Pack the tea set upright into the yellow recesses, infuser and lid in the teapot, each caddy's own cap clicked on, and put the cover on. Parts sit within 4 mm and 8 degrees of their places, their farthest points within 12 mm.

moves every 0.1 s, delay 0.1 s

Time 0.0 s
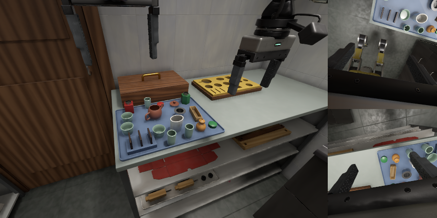C535 R557542333500600500407500463110e607497281 L480518316500600500593500537110e440477257 E478535

hold
B500500498
B500500493
B500500485
B500500477
L501500500 B500500470
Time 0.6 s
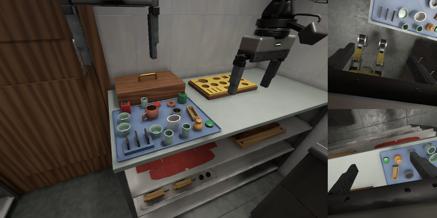C535 R557542333500600500407500463110e607497281 L480518316500600500593500537110e441477257 E478535

R501500500 B500500463
B500500456
B500500450
B500500444
R500500499 B500500439
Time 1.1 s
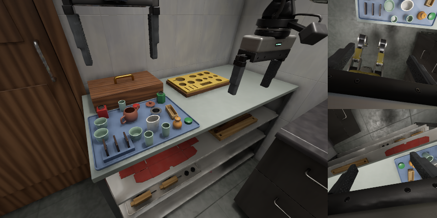C535 R558542333500600500407500463110e607497281 L480518316500600500593500537110e441477258 E478535

R501500499 L501500500 B500500434
B500500430
B500500426
B500500423
B500500421
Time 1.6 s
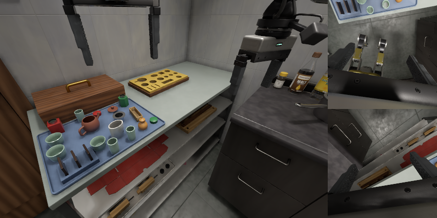C535 R558542333500600500407500463110e607497281 L480518316500600500593500537110e441477258 E478535

B500500419
B500500418
B500500418
B500500419
B500500420
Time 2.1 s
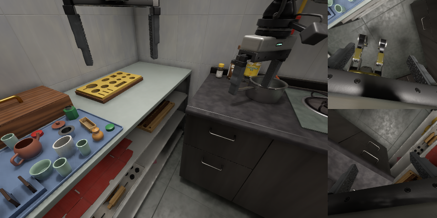C535 R558542333500600500407500463110e605497284 L480518316500600500593500537110e440477256 E478535

B500500422
B500500424
B500500427
B500500431
B500500436
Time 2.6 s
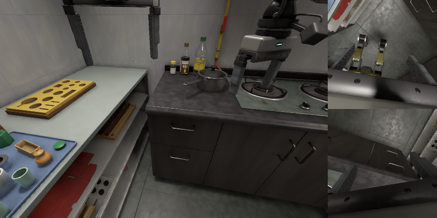C535 R558542333500600500407500463110e605497284 L480518316500600500593500537110e440477256 E478535

B500500441
B500500447
B500500452
R499500500 L499500500 B500500458
B500500465
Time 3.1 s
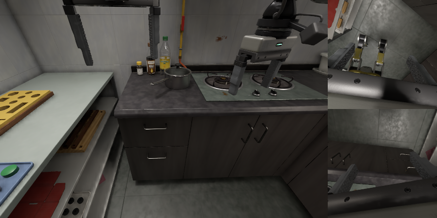C535 R558542333500600500407500463110e606497283 L480518316500600500593500537110e440477257 E478535

B500500473
B500500480
R499500501 B500500488
L499500500 B500500495
hold
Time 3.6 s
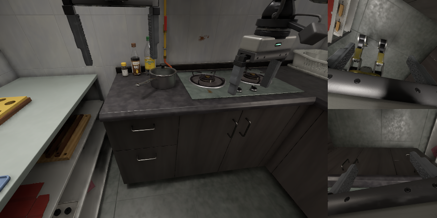C535 R557542333500600500407500463110e607497281 L480518316500600500593500537110e441477258 E478535

hold
hold
hold
B505500500
B514500500
B525500500
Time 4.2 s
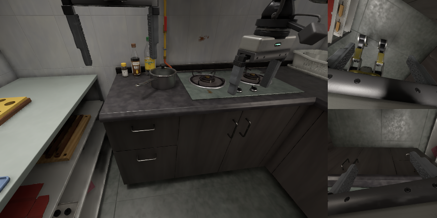C535 R557542333500600500407500463110e607497281 L480518316500600500593500537110e441477257 E478535

B536500500
B545500500
B552500500
B558500500
B563500501
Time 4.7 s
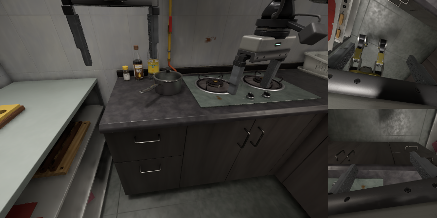C535 R557542333500600500407500463110e607497282 L480518316500600500593500537110e440477258 E478535

B565500501
B565500500
B564500500
B561500500
B557500500
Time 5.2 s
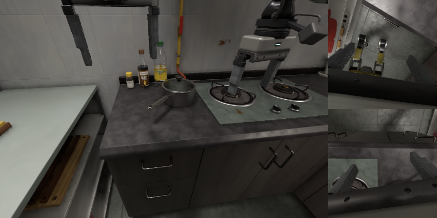C535 R557542333500600500407500463110e608497278 L480518316500600500593500537110e442477254 E478535

B550500500
B542500501
B533500501
B524500500
B513500500
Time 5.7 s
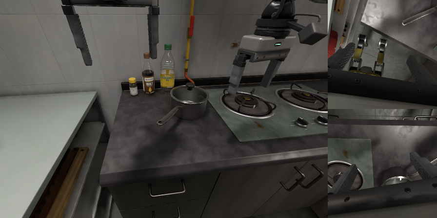C535 R557542333500600500407500463110e607497281 L480518316500600500593500537110e441477257 E478535

hold
B499500505
B499500510
B500500516
B501500522
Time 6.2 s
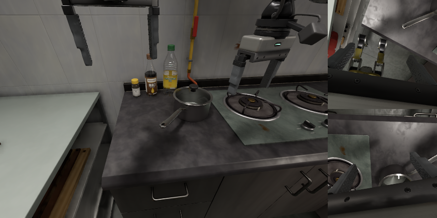C535 R557542333500600500407500463110e607497281 L480518316500600500593500537110e441477258 E478535

R499500500 B501500528
L499500500 B500500533
B500500537
B500500542
B500500548
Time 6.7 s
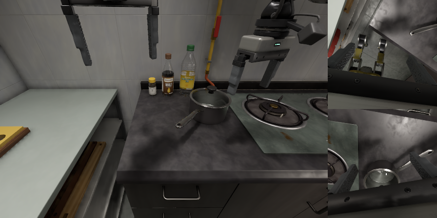C535 R557542333500600500407500463110e606497282 L479518316500600500593500537110e440477258 E478535

B500500553
B500500557
L499500500 B500500560
R499500500 B500500564
B500500568
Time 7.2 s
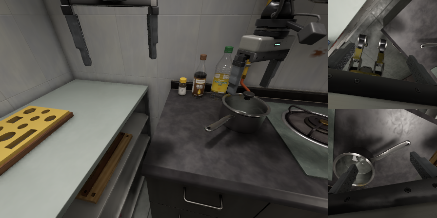C535 R557542333500600500407500463110e608497279 L479518316500600500593500537110e441477259 E478535

B500500571
B500500574
B500500577
B500500579
R500500501 B500500581
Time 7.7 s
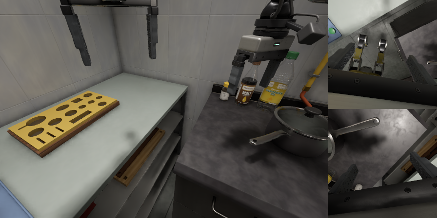C535 R557542333500600500407500463110e606497282 L479518316500600500593500537110e440477257 E478535

B500500582
B500500583
B500500584
B500500584
B500500584
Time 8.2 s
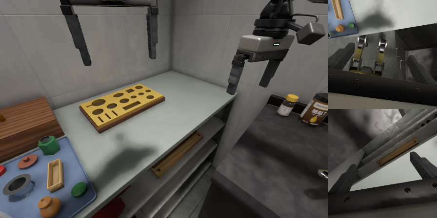C535 R557542334500600500407500463110e608496278 L479518316500600500593500537110e441477259 E478535

B500500583
B500500583
B500500581
B500500580
B500500578
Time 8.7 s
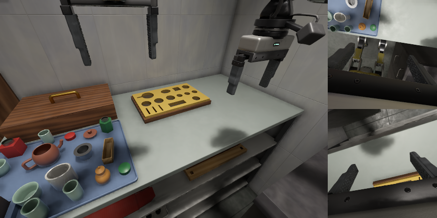C535 R557542334500600500407500463110e606496282 L479518316500600500593500537110e440477257 E478535

B500500575
B500500572
B500500569
B500500566
B500500563
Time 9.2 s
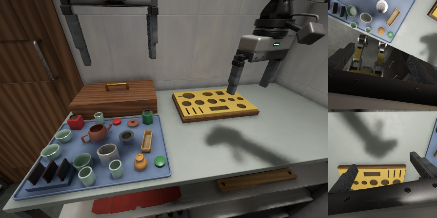C535 R557542334500600500407500463110e608496279 L479518316500600500593500537110e441477259 E478535

B500500559
B500500554
R501500499 B500500549
B500500545
L501500500 B500500540
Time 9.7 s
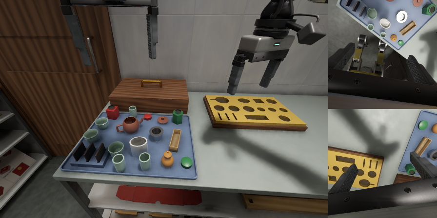C535 R557542333500600500407500463110e607497280 L479518316500600500593500537110e441477258 E478535

B500500535
B500500530
B500500524
B500500518
B500500513
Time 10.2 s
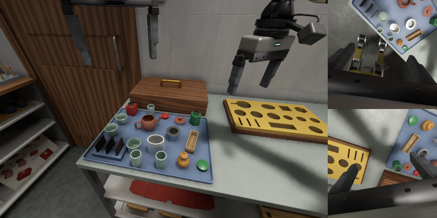C535 R557542333500600500407500463110e607497281 L479518316500600500593500537110e441477258 E478535

R501500500 L501500500 B500500508
hold
hold
E499500
E486501
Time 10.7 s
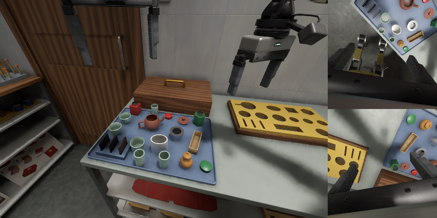C535 R557542333500600500407500463110e606497282 L480518316500600500593500537110e440477258 E478535

E460504
E434507
E424508
E438506
hold
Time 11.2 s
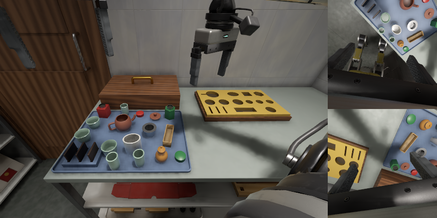C536 R527541345500600500420500440110e589496308 L457517308500600500580500560110e435477241 E463536

hold
hold
hold
hold
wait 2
L495500494
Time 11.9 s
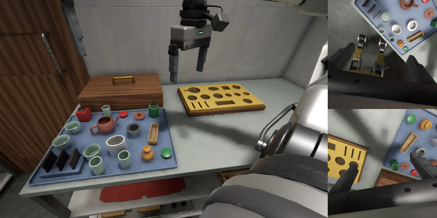C537 R517541347500600500425500433110e581496316 L450517304500600500575500567110e434477236 E458537

L489500487
L482500479
L477500472
L472500466e476493464
L468499462e476494460
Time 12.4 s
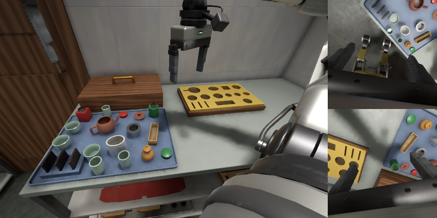C537 R517541347500600500425500433110e581496316 L441517294500600500575500567110e426474227 E458537

L467499461e475498460
L466500461e476502460
L467500461e479505460
L467500460e481508461
L467500460e482510461
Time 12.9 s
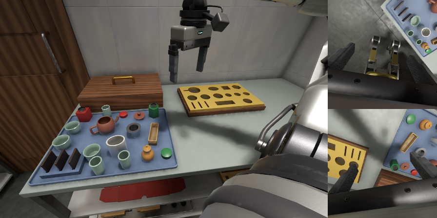C537 R517541347500600500425500433110e581496316 L423517272500600500575500566110e412474204 E458537

L467500462e484511463
L471500466e487512468
L475500470e490512473
L481500478e493509480
L487500485e496506487
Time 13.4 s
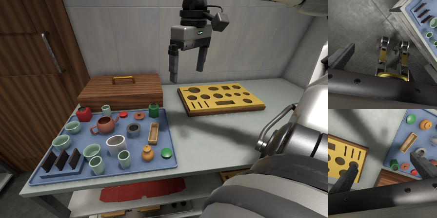C537 R517541347500600500425500433110e581496316 L407517253500600500575499567110e404480185 E458537

L494500493
L498499498
hold
hold
hold
R500500500500501500500
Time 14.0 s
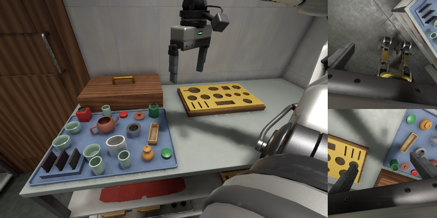C537 R517541347500600500425500433110e581496316 L404517250500600500575500567110e403482181 E458537

R501501500499502501500
R503503499497505502500
R504504498496508502500
R504505498495510503500e506505498
R505507498494512504500e507507498
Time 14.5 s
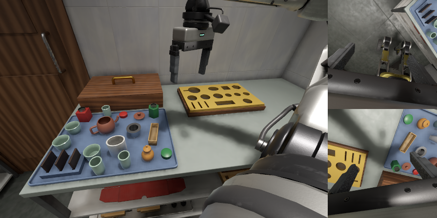C537 R518542347497600496420495441110e583498316 L404517250500600500575500567110e403482181 E458537

R505508497492515504500e509511499
R505510495490517504500e509513500
R504511494488519504500e511515499
R503512493487520505500e510517500
R502513492485521505500
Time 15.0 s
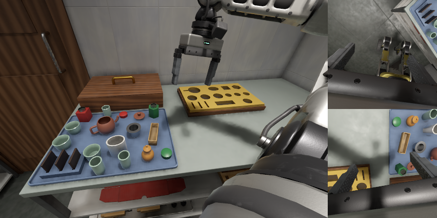C537 R521548344485597480406479471110e588504315 L404517250500600500575500567110e403482181 E458537

R500514491482522504500
R496514490479523503500
R493514488477523502500
R490513486475522501500e505527503
R487512485473521500500e502532506
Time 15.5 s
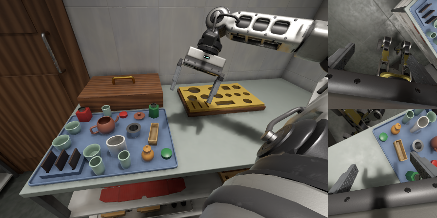C537 R519555339465583456407473523110e592516316 L404517250500600500575500567110e403482181 E458537

R484511484471519498500e499530507
R480510483469517496500e495529509
R477508482467515493500e492533510
R474505480465513490500e488533512
R472502479465509488500e484527513 L500501500
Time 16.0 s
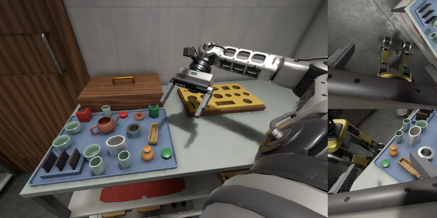C537 R508561329451551430420506560110e591534320 L404517250500600500575500567110e403482181 E458537

R471502482468506484500e480524514
R474508490477506477500e478520514
R479515499487506472500e478515513
R481518506494507470500
R480519509498509469500
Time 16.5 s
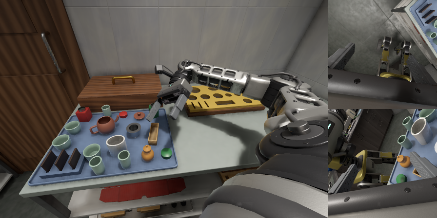C537 R494565323457536418444561556110e579546328 L404517250500600500575500567110e403482181 E458537

R479518511500511469500
R478516511501513469500
R477514512503514470500
R476512513504516471500
R476510513505518471500
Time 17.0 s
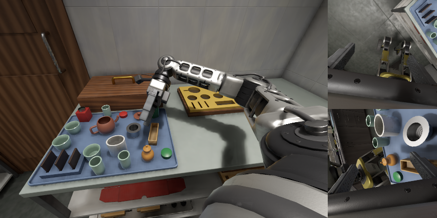C537 R482574330467560427500577564110e565550335 L404517250500600500575500567110e403482181 E458537

R476507513506520472500
R475504514508521474500e468495508
R475502514509522476500
R476501510508522478500
R478501506508522479500
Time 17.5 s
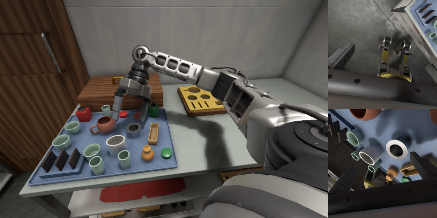C537 R470577336477581446554557562110e548547339 L404517250500600500575500567110e403482181 E458537

R479501503509522480500
R480501501510521481500
R482499501511521483500e474483500
R483497503512521486500e477481499
R485496504513521488500e477483498
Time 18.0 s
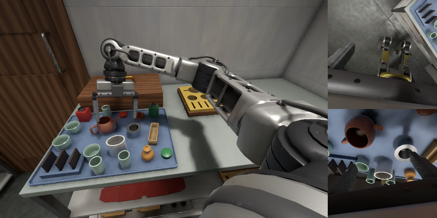C537 R457577339494595471592517535110e532539341 L404517250500600500575500567110e403482181 E458537

R486495504513521489500e478484497
R487494504513520491500e479485496
R488492505514519494500e483484496
R489492505514517495500e484484495 Le500501500
R489492505513516496500e484486494
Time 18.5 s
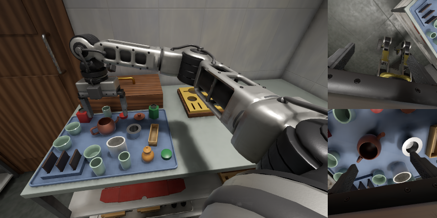C537 R450575341504600496600496498110e520532339 L404518250500600500575500567110e403482181 E458537

R490491505512515498500e485487494
R492490505511514499500e490488495
R494491505510512499500e490490495
R494492504510510500500e490489495
R495494503508509500500
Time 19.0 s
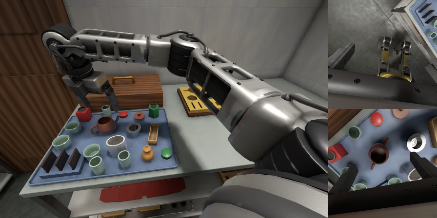C537 R446569344509599514596495473110e512523336 L405517250500600500575500567110e403482181 E458537

R496494503506507500500
R497495502505505500500
R498496501504503501500
R499498501502502501500
hold
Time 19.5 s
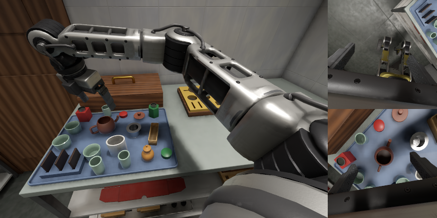C537 R444566345511596525592500461110e509520334 L404517250500600500575500567110e403482181 E458537

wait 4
R499501499
hold
R500500500
hold
hold
R500514500500502499470
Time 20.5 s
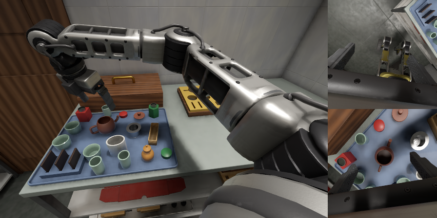C537 R443566345511596525592500460110e509520334 L404517250500600500575500567110e403482181 E458537

R501528501501503499500
R501534501501502500500
R501533501
R500532500
R500531500
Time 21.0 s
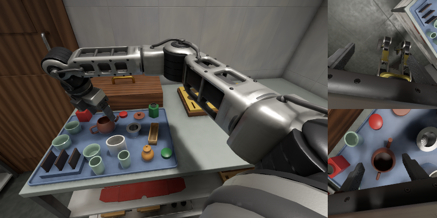C537 R444579345512596526591500458080e509526335 L404517250500600500575500567110e403482181 E458537

R500525500
R500518500
R500509500
hold
hold
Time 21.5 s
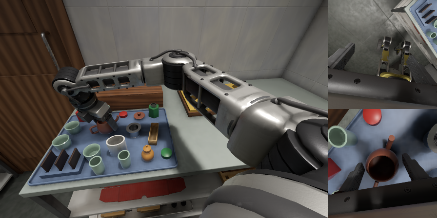C537 R444591345512596526591500458080e509532335 L404517250500600500575500567110e403482181 E458537

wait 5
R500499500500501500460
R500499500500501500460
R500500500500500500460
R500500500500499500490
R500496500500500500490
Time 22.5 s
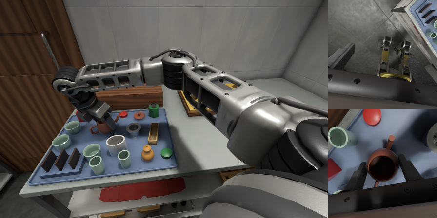C537 R444591345512596525590500457065e509532335 L404517250500600500575500567110e403482181 E458537

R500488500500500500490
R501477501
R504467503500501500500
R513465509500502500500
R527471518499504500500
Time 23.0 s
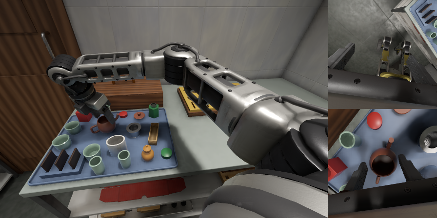C537 R444583346512596526590500457066e510528335 L404517250500600500575500567110e403482181 E458537

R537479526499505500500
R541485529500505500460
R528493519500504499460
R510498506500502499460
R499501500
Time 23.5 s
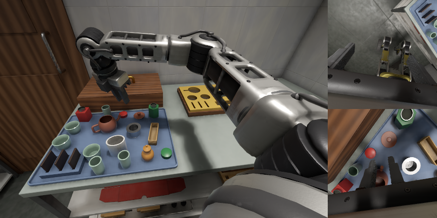C537 R461570358514596524587500450015e525523339 L404517250500600500575500567110e403482181 E458537

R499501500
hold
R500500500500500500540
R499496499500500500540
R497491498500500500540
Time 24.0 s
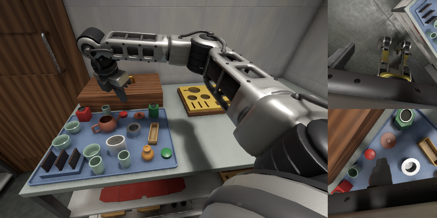C537 R461571358514596524586500450003e525523339 L404517250500600500575500567110e403482181 E458537

R490491493500499500540
R481496487500498500537
R475505483500497500500
R472514481500496501500
R474520483500497501500
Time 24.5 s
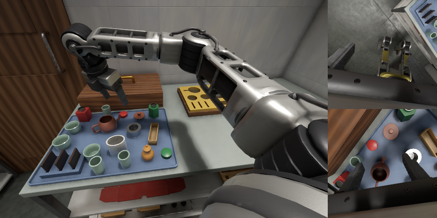C537 R454569353514596524588499452080e518522338 L404517250500600500575500567110e403482181 E458537

R480522486500498500500
R488521491
R495517497
R499510500
R500504500
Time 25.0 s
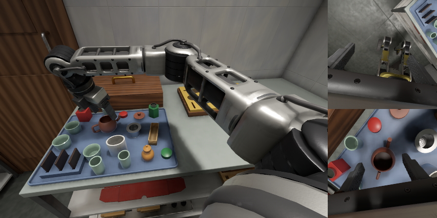C537 R445579346513596525589500455080e510527335 L404517250500600500575500567110e403482181 E458537

hold
hold
R500514500
R500527500500499500500
R500527500
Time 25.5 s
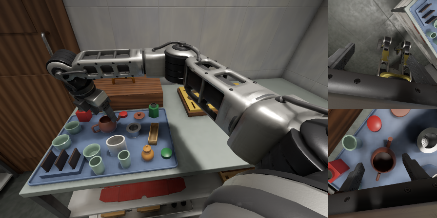C537 R445583346512596525589500455080e510529335 L404517250500600500575500567110e403482181 E458537

R500518500
R500509500
hold
hold
R500500500500500500460
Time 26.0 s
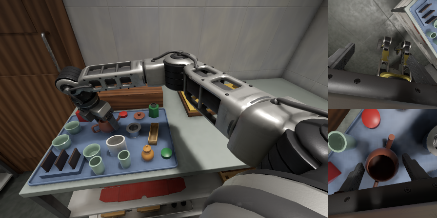C537 R445591346512596525590500456080e510533335 L404517250500600500575500567110e403482181 E458537

R500500500500500500460
R500500500500500500460
R500500500500500500490
R500500500500500500490
R500500500500500500490
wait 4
R500492500
R500482500
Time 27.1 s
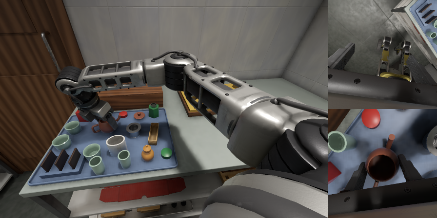C537 R445591346512596525590500456065e510533335 L404517250500600500575500567110e403482181 E458537

R501470501
R505463504500501500500
R517463512500503500500
R530468520500504500500
R539477526500505500500
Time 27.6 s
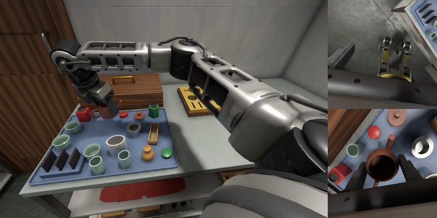C537 R450574350513596525588500453065e513526336 L404517250500600500575500567110e403482181 E458537

R542485529500506500500
R544491531500506500500
R544494531500506500500
R544495531500506499500
R545495531500506499500e533497500
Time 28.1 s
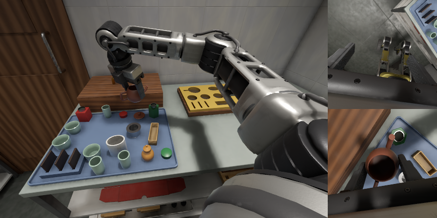C537 R474567366515596523583500444065e534524340 L404517250500600500575500567110e403482181 E458537

R545495531500506500500
R544494530500506500500
R544495530500506500500
R544494531500506500500
R544494531500506500500
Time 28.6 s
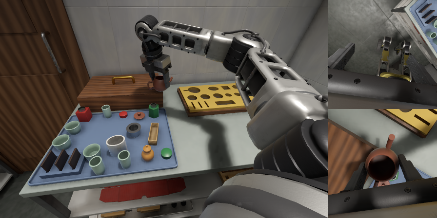C537 R496565382517596521576500436065e551524340 L404517250500600500575500567110e403482181 E458537

R544494530500506500500
R545495530501506500500
R545495531501506499500
R544497531500506499500
R543502530500506500500
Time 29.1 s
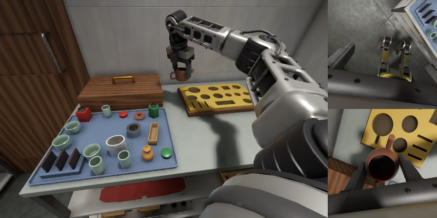C537 R523562401520596518568500426065e559524338 L404517250500600500575500567110e403482181 E458537

R541512528501505500500
R535522525501504499500
R521531515500503499500
R507536505
R500531501
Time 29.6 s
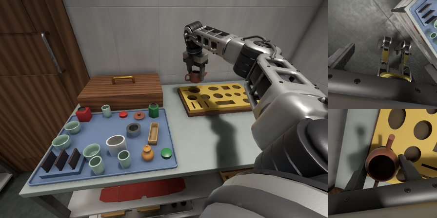C537 R541573413522596516561499421065e559527338 L404517250500600500575500567110e403482181 E458537

R499521500
R499510499
hold
hold
hold
R500504500
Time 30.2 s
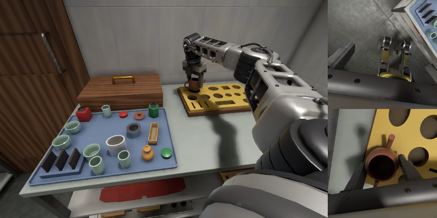C537 R541581413522596516562500421065e560531338 L404517250500600500575500567110e403482181 E458537

R499508500
R499510500
R500509500
R500509499
R500509499
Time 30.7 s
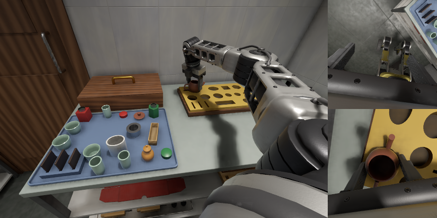C537 R541585413522596516562499421065e560532338 L404517250500600500575500567110e403482181 E458537

R500506500e501498500 Le500500501
hold
R500501500500500500500
hold
hold
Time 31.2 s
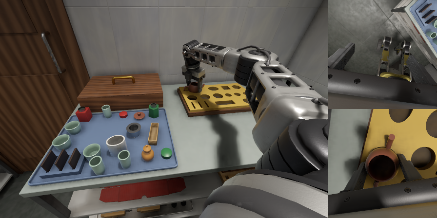C537 R541587412522596517562500421065e560532338 L404517250500600500575500567110e403482181 E458537

R500501501500500500510
R500501501500500500507
R500501500
hold
R501499500
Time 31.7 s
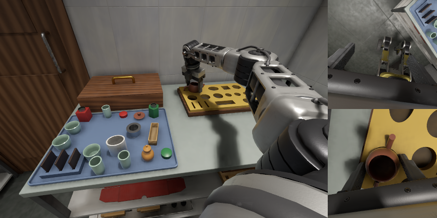C537 R541588412522596517562500421072e560532338 L404517250500600500575500567110e403482181 E458537

R501492500
R500482500
R497472498
R492466495
R478471485499499501500
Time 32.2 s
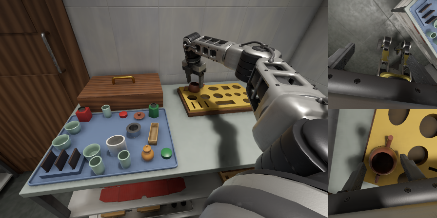C537 R540579412522596517562500421072e560530338 L404517250500600500575500567110e403482181 E458537

R463481475498498502500
R456491470498498502500
R455496469498498502500
R455499469498498503500
R454501469498499503500
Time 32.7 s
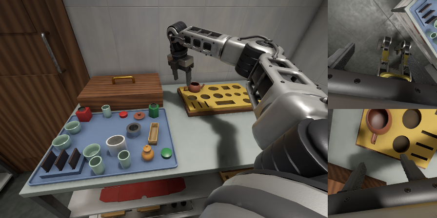C537 R519571398518597515564500423072e560527338 L404517250500600500575500567110e403482181 E458537

R454501469498499502500
R454500469497498502500e480495504
R455500469497498502500
R455500469498498503500
R454501469498498503500
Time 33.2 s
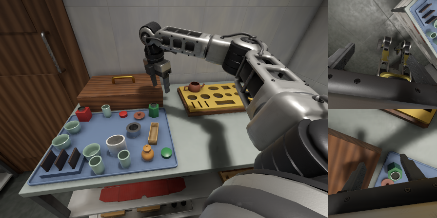C537 R494571380513598512567500425072e551525340 L404517250500600500575500567110e403482181 E458537

R454501469498498502500
R455500469498498502500
R455500469498498502500
R455500469498498502500
R454500469497498503500
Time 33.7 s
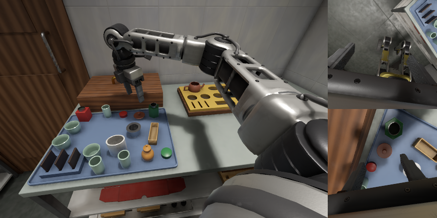C537 R468571363509599509569500428072e535525341 L404517250500600500575500567110e403482181 E458537

R455500469
R455501469498499502500
R455500469498498503500
R455500469498498503500
R455500469498498502500
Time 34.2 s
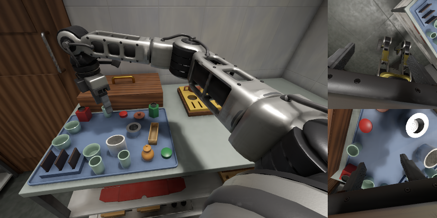C537 R443571346505600505572500430072e514525336 L404517250500600500575500567110e403482181 E458537

R454501469498498502500
R454503469498498502500
R456506470498498502500
R463511474499499502500
R471517480499499502500
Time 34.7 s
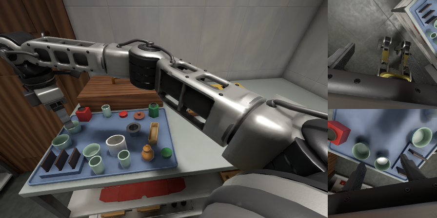C537 R419573329502600501574499433072e491526323 L404517250500600500575500567110e403482181 E458537

R483519489
R494517497
R500510500
hold
hold
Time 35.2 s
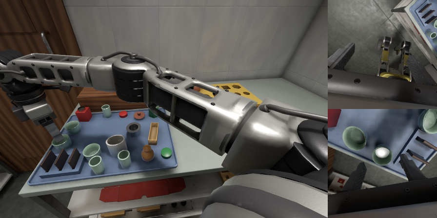C537 R412581324500600500574500433072e484530317 L404517250500600500575500567110e403482181 E458537

R500514500500500500489
R500526500
R500526501
R500518501
R500509500
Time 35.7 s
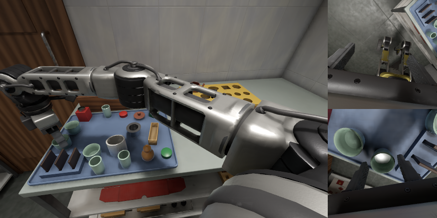C537 R413589324500600500574500433061e484534317 L404517250500600500575500567110e403482181 E458537

hold
hold
R500500500500500500460
R500500500500500500460
R500500500500500500460
R500500500500500500490
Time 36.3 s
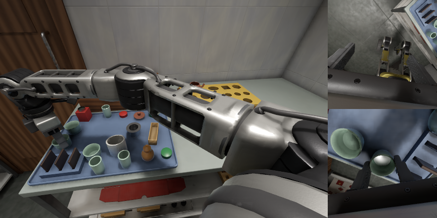C537 R412591325500600500574500433048e484535317 L404517250500600500575500567110e403482181 E458537

R500498500500500500490
R500491500500500500490
R501483500
R506474502
R513468506
R528472513
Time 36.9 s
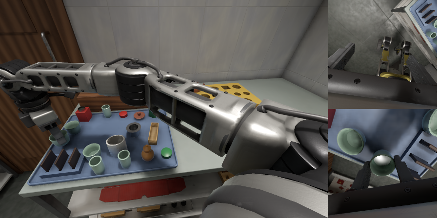C537 R414584325500600500575500433047e485532318 L404517250500600500575500567110e403482181 E458537

R540480519499499500500
R547488522
R549493522
R549496523500499500500
R549497523
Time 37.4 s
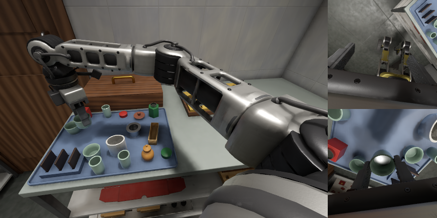C537 R432574333500600500575500434047e507528334 L404517250500600500575500567110e403482181 E458537

R549497523e547498514
R549497522500499499500e545498510
R549497522e546498506
R548497523
R548497523499499500500
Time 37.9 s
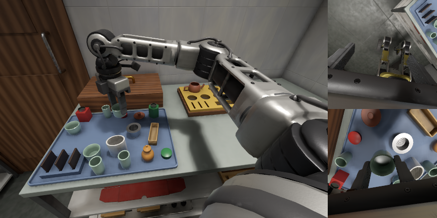C537 R462572347499600501576501435047e533527341 L404517250500600500575500567110e403482181 E458537

R548497523
R549497523500499499500
R549497523
R548497523
R548497522500499500500
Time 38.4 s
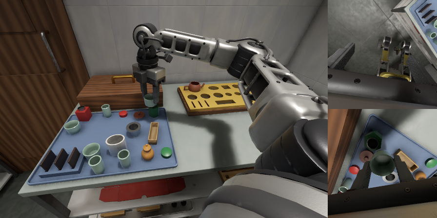C537 R489570360500600500577500436047e557528339 L404516250500600500575500567110e403482181 E458537

R548497522
R549497523
R549497523500499500500e527499487
R548497522
R548497523
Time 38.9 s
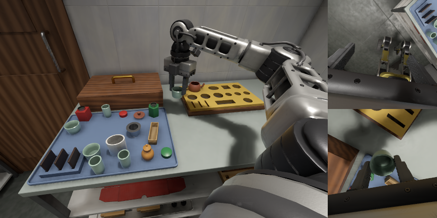C537 R516569372499600500578500438047e574530332 L404516250500600500575500567110e403482181 E458537

R548497523
R548497523500499499500
R549497522
R549498522501499500500
R548499523501499500500
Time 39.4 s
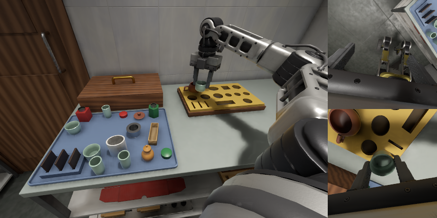C537 R543568385500600499579500439047e582531327 L404517250500600500575500567110e403482181 E458537

R547505523
R544512521
R531522515
R516530508
R506528503
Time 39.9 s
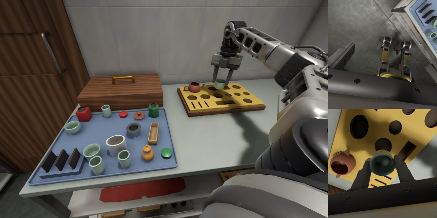C537 R566571396499600500579500439047e583531327 L404517250500600500575500567110e403482181 E458537

R501521501500499500500
R500511500
hold
hold
R499502500
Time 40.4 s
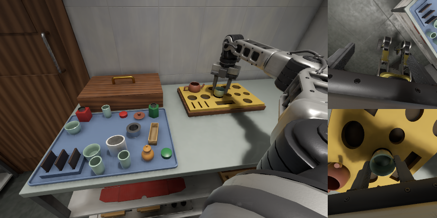C537 R568582397500600500580500440047e583533327 L404517250500600500575500567110e403482181 E458537

R499504500
R500507500
R500508500
R500509500
R500509500
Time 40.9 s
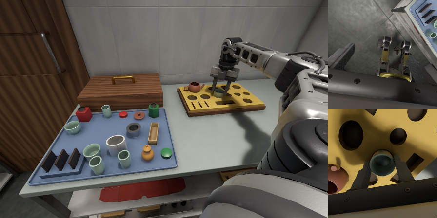C537 R568586397500600500580500440047e583533327 L404517250500600500575500567110e403482181 E458537

R500506500
hold
R500501500
hold
R500501500500500500516
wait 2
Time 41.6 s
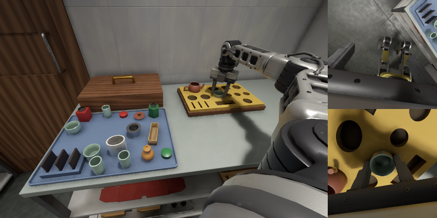C537 R568588397500600500580500440059e583534327 L404517250500600500575500567110e403482181 E458537

hold
R500498500
R500492500
R498484500
R490478497501498500500
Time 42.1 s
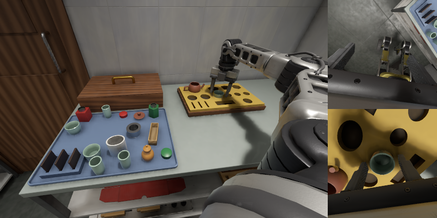C537 R568585397500600500580500440063e583534326 L404517250500600500575500567110e403482181 E458537

R479477492501496499500
R466483488501493499500
R456490485502491499500
R452496483502491499500
R451499483502491499500e494496505 Le500500501
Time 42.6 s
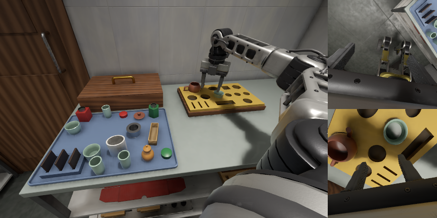C537 R551576391502600503586500450063e584532326 L404517250500600500575500567110e403482181 E458537

R451500483502490499500
R451500483502490499500
R451501483502491499500
R451501483502491500500
R451501483502490500500
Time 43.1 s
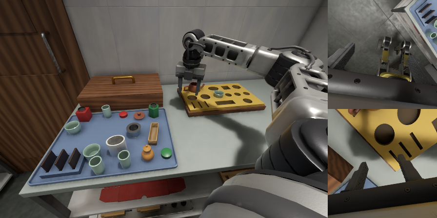C537 R527576382503600507593500464063e578531330 L404517250500600500575500567110e403482181 E458537

R451501483502490500500
R451501483502491500500
R451500484502491500500
R451500484502490499500
R451501483503490500500e464495510
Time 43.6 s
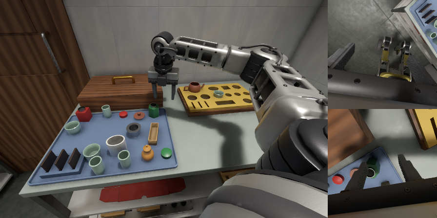C537 R497577372502599513599500484063e564531337 L404517250500600500575500567110e403482181 E458537

R451501483503491500500
R451500483502491500500
R451501483502490500500
R451501483503490501500
R450500483503491501500
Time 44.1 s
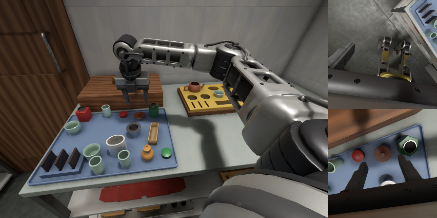C537 R469577363500598518600500503063e543529341 L404517250500600500575500567110e403482181 E458537

R450500483502491500500
R451501483502490500500
R451501483503490501500
R451501483503491501500
R450501483503491501500
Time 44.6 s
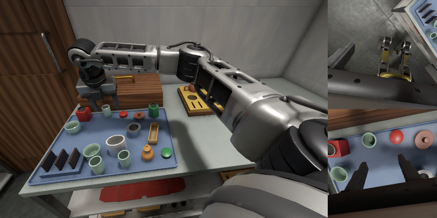C537 R442577353496597522598500521063e518529338 L404517250500600500575500567110e403482181 E458537

R450502483503490501500
R452504484502490502500
R457507486502492502500
R465511488502494501500
R478514492502496501500
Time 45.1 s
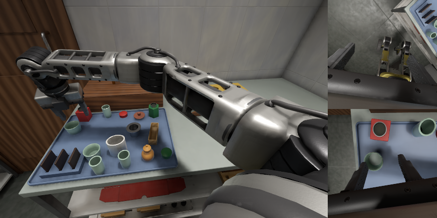C537 R416580344490596525593500537063e495530327 L404517250500600500575500567110e403482181 E458537

R490514497501498501500
R497508500
R500503500
hold
hold
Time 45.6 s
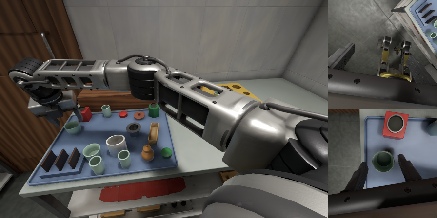C537 R412585343489596525592500539063e490533323 L404517250500600500575500567110e403482181 E458537

hold
hold
R500506500
R500513501
R500515501
R500512500
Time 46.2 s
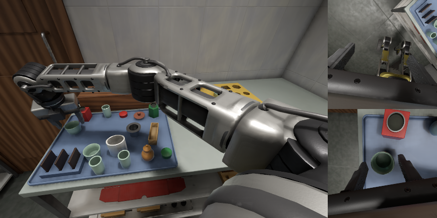C537 R412588343489596525592500539063e490534323 L404517250500600500575500567110e403482181 E458537

R500507500
hold
hold
hold
R500499500500500500460
R500500500500500500460
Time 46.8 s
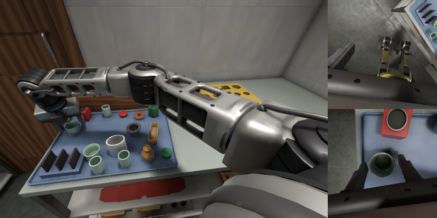C537 R412591343489596525592500539063e490536323 L404517250500600500575500567110e403482181 E458537

R500500500500500500460
R500500500500500500490
R500495500500500500490
R500488500500500500490
R503478501
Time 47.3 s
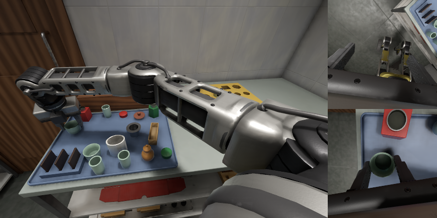C537 R412589343489596525592500539048e490535323 L404517250500600500575500567110e403482181 E458537

R508470503
R519470508
R533476514
R544483518
R548489519
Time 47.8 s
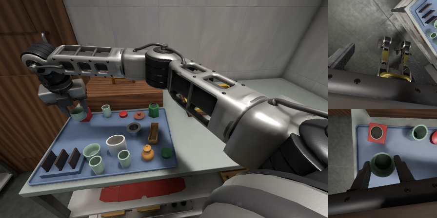C537 R421576347489596526592500539048e499529329 L404517250500600500575500567110e403482181 E458537

R548493519
R548495519
R549496520e547496512
R549497520
R548497520
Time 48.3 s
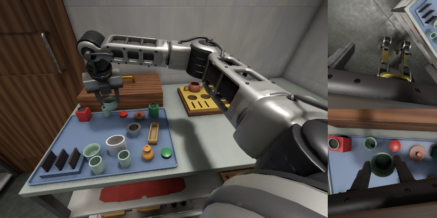C537 R450572359489596526592500539048e525527340 L404517250500600500575500567110e403482181 E458537

R548497520
R548496520
R548496519
R548496519
R548496520
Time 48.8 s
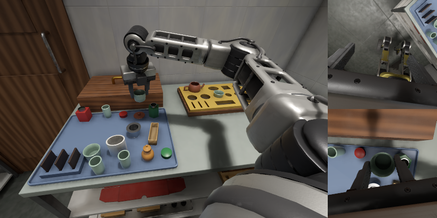C537 R477570369489596526592500539048e550528340 L404517250500600500575500567110e403482181 E458537

R548496520
R548496520
R549496520
R549496520
R548497520
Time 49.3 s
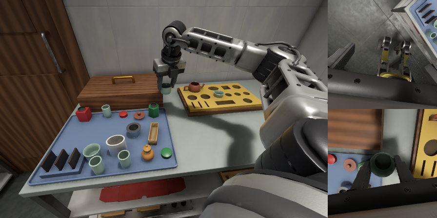C537 R501568379489596525592500539048e571530334 L404517250500600500575500567110e403482181 E458537

R548498519
R548502519
R547508519
R538517516
R523527510
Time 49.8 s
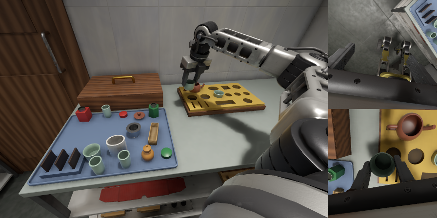C537 R530570391489596525592500539048e584531326 L404517250500600500575500567110e403482181 E458537

R510529504
R503524501
R500514500
R500506500
hold
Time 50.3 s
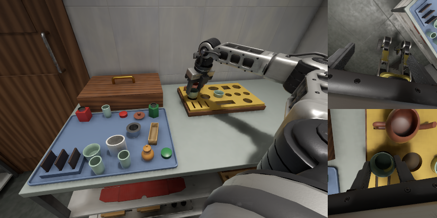C537 R534581393489596526592500539048e587533324 L404517250500600500575500567110e403482181 E458537

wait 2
R500501500
R500504500
R500507500
R500509500
R500510500
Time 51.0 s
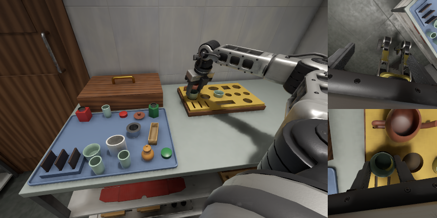C537 R534583393489596526592500539048e587533324 L404517250500600500575500567110e403482181 E458537

R500509500
R500505499
hold
R500501500
hold
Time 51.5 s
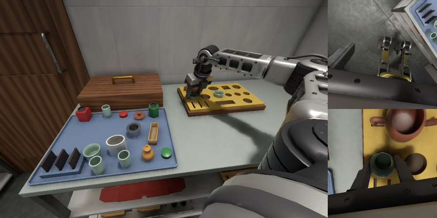C537 R534587393489596526592500539048e587534324 L404517250500600500575500567110e403482181 E458537

R500501500500500500512
hold
hold
hold
R500498500
R500492501
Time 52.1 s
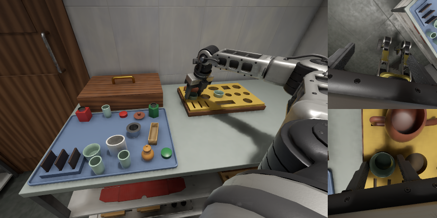C537 R534587393489596526592500539060e587534324 L404517250500600500575500567110e403482181 E458537

R498484499
R491477493499497500500
R482476485498494499500
R471481476498491498500
R463489469497488498500e491495507
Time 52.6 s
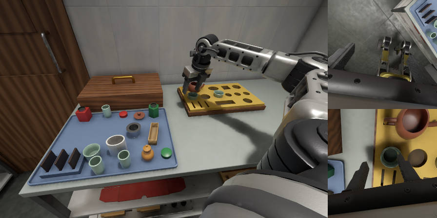C537 R529577388488597523589500545060e586533324 L404517250500600500575500567110e403482181 E458537

R459495466496487499500e488494509 Le500497499
R458499464497486498500
R459501464497486498500
R459501465497487498500
R459500465497487498500
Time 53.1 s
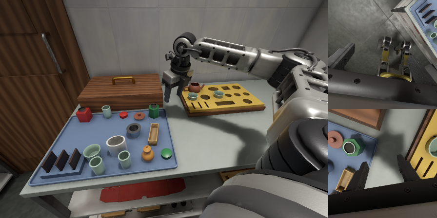C537 R508576371487598516577500564060e579532329 L404518250500600500575500567110e403482181 E458537

R459500465497486497500e471495514
R459501465497486497500e469494514
R459500465497487498500e466495513
R459500465497487498500
R460500465498487497500
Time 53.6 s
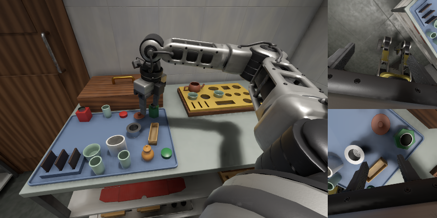C537 R483576349489599507556500583060e563529337 L404517250500600500575500567110e403482181 E458537

R460501465498487497500
R459501466498486497500
R459500466499486497500
R460501466499487497500
R460503466499487497500e450495494
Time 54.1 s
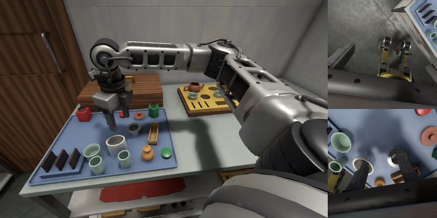C537 R461576330495600502532500595060e537528341 L404517250500600500575500567110e403482181 E458537

R461506467499487497500
R466511471499489498500
R474517478499491498500
R486518488
R495516496
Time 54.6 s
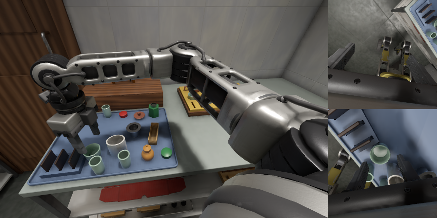C537 R443581315500600500512500599060e513528336 L404517250500600500575500567110e403482181 E458537

R500510500500500501500
hold
hold
hold
R500507500
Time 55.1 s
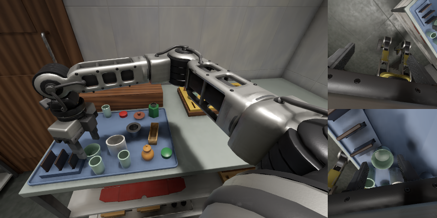C537 R443585314500600500512500599060e512530336 L404517250500600500575500567110e403482181 E458537

R500514500
R501515500
R500511500
R500506500
hold
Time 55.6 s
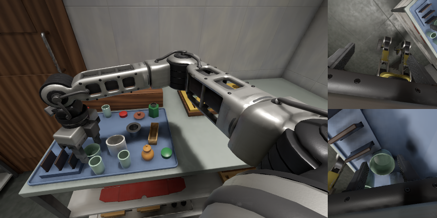C537 R443591314500600500512500599060e512533336 L404517250500600500575500567110e403482181 E458537

hold
R500500500500500500460
R500500500500500500460
R500500500500500500460
R500500500500500500490
R500499500500500500490
R500492500500500500490
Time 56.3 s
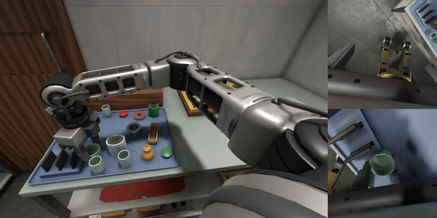C537 R443591314500600500512500599047e512533336 L404517250500600500575500567110e403482181 E458537

R500482500
R501471501
R503463503
R514462510
R526466519
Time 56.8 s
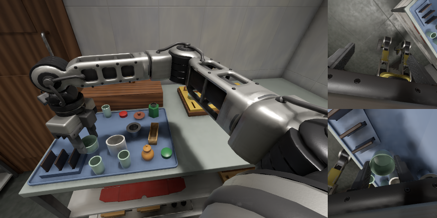C537 R443582315499600500512500599047e513528336 L404517250500600500575500567110e403482181 E458537

R535477526
R541488530
R543496532
R543499532
R543501532e545500500
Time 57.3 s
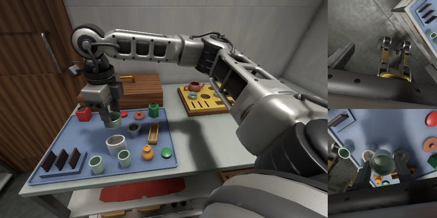C537 R460568327499600500512500599047e533525341 L404517250500600500575500567110e403482181 E458537

R544501532e544500497
R544501532
R544502532
R543501532
R543501532
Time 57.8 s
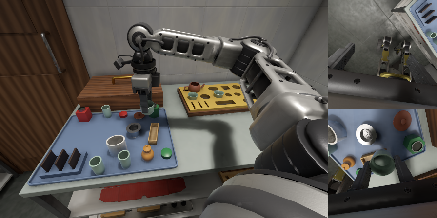C537 R484569345499600500512500599047e558527339 L404517250500600500575500567110e403482181 E458537

R543501532
R543501532
R544501532
R544501532
R543501532
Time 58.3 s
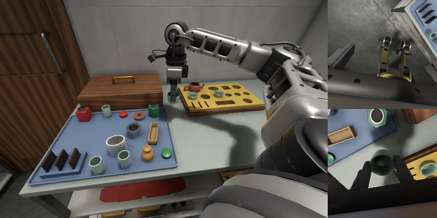C537 R511570365499600500512501599047e574530332 L404517250500600500575500567110e403482181 E458537

R543501532
R543501532
R543502532
R543505532
R541508531
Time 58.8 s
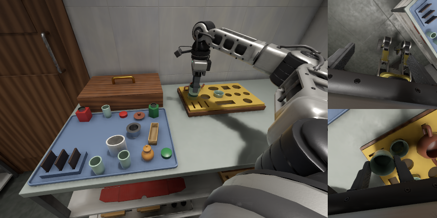C537 R533570381499600500512501599047e580531329 L404517250500600500575500567110e403482181 E458537

R534515526
R524521518
R512522510
R503518503
R499510500
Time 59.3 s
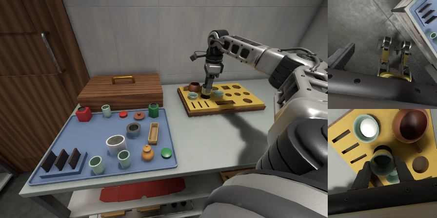C537 R551578394500600499512501599047e580532329 L404517250500600500575500567110e403482181 E458537

hold
hold
hold
R500502500
R499504500
R499507500
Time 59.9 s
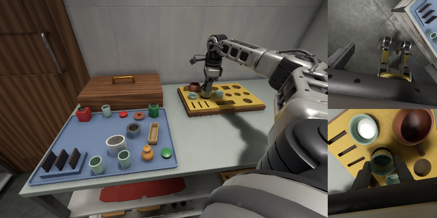C537 R551582395500600500512500599047e580533329 L404517250500600500575500567110e403482181 E458537

R500509500
R500510500
R500509500e501498500
R500506500
hold
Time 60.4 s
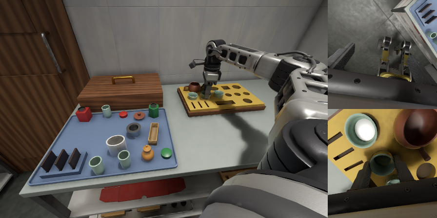C537 R551588395500600500512500599047e580534329 L405517250500600500575500567110e403482181 E458537

hold
hold
R500501500500500500523
hold
hold
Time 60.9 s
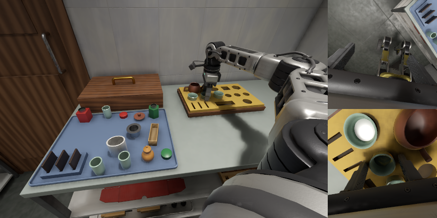C537 R551588395500600500512500599070e580534329 L404518250500600500575500567110e403482181 E458537

hold
R500498500
R500491500
R499484499
R492478493500503501500
R483476485500507502500
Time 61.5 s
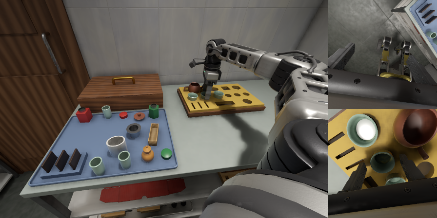C537 R551586394500600500512500599070e581533329 L404518250500600500575500567110e403482181 E458537

R472481476501510503500
R464488470501513504500
R461493468501515505500
R459496467501515506500
R459498466501515505500
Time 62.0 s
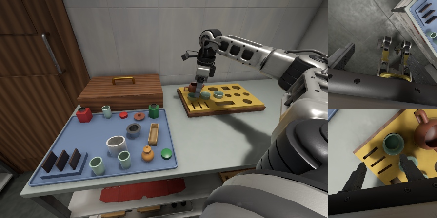C537 R537576383495600502529499596070e585532325 L404518250500600500575500567110e403482181 E458537

R460499466502515505500
R460498467502515505500
R460498468502515505500
R459498468503515505500
R460498467503515505500e486496510 Le501500500
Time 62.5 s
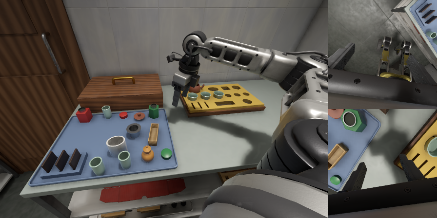C537 R513575363486599510557500582070e584533326 L404518250500600500575500567110e403482181 E458537

R461498467503515504500e481493512
R461498468504515504500e473496516
R460498468504515504500e467497518
R461498468503515504500e460495518
R461498468504515503500e454493518
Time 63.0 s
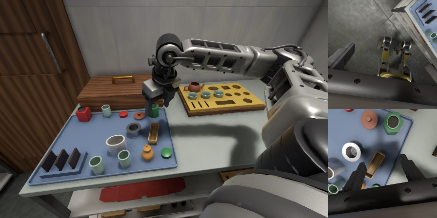C537 R491573344483596522578499563070e571530334 L404517250500600500575500567110e404482181 E458537

R461498468504515503500e446491515
R462499468504515503500
R463501469504515503500
R466505472504514502500
R472510476504511501500
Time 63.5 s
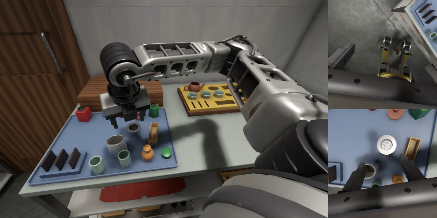C537 R469572327486593534592500538070e541525341 L404517250500600500575500567110e404481181 E458537

R483513485502507501500
R493514494
R498509499500501501500
R500503499
hold
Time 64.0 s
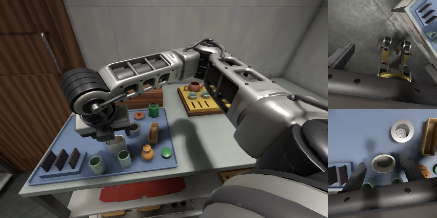C537 R461578320489591539596500527070e526527340 L404517250500600500575500567110e404482181 E458537

hold
hold
hold
R500510500
R500520500500501500500
R500521500
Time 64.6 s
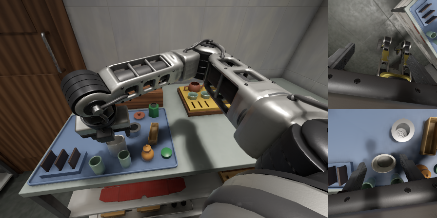C537 R461579320489591539596500527070e526528340 L404517250500600500575500567110e404482181 E458537

R500516500
R500509500
hold
hold
hold
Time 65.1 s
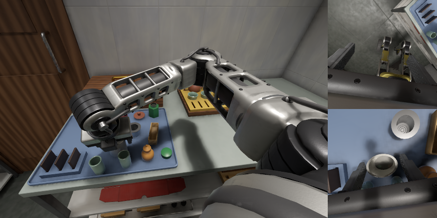C537 R461587320489591539596500526070e526532340 L404517250500600500575500567110e404482181 E458537

R500499500500500500460
R500499500500500500460
R500500500500500500460
R500500500500500500490
R500495500500500500490
R500487500500500500490
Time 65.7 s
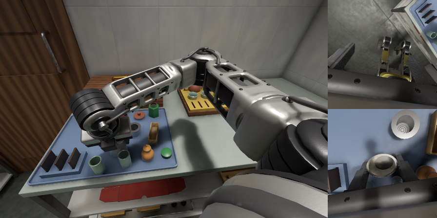C537 R461587320489591539596500526055e526532340 L404517250500600500575500567110e404482181 E458537

R504479504e506485500
R512473510
R521474519500501500500
R531481528
R538488534500501500500
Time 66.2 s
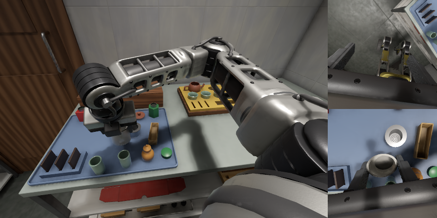C537 R466575324489591539597500526055e534526341 L404517250500600500575500567110e404482181 E458537

R540494537500502499500
R540496537
R540497537500501500500
R540497536500502500500
R540497536
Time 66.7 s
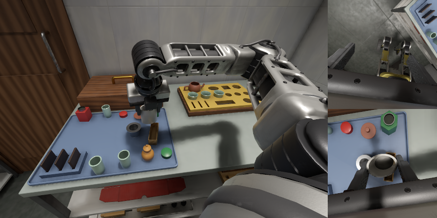C537 R488571344490592539597500524055e564528337 L404517250500600500575500567110e404482181 E458537

R540497537501501500500
R540497537501502500500
R540497537
R540497536500501500500
R540497536500501500500
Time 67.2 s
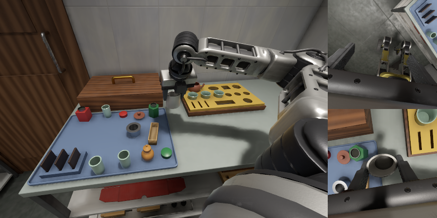C537 R510570365491591540598500521055e584531326 L404517250500600500575500567110e404482181 E458537

R540497537500502500500
R540497537
R539497536501501500500
R539497536501501499500
R540497537501502499500
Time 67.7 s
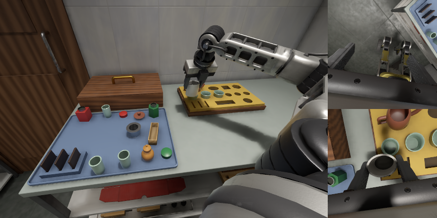C537 R532568385492592539598501518055e592532319 L404517250500600500575500567110e404482181 E458537

R540497537
R540497536500501500500
R539499536500502500500
R539501537
R535507533
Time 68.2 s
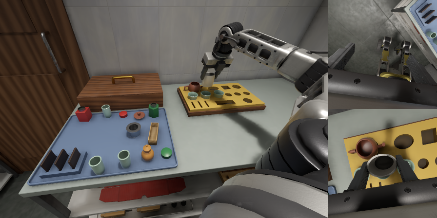C537 R553567403493592539599500516055e591532320 L404517250500600500575500567110e404482181 E458537

R527516526501501500500e488498509
R516520516e492498506
R506520507e497501502
R500515501e500502500
hold
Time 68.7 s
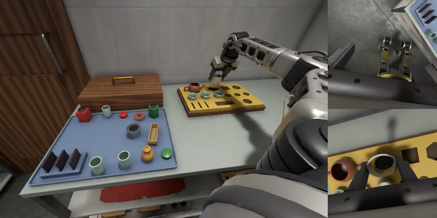C537 R568576417494591540599500514055e586533325 L404518250500600500575500567110e403482181 E458537

hold
R499500500
hold
R499501500
R499503500
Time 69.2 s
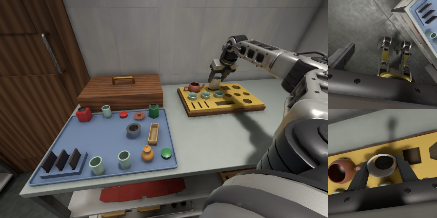C537 R568578417494591540599500514055e586533324 L404517250500600500575500567110e403482181 E458537

R499505500
R500507500
R500509500
R500510500
R500508499
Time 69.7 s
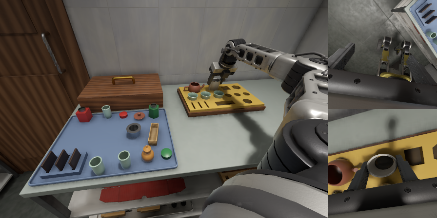C537 R567582417494591540599500514055e586533324 L404517250500600500575500567110e403482181 E458537

hold
hold
hold
R500501500500500500510
R500501500500500500508
hold
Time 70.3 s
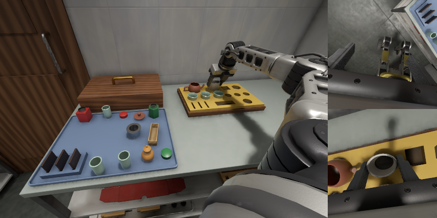C537 R567584417494591540599500514065e586534324 L404517250500600500575500567110e403482181 E458537

hold
R500498500
R500491501
R500482501
R499471499
R494464497
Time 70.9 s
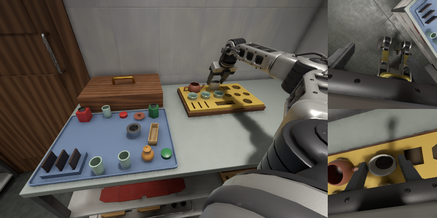C537 R567580417494591540599500514063e586533324 L404517250500600500575500567110e403482181 E458537

R480469488502501500500
R465478479503502500500
R458489474504503500500
R454498473505502500500
R454503473504502501500
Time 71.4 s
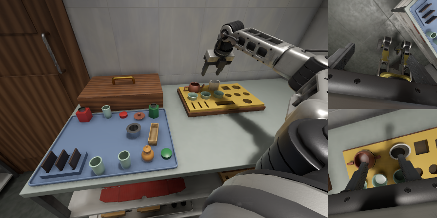C537 R557566410495590544599500512063e589532322 L404517250500600500575500567110e403482181 E458537

R453504473504502501500
R453505472504502501500
R453505472504502501500
R454505472504502501500
R454505472504502500500
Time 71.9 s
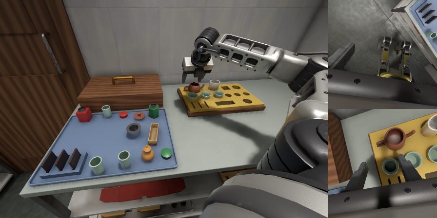C537 R528568394496585553600500508063e588533323 L404517250500600500575500567110e403482181 E458537

R454504472504503500500e477498517 Le500500500
R454505473505503501500
R454505473505502501500
R455509473504502500500
R460511476503502500500
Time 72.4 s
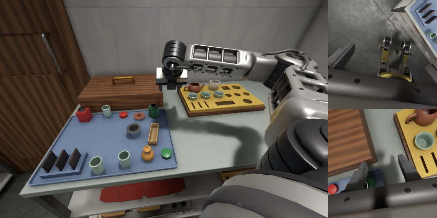C537 R503570378498580560600500503063e574533332 L404517250500600500575500567110e403482181 E458537

R468514480503501500500
R480516488502501500500
R491515495
R498509499
R500503500
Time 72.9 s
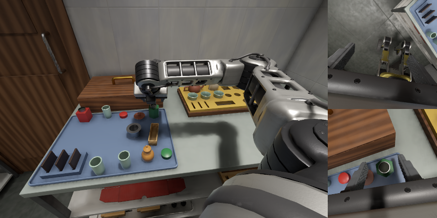C537 R488578369500577564600500500063e560536338 L404517250500600500575500567110e403482181 E458537

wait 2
R500500500
R500502500500500500492
R500514500
R501525500500501500500e499506500
R501524500e499505500
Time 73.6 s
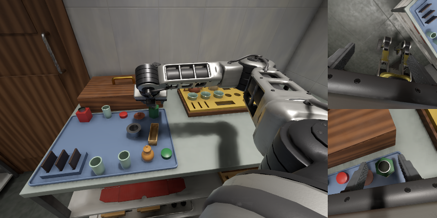C537 R488581369500577564600500500063e560537338 L404517250500600500575500567110e403482181 E458537

R500517500e499504500
R500510499
hold
hold
hold
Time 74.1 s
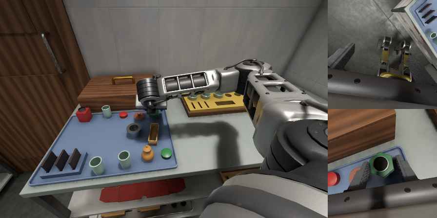C537 R488589369500577564600500499055e560539338 L404517250500600500575500567110e403482181 E458537

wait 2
R500499500500500500460
R500500500500500500460
R500500500500500500460
R500500500500500500490
R500496500500500500490
R500488500500500500490
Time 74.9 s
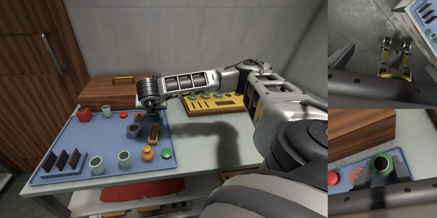C537 R488589369500577564600500500041e560539338 L404517250500600500575500567110e403482181 E458537

R503477502
R509469505500502500500
R521469510500505500500
R535475516500508500500
R546482521500510500500
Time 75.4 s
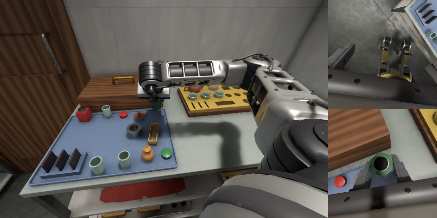C537 R493576371503577564600500496041e564535337 L404517250500600500575500567110e403482181 E458537

R550488524500511500500
R550492524501512500500
R550494523501512499500
R551495523500512499500
R551495524500511500500
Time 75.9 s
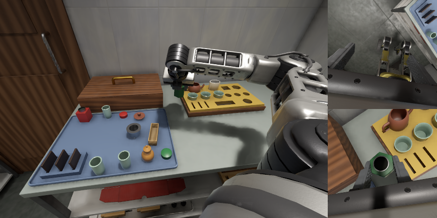C537 R519570384516577562597500475041e580533329 L404517250500600500575500567110e403482181 E458537

R550495523500511500500
R550495523500512500500
R550495523500512500500
R551495523501511500500
R550494522501511499500
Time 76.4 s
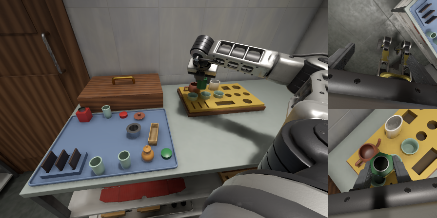C537 R548567397529577557589500454041e589533322 L404517250500600500575500567110e403482181 E458537

R550494522500511499500
R550494523500512500500
R550495523501512500500
R549496523501511499500
R549497523501511500500
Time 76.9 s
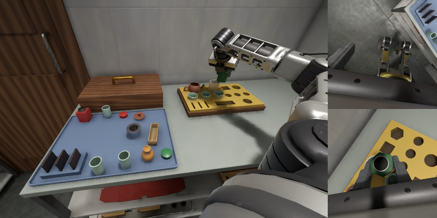C537 R576564409541577549577500436041e590533321 L404517250500600500575500567110e403482181 E458537

R548502522500511500500
R547509522500511499500e482498514 Le500500500
R536520517501508499500
R519530509501504500500
R506533503500502500500
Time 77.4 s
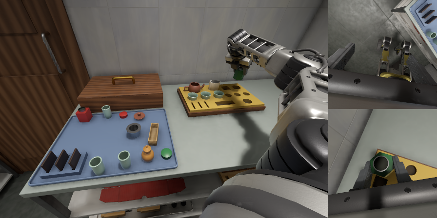C537 R601568421550577540563500422041e582533327 L404517250500600500575500567110e403482181 E458537

R500525502
R499515501
R499506500
hold
hold
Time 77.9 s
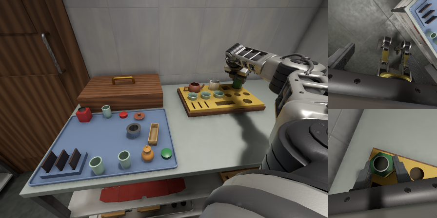C537 R603580422551577539561500421041e581535328 L404517250500600500575500567110e403482181 E458537

R500500500
R500501500
R500504500
R500504500
hold
R499500500
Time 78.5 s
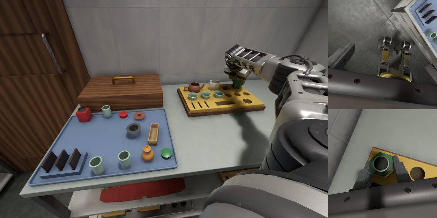C537 R603581422551577539561500421041e581535328 L404517250500600500575500567110e403482181 E458537

R499500499
hold
R501500500
R501501500
R500504500
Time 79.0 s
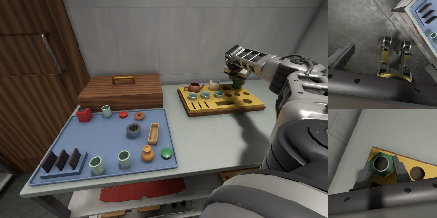C537 R603582422551577539561500421041e581535328 L404517250500600500575500567110e403482181 E458537

R500506500
R500508500
R500508500
hold
hold
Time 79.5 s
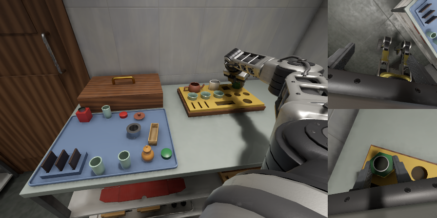C537 R603585422551577539561500421041e581536328 L404517250500600500575500567110e403482181 E458537

hold
R500501500500500500512
hold
hold
hold
R500495500
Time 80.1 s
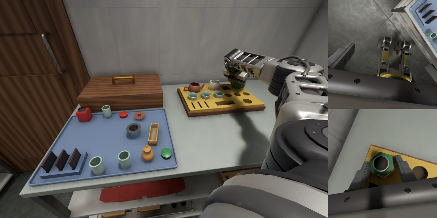C537 R603585422551577539561500421053e581536328 L404517250500600500575500567110e403482181 E458537

R500487500
R498477500
R494468499500499500500
R482469494500497500500
R465478489500495500500
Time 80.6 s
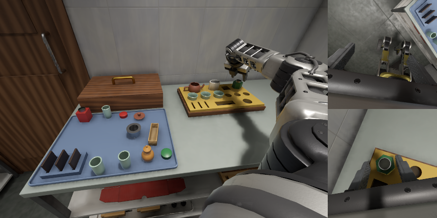C537 R602576421550577540562500422053e581534328 L404517250500600500575500567110e403482181 E458537

R452488486499493500500
R447495484499493501500
R446499483499493501500
R447501483499492501500
R446502484499492501500
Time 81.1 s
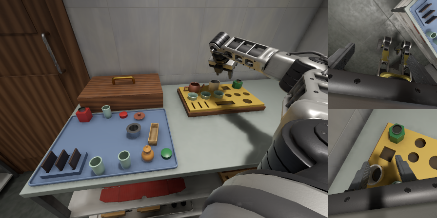C537 R577569414545577545571500430053e585533325 L404517250500600500575500567110e403482181 E458537

R446503484498493501500
R446503484498493501500e488498509
R446502483499492501500e486497509 Le500497499
R446501483499492501500e484499511
R447501484498493501500e480500512 Le502501500
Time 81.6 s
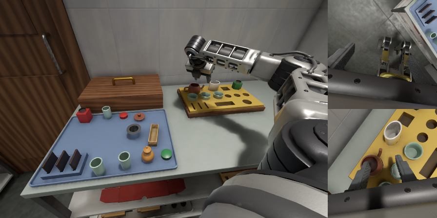C537 R544570404536579550582500442053e580534329 L404518250500600500575500567110e403482181 E458537

R447501484498493501500
R447501483499492501500
R446501483499492501500
R446501484499493501500
R447502484499493501500
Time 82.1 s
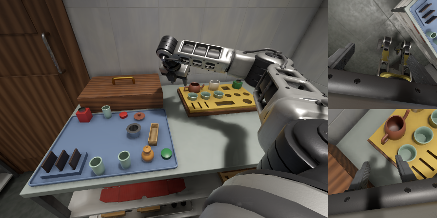C537 R514570394527581553589500455053e567533336 L404518250500600500575500567110e404481181 E458537

R447502484499492501500e467498510
R447501483499492500500e464497509
R447501483499493500500e462499507
R447501483498493501500e461500505
R447500483499492501500e460500502
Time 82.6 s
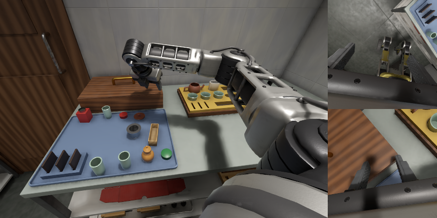C537 R488571386520582554594500466053e547533341 L404518250500600500575500567110e404482181 E458537

R447500483499492501500e459500500
R447501484499492500500e458497495
R447501484499492500500e457499494
R447501483499492501500e457500490 Le501499500
R447502482499493501500 Le499503501
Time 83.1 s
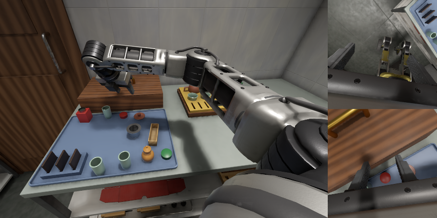C537 R455572376510583554598499482053e524533340 L404518250500600500575500567110e404482181 E458537

R447501483499492500500
R447501483499492500500
R447502483499492501500
R450506484499493501500
R457510486500494501500
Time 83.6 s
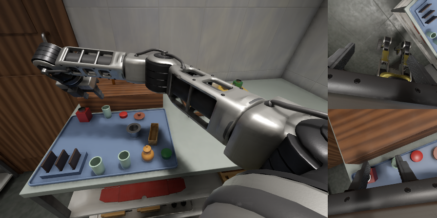C537 R426572366502585553600500496053e498532329 L404517250500600500575500567110e403482181 E458537

R469513490500495500500
R484515495
R494512499
R498506500
hold
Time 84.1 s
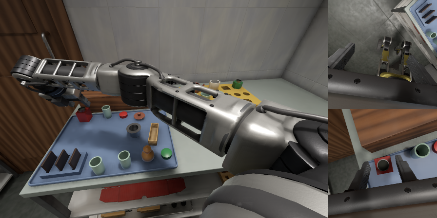C537 R414579362500585553600499502053e485534318 L404517250500600500575500567110e403482181 E458537

R500500500
hold
hold
R500513500
R500525500
R500526500
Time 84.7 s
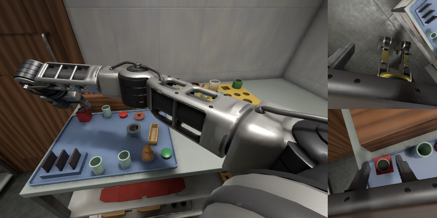C537 R414583362499585553600500502053e485535319 L404517250500600500575500567110e403482181 E458537

R500518500
R500509500
hold
hold
R500500500500500500460
R500500500500500500460
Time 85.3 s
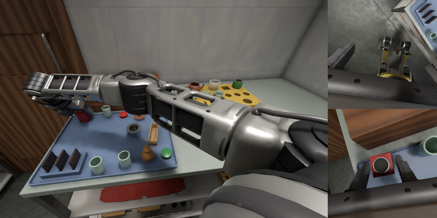C537 R414589362499585553600500502053e485539318 L404517250500600500575500567110e403482181 E458537

R500500500500500500460
R500500500500500500490
R500499500500500500490
R500492500500500500490
R500482500
R501471500
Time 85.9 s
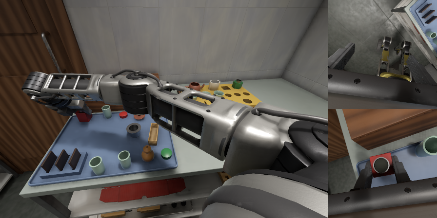C537 R414588362499585553600500502039e485539318 L404517250500600500575500567110e404482181 E458537

R503464501
R515462505
R528464510500499500500
R540474514
R547485515499499500500
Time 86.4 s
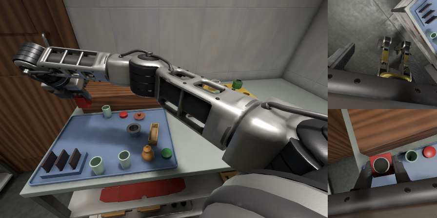C537 R421569365499585553600500503039e493530325 L404517250500600500575500567110e403482181 E458537

R549492517
R550496517
R551498517500499500500
R550498517
R550498517500499499500
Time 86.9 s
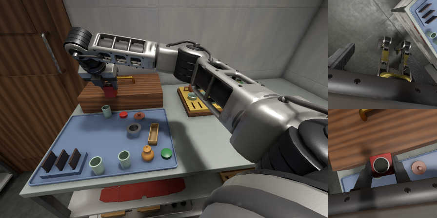C537 R448564373497585553600501504039e520529339 L404517250500600500575500567110e403482181 E458537

R550499517
R550499517500499500500
R550498517
R549498517499499500500
R549498517
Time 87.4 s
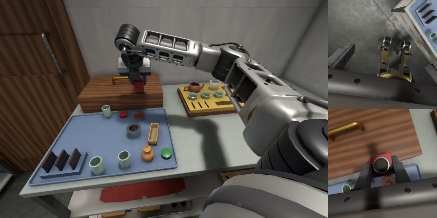C537 R475563383496585553600500506039e547531341 L404517250500600500575500567110e403482181 E458537

R550498516500499499500
R550498516
R550497517500499500500
R549497517
R549498517
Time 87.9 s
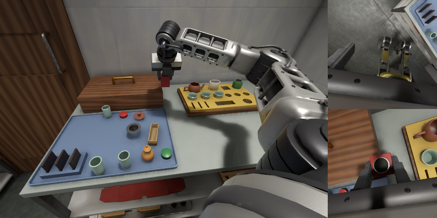C537 R503562392496585553600500508039e570532335 L404517250500600500575500567110e403482181 E458537

R550498517500499500500
R550498517
R550498517500499500500
R549498517
R549498516501499500500
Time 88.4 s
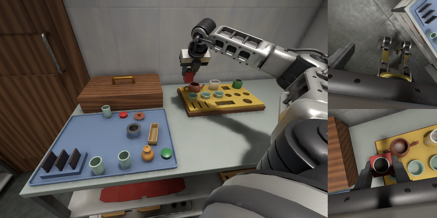C537 R531561402494585552599500510039e585532325 L404517250500600500575500567110e403482181 E458537

R550498516
R550497517500499500500
R550497517
R549499517500499499500
R550501517
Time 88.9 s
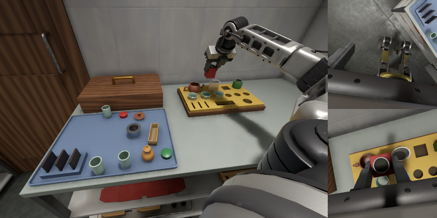C537 R556560410493585552599501512039e592532319 L404517250500600500575500567110e403482181 E458537

R549505516501499500500
R544515515
R538525513
R522533508
R508536502
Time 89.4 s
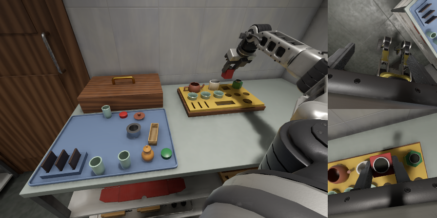C537 R583567419492585553599501513039e592532320 L404517250500600500575500567110e403482181 E458537

R502529499
R500519499
R499510500
hold
hold
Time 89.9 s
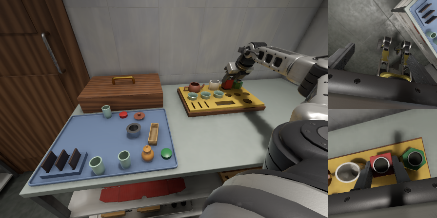C537 R586580420493585553599500513039e592533319 L404517250500600500575500567110e403482181 E458537

hold
R500501500500499500500
R500503500
R500506499500499500500
R500509500
R500510500
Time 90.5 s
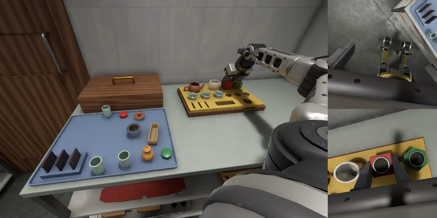C537 R585582420492585553599500515039e592533319 L404517250500600500575500567110e403482181 E458537

R500509500
R500505500
hold
hold
R500501500499500500510
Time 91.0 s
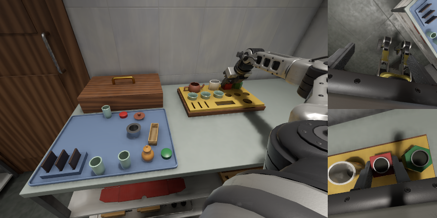C537 R586585420492585553599500515039e592533319 L404517250500600500575500567110e403482181 E458537

R500501500499500500508
hold
hold
R500495500
R500488500
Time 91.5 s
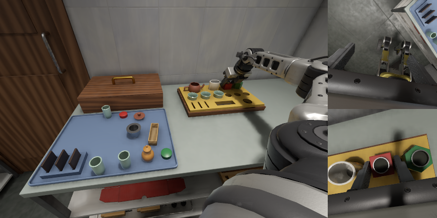C537 R586585420492585552599500515047e592534319 L404517250500600500575500567110e403482181 E458537

R499478500
R498468499
R489466495
R472472490499500500500
R459482486498500500500
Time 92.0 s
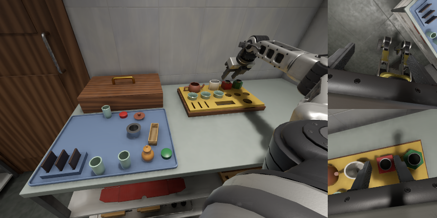C537 R583572419492585552599500515047e592532319 L404517250500600500575500567110e403482181 E458537

R453491483497500500500
R451497482497500500500
R450501482497500499500
R450502482497500499500
R450502482497500500500
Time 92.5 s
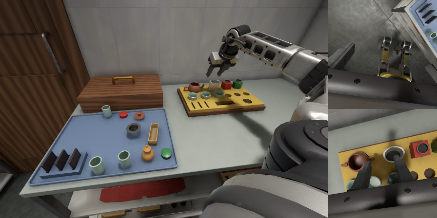C537 R558567410493587548599500515047e592532319 L404517250500600500575500567110e403482181 E458537

R450502482497500500500
R450502483497500500500
R451502483497499500500
R451502482497499500500e480501516
R450501482497500500500e477500517
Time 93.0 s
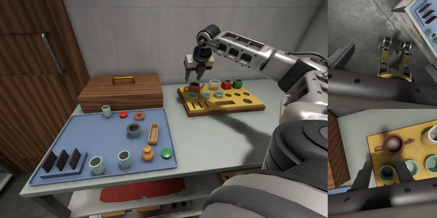C537 R531568400494590544599500515047e584534326 L404517250500600500575500567110e403482181 E458537

R450501482497500500500
R451502482497500500500
R451502482497500500500
R451502482497500499500
R451502483
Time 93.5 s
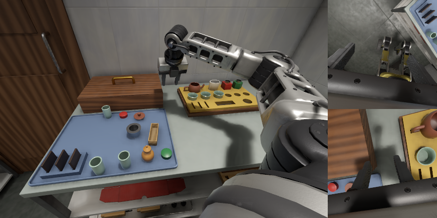C537 R506569391494592539599500515047e568535335 L404517250500600500575500567110e403482181 E458537

R451502482498500500500
R451501482497500500500
R450501483497500500500e456497507
R450502482497500500500e455495504
R451501482497500500500
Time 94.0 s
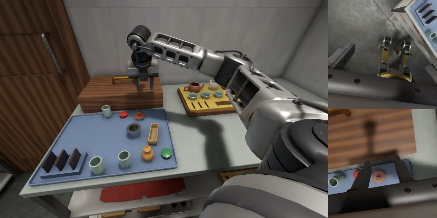C537 R476570380495594534599500515047e545535341 L404517250500600500575500567110e404482181 E458537

R451502482498499500500
R451504482498499500500
R451505482497500500500
R456509484
R464516486499500500500
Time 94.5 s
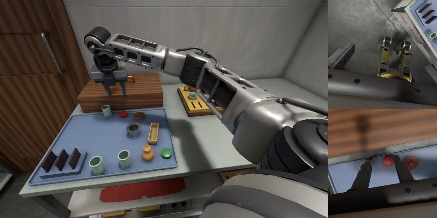C537 R448571370496596529599500515047e519534339 L404517250500600500575500567110e404482181 E458537

R476520491499500500500
R489519497
R498513500
hold
hold
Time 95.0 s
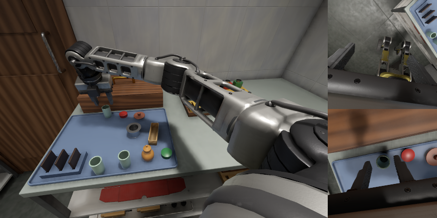C537 R437580366496596527599500515047e509537335 L404517250500600500575500567110e404482181 E458537

R500500500
R500500500
R500504500
R500511499
R500516499
R500515500
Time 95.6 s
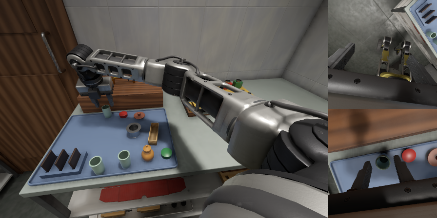C537 R437582366496596527599500515047e509538335 L404517250500600500575500567110e404482181 E458537

R500511500
hold
hold
hold
R500500500500500500460
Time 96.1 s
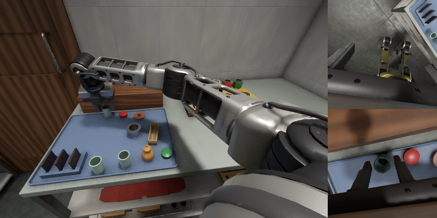C537 R437587366496596527599500515047e510540335 L404517250500600500575500567110e404482181 E458537

R500500500500500500460
R500500500500500500465
hold
R500496500
R500488500
R501477501
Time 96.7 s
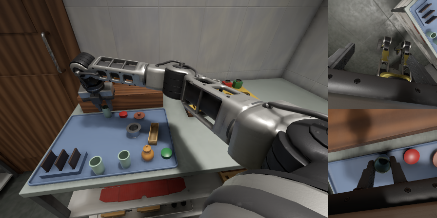C537 R437587366496596527599500515031e510540335 L404517250500600500575500567110e404482181 E458537

R504468501
R515467503
R531471507
R543478510
R549487511
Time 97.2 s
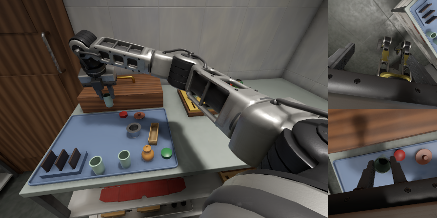C537 R444571367495596528599500515031e516534338 L404517250500600500575500567110e404482181 E458537

R550492511
R550496512499500499500
R550497512
R551497511
R551497511
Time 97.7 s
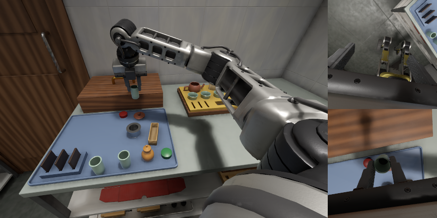C537 R472567374496596527599500515031e541534341 L404517250500600500575500567110e404482181 E458537

R550497512
R550497512
R551497511
R551497511
R550497511
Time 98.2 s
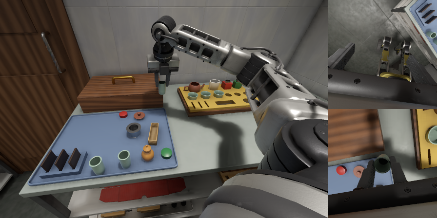C537 R500565380496596527599500515031e565534337 L404517250500600500575500567110e404482181 E458537

R550497512
R550497512
R550497511
R551497511
R551497512
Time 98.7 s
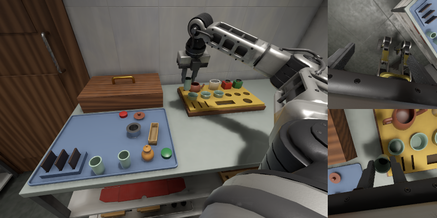C537 R528563386496596527599500515031e583533327 L404517250500600500575500567110e404482181 E458537

R550496512
R550496511
R551497511500501500500
R551497512
R550497512
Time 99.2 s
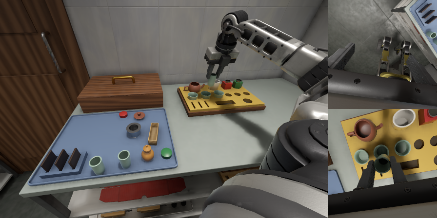C537 R556562393496596527599500514031e593531319 L404517250500600500575500567110e404482181 E458537

R550498511
R551500511
R549506511
R546514511
R536523508
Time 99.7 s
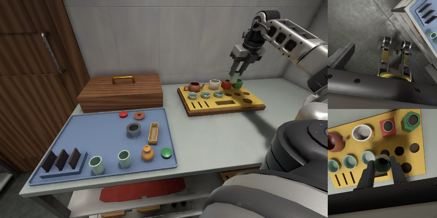C537 R584562399496596527599501514031e595531316 L404517250500600500575500567110e404482181 E458537

R519531504
R506531502
R501525500
R500515499
hold
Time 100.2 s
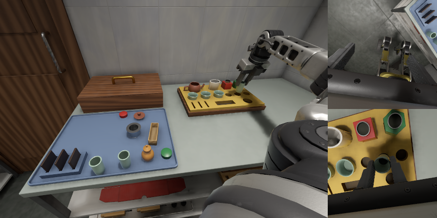C537 R594576401496596527599500514031e596531315 L404517250500600500575500567110e404482181 E458537

R499501500
hold
hold
R500502500
R499504500
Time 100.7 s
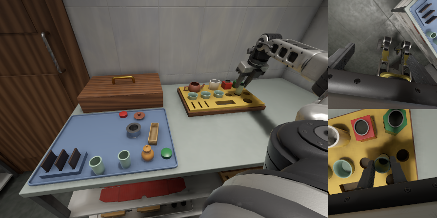C537 R594578401496596527599500514031e596531314 L404517250500600500575500567110e404482181 E458537

R499507500
R500508500
R501509500
R500510500
R500506500
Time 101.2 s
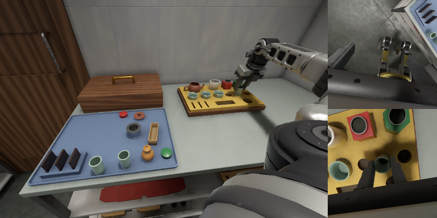C537 R594583401496596527599500514031e596531314 L404517250500600500575500567110e404482181 E458537

hold
hold
R500501500500500500516
hold
hold
hold
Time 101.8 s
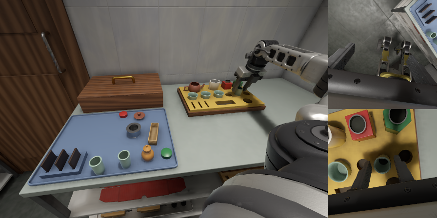C537 R594583401496596527599500514047e596531314 L404517250500600500575500567110e404482181 E458537

R500495500
R500488500
R497479498
R492471494500499500500
R483472487499498500500
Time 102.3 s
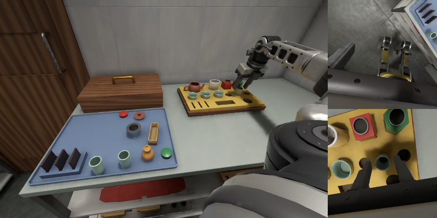C537 R593578401496596527599500514047e597531314 L404517250500600500575500567110e404482181 E458537

R469480477499496500500e510500487 Le499500500
R460489470499495500500e513502483
R457496468498495500500
R457501467498495500500
R457503467498494500500
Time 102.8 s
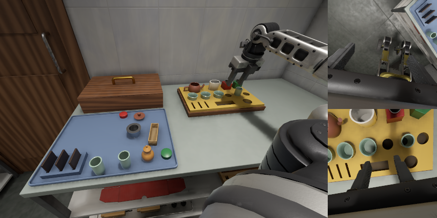C537 R579569390495596526598500520047e602531307 L405517250500600500575500567110e403482181 E458537

R456502467498494500500
R456503467498495500500
R457503467498495500500
R457502467498495500500
R456502468498494500500
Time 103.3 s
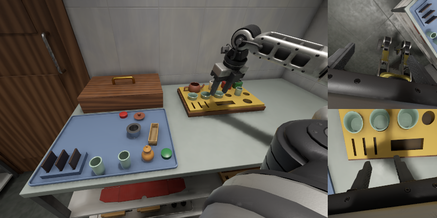C537 R553570370493597523595499531047e603529304 L404517250500600500575500567110e403482181 E458537

R456503468498494500500
R457502468498495500500
R457502467498495500500
R457502467498495500500
R457502468498495500500
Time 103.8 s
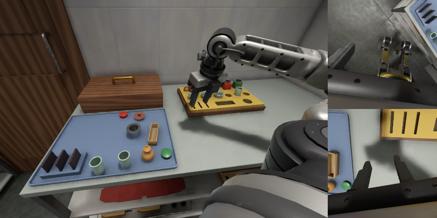C537 R529571352492598519592500540047e598530312 L404517250500600500575500567110e403482181 E458537

R457502468498494500500
R457502468498494499500
R457502468499495499500e459504531 Le500500501
R457502468499495500500
R458501468499495500500
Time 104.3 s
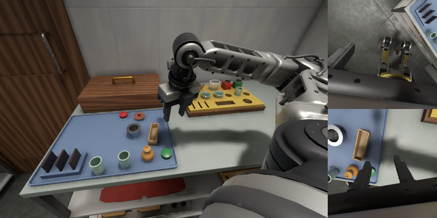C537 R507572336492598516587500549047e580534329 L404517250500600500575500567110e403482181 E458537

R458502467498495499500
R457503467498495499500
R457505468498494500500
R460507470499495500500e447502508
R466510474499496500500
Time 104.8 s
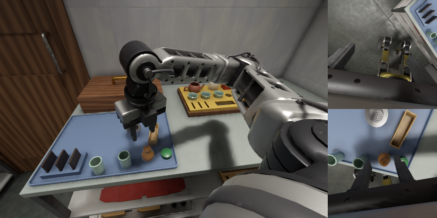C537 R481574316491599512582500558047e549536340 L404517250500600500575500567110e403482181 E458537

R475513481499497500500
R487515490
R496512496
R499506499
R500501500500499500500
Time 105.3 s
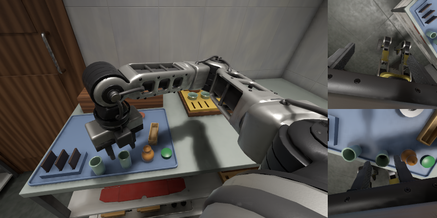C537 R470580307492599511579500561047e534538341 L404517250500600500575500567110e403482181 E458537

hold
hold
hold
R500507500
R500515500
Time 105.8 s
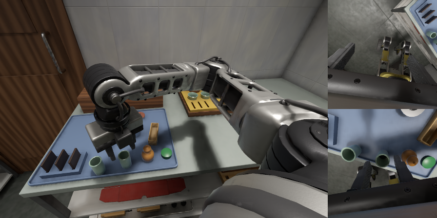C537 R470581307492599511579500562047e534539341 L404517250500600500575500567110e403482181 E458537

R500516500
R500513500
R500507500
hold
hold
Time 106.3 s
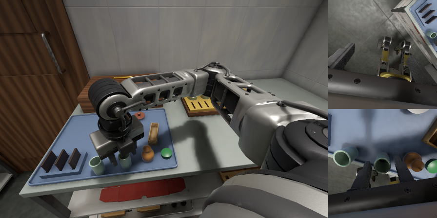C537 R470587307492599511579500562047e535542341 L404517250500600500575500567110e403482181 E458537

R500500500500500500460
R500500500500500500460
R500500500500500500460
R500500500500500500490
R500499500500500500490
R500492500500500500490
R500483500
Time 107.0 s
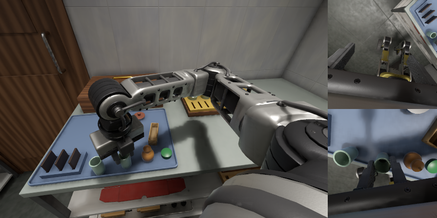C537 R470587307492599511579500562031e535542341 L404517250500600500575500567110e403482181 E458537

R501473501
R504465504500502500500e503480502
R515465513500506500500e520471501 Le499501500
R528471523500509500500e536475499
R536481529500511500500
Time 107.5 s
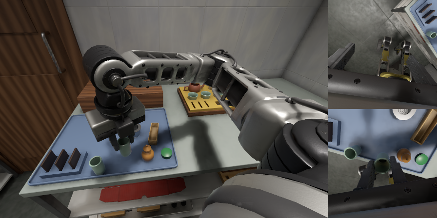C537 R472574309492599511580500560031e538532341 L405517250500600500575500567110e403482181 E458537

R539491532500513500500
R541497533500514499500
R541499534500514499500
R541499534500514500500
R541500534500514500500
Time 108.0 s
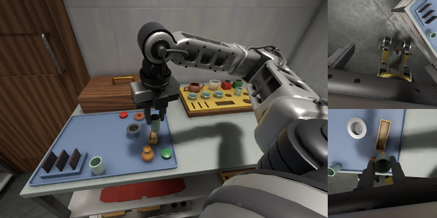C537 R495567327495599512593500537031e565531336 L404518250500600500575500567110e403482181 E458537

R541500534501514499500
R540500534501514499500
R540500533500513500500
R541500533500513500500
R541500533500514500500
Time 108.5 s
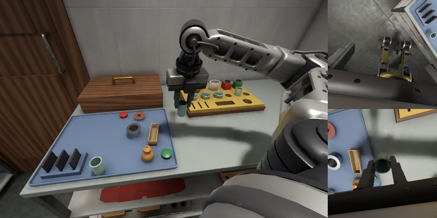C537 R517567346498599513599500511031e586532324 L404518250500600500575500567110e403482181 E458537

R540500533501514500500
R540500534501514499500
R541500534500514499500
R541500533500514500500
R540500533501513500500
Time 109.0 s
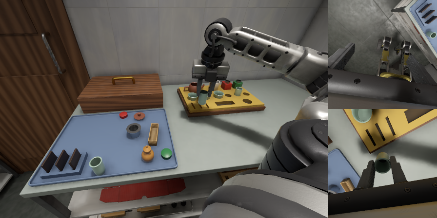C537 R540567365502599513599500485031e595531316 L404518250500600500575500567110e403482181 E458537

R540500533501513499500
R541500534500514499500
R540501534500514500500
R540501533501513500500
R540503533501513499500
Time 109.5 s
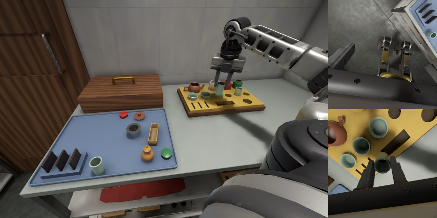C537 R561567381505599512592500462031e595531316 L404518250500600500575500567110e403482181 E458537

R538507532501513499500
R530515527501511499500
R521521519500508500500
R511521510500504500500
R503517504
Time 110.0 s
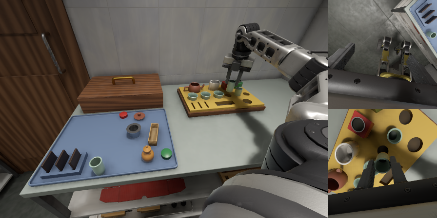C537 R581574398508599510580500441031e588533322 L404518250500600500575500567110e403482181 E458537

R499510501
hold
hold
hold
R500502500
R500505500
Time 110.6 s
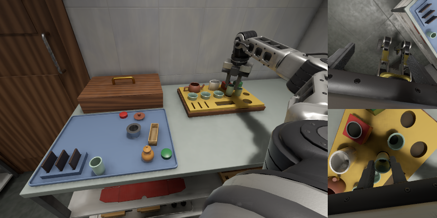C537 R582579399508599511580500440031e588533322 L404518250500600500575500567110e403482181 E458537

R499507500
R499508499
R500509499
R501510500
hold
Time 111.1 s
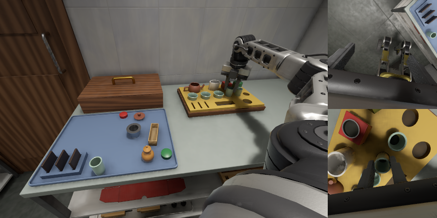C537 R582583399508599511580500440031e589534322 L404518250500600500575500567110e403482181 E458537

R500502500
hold
hold
R500501500500500500516
hold
hold
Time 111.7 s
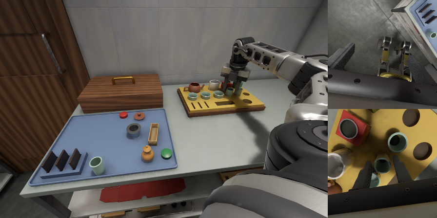C537 R582584399508599511580500440047e589534322 L404518250500600500575500567110e403482181 E458537

hold
R500495500
R500487500
R495480497500499500500
R486476491500496499500
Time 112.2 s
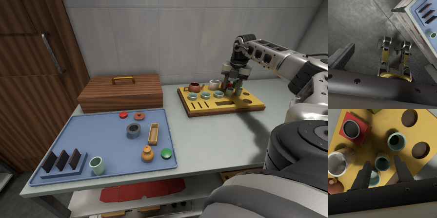C537 R582580399508599511580500440047e589533322 L404518250500600500575500567110e403482181 E458537

R475478482501493499500
R465485474501491500500
R459493469501489500500
R456498467501488499500
R455500467500488500500
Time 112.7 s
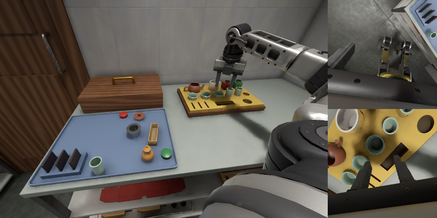C537 R567572388508599514588500452047e594531317 L404518250500600500575500567110e403482181 E458537

R456501467500488500500
R455502467501488500500
R455502467501488500500
R455502467500488500500
R455501467500488500500
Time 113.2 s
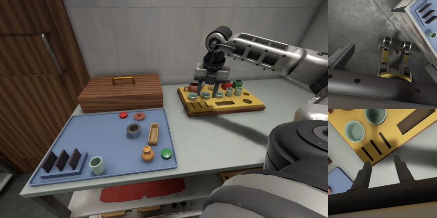C537 R543572370505598518596500473047e595531316 L404518250500600500575500567110e403482181 E458537

R455501467501488500500
R455501467501488500500
R456501468501488501500
R456501468501488501500e474505522
R456501468501488500500e467503524
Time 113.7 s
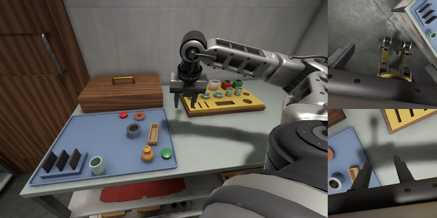C537 R518573352501598521600500496047e586534324 L404518250500600500575500567110e403482181 E458537

R455501468501488500500e461505524
R455501467500488500500
R456501467501488501500
R456501467501488501500
R456501467501488501500e448496513
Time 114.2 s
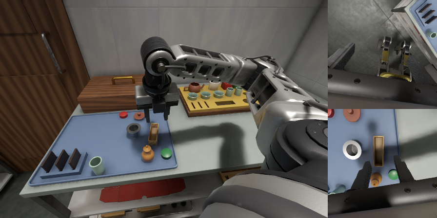C537 R491573332495597523598500521047e564537337 L404517250500600500575500567110e403482181 E458537

R455501468501488501500e448486509
R455500468501488501500e446486505
R456501467501488500500e445489500
R456503467501488501500e448487496
R459506469501489501500e453490493
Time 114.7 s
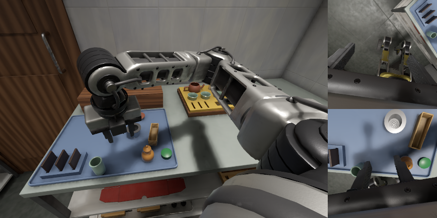C537 R466574313489597524590499543047e534532341 L404518250500600500575500567110e403482181 E458537

R464509473500490501500e460497491
R473513481500493501500e471504492
R486514490500496501500e486508496
R495512496
R499506499
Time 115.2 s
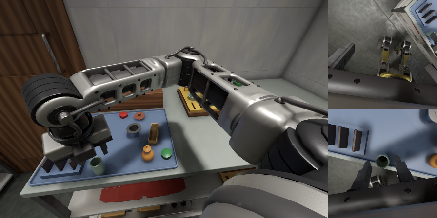C537 R452580303485596523584500555047e515531337 L405518250500600500575500567110e403482181 E458537

hold
hold
hold
hold
R500508500
R500516500
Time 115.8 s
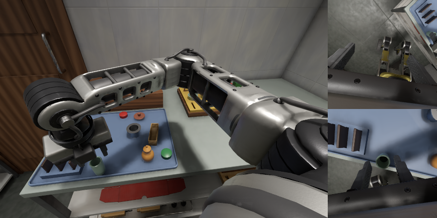C537 R452581303485596523584500555047e515532337 L404518250500600500575500567110e403482181 E458537

R500517500
R500513500
R500507500
R500502500
hold
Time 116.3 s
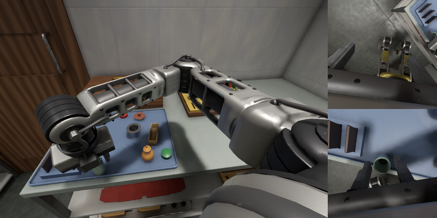C537 R452588303485596523584500555047e515536337 L404518250500600500575500567110e403482181 E458537

hold
R500500500500500500460
R500500500500500500460
R500500500500500500467
hold
R500496500
R500488500
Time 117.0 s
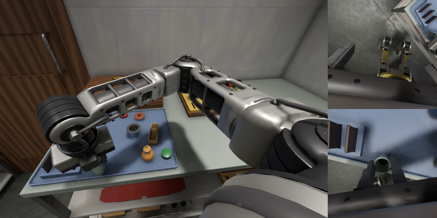C537 R452588303485596523584500555031e515536337 L404518250500600500575500567110e403482181 E458537

R506481504500501500500
R516478511500504500500
R527479518500506500500
R537484524500508500500
R542490528500510500500
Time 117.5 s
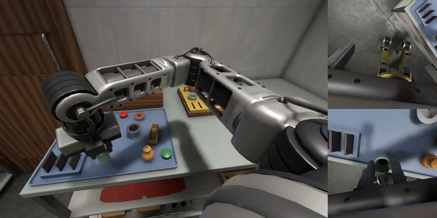C537 R458578307486596523586500550031e522532339 L404518250500600500575500567110e403482181 E458537

R544494528500510499500
R544496528500510499500
R544496529500510500500e556499494
R544497529501510500500e554498489
R544497529501510499500e552498485
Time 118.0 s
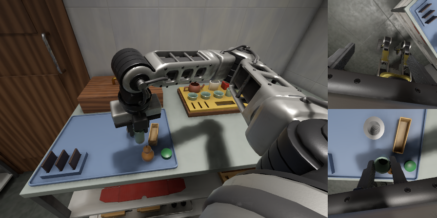C537 R480575321490596525594501535031e552531340 L404518250500600500575500567110e403482181 E458537

R544497528500510499500
R544496528500510500500
R544496529500510500500
R544497529500510499500
R544497528500510499500
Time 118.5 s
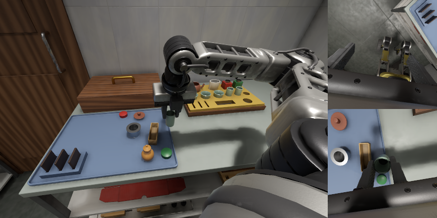C537 R504572337495596527599501516031e580531329 L404517250500600500575500567110e403482181 E458537

R544496528500510500500
R544496529500510500500
R543497529501510499500
R543497529501510499500
R544496528500510500500
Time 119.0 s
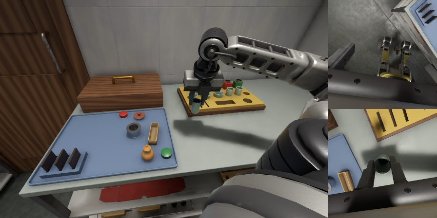C537 R531570354501596527600500495031e596532314 L404517250500600500575500567110e403482181 E458537

R544496528500510500500
R544496528501510500500
R544497528501510500500
R544497528500510499500
R544496528500510499500
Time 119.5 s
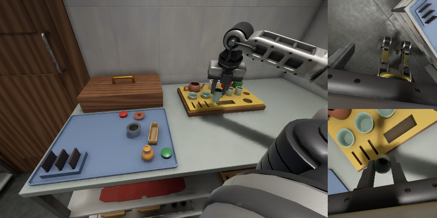C537 R556568370506596527597501476031e602532306 L404517250500600500575500567110e403482181 E458537

R543496528501510500500
R543497528501510500500
R543497529500510499500
R543496529500510499500
R543497529501510499500
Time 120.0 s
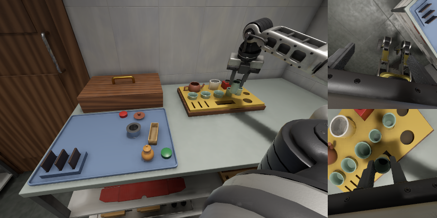C537 R578567384511596525592500460031e601531308 L404517250500600500575500567110e403482181 E458537

R543500529501510500500
R543504529501510500500
R536512524501509499500
R524522516500506499500
R513525509500503499500
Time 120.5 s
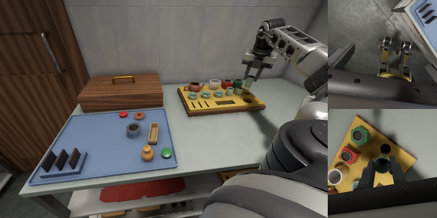C537 R604568400515596522581500442031e593531318 L404517250500600500575500567110e403482181 E458537

R504521505
R500514502
hold
hold
hold
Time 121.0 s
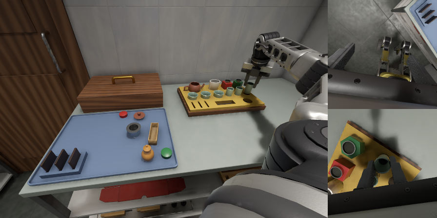C537 R607578403517596522580500440031e592532319 L404517250500600500575500567110e403482181 E458537

R500502499
R500506499
R500508500
R499509500
R500509500
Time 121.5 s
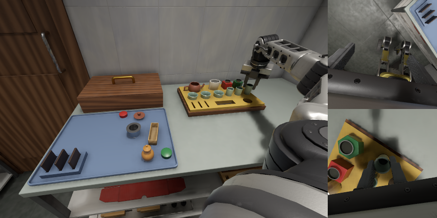C537 R607580403517596522580500440031e592532319 L404517250500600500575500567110e403482181 E458537

R500509499
R500506500
R500502500
hold
hold
R500502500500500500513
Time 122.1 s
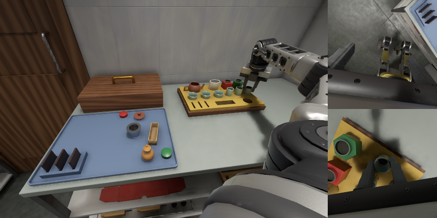C537 R607583403517596522580500440031e592533319 L404517250500600500575500567110e403482181 E458537

hold
hold
hold
R499495500
R499487500
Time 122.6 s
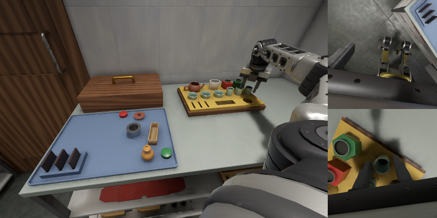C537 R607584403517596522580500440044e592533319 L404517250500600500575500567110e403482181 E458537

R495480498500499500500
R487475493499498501500
R476478486498497501500
R462487479498495501500
R455496475498493502500
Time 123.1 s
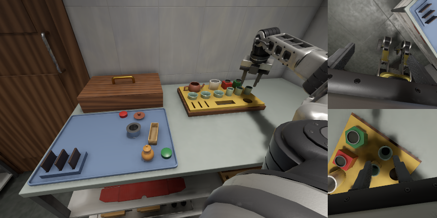C537 R603574400515596521581500442044e594531316 L404517250500600500575500567110e403482181 E458537

R453501473497493502500
R452504473496493502500
R451505473496493502500
R452505473496493502500
R452505473496493502500e500504502
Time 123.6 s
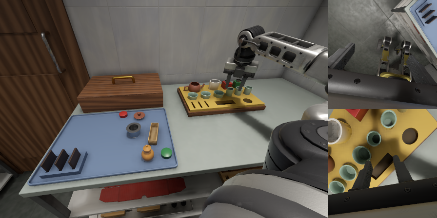C537 R575573385510598518588500453044e599529310 L404517250500600500575500567110e403482181 E458537

R452505473497493502500
R452504473497493502500
R452504473496493502500
R452504474496493502500
R453504474496493501500
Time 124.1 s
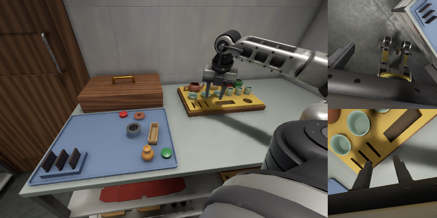C537 R549575370505599514594500466044e597531313 L404517250500600500575500567110e403482181 E458537

R453504473496493501500
R452504473497493501500
R453504474497493501500
R453504474496493501500
R453504473496493501500
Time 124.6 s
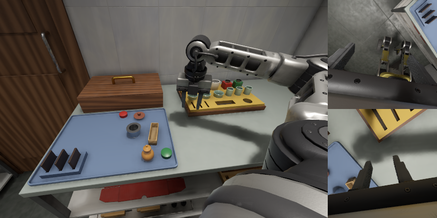C537 R523577355502600508598499479044e587534324 L404517250500600500575500567110e403482181 E458537

R453505473497493501500e467506522
R454507474497493501500e465505520
R457509476497494501500e463504518
R462512479497495501500e466506514
R473513485498496501500
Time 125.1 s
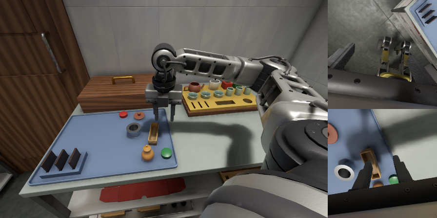C537 R500580342501600503600500491044e568537335 L404517250500600500575500567110e403482181 E458537

R486515492
R495513497499499500500
R499506499
hold
hold
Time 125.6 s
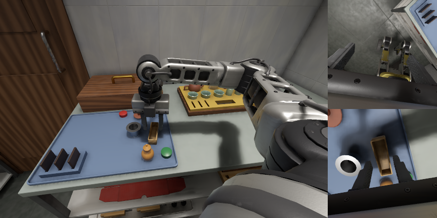C537 R489586336500600500600500496044e561539338 L405516250500600500575500567110e403482181 E458537

hold
hold
R501501500
hold
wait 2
R500505500
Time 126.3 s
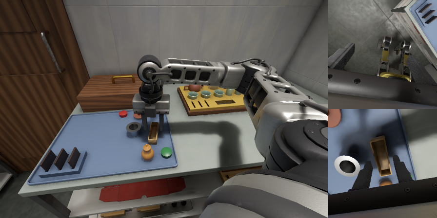C537 R490587336500600500600500496044e561539338 L404516250500600500575500567110e403482181 E458537

R501510500
R501511501
R500509501
R500505500
hold
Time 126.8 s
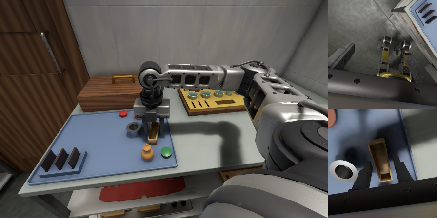C537 R490591337500600500600500496044e562541337 L404516250500600500575500567110e403482181 E458537

R500500500
hold
R500500500500500500460
R500500500500500500460
R500500500500500500460
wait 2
R500500500500500500460
R500500500500500500490
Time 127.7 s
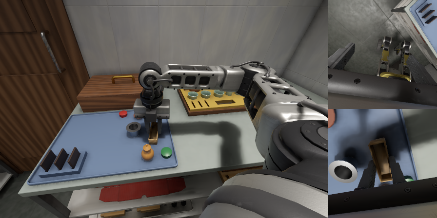C537 R490591337500600500600500496028e562541337 L404516250500600500575500567110e403482181 E458537

R500500500500500500490
R500499500500500500490
R501492501500501500500
R504484503500503500500
R514482507500507500500
R525484513500512500500
R533487518500515500500
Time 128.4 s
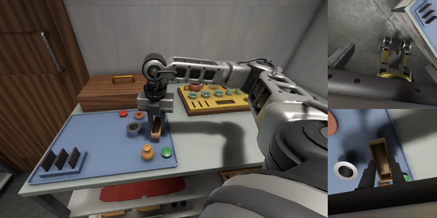C537 R494585339500600500599500488028e565539337 L404516250500600500575500567110e403482181 E458537

R537490520500517500500
R538492521500519500500
R538494521500519499500
R538496521500519499500
R538496521500519500500
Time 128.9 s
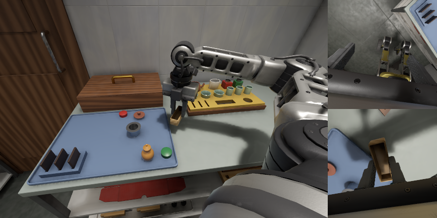C537 R515580350500600499589500455028e581535328 L404516250500600500575500567110e403482181 E458537

R538496521500519500500
R538496521501518499500
R538496521501518499500
R538496521500519500500
R538496521500519500500
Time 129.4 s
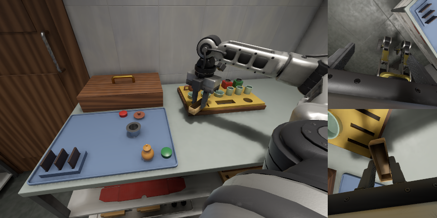C537 R536578362500600500567500426028e592532319 L404516250500600500575500567110e403482181 E458537

R538495521500518500500
R538495520500518500500
R538497520500519499500
R538499521500519499500
R538501521501518499500
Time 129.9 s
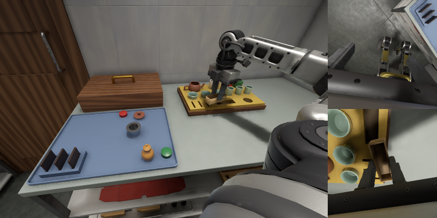C537 R557576373500600499537499407028e596531314 L404516250500600500575500567110e403482181 E458537

R534505519501516500500
R527510515500513500500
R516514509500508499500
R505515503
R501510500
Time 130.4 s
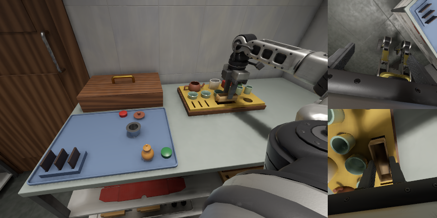C537 R571581381500600499514499401028e596530314 L404516250500600500575500567110e403482181 E458537

hold
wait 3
R499501500
R499503500
R499506500
R500508500
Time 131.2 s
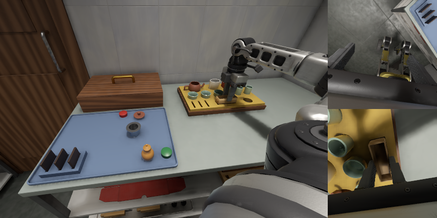C537 R571583381500600500514500401028e597530314 L404516250500600500575500567110e403482181 E458537

R500509500
R500509500
R500506500
hold
hold
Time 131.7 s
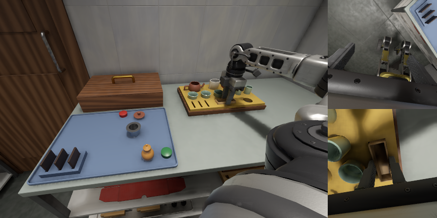C537 R571587381500600500514500401028e597530314 L404516250500600500575500567110e403482181 E458537

R500501500500500500510
R500501500500500500508
hold
hold
R500495500
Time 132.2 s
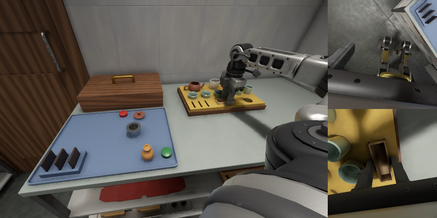C537 R571588381500600500514500401036e597530314 L404516250500600500575500567110e403482181 E458537

R500487500
R493481497500498500500
R482478491500495500500
R469480485500492500500
R459486480500489500500
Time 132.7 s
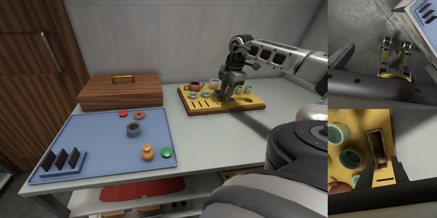C537 R566579378500600500519500402036e597530314 L404516250500600500575500567110e403482181 E458537

R453492477500486500500
R452495476500486500500
R451497476499486500500
R451498477499486501500
R451498477499486501500e483504517
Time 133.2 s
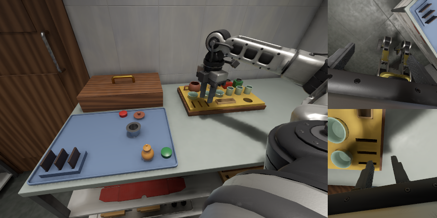C537 R540575366501600500544500410036e593531318 L404516250500600500575500567110e403482181 E458537

R451497476500486500500e480503520
R451497476500486500500e476502520 Le500498499
R452498476499486501500
R452497477500486501500
R451498477500486500500
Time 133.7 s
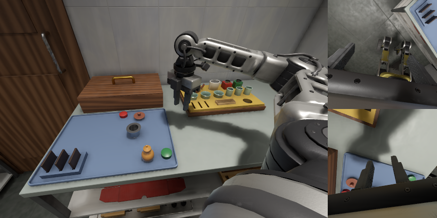C537 R513575352500600500566500425036e581534328 L404517250500600500575500567110e403482181 E458537

R451497477500486500500
R451497476500486500500
R452498476500486500500e456501515
R452498476499486501500e454497512
R451497476499486501500e454493509
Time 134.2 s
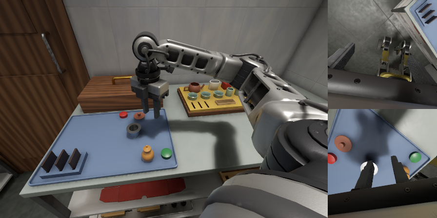C537 R488574341501600500583500444036e558537339 L405517250500600500575500567110e403482181 E458537

R451497477500486500500e451490506
R452497477500486500500
R452498476500486501500
R451498476500486501500e451492494 Le500500499
R451497477500486501500e452487490
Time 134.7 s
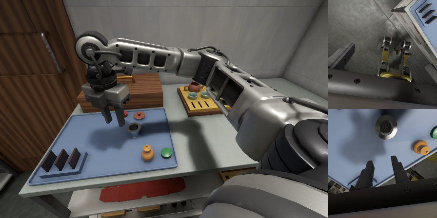C537 R459572326500600500596500471036e530533341 L404517250500600500575500567110e403482181 E458537

R452497477500486500500e453487486
R452498477500486500500e453492482
R451498476500486501500e453497478
R451499476500486501500
R455503478500487501500
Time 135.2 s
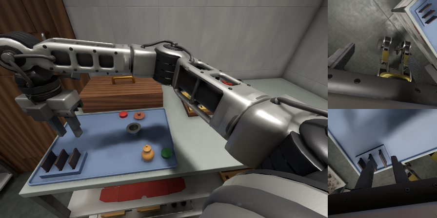C537 R432570313501600500600499497036e503528332 L404517250500600500575500567110e403482181 E458537

R460507481500489501500
R471511486500492501500
R485515493500496500500
R494513498500498500500
hold
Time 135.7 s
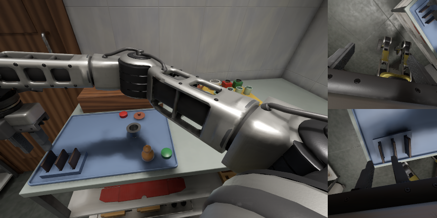C537 R416575305501600500599499512036e486529319 L404517250500600500575500567110e403482181 E458537

R500501500500500501500
hold
hold
R500508500500500500483
R500517500
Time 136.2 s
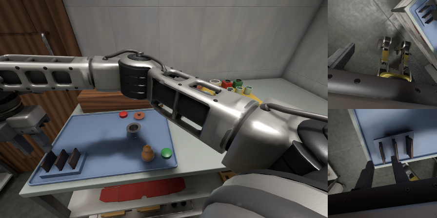C537 R416577305500600500599500513036e486530319 L404517250500600500575500567110e403482181 E458537

R500521500
R501520501
R501519500
R500515500
R500509500
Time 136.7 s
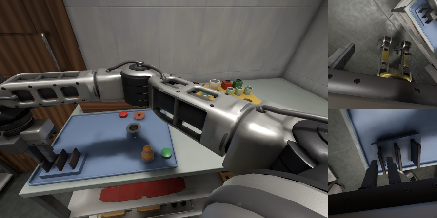C537 R416587305500600500599500513019e486535320 L404517250500600500575500567110e403482181 E458537

hold
hold
hold
R500500500500500500480
hold
hold
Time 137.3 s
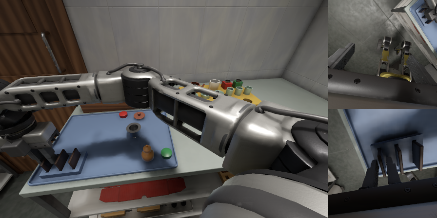C537 R416589305500600500599500513005e486536320 L404517250500600500575500567110e403482181 E458537

hold
R500495500
R500487500
R500477501
R502468502
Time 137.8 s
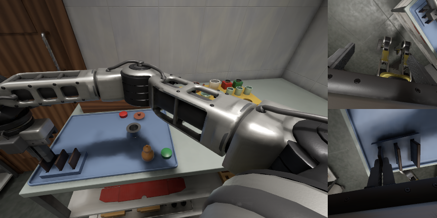C537 R416585305500600500599500513004e486535320 L404517250500600500575500567110e403482181 E458537

R513466507
R530472516
R541481523
R546490525
R547497525
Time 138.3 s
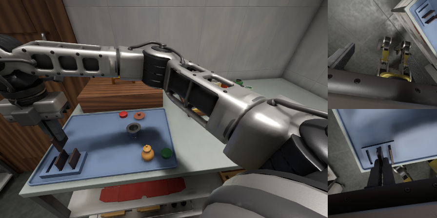C537 R427571312499600500599501513004e497528328 L404517250500600500575500567110e403482181 E458537

R548500526
R548502526
R548502526
R547501526
R547500526
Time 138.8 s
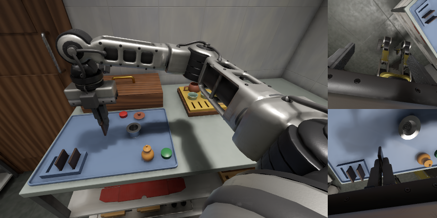C537 R453571326499600500599501513004e523529339 L404517250500600500575500567110e403482181 E458537

R547500526
R547501526
R547501525
R547500525
R547500526
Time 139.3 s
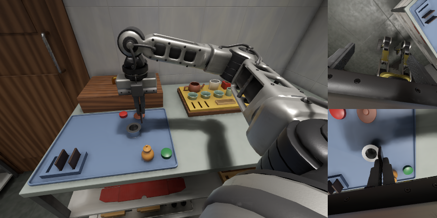C537 R482571341500600500599500513004e550531340 L404517250500600500575500567110e403482181 E458537

R548501526
R548501526
R547501526
R547500526
R547500526
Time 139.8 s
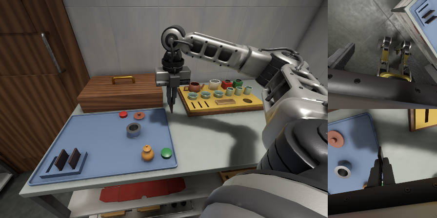C537 R509571356500600500599500513004e573532333 L404517250500600500575500567110e403482181 E458537

R547501526
R547501526500499500500
R547502526
R546503526
R543507524
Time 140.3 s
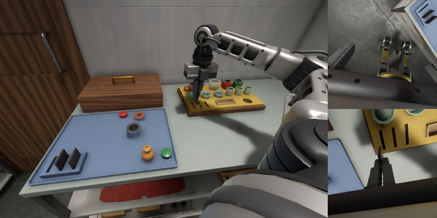C537 R532572369499600499599501514004e587532324 L404517250500600500575500567110e403482181 E458537

R537512520
R525516514
R511518506
R503514501
R500506500
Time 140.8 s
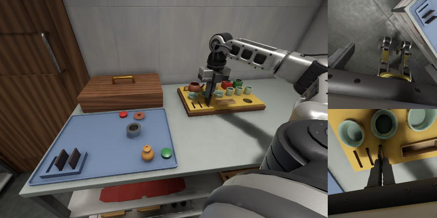C537 R549580378500600500599500514004e591533320 L404517250500600500575500567110e403482181 E458537

hold
hold
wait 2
R499500500
hold
R499500500
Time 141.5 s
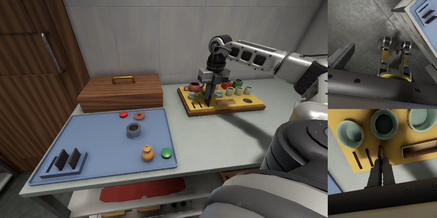C537 R549580378500600500599500514004e591533320 L404517250500600500575500567110e403482181 E458537

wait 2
R500501500
R500502500
R500505499
R500508499
R500512500
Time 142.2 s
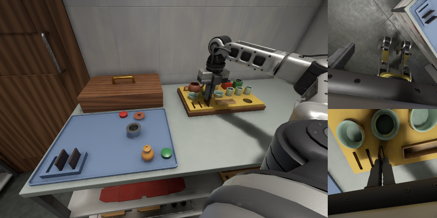C537 R548581378500600500599500514004e591533320 L404517250500600500575500567110e403482181 E458537

R500516500
R501517499
hold
hold
hold
R500511499
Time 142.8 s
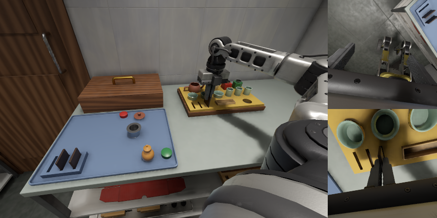C537 R549581379499600501599501514004e591533321 L404517250500600500575500567110e404482182 E458537

R500506499
R500501499
R500497499
R500496500
hold
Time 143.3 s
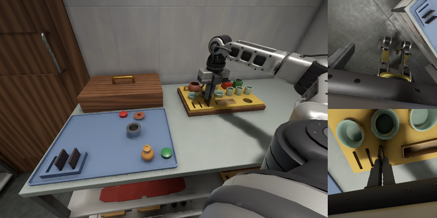C537 R548580378500600500599500514004e591533320 L404517250500600500575500567110e403482181 E458537

hold
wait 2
R501503500
R501505500
R500503500500499500500
R500501499
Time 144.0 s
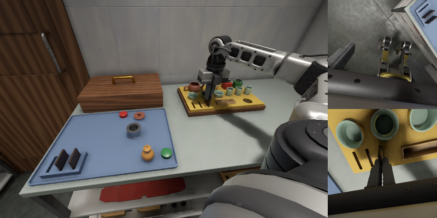C537 R549581378500600500599500514004e591533320 L404517250500600500575500567110e403482181 E458537

hold
R501500500
R501501501
R500501502
hold
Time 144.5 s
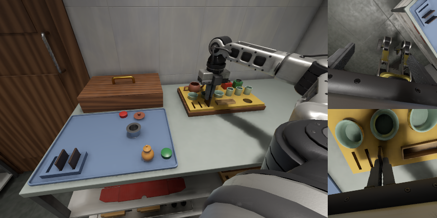C537 R549581378500600500599500515004e591533320 L404517250500600500575500567110e403482181 E458537

R499500500
R499502500
R500505499
R501508499
R500509500
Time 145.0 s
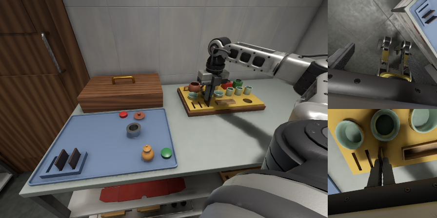C537 R549582378500600500599500515004e591533320 L404517250500600500575500567110e403482181 E458537

R500506500
hold
hold
R500501500500500500515
hold
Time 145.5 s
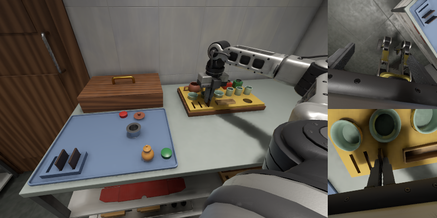C537 R549585378500600500599500515004e591533320 L404517250500600500575500567110e403482181 E458537

hold
hold
R500498500
R500491500
R498483500
R492477496
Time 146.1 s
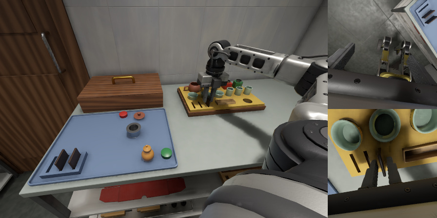C537 R549585378500600500599500515019e591533320 L404517250500600500575500567110e403482181 E458537

R483474490
R471480483
R460489477
R454495474
R454498473500501500500e484498513 Le500500501
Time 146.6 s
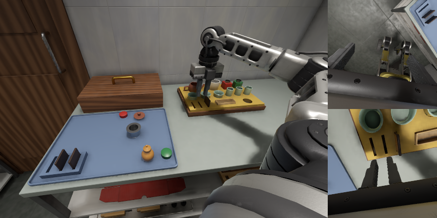C537 R536573371500600500599500515019e588533323 L404517250500600500575500567110e403482181 E458537

R454500473
R454501473
R454502473
R454501474
R454501474
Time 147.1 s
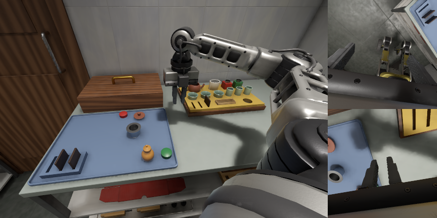C537 R511573356500600500599500514019e577533331 L404517250500600500575500567110e403482181 E458537

R454502473e464497515 Le500500501
R454502473
R454500474
R454501474
R454501474
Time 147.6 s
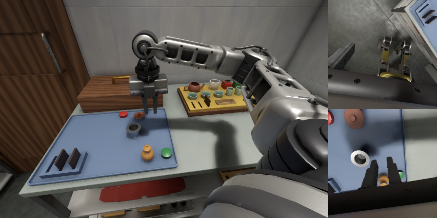C537 R485573341500600500599500514019e556532339 L404517250500600500575500567110e403482181 E458537

R455501473
R455501473
R454501474
R454501474
R454501474
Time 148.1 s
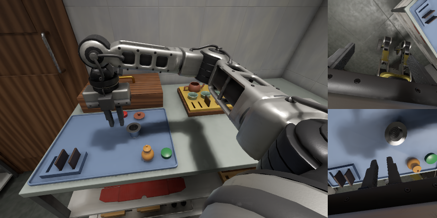C537 R460574327500600500599500514019e529532341 L404517250500600500575500567110e403482181 E458537

R454502474
R454503473500501500500
R455504474
R460508477
R467511481
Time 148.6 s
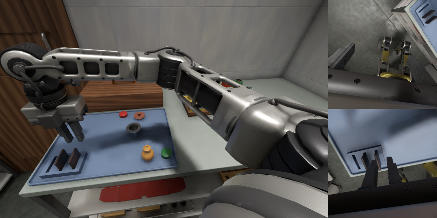C537 R434575312501600500599499513019e502531332 L404517250500600500575500567110e403482181 E458537

R480514489
R491514495
R498510499
hold
hold
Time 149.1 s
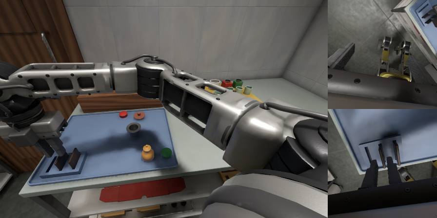C537 R424581306501600500599499513019e493534325 L404517250500600500575500567110e403482181 E458537

hold
hold
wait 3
R501508500
R500516500
R500517500
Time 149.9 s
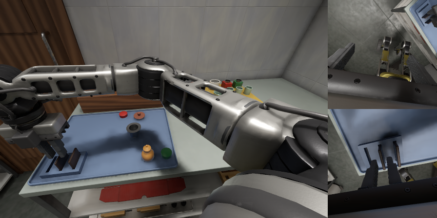C537 R424584306500600500599500513019e493534326 L404517250500600500575500567110e403482181 E458537

R500514500
R500508500
hold
hold
R500500500500500500480
hold
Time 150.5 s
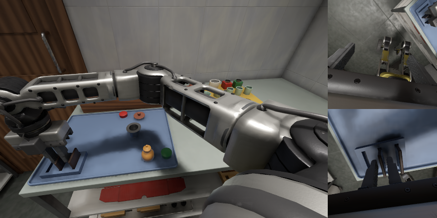C537 R424589306500600500599500513019e494537326 L404517250500600500575500567110e403482181 E458537

hold
hold
R500499500
R500492500
R501482500
R502472501
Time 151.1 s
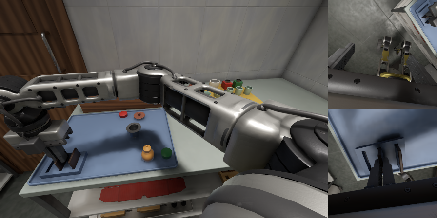C537 R424587306500600500599500513004e494537326 L404517250500600500575500567110e403482181 E458537

R506466504
R519469512
R533476520
R542486525
R545494527
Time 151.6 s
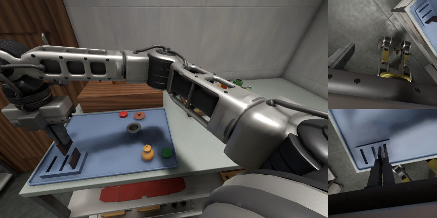C537 R433572311500600500599500513004e501529331 L404517250500600500575500567110e403482181 E458537

R545498528
R545500527
R545501527e548499511
R545501527
R545500527
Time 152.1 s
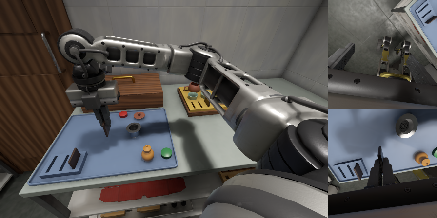C537 R455570325500600500599500513004e527530340 L404517250500600500575500567110e403482181 E458537

R545501528
R545501528
R545501527
R544500527
R544500527
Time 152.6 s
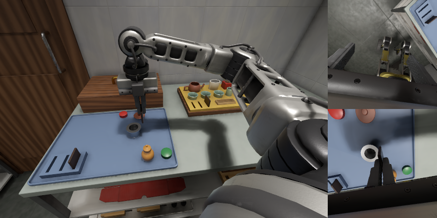C537 R483571342500600500599500513004e553531340 L404517250500600500575500567110e403482181 E458537

R545501528
R545501528500499500500
R545500527
R545500527
R545501527
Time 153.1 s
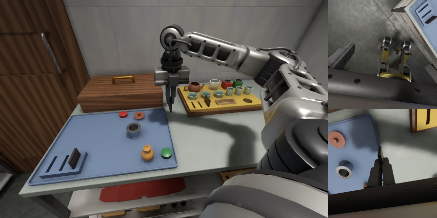C537 R508571357500600500599500514004e574532333 L404517250500600500575500567110e403482181 E458537

R545501528
R544503528
R543505527
R538510523
R531514518
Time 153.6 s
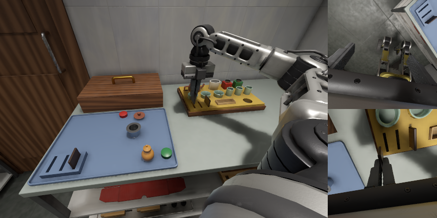C537 R530572371500600499599500514004e585533325 L404517250500600500575500567110e403482181 E458537

R517517510
R505516503
R500509500
R500503500
hold
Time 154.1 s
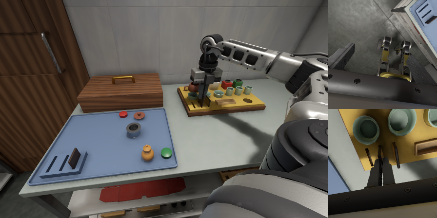C537 R541580377500600500599500514004e588533323 L404517250500600500575500567110e403482181 E458537

hold
R499501500
R499503500
R500506500
R500508500
R500509500
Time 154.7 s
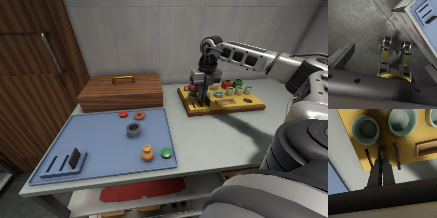C537 R541581377500600500599500514004e588533323 L404517250500600500575500567110e403482181 E458537

R500510499
hold
R500502500
hold
hold
R500501500500500500515
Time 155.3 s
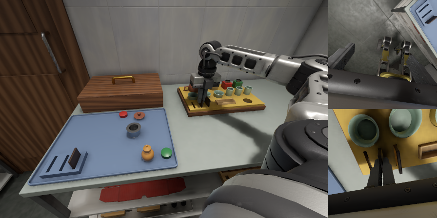C537 R541585377500600500599500514004e588534323 L404517250500600500575500567110e403482181 E458537

hold
hold
hold
R500495500
R500488501
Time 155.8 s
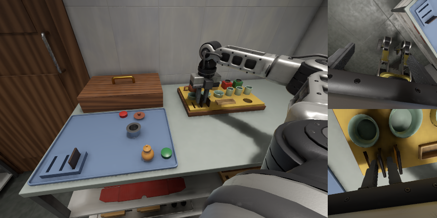C537 R541585377500600500599500514019e588534323 L404517250500600500575500567110e403482181 E458537

R497479499
R493471496
R483471489
R469479480
R459489474e488496509 Le500500500
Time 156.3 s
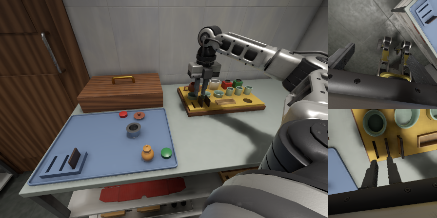C537 R535572373500600500599500514019e586533324 L404517250500600500575500567110e403482181 E458537

R456496471
R456499471
R456502472
R455503472
R455503471
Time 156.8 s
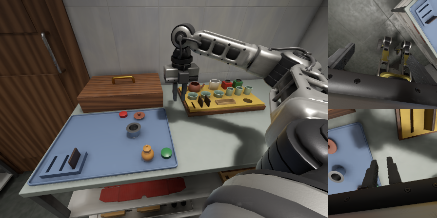C537 R511571358500600500599500514019e577532330 L404517250500600500575500567110e403482181 E458537

R456502471
R456502472
R456502472
R456502472500501500500
R456502472e458496508
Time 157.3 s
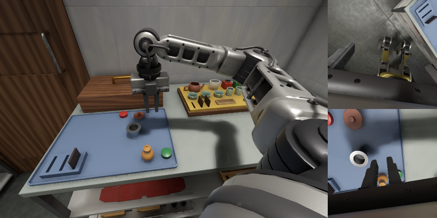C537 R486572342500600500599500514019e559532338 L404517250500600500575500567110e403482181 E458537

R456503472
R456502472
R456502471
R456503471
R456503472
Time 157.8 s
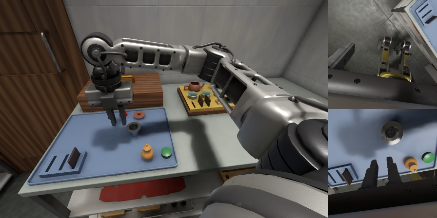C537 R462572326501600500599499513019e534531341 L404516250500600500575500567110e404481181 E458537

R456503472
R456504472
R459507474
R465511477
R475514483
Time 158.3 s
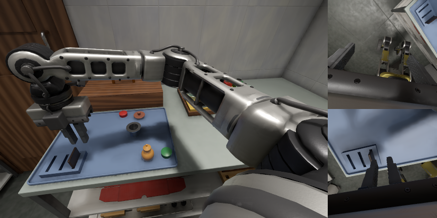C537 R438575311501600500599499513019e508531334 L404516250500600500575500567110e404481181 E458537

R487515492
R495512498
hold
hold
hold
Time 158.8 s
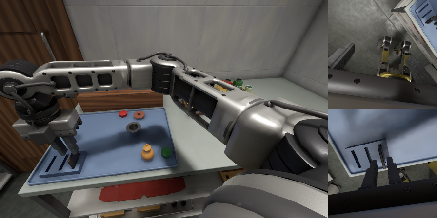C537 R433581307501600500599500513019e501533331 L404516250500600500575500567110e404481181 E458537

R500508500
R500516500
R500518500
R501514500
R500508500
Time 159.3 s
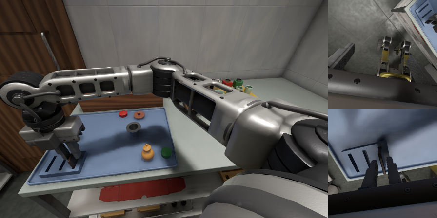C537 R433586307500600500599500513019e501536331 L404516250500600500575500567110e404481181 E458537

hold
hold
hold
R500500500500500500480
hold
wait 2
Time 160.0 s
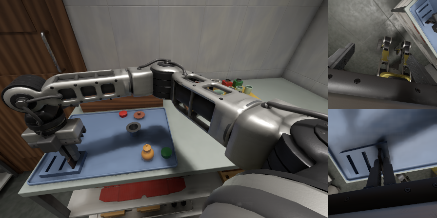C537 R433588307500600500599500513006e501537331 L404516250500600500575500567110e404481181 E458537

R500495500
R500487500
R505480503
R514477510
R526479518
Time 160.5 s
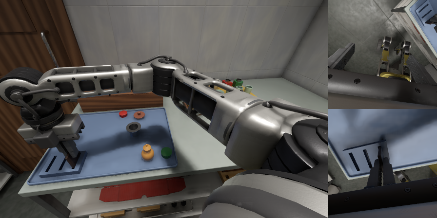C537 R434583308500600500599500513005e502535331 L404516250500600500575500567110e404481181 E458537

R536484525
R543491529
R544495530
R544497530
R544497530
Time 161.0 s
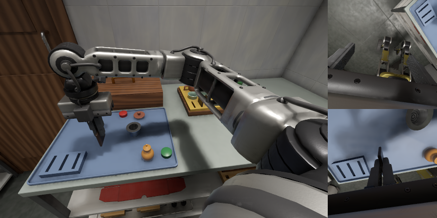C537 R453576321500600500599500513004e523532339 L404516250500600500575500567110e404481181 E458537

R545497530
R544497530
R544498530e545498497
R544498530e544498494
R544497531e542498491
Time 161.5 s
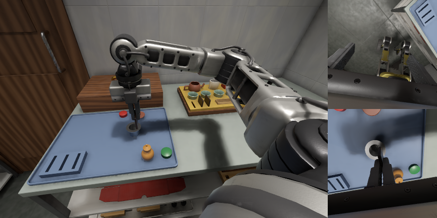C537 R478575338500600500599500513004e549533341 L405517250500600500575500567110e404482181 E458537

R544497531
R544497530
R544497530
R544497530500499500500
R544498531
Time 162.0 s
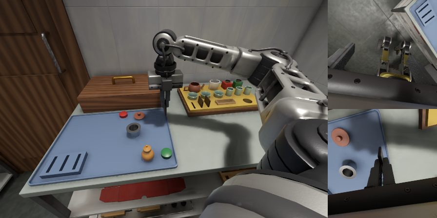C537 R500574353500600500599500513004e570533334 L404517250500600500575500567110e403482181 E458537

R544499531
R544500530
R540504528
R534510524
R524514517
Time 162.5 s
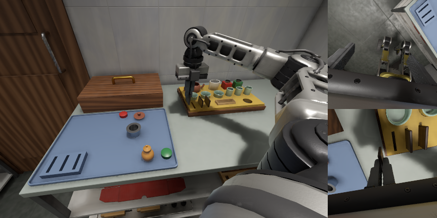C537 R526574372500600499599501514004e582533328 L404517250500600500575500567110e403482181 E458537

R511516507
R502513501
R500506500
R500501500
hold
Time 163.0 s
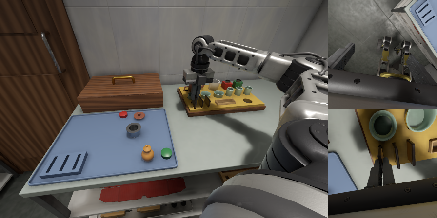C537 R533580376500600500599500514004e584534326 L404517250500600500575500567110e403482181 E458537

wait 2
R499501500
R499503500
R500506500
R500508500
R500510500
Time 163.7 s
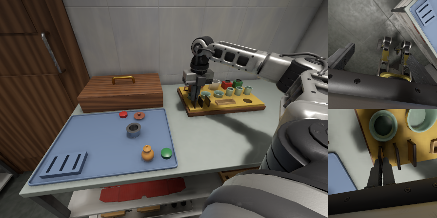C537 R533582376500600500599500514004e584534326 L404517250500600500575500567110e403482181 E458537

R500510500
R500506500
hold
hold
R500500500500500500525
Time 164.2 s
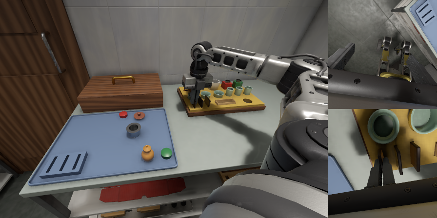C537 R533585376500600500599500514004e584534326 L404517250500600500575500567110e403482181 E458537

hold
hold
hold
R500499500
R500492500
R499485499
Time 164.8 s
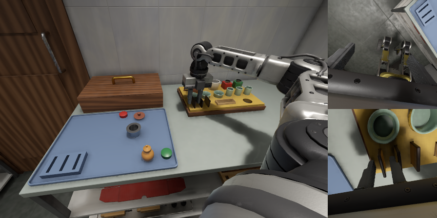C537 R533585376500600500599500514029e584534326 L404517250500600500575500567110e403482181 E458537

R494480492
R488477484
R481481474
R474486466
R471491462
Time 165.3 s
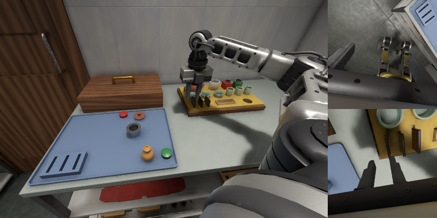C537 R528575369500600500599500514029e584533326 L404517250500600500575500567110e403482181 E458537

R471494461
R472495461e491496506 Le500501500
R471496462
R471496462
R471496461
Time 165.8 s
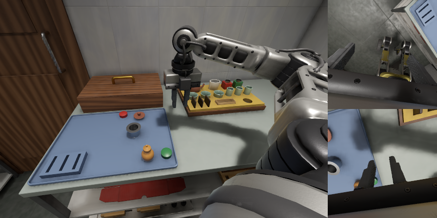C537 R512571348500600500599500514029e580532329 L404517250500600500575500567110e403482181 E458537

R471496461
R471496462
R471498462
R472500462
R475504466e468497510
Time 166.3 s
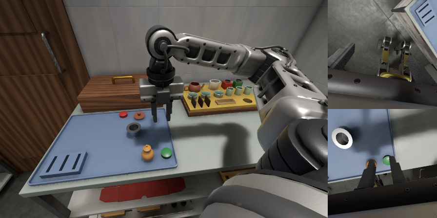C537 R496569326500600500599500514029e565531336 L404517250500600500575500567110e403482181 E458537

R479508472e471497507
R487511483
R494512493
R499509498
hold
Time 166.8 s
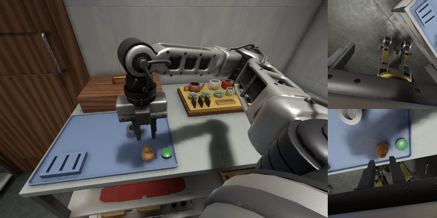C537 R487573314500600500599500514029e553531340 L404517250500600500575500567110e403482181 E458537

hold
hold
R500505500500500500510
R500511500
R500514500
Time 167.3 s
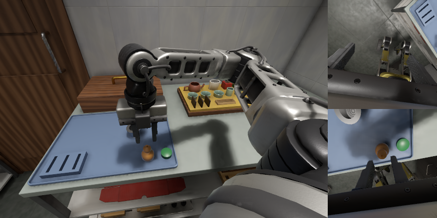C537 R486575314500600500599500514035e553532340 L404517250500600500575500567110e403482181 E458537

R500514500
R500516500
R500519500
R500518500
R500514500
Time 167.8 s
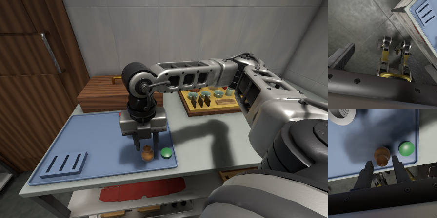C537 R486585314500600500599500514039e553536340 L404517250500600500575500567110e403482181 E458537

R500508500
hold
hold
hold
R500500500500500500460
hold
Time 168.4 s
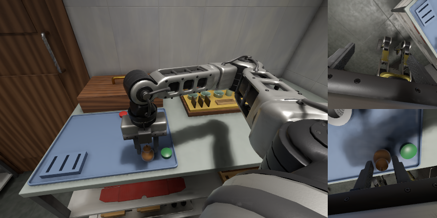C537 R486588314500600500599500514039e554537340 L404517250500600500575500567110e403482181 E458537

hold
hold
R501496500
R502488501
R509483506
R520482513
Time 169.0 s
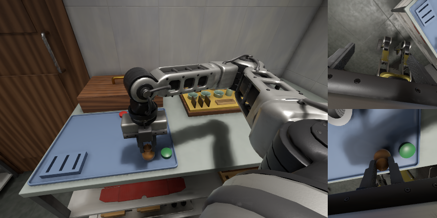C537 R487586314500600500599500514024e554536340 L404517250500600500575500567110e403482181 E458537

R531484520
R539488525
R543492527
R545495528
R545496528
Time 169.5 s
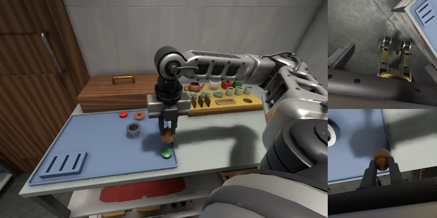C537 R504578325499600499599501514024e576533331 L404517250500600500575500567110e403482181 E458537

R544496528
R544496528
R545496528
R545496528
R544496528e518501478
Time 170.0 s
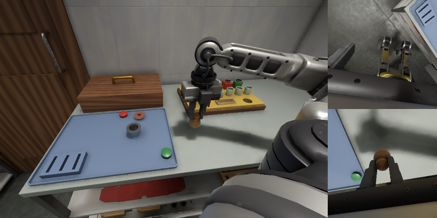C537 R529576341500600499599500514024e596532315 L404517250500600500575500567110e403482181 E458537

R544496528e513503483
R544496529
R544496529
R544496528
R545496528
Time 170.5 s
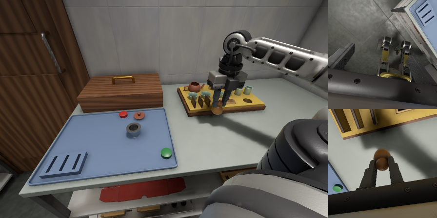C537 R554574356500600499599501514024e603532305 L404517250500600500575500567110e403482181 E458537

R545496528
R544496528e499503503
R544496528
R544497529
R544499529
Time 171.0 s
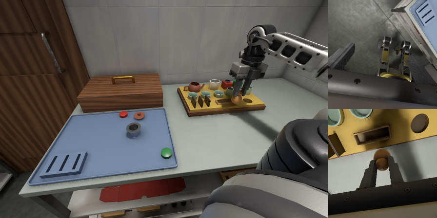C537 R576572370499600499599501514024e603532306 L404517250500600500575500567110e403482181 E458537

R540503527
R534509523
R523514516
R510516508
R502512503
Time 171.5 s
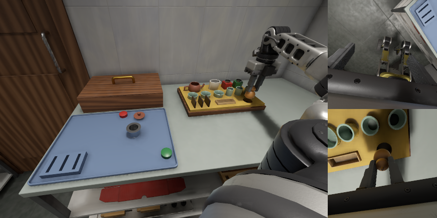C537 R599575384500600499599501514024e597532314 L404517250500600500575500567110e403482181 E458537

R500506501
hold
hold
R499499500
hold
hold
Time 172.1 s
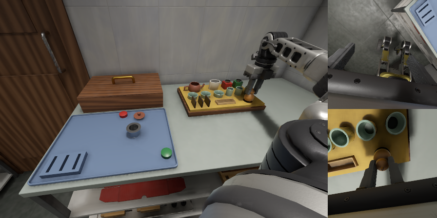C537 R600579385500600500599500514024e597532314 L404517250500600500575500567110e403482181 E458537

R499499500
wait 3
R500503500
R500505500
R500507500
R501508500
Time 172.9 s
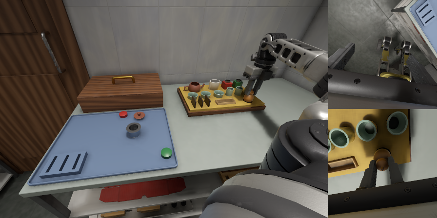C537 R599580385500600500599500514024e597532314 L404517250500600500575500567110e403482181 E458537

R501510499
R500510499
hold
R500501500
hold
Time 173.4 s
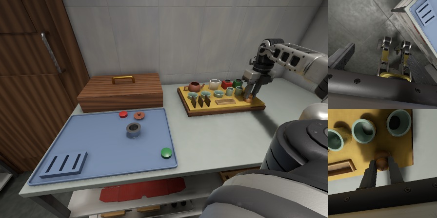C537 R600584385500600500599500514024e597532313 L404517250500600500575500567110e403482181 E458537

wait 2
R500500500500500500540
R500500500500500500540
R500500500500500500523
hold
R500499500
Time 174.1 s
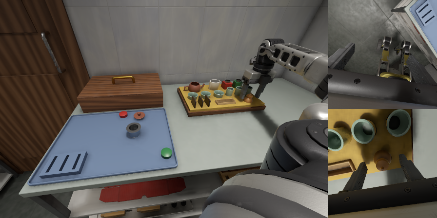C537 R600584385500600500599500514068e597532313 L404517250500600500575500567110e403482181 E458537

R500492500
R498483500
R490477497501500500500
R479475493
R466482488502500500500
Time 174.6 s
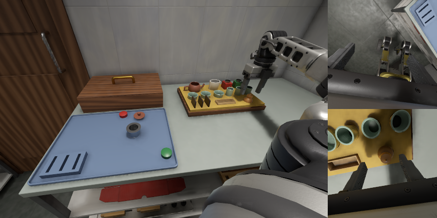C537 R596576384500600501599500514068e598531313 L404517250500600500575500567110e403482181 E458537

R455491484503500501500e510502488
R449498481503500501500e508504490
R448501481503500501500
R448503481503500501500
R448503481502500501500
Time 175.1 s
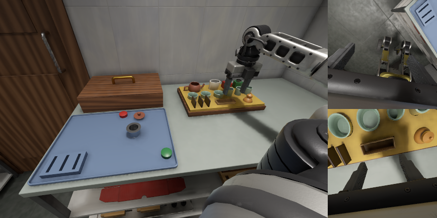C537 R571573375499600507599500514068e601532307 L404517250500600500575500567110e403482181 E458537

R447503482502500501500
R447503482503500501500
R448503481503500501500
R449503481503500501500
R448502482503500501500
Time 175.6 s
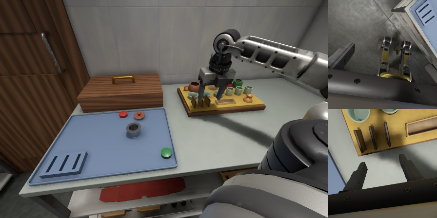C537 R542574365499599513599500514068e599532311 L404517250500600500575500567110e403482181 E458537

R448502482503500501500
R449503482503500501500
R449503482503500501500
R448502482503500501500e465501528
R448502481503500501500e461499527 Le500497499
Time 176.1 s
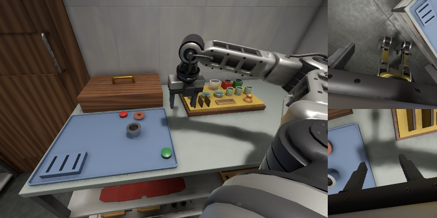C537 R513576354497598519599500514068e586533325 L405517250500600500575500567110e403482181 E458537

R449502482503500501500e457500525 Le499503501
R449503482503500500500e453502523
R449504482503500500500e449502520
R450505482503500501500
R455509484502500501500
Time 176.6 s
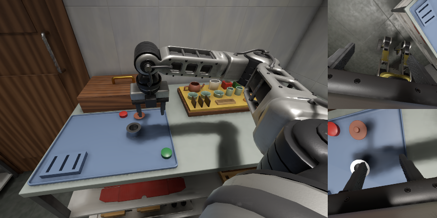C537 R485577344497597525599499514068e561533338 L404517250500600500575500567110e403482181 E458537

R463513487502500501500
R478515492
R490514496
R497509499
hold
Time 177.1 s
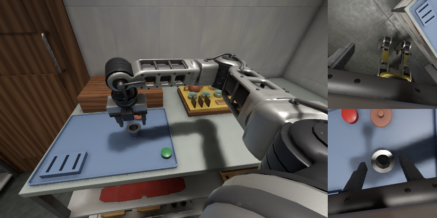C537 R471584339496596527599500514068e543537341 L404517250500600500575500567110e403482181 E458537

hold
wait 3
R501500500
hold
hold
hold
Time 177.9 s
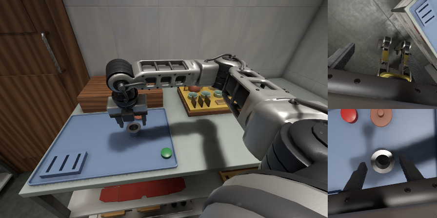C537 R471584339496596527599500514068e544537341 L404517250500600500575500567110e403482181 E458537

R500505500
R500509500
R500510500
R500508500
hold
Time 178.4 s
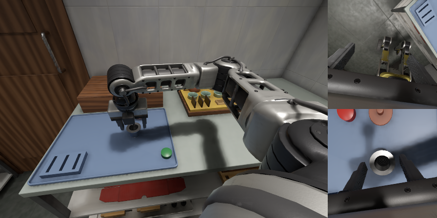C537 R471588339496596527599500514068e544538341 L404517250500600500575500567110e403482181 E458537

hold
hold
R500500500500500500460
R500500500500500500460
R500500500500500500460
R500500500500500500490
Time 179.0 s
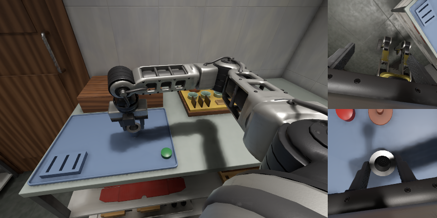C537 R471588339496596527599500514052e544539341 L404517250500600500575500567110e403482181 E458537

R500496501500500500490
R501488502500500500490
R507482508
R516480517
R525481526
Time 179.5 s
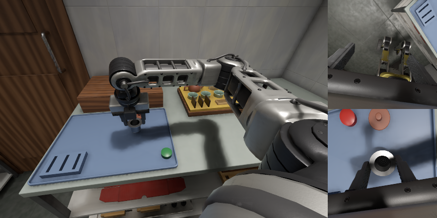C537 R474583342496596527599500514052e545537341 L404517250500600500575500567110e403482181 E458537

R532483534
R536486538
R537488538e534494491
R536489539e530494489
R536490539e526495489
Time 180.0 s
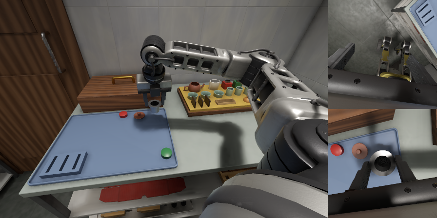C537 R490575359496596527599500514052e563534337 L404517250500600500575500567110e403482181 E458537

R537491539
R537490539
R536490539
R536490539
R537490539
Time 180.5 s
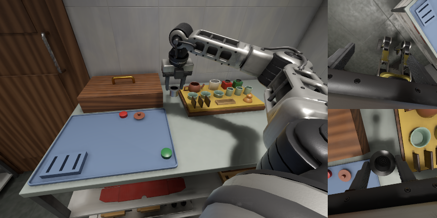C537 R510570381496596527599501514052e574532332 L404517250500600500575500567110e403482181 E458537

R537490539
R536491539
R536493539
R534497537
R529503532
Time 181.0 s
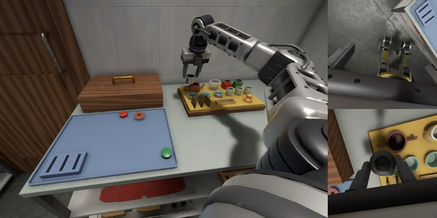C537 R533565404496596526599501514052e575531332 L404517250500600500575500567110e403482181 E458537

R520510523
R509515511
R501513503
R500506500
hold
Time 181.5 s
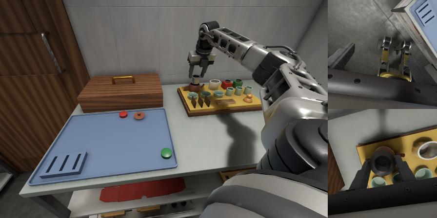C537 R540570413496596527599500514052e572532334 L404517250500600500575500567110e403482181 E458537

hold
R499500500
hold
hold
R499500500
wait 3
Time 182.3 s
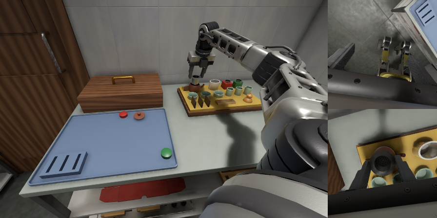C537 R540570413496596527599500514052e572532334 L404517250500600500575500567110e403482181 E458537

R500504500
R500509500
R500515500
R500518500
R500516500
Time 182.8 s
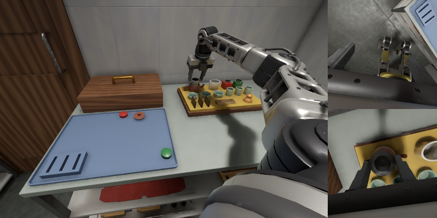C537 R540574413496596527599500514052e572533333 L404517250500600500575500567110e403482181 E458537

R500513500
R500507500
hold
R500501500
hold
R500500500500500500510
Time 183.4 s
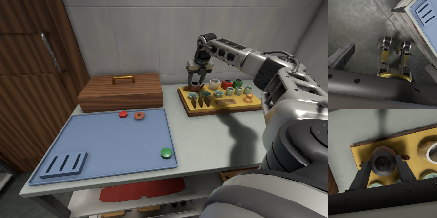C537 R540580413496596527599500514052e573535333 L404517250500600500575500567110e403482181 E458537

R499500500500500500509
hold
R500500500
R501499500
R500492500
R497484498
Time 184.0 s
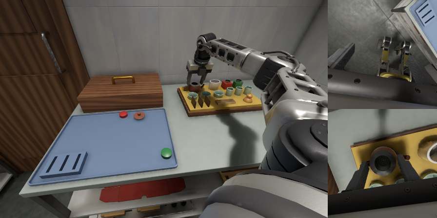C537 R540580412496596527599500514061e573535333 L404517250500600500575500567110e403482181 E458537

R487482491
R477483484e502493499 Le500501500
R467487477
R461492472
R458497471
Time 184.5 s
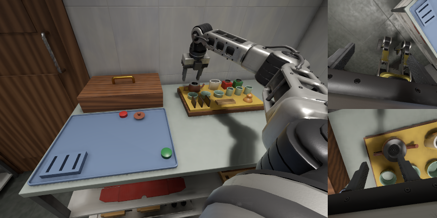C537 R530571406496596527599500514061e573532333 L404517250500600500575500567110e403482181 E458537

R458500471
R457501471
R457501470
R458501470
R458501471
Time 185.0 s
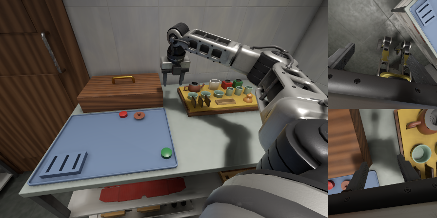C537 R509570391496596527599500514061e568532335 L404517250500600500575500567110e403482181 E458537

R458501471e477496507
R458502470e473497508
R458503471e472501507
R459507472e470502506
R465513476
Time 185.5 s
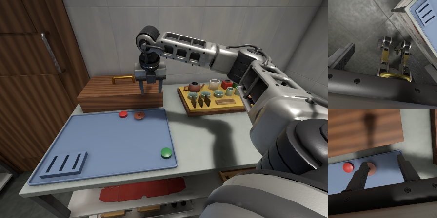C537 R483571373496596527599500514061e554532340 L404517250500600500575500567110e403482181 E458537

R473518481
R485518489
R495516497
R500510500
hold
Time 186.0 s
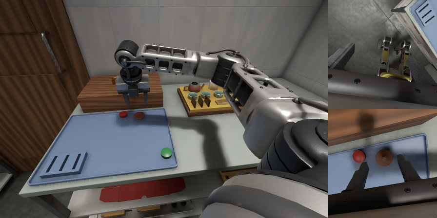C537 R471580365496596527599500514061e545535341 L404517250500600500575500567110e403482181 E458537

hold
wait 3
R501500500
hold
hold
hold
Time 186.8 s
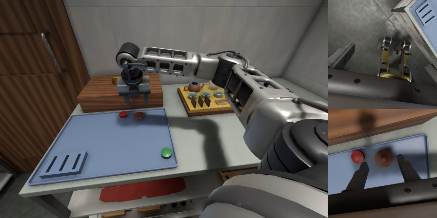C537 R472580365496596527599500514061e545535341 L404517250500600500575500567110e403482181 E458537

R500508500500500500465
R501516500
R501519500
R500518500
R500518500
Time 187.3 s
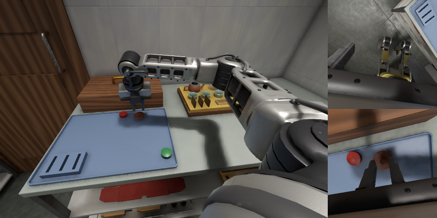C537 R472586365496596527599500514026e546537341 L404517250500600500575500567110e403482181 E458537

R500516500
R500509500
R500502500
hold
hold
R500500500500500500474
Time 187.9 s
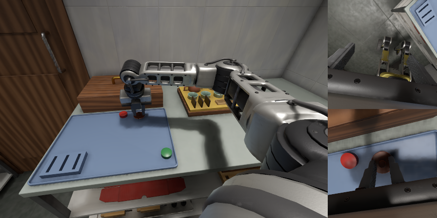C537 R472592365496596527599500514026e546540341 L404517250500600500575500567110e403482181 E458537

hold
hold
hold
R500496500
R500488500
R501477501
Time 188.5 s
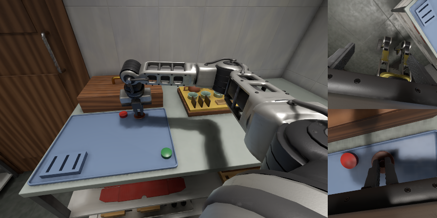C537 R472592365496596527599500514011e546540341 L404517250500600500575500567110e403482181 E458537

R504467503
R513464509
R526466518
R535472525
R540478528
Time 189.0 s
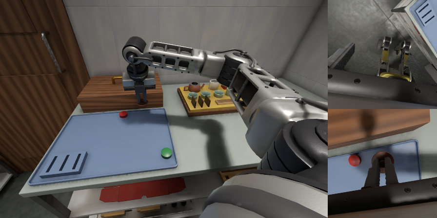C537 R478575369496596527599500514011e550534340 L404517250500600500575500567110e403482181 E458537

R542483529
R543486530
R543488531e523495492
R543488531e519494493
R543488530e515495494
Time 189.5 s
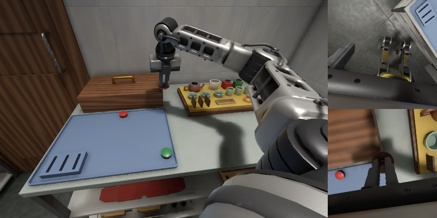C537 R501566385496596527599500514011e564531337 L404517250500600500575500567110e403482181 E458537

R543488530
R543488531
R544489531
R543495530
R542503530
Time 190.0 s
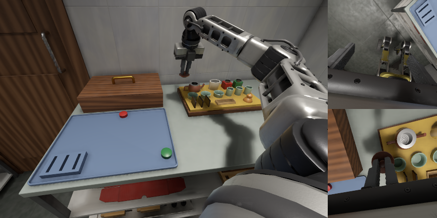C537 R525559402496596527599500514011e570529334 L404517250500600500575500567110e403482181 E458537

R533515524
R518529513
R507533505
R502526501
R500515500
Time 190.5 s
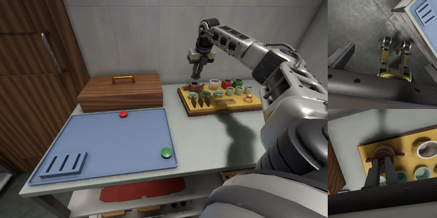C537 R540569413496596527599500514011e572532334 L404517250500600500575500567110e403482181 E458537

R499506500
hold
hold
R499502500
R498504500
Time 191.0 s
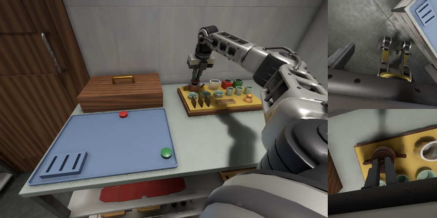C537 R540574413496596527599500514011e572533333 L404517250500600500575500567110e403482181 E458537

R499507500
R500508500
hold
R500501500
hold
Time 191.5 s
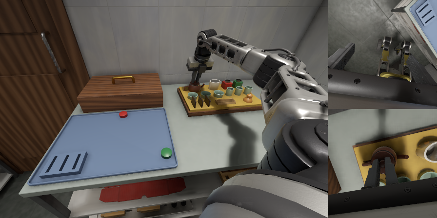C537 R540576413496596527599500514011e572533333 L404517250500600500575500567110e403482181 E458537

hold
R500500500500500500536
hold
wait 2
R500496499
R499488498501499500500
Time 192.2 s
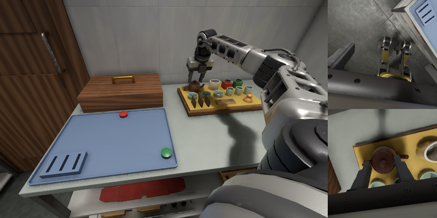C537 R540576413496596527599500514047e572534333 L404517250500600500575500567110e403482181 E458537

R497485493501496500500
R493487484502491501500
R490492476503486501500
R488497470504483501500
R486501467504482502500
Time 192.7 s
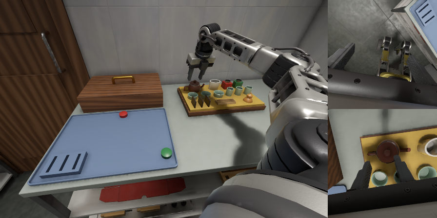C537 R537570406492595530596500527047e579533330 L404517250500600500575500567110e403482181 E458537

R485503466503483502500
R485504467503482502500
R485504467503482503500
R486505467503482503500
R485505467503482503500
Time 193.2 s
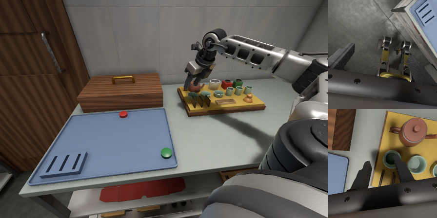C537 R530572390480593532584500555047e591532320 L404517250500600500575500567110e403482181 E458537

R485505466502482503500
R486505466502482503500
R486505466502482503500e512501486
R485505466502483504500e511501487
R485505466502483504500e509501488
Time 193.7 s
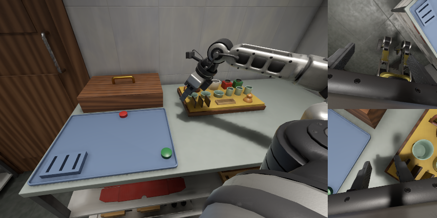C537 R521574369463589526557500582047e599531311 L404517250500600500575500567110e403482181 E458537

R486505466502482504500
R486505465501482504500
R486505465501482504500
R486505465501482504500
R486505465500482504500
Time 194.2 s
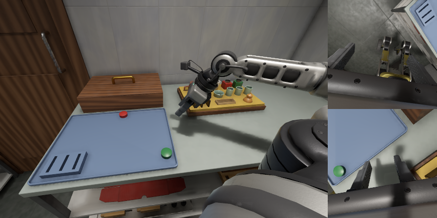C537 R513577352450585516530500595047e603531305 L404517250500600500575500567110e403482181 E458537

R486505464500482505500
R487506464500482505500
R487506464500482504500e500503501
R487508464499482504500e498505504
R487510467499484504500
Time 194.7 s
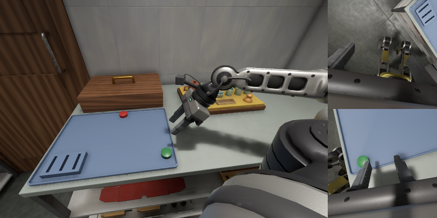C537 R505580330441580496493500600047e604532303 L404517250500600500575500567110e403482181 E458537

R489512470499486504500
R492514477499489503500
R496515488499493501500
R499512495
R500506499
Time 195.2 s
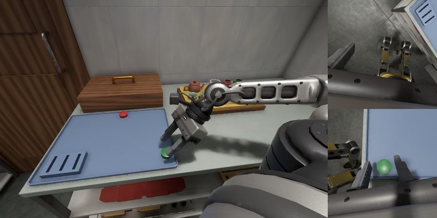C537 R500587316439577480469500595047e602532307 L404517250500600500575500567110e403482181 E458537

hold
hold
R500506500
R499512501
R499513501
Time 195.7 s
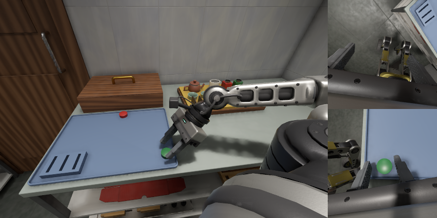C537 R500590315439577480469500595047e601532308 L404517250500600500575500567110e403482181 E458537

R500510500
R501506499
hold
hold
hold
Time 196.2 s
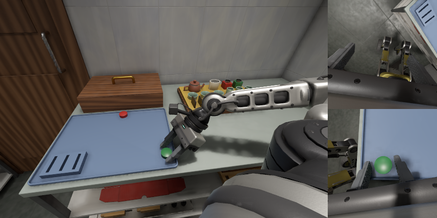C537 R500595315439577480469500595047e600532309 L404517250500600500575500567110e403482181 E458537

R500499500500500500460
R500499500500500500460
R500500500500500500460
hold
hold
R500500500500500500460
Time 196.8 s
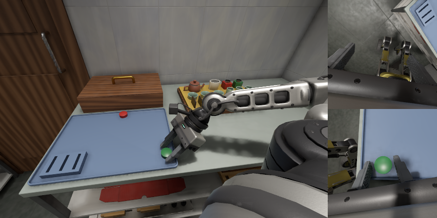C537 R500594315439577480469500595046e600532309 L404517250500600500575500567110e403482181 E458537

R500500500500500500490
R499500500500500500490
R500495501500500500490
R500488501
R505481505500502500500
R513476515500507500500
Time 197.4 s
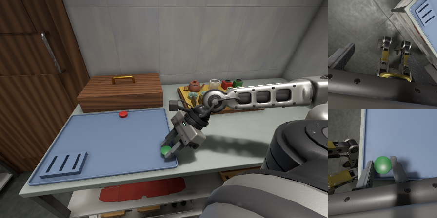C537 R500591316439577480469500595034e601532308 L404517250500600500575500567110e403482181 E458537

R522477525500511501500
R529482534500515501500e515501470
R534486539500518500500e512502471
R536490540500519500500e510501474
R536492540500519500500e508500478
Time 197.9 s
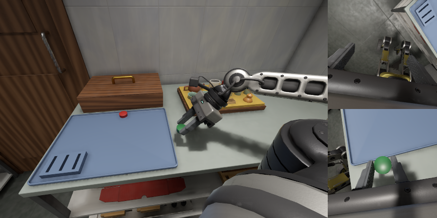C537 R515580333435576497495500600034e608531294 L404517250500600500575500567110e403482181 E458537

R536493540500519499500e506499483
R537493540500519499500e503499489
R537493541500518500500e503499491
R537493541500519500500e501498496
R537493540500519499500e500497499
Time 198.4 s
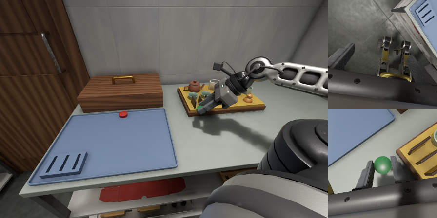C537 R535576355438576519531501595034e611531286 L404517250500600500575500567110e403482181 E458537

R537492540501519499500e500499501
R537493540501519500500
R538493540500518500500
R538493540500518500500
R538492539500519500500
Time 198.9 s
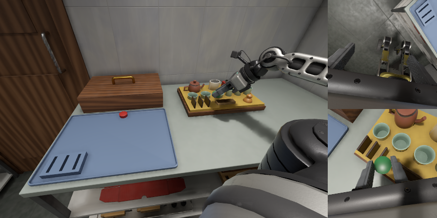C537 R556572377449577539562501578034e610531288 L404517250500600500575500567110e403482181 E458537

R538492539501519499500e495500515
R539493539501519499500
R539493539500519500500
R538492539500519500500
R538493539501519499500
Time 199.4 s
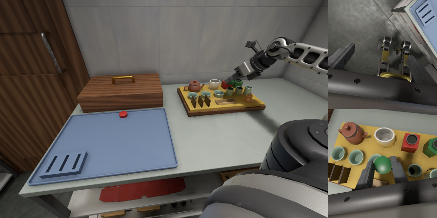C537 R576568397464577554584501554034e607529296 L404517250500600500575500567110e403482181 E458537

R539495539501519499500
R539496539500519499500
R535503535500517499500
R528513528501514499500
R519519518501509500500
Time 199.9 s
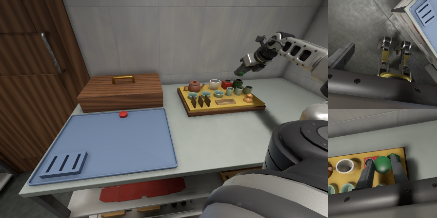C537 R598567419487577563598501520034e598530312 L404517250500600500575500567110e403482181 E458537

R508519508500504500500
R501514502
hold
hold
hold
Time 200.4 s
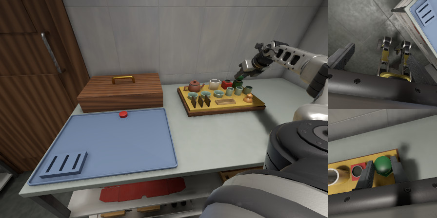C537 R601574422491577564599501514034e595532316 L404517250500600500575500567110e403482181 E458537

R500502499
R500505499
R500508500
R500510500
R500511500
R500511500
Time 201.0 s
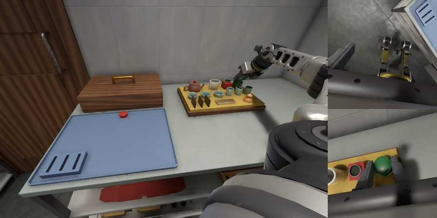C537 R601577422491577564599500514034e595532316 L404517250500600500575500567110e403482181 E458537

R500516499
R500518500
R500519500
R500518500
R500512500
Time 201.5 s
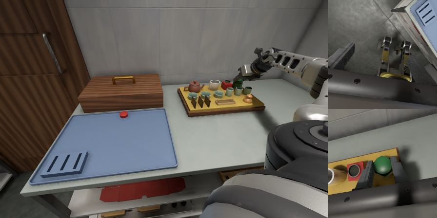C536 R602578423490574567599501514034e596532316 L405517251500600500575500567110e403482182 E458537

R500505500
R500499500
R500495499
R500494499
hold
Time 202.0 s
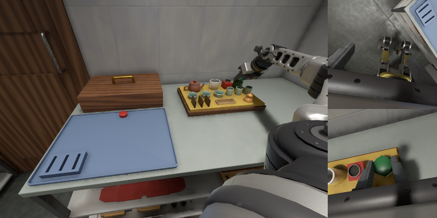C537 R601577422490577564599501514034e595532316 L404517250500600500575500567110e403482181 E458537

hold
hold
R500502499
R500504500
hold
hold
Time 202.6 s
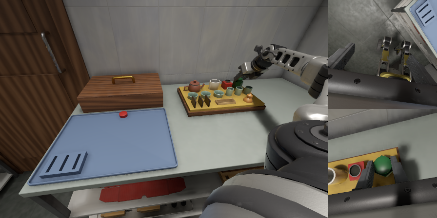C537 R601577422490576564599501514034e595532316 L404517250500600500575500567110e403482181 E458537

R500500499
hold
R500500499500500500511
hold
hold
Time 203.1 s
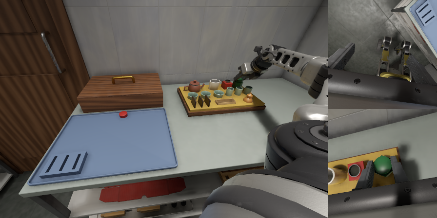C537 R601578422490576564599500514043e595532316 L404517250500600500575500567110e403482181 E458537

hold
R500499501
R500492501
R499483500
R495474498
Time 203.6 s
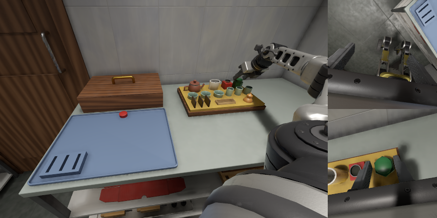C537 R601575422490576564599501514045e595532316 L404517250500600500575500567110e403482181 E458537

R488469495
R473475490499500500500
R459485485e510498488
R452494483499500499500e509500490
R451499482498500500500
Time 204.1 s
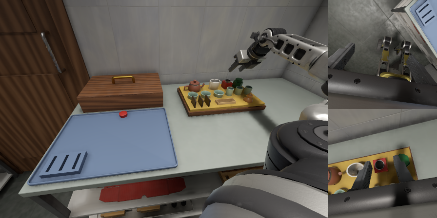C537 R587563417491577563599500514045e598529312 L404516250500600500575500567110e403482181 E458537

R450503482
R450505482498500500500
R450505482
R449505482498500500500
R450505482
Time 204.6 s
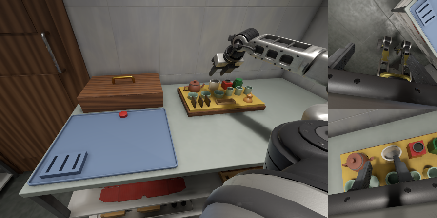C537 R563564408492579561599500514045e600529310 L404517250500600500575500567110e403482181 E458537

R450505482
R451505482498499500500
R450505482
R450505482498500500500
R450504482
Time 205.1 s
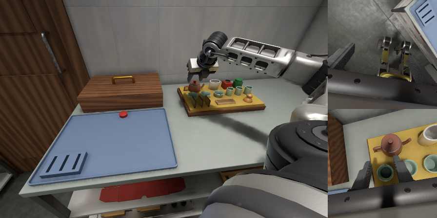C537 R532567397492581559599500514045e593532318 L404517250500600500575500567110e403482181 E458537

R451504482498500500500
R451505482e472506523
R450504482499500500500
R450504482499500500500
R451506481498500500500
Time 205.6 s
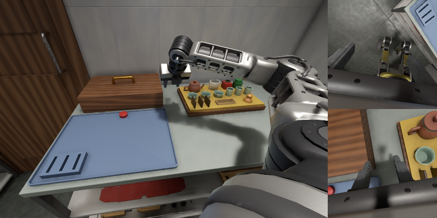C537 R505570386492582557599500514045e578536330 L404517250500600500575500567110e403482181 E458537

R451505482
R451504482499500500500
R450505482498500500500e454501513
R450506482e454500510
R451506482499499500500e452503506
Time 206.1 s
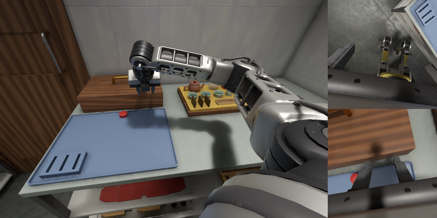C537 R480572377492584554599500514045e555539339 L404517250500600500575500567110e403482181 E458537

R452511482499499500500
R456517483499500500500
R468525488499500500500
R480529493
R492527497
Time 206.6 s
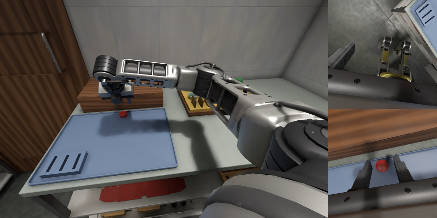C537 R456580368493585553599500514045e532543340 L404517250500600500575500567110e403482181 E458537

R498519499
R500510500
hold
hold
hold
R500506500
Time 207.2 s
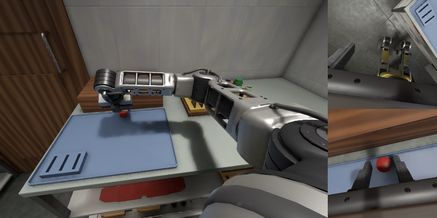C537 R454589368492585553599500514045e530547339 L404517250500600500575500567110e403482181 E458537

R500512500
R500514500
R500511500
R500506500
hold
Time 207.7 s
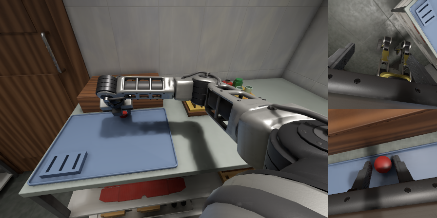C537 R454594368492585553599500514045e530549339 L404517250500600500575500567110e403482181 E458537

hold
R500500500500500500460
R500500500500500500460
R500500500500500500465
hold
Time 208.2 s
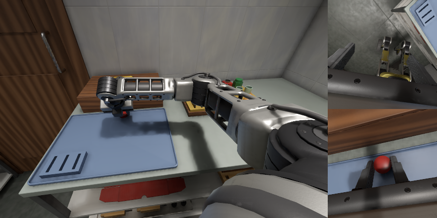C537 R454594368492585553599500514035e530549339 L404517250500600500575500567110e403482181 E458537

R500498500
R500491500
R500482500
R501472501
R505464502
R519463507
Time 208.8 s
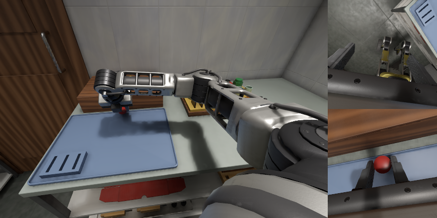C537 R454589368492585553599500514034e530546340 L404517250500600500575500567110e403482181 E458537

R533467513
R543476517
R547484519
R549489520
R550492520
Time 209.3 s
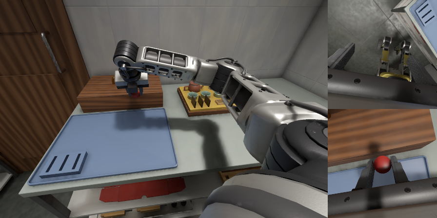C537 R472571375492585553599501514034e547540341 L404517250500600500575500567110e403482181 E458537

R550494520
R550494520
R550494519
R550493519
R550493520
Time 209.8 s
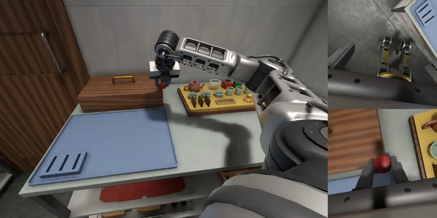C537 R500567386492585553599501514034e571537334 L404517250500600500575500567110e403482181 E458537

R550493520
R550494520
R550493520
R550493520
R550493519
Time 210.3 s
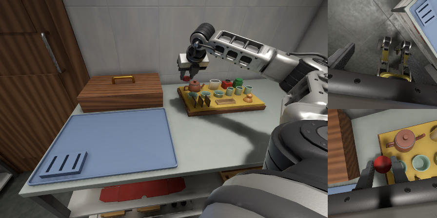C537 R528563397492585553599501514034e587534324 L404517250500600500575500567110e403482181 E458537

R550493519
R550493520
R550494520
R550494520
R550495519
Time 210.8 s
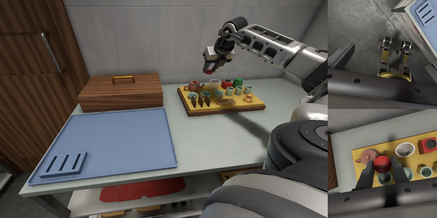C537 R553560407492585553599501514034e593531318 L404517250500600500575500567110e403482181 E458537

R549497519
R548505519
R544514518
R529525512
R513533505
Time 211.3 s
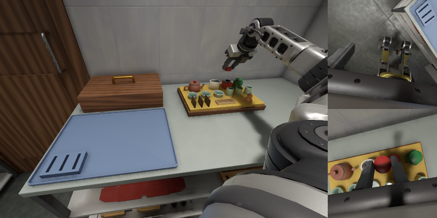C537 R582561418492585552599501514034e592532319 L404517250500600500575500567110e403482181 E458537

R504530501
R501521500
R500510500
hold
hold
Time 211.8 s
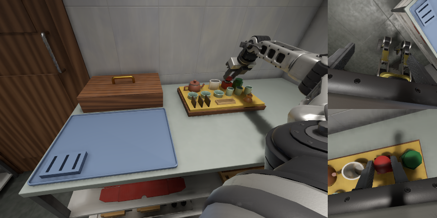C537 R586574420492585553599500514034e592532319 L404517250500600500575500567110e403482181 E458537

hold
R499500500
hold
R500502500
R500505500
R500508500
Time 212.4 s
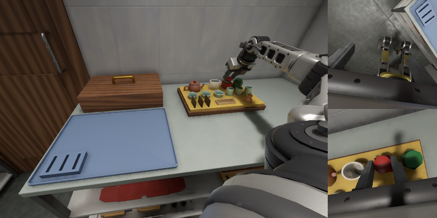C537 R585575420492585553599500514034e592532319 L404517250500600500575500567110e403482181 E458537

R500510500
R500511500
R500511500
R500515499
R500518499
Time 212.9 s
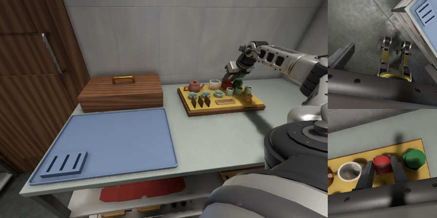C537 R586578420492583555599501514034e593532319 L405517250500600500575500567110e403482182 E458537

R500519500
R500517500
R500511500
R500504500
R500499500
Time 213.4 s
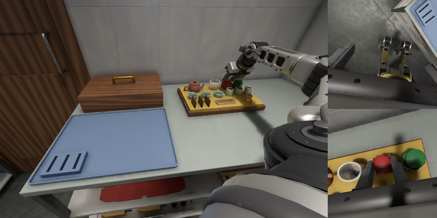C537 R586578420492583555599501514034e593532318 L404517250500600500575500567110e403482182 E458537

R500494500
hold
R500497500
R500499500
hold
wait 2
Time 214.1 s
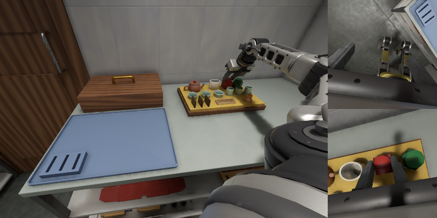C537 R585576420492585553599500514034e592532319 L404517250500600500575500567110e403482181 E458537

R500503500
R500505500
R500504500
hold
hold
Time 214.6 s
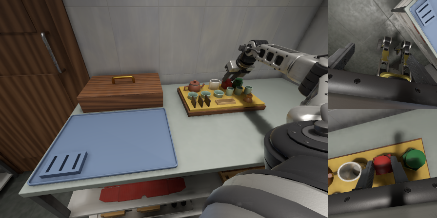C537 R585578420492585553599500514034e592532319 L404517250500600500575500567110e403482181 E458537

R500500499500500500510
R500500500500500500508
R500500500
hold
R500499500
R500492500
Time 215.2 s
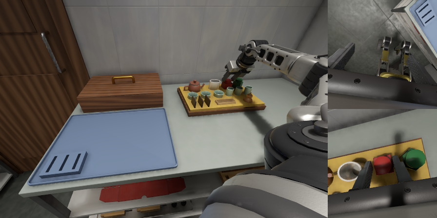C537 R586578420492585553599500514042e592532319 L404517250500600500575500567110e403482181 E458537

R498483500
R488477498499496498500
R475477496498492496500
R461481495498489494500
R452487494498486492500
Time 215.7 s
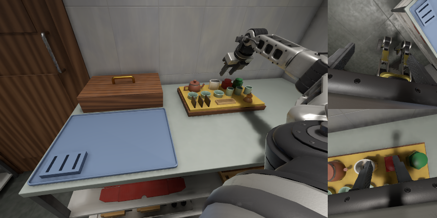C537 R578568419492586551597497522042e591532320 L404517250500600500575500567110e403482181 E458537

R447492494499484491500
R446495494500483491500
R446497493500483491500
R447497493500484491500
R446497493501484492500
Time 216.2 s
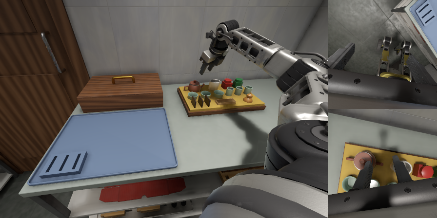C537 R552564415492588547586482548042e585534326 L404517250500600500575500567110e403482181 E458537

R446496494501484492500
R447496494502484491500e475502515
R446497494503483492500e475498514
R446496493503483492500e472501513
R447496494504484492500e469503513
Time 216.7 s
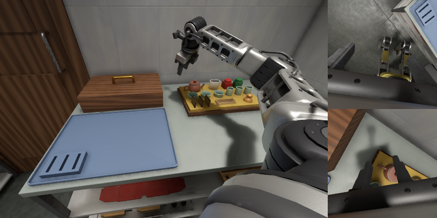C537 R522562412491588548563468571042e572536334 L404517250500600500575500567110e403482181 E458537

R446497494505484493500e470501511
R446496494505484493500
R446495495505484493500
R446496495506484494500
R446496494507483494500
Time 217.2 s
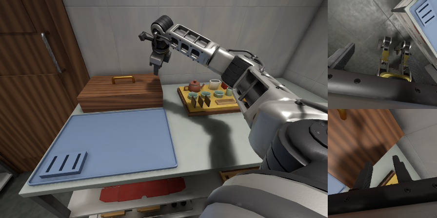C537 R489559408488584553530452583042e553536340 L404517250500600500575500567110e403482181 E458537

R445496494507483495500
R445497494507484495500
R446499495508484496500
R451502495507486497500
R460507495506488497500
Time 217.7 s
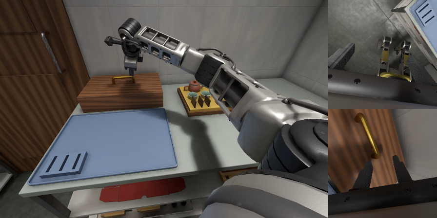C537 R459558405479578559499440580042e534535341 L404517250500600500575500567110e403482181 E458537

R475512497504492499500
R489514499502497500500
R497509500501499500500
hold
hold
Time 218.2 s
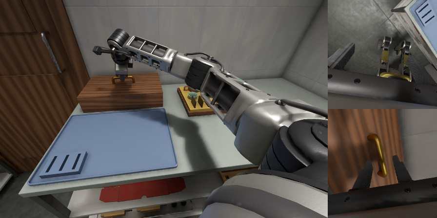C537 R449563404474575561490436576042e527537340 L404517250500600500575500567110e403482181 E458537

hold
R497509507
R494518514
R494520515
R495514512
R498508506
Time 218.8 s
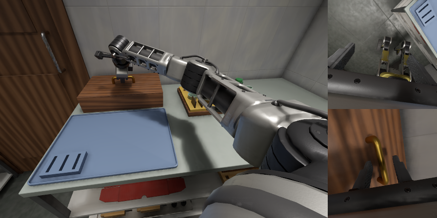C537 R448568408474576560490436576042e523539339 L404517250500600500575500567110e403482181 E458537

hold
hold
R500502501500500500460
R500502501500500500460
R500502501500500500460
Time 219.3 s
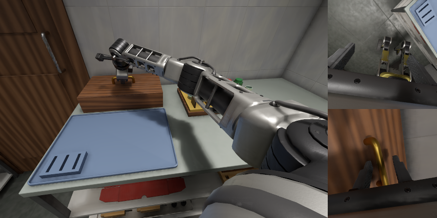C537 R447571410474575561490436576028e521540339 L404517250500600500575500567110e403482181 E458537

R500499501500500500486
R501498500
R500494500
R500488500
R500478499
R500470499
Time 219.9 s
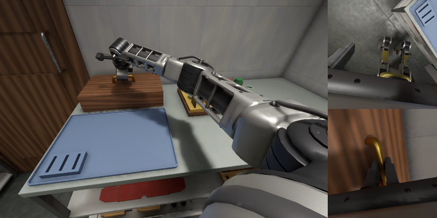C537 R447570410475576560490436576013e521539338 L404517250500600500575500567110e403482181 E458537

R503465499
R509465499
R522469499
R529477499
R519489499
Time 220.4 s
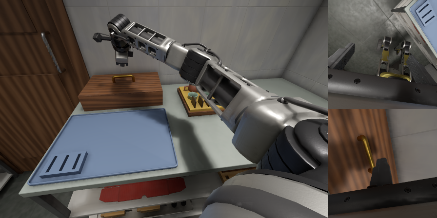C537 R452552410474575560490436576000e524531340 L404517250500600500575500567110e403482181 E458537

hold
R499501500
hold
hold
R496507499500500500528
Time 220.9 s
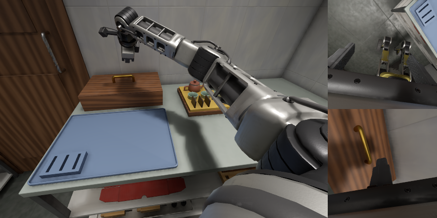C537 R456549410474575560490436576000e529531340 L404517250500600500575500567110e403482181 E458537

R492515497
R487524496
R484529495
R486526495
R491517497500499500500
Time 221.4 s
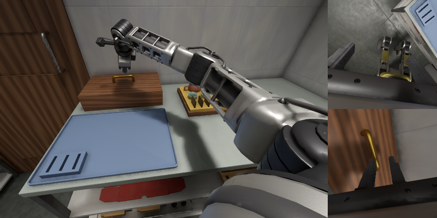C537 R451559408474576560490436576028e526535340 L404517250500600500575500567110e403482181 E458537

R496508498
hold
hold
R500500500
R500502502
R497509508
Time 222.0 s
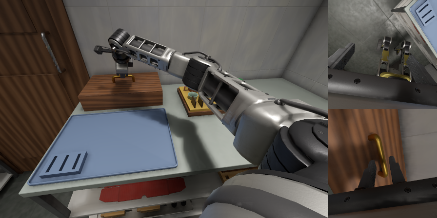C537 R449563407474576560489436576028e525537340 L404517250500600500575500567110e403482181 E458537

R494517514
R494519515
R495516512
R497508507
hold
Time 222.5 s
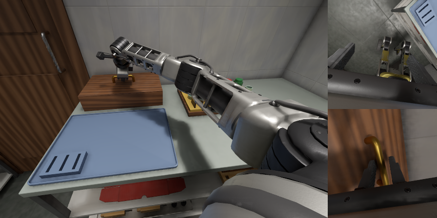C537 R446571413474576560489436576028e518539338 L404517250500600500575500567110e403482181 E458537

hold
hold
R501500500500500500472
hold
hold
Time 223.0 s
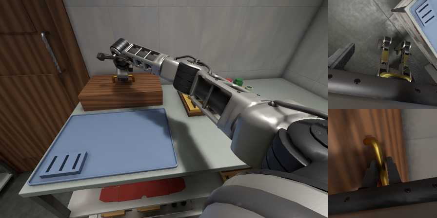C537 R446572414474576560489436576013e518539338 L404517250500600500575500567110e403482181 E458537

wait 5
R499498500
hold
hold
hold
R500494498
R500488496
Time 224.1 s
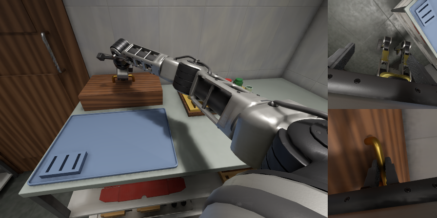C537 R446572414474576560489436576013e518539338 L404517250500600500575500567110e403482181 E458537

R501480494
R501476493
R502473493
R501473493
R501478494
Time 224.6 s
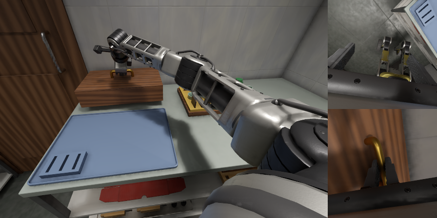C537 R446564411474576560489436576013e519535338 L404517250500600500575500567110e403482181 E458537

R500485496
R500492498
R500496499
hold
hold
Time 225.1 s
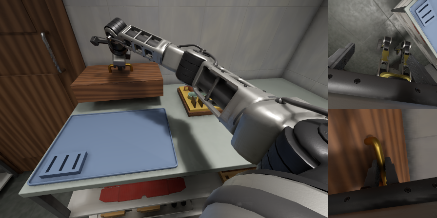C537 R447556409474576560489436576013e520532339 L404517250500600500575500567110e403482181 E458537

R500493499
R502487499
R508482499
R518481498
R528483498
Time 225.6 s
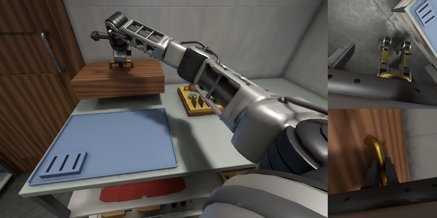C537 R449552409474576560489436576013e521531339 L404517250500600500575500567110e403482181 E458537

R537486498
R543490497
R547492497
R549494497
R549495497500501500500
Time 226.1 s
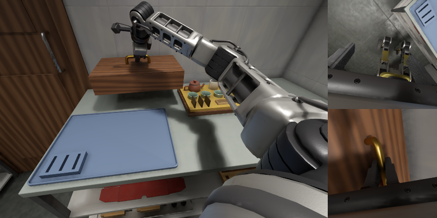C537 R471546408473576560489436576013e541531341 L404517250500600500575500567110e403482181 E458537

R548496496
R548495496
R549495497
R549495497
R548496497
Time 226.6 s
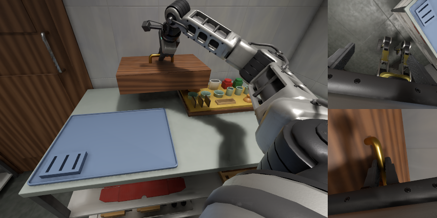C537 R498544406474576560489436576013e564532337 L404517250500600500575500567110e403482181 E458537

R548495497
R548495497
R548495496
R549495497501501500500
R548494497
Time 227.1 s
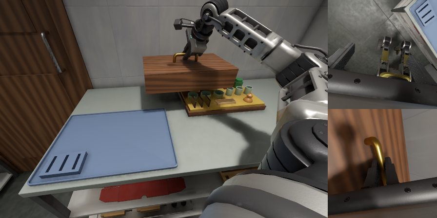C537 R522543405474576560489436576013e583532326 L404517250500600500575500567110e403482181 E458537

R548495496
R548495497
R549496497
R548498496
R547503496
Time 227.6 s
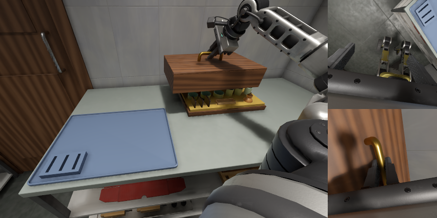C537 R551541403473575560489435576013e596530314 L404517250500600500575500567110e403482181 E458537

R544509497
R530520498e511502484
R513529498
R502530499
R501525499499501499500
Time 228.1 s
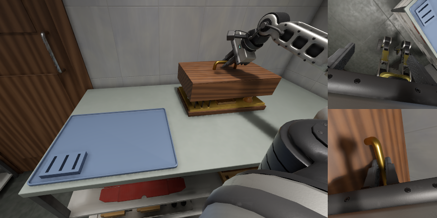C537 R567553402474575561490435575013e604530303 L404517250500600500575500567110e403482181 E458537

R500518499
R500511498
R500504498
R500500499
hold
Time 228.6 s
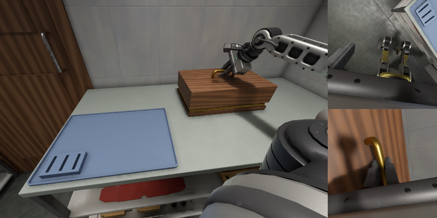C537 R567561402475576560490436576013e605530302 L404517250500600500575500567110e403482181 E458537

hold
R500499499501499501500
R500502500
R500503500500500501500
R500503499
R500504499
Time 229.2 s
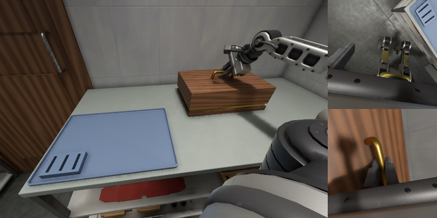C537 R567562403474575561490435576013e605530301 L404517250500600500575500567110e403482181 E458537

R500505499
R500504499
R500503499
R500501499500499500500
hold
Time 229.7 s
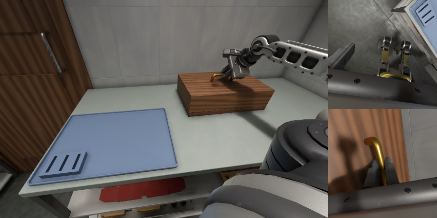C537 R567566403473575560490436576013e605530301 L404517250500600500575500567110e403482181 E458537

hold
hold
hold
R500500500500500500517
hold
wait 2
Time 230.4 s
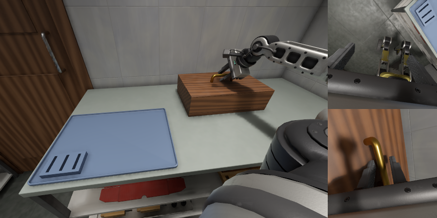C537 R567566403473575560490435576030e605530301 L404517250500600500575500567110e403482181 E458537

R501498497
R503491492
R506483486
R509476479
R508471471e510500476
R505470462e510500473
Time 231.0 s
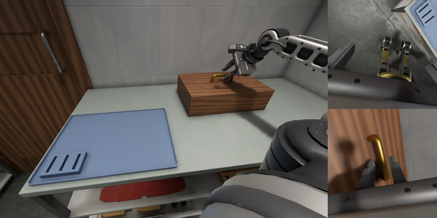C537 R569560398473575560490435576030e607529296 L404517250500600500575500567110e403482181 E458537

R501474459e510500469
R497480461
R495487468
R495492476
R497495486
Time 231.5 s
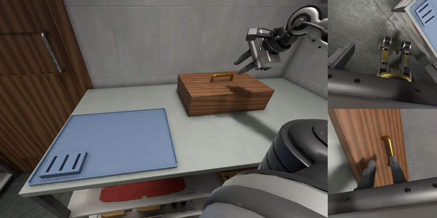C537 R570546377474575561490435576030e612528281 L404517250500600500575500567110e403482181 E458537

R499498494
hold
hold
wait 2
R500501501
hold
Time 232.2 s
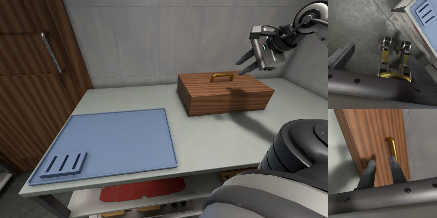C537 R569545373473575560490436576030e612528278 L404517250500600500575500567110e403482181 E458537

hold
hold
hold
hold
hold
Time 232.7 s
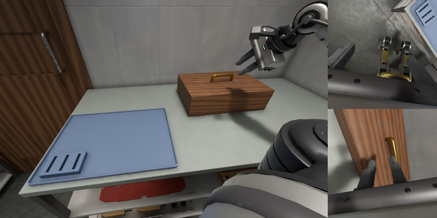C537 R569545373473575560490436576030e612528278 L404517250500600500575500567110e403482181 E458537

hold
hold
hold
hold
hold
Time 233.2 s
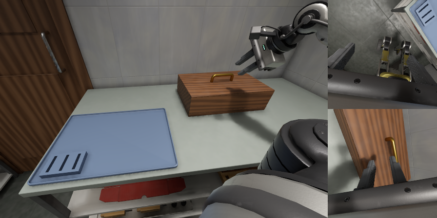C537 R569545373473575560490436576030e612528278 L404517250500600500575500567110e403482181 E458537

done
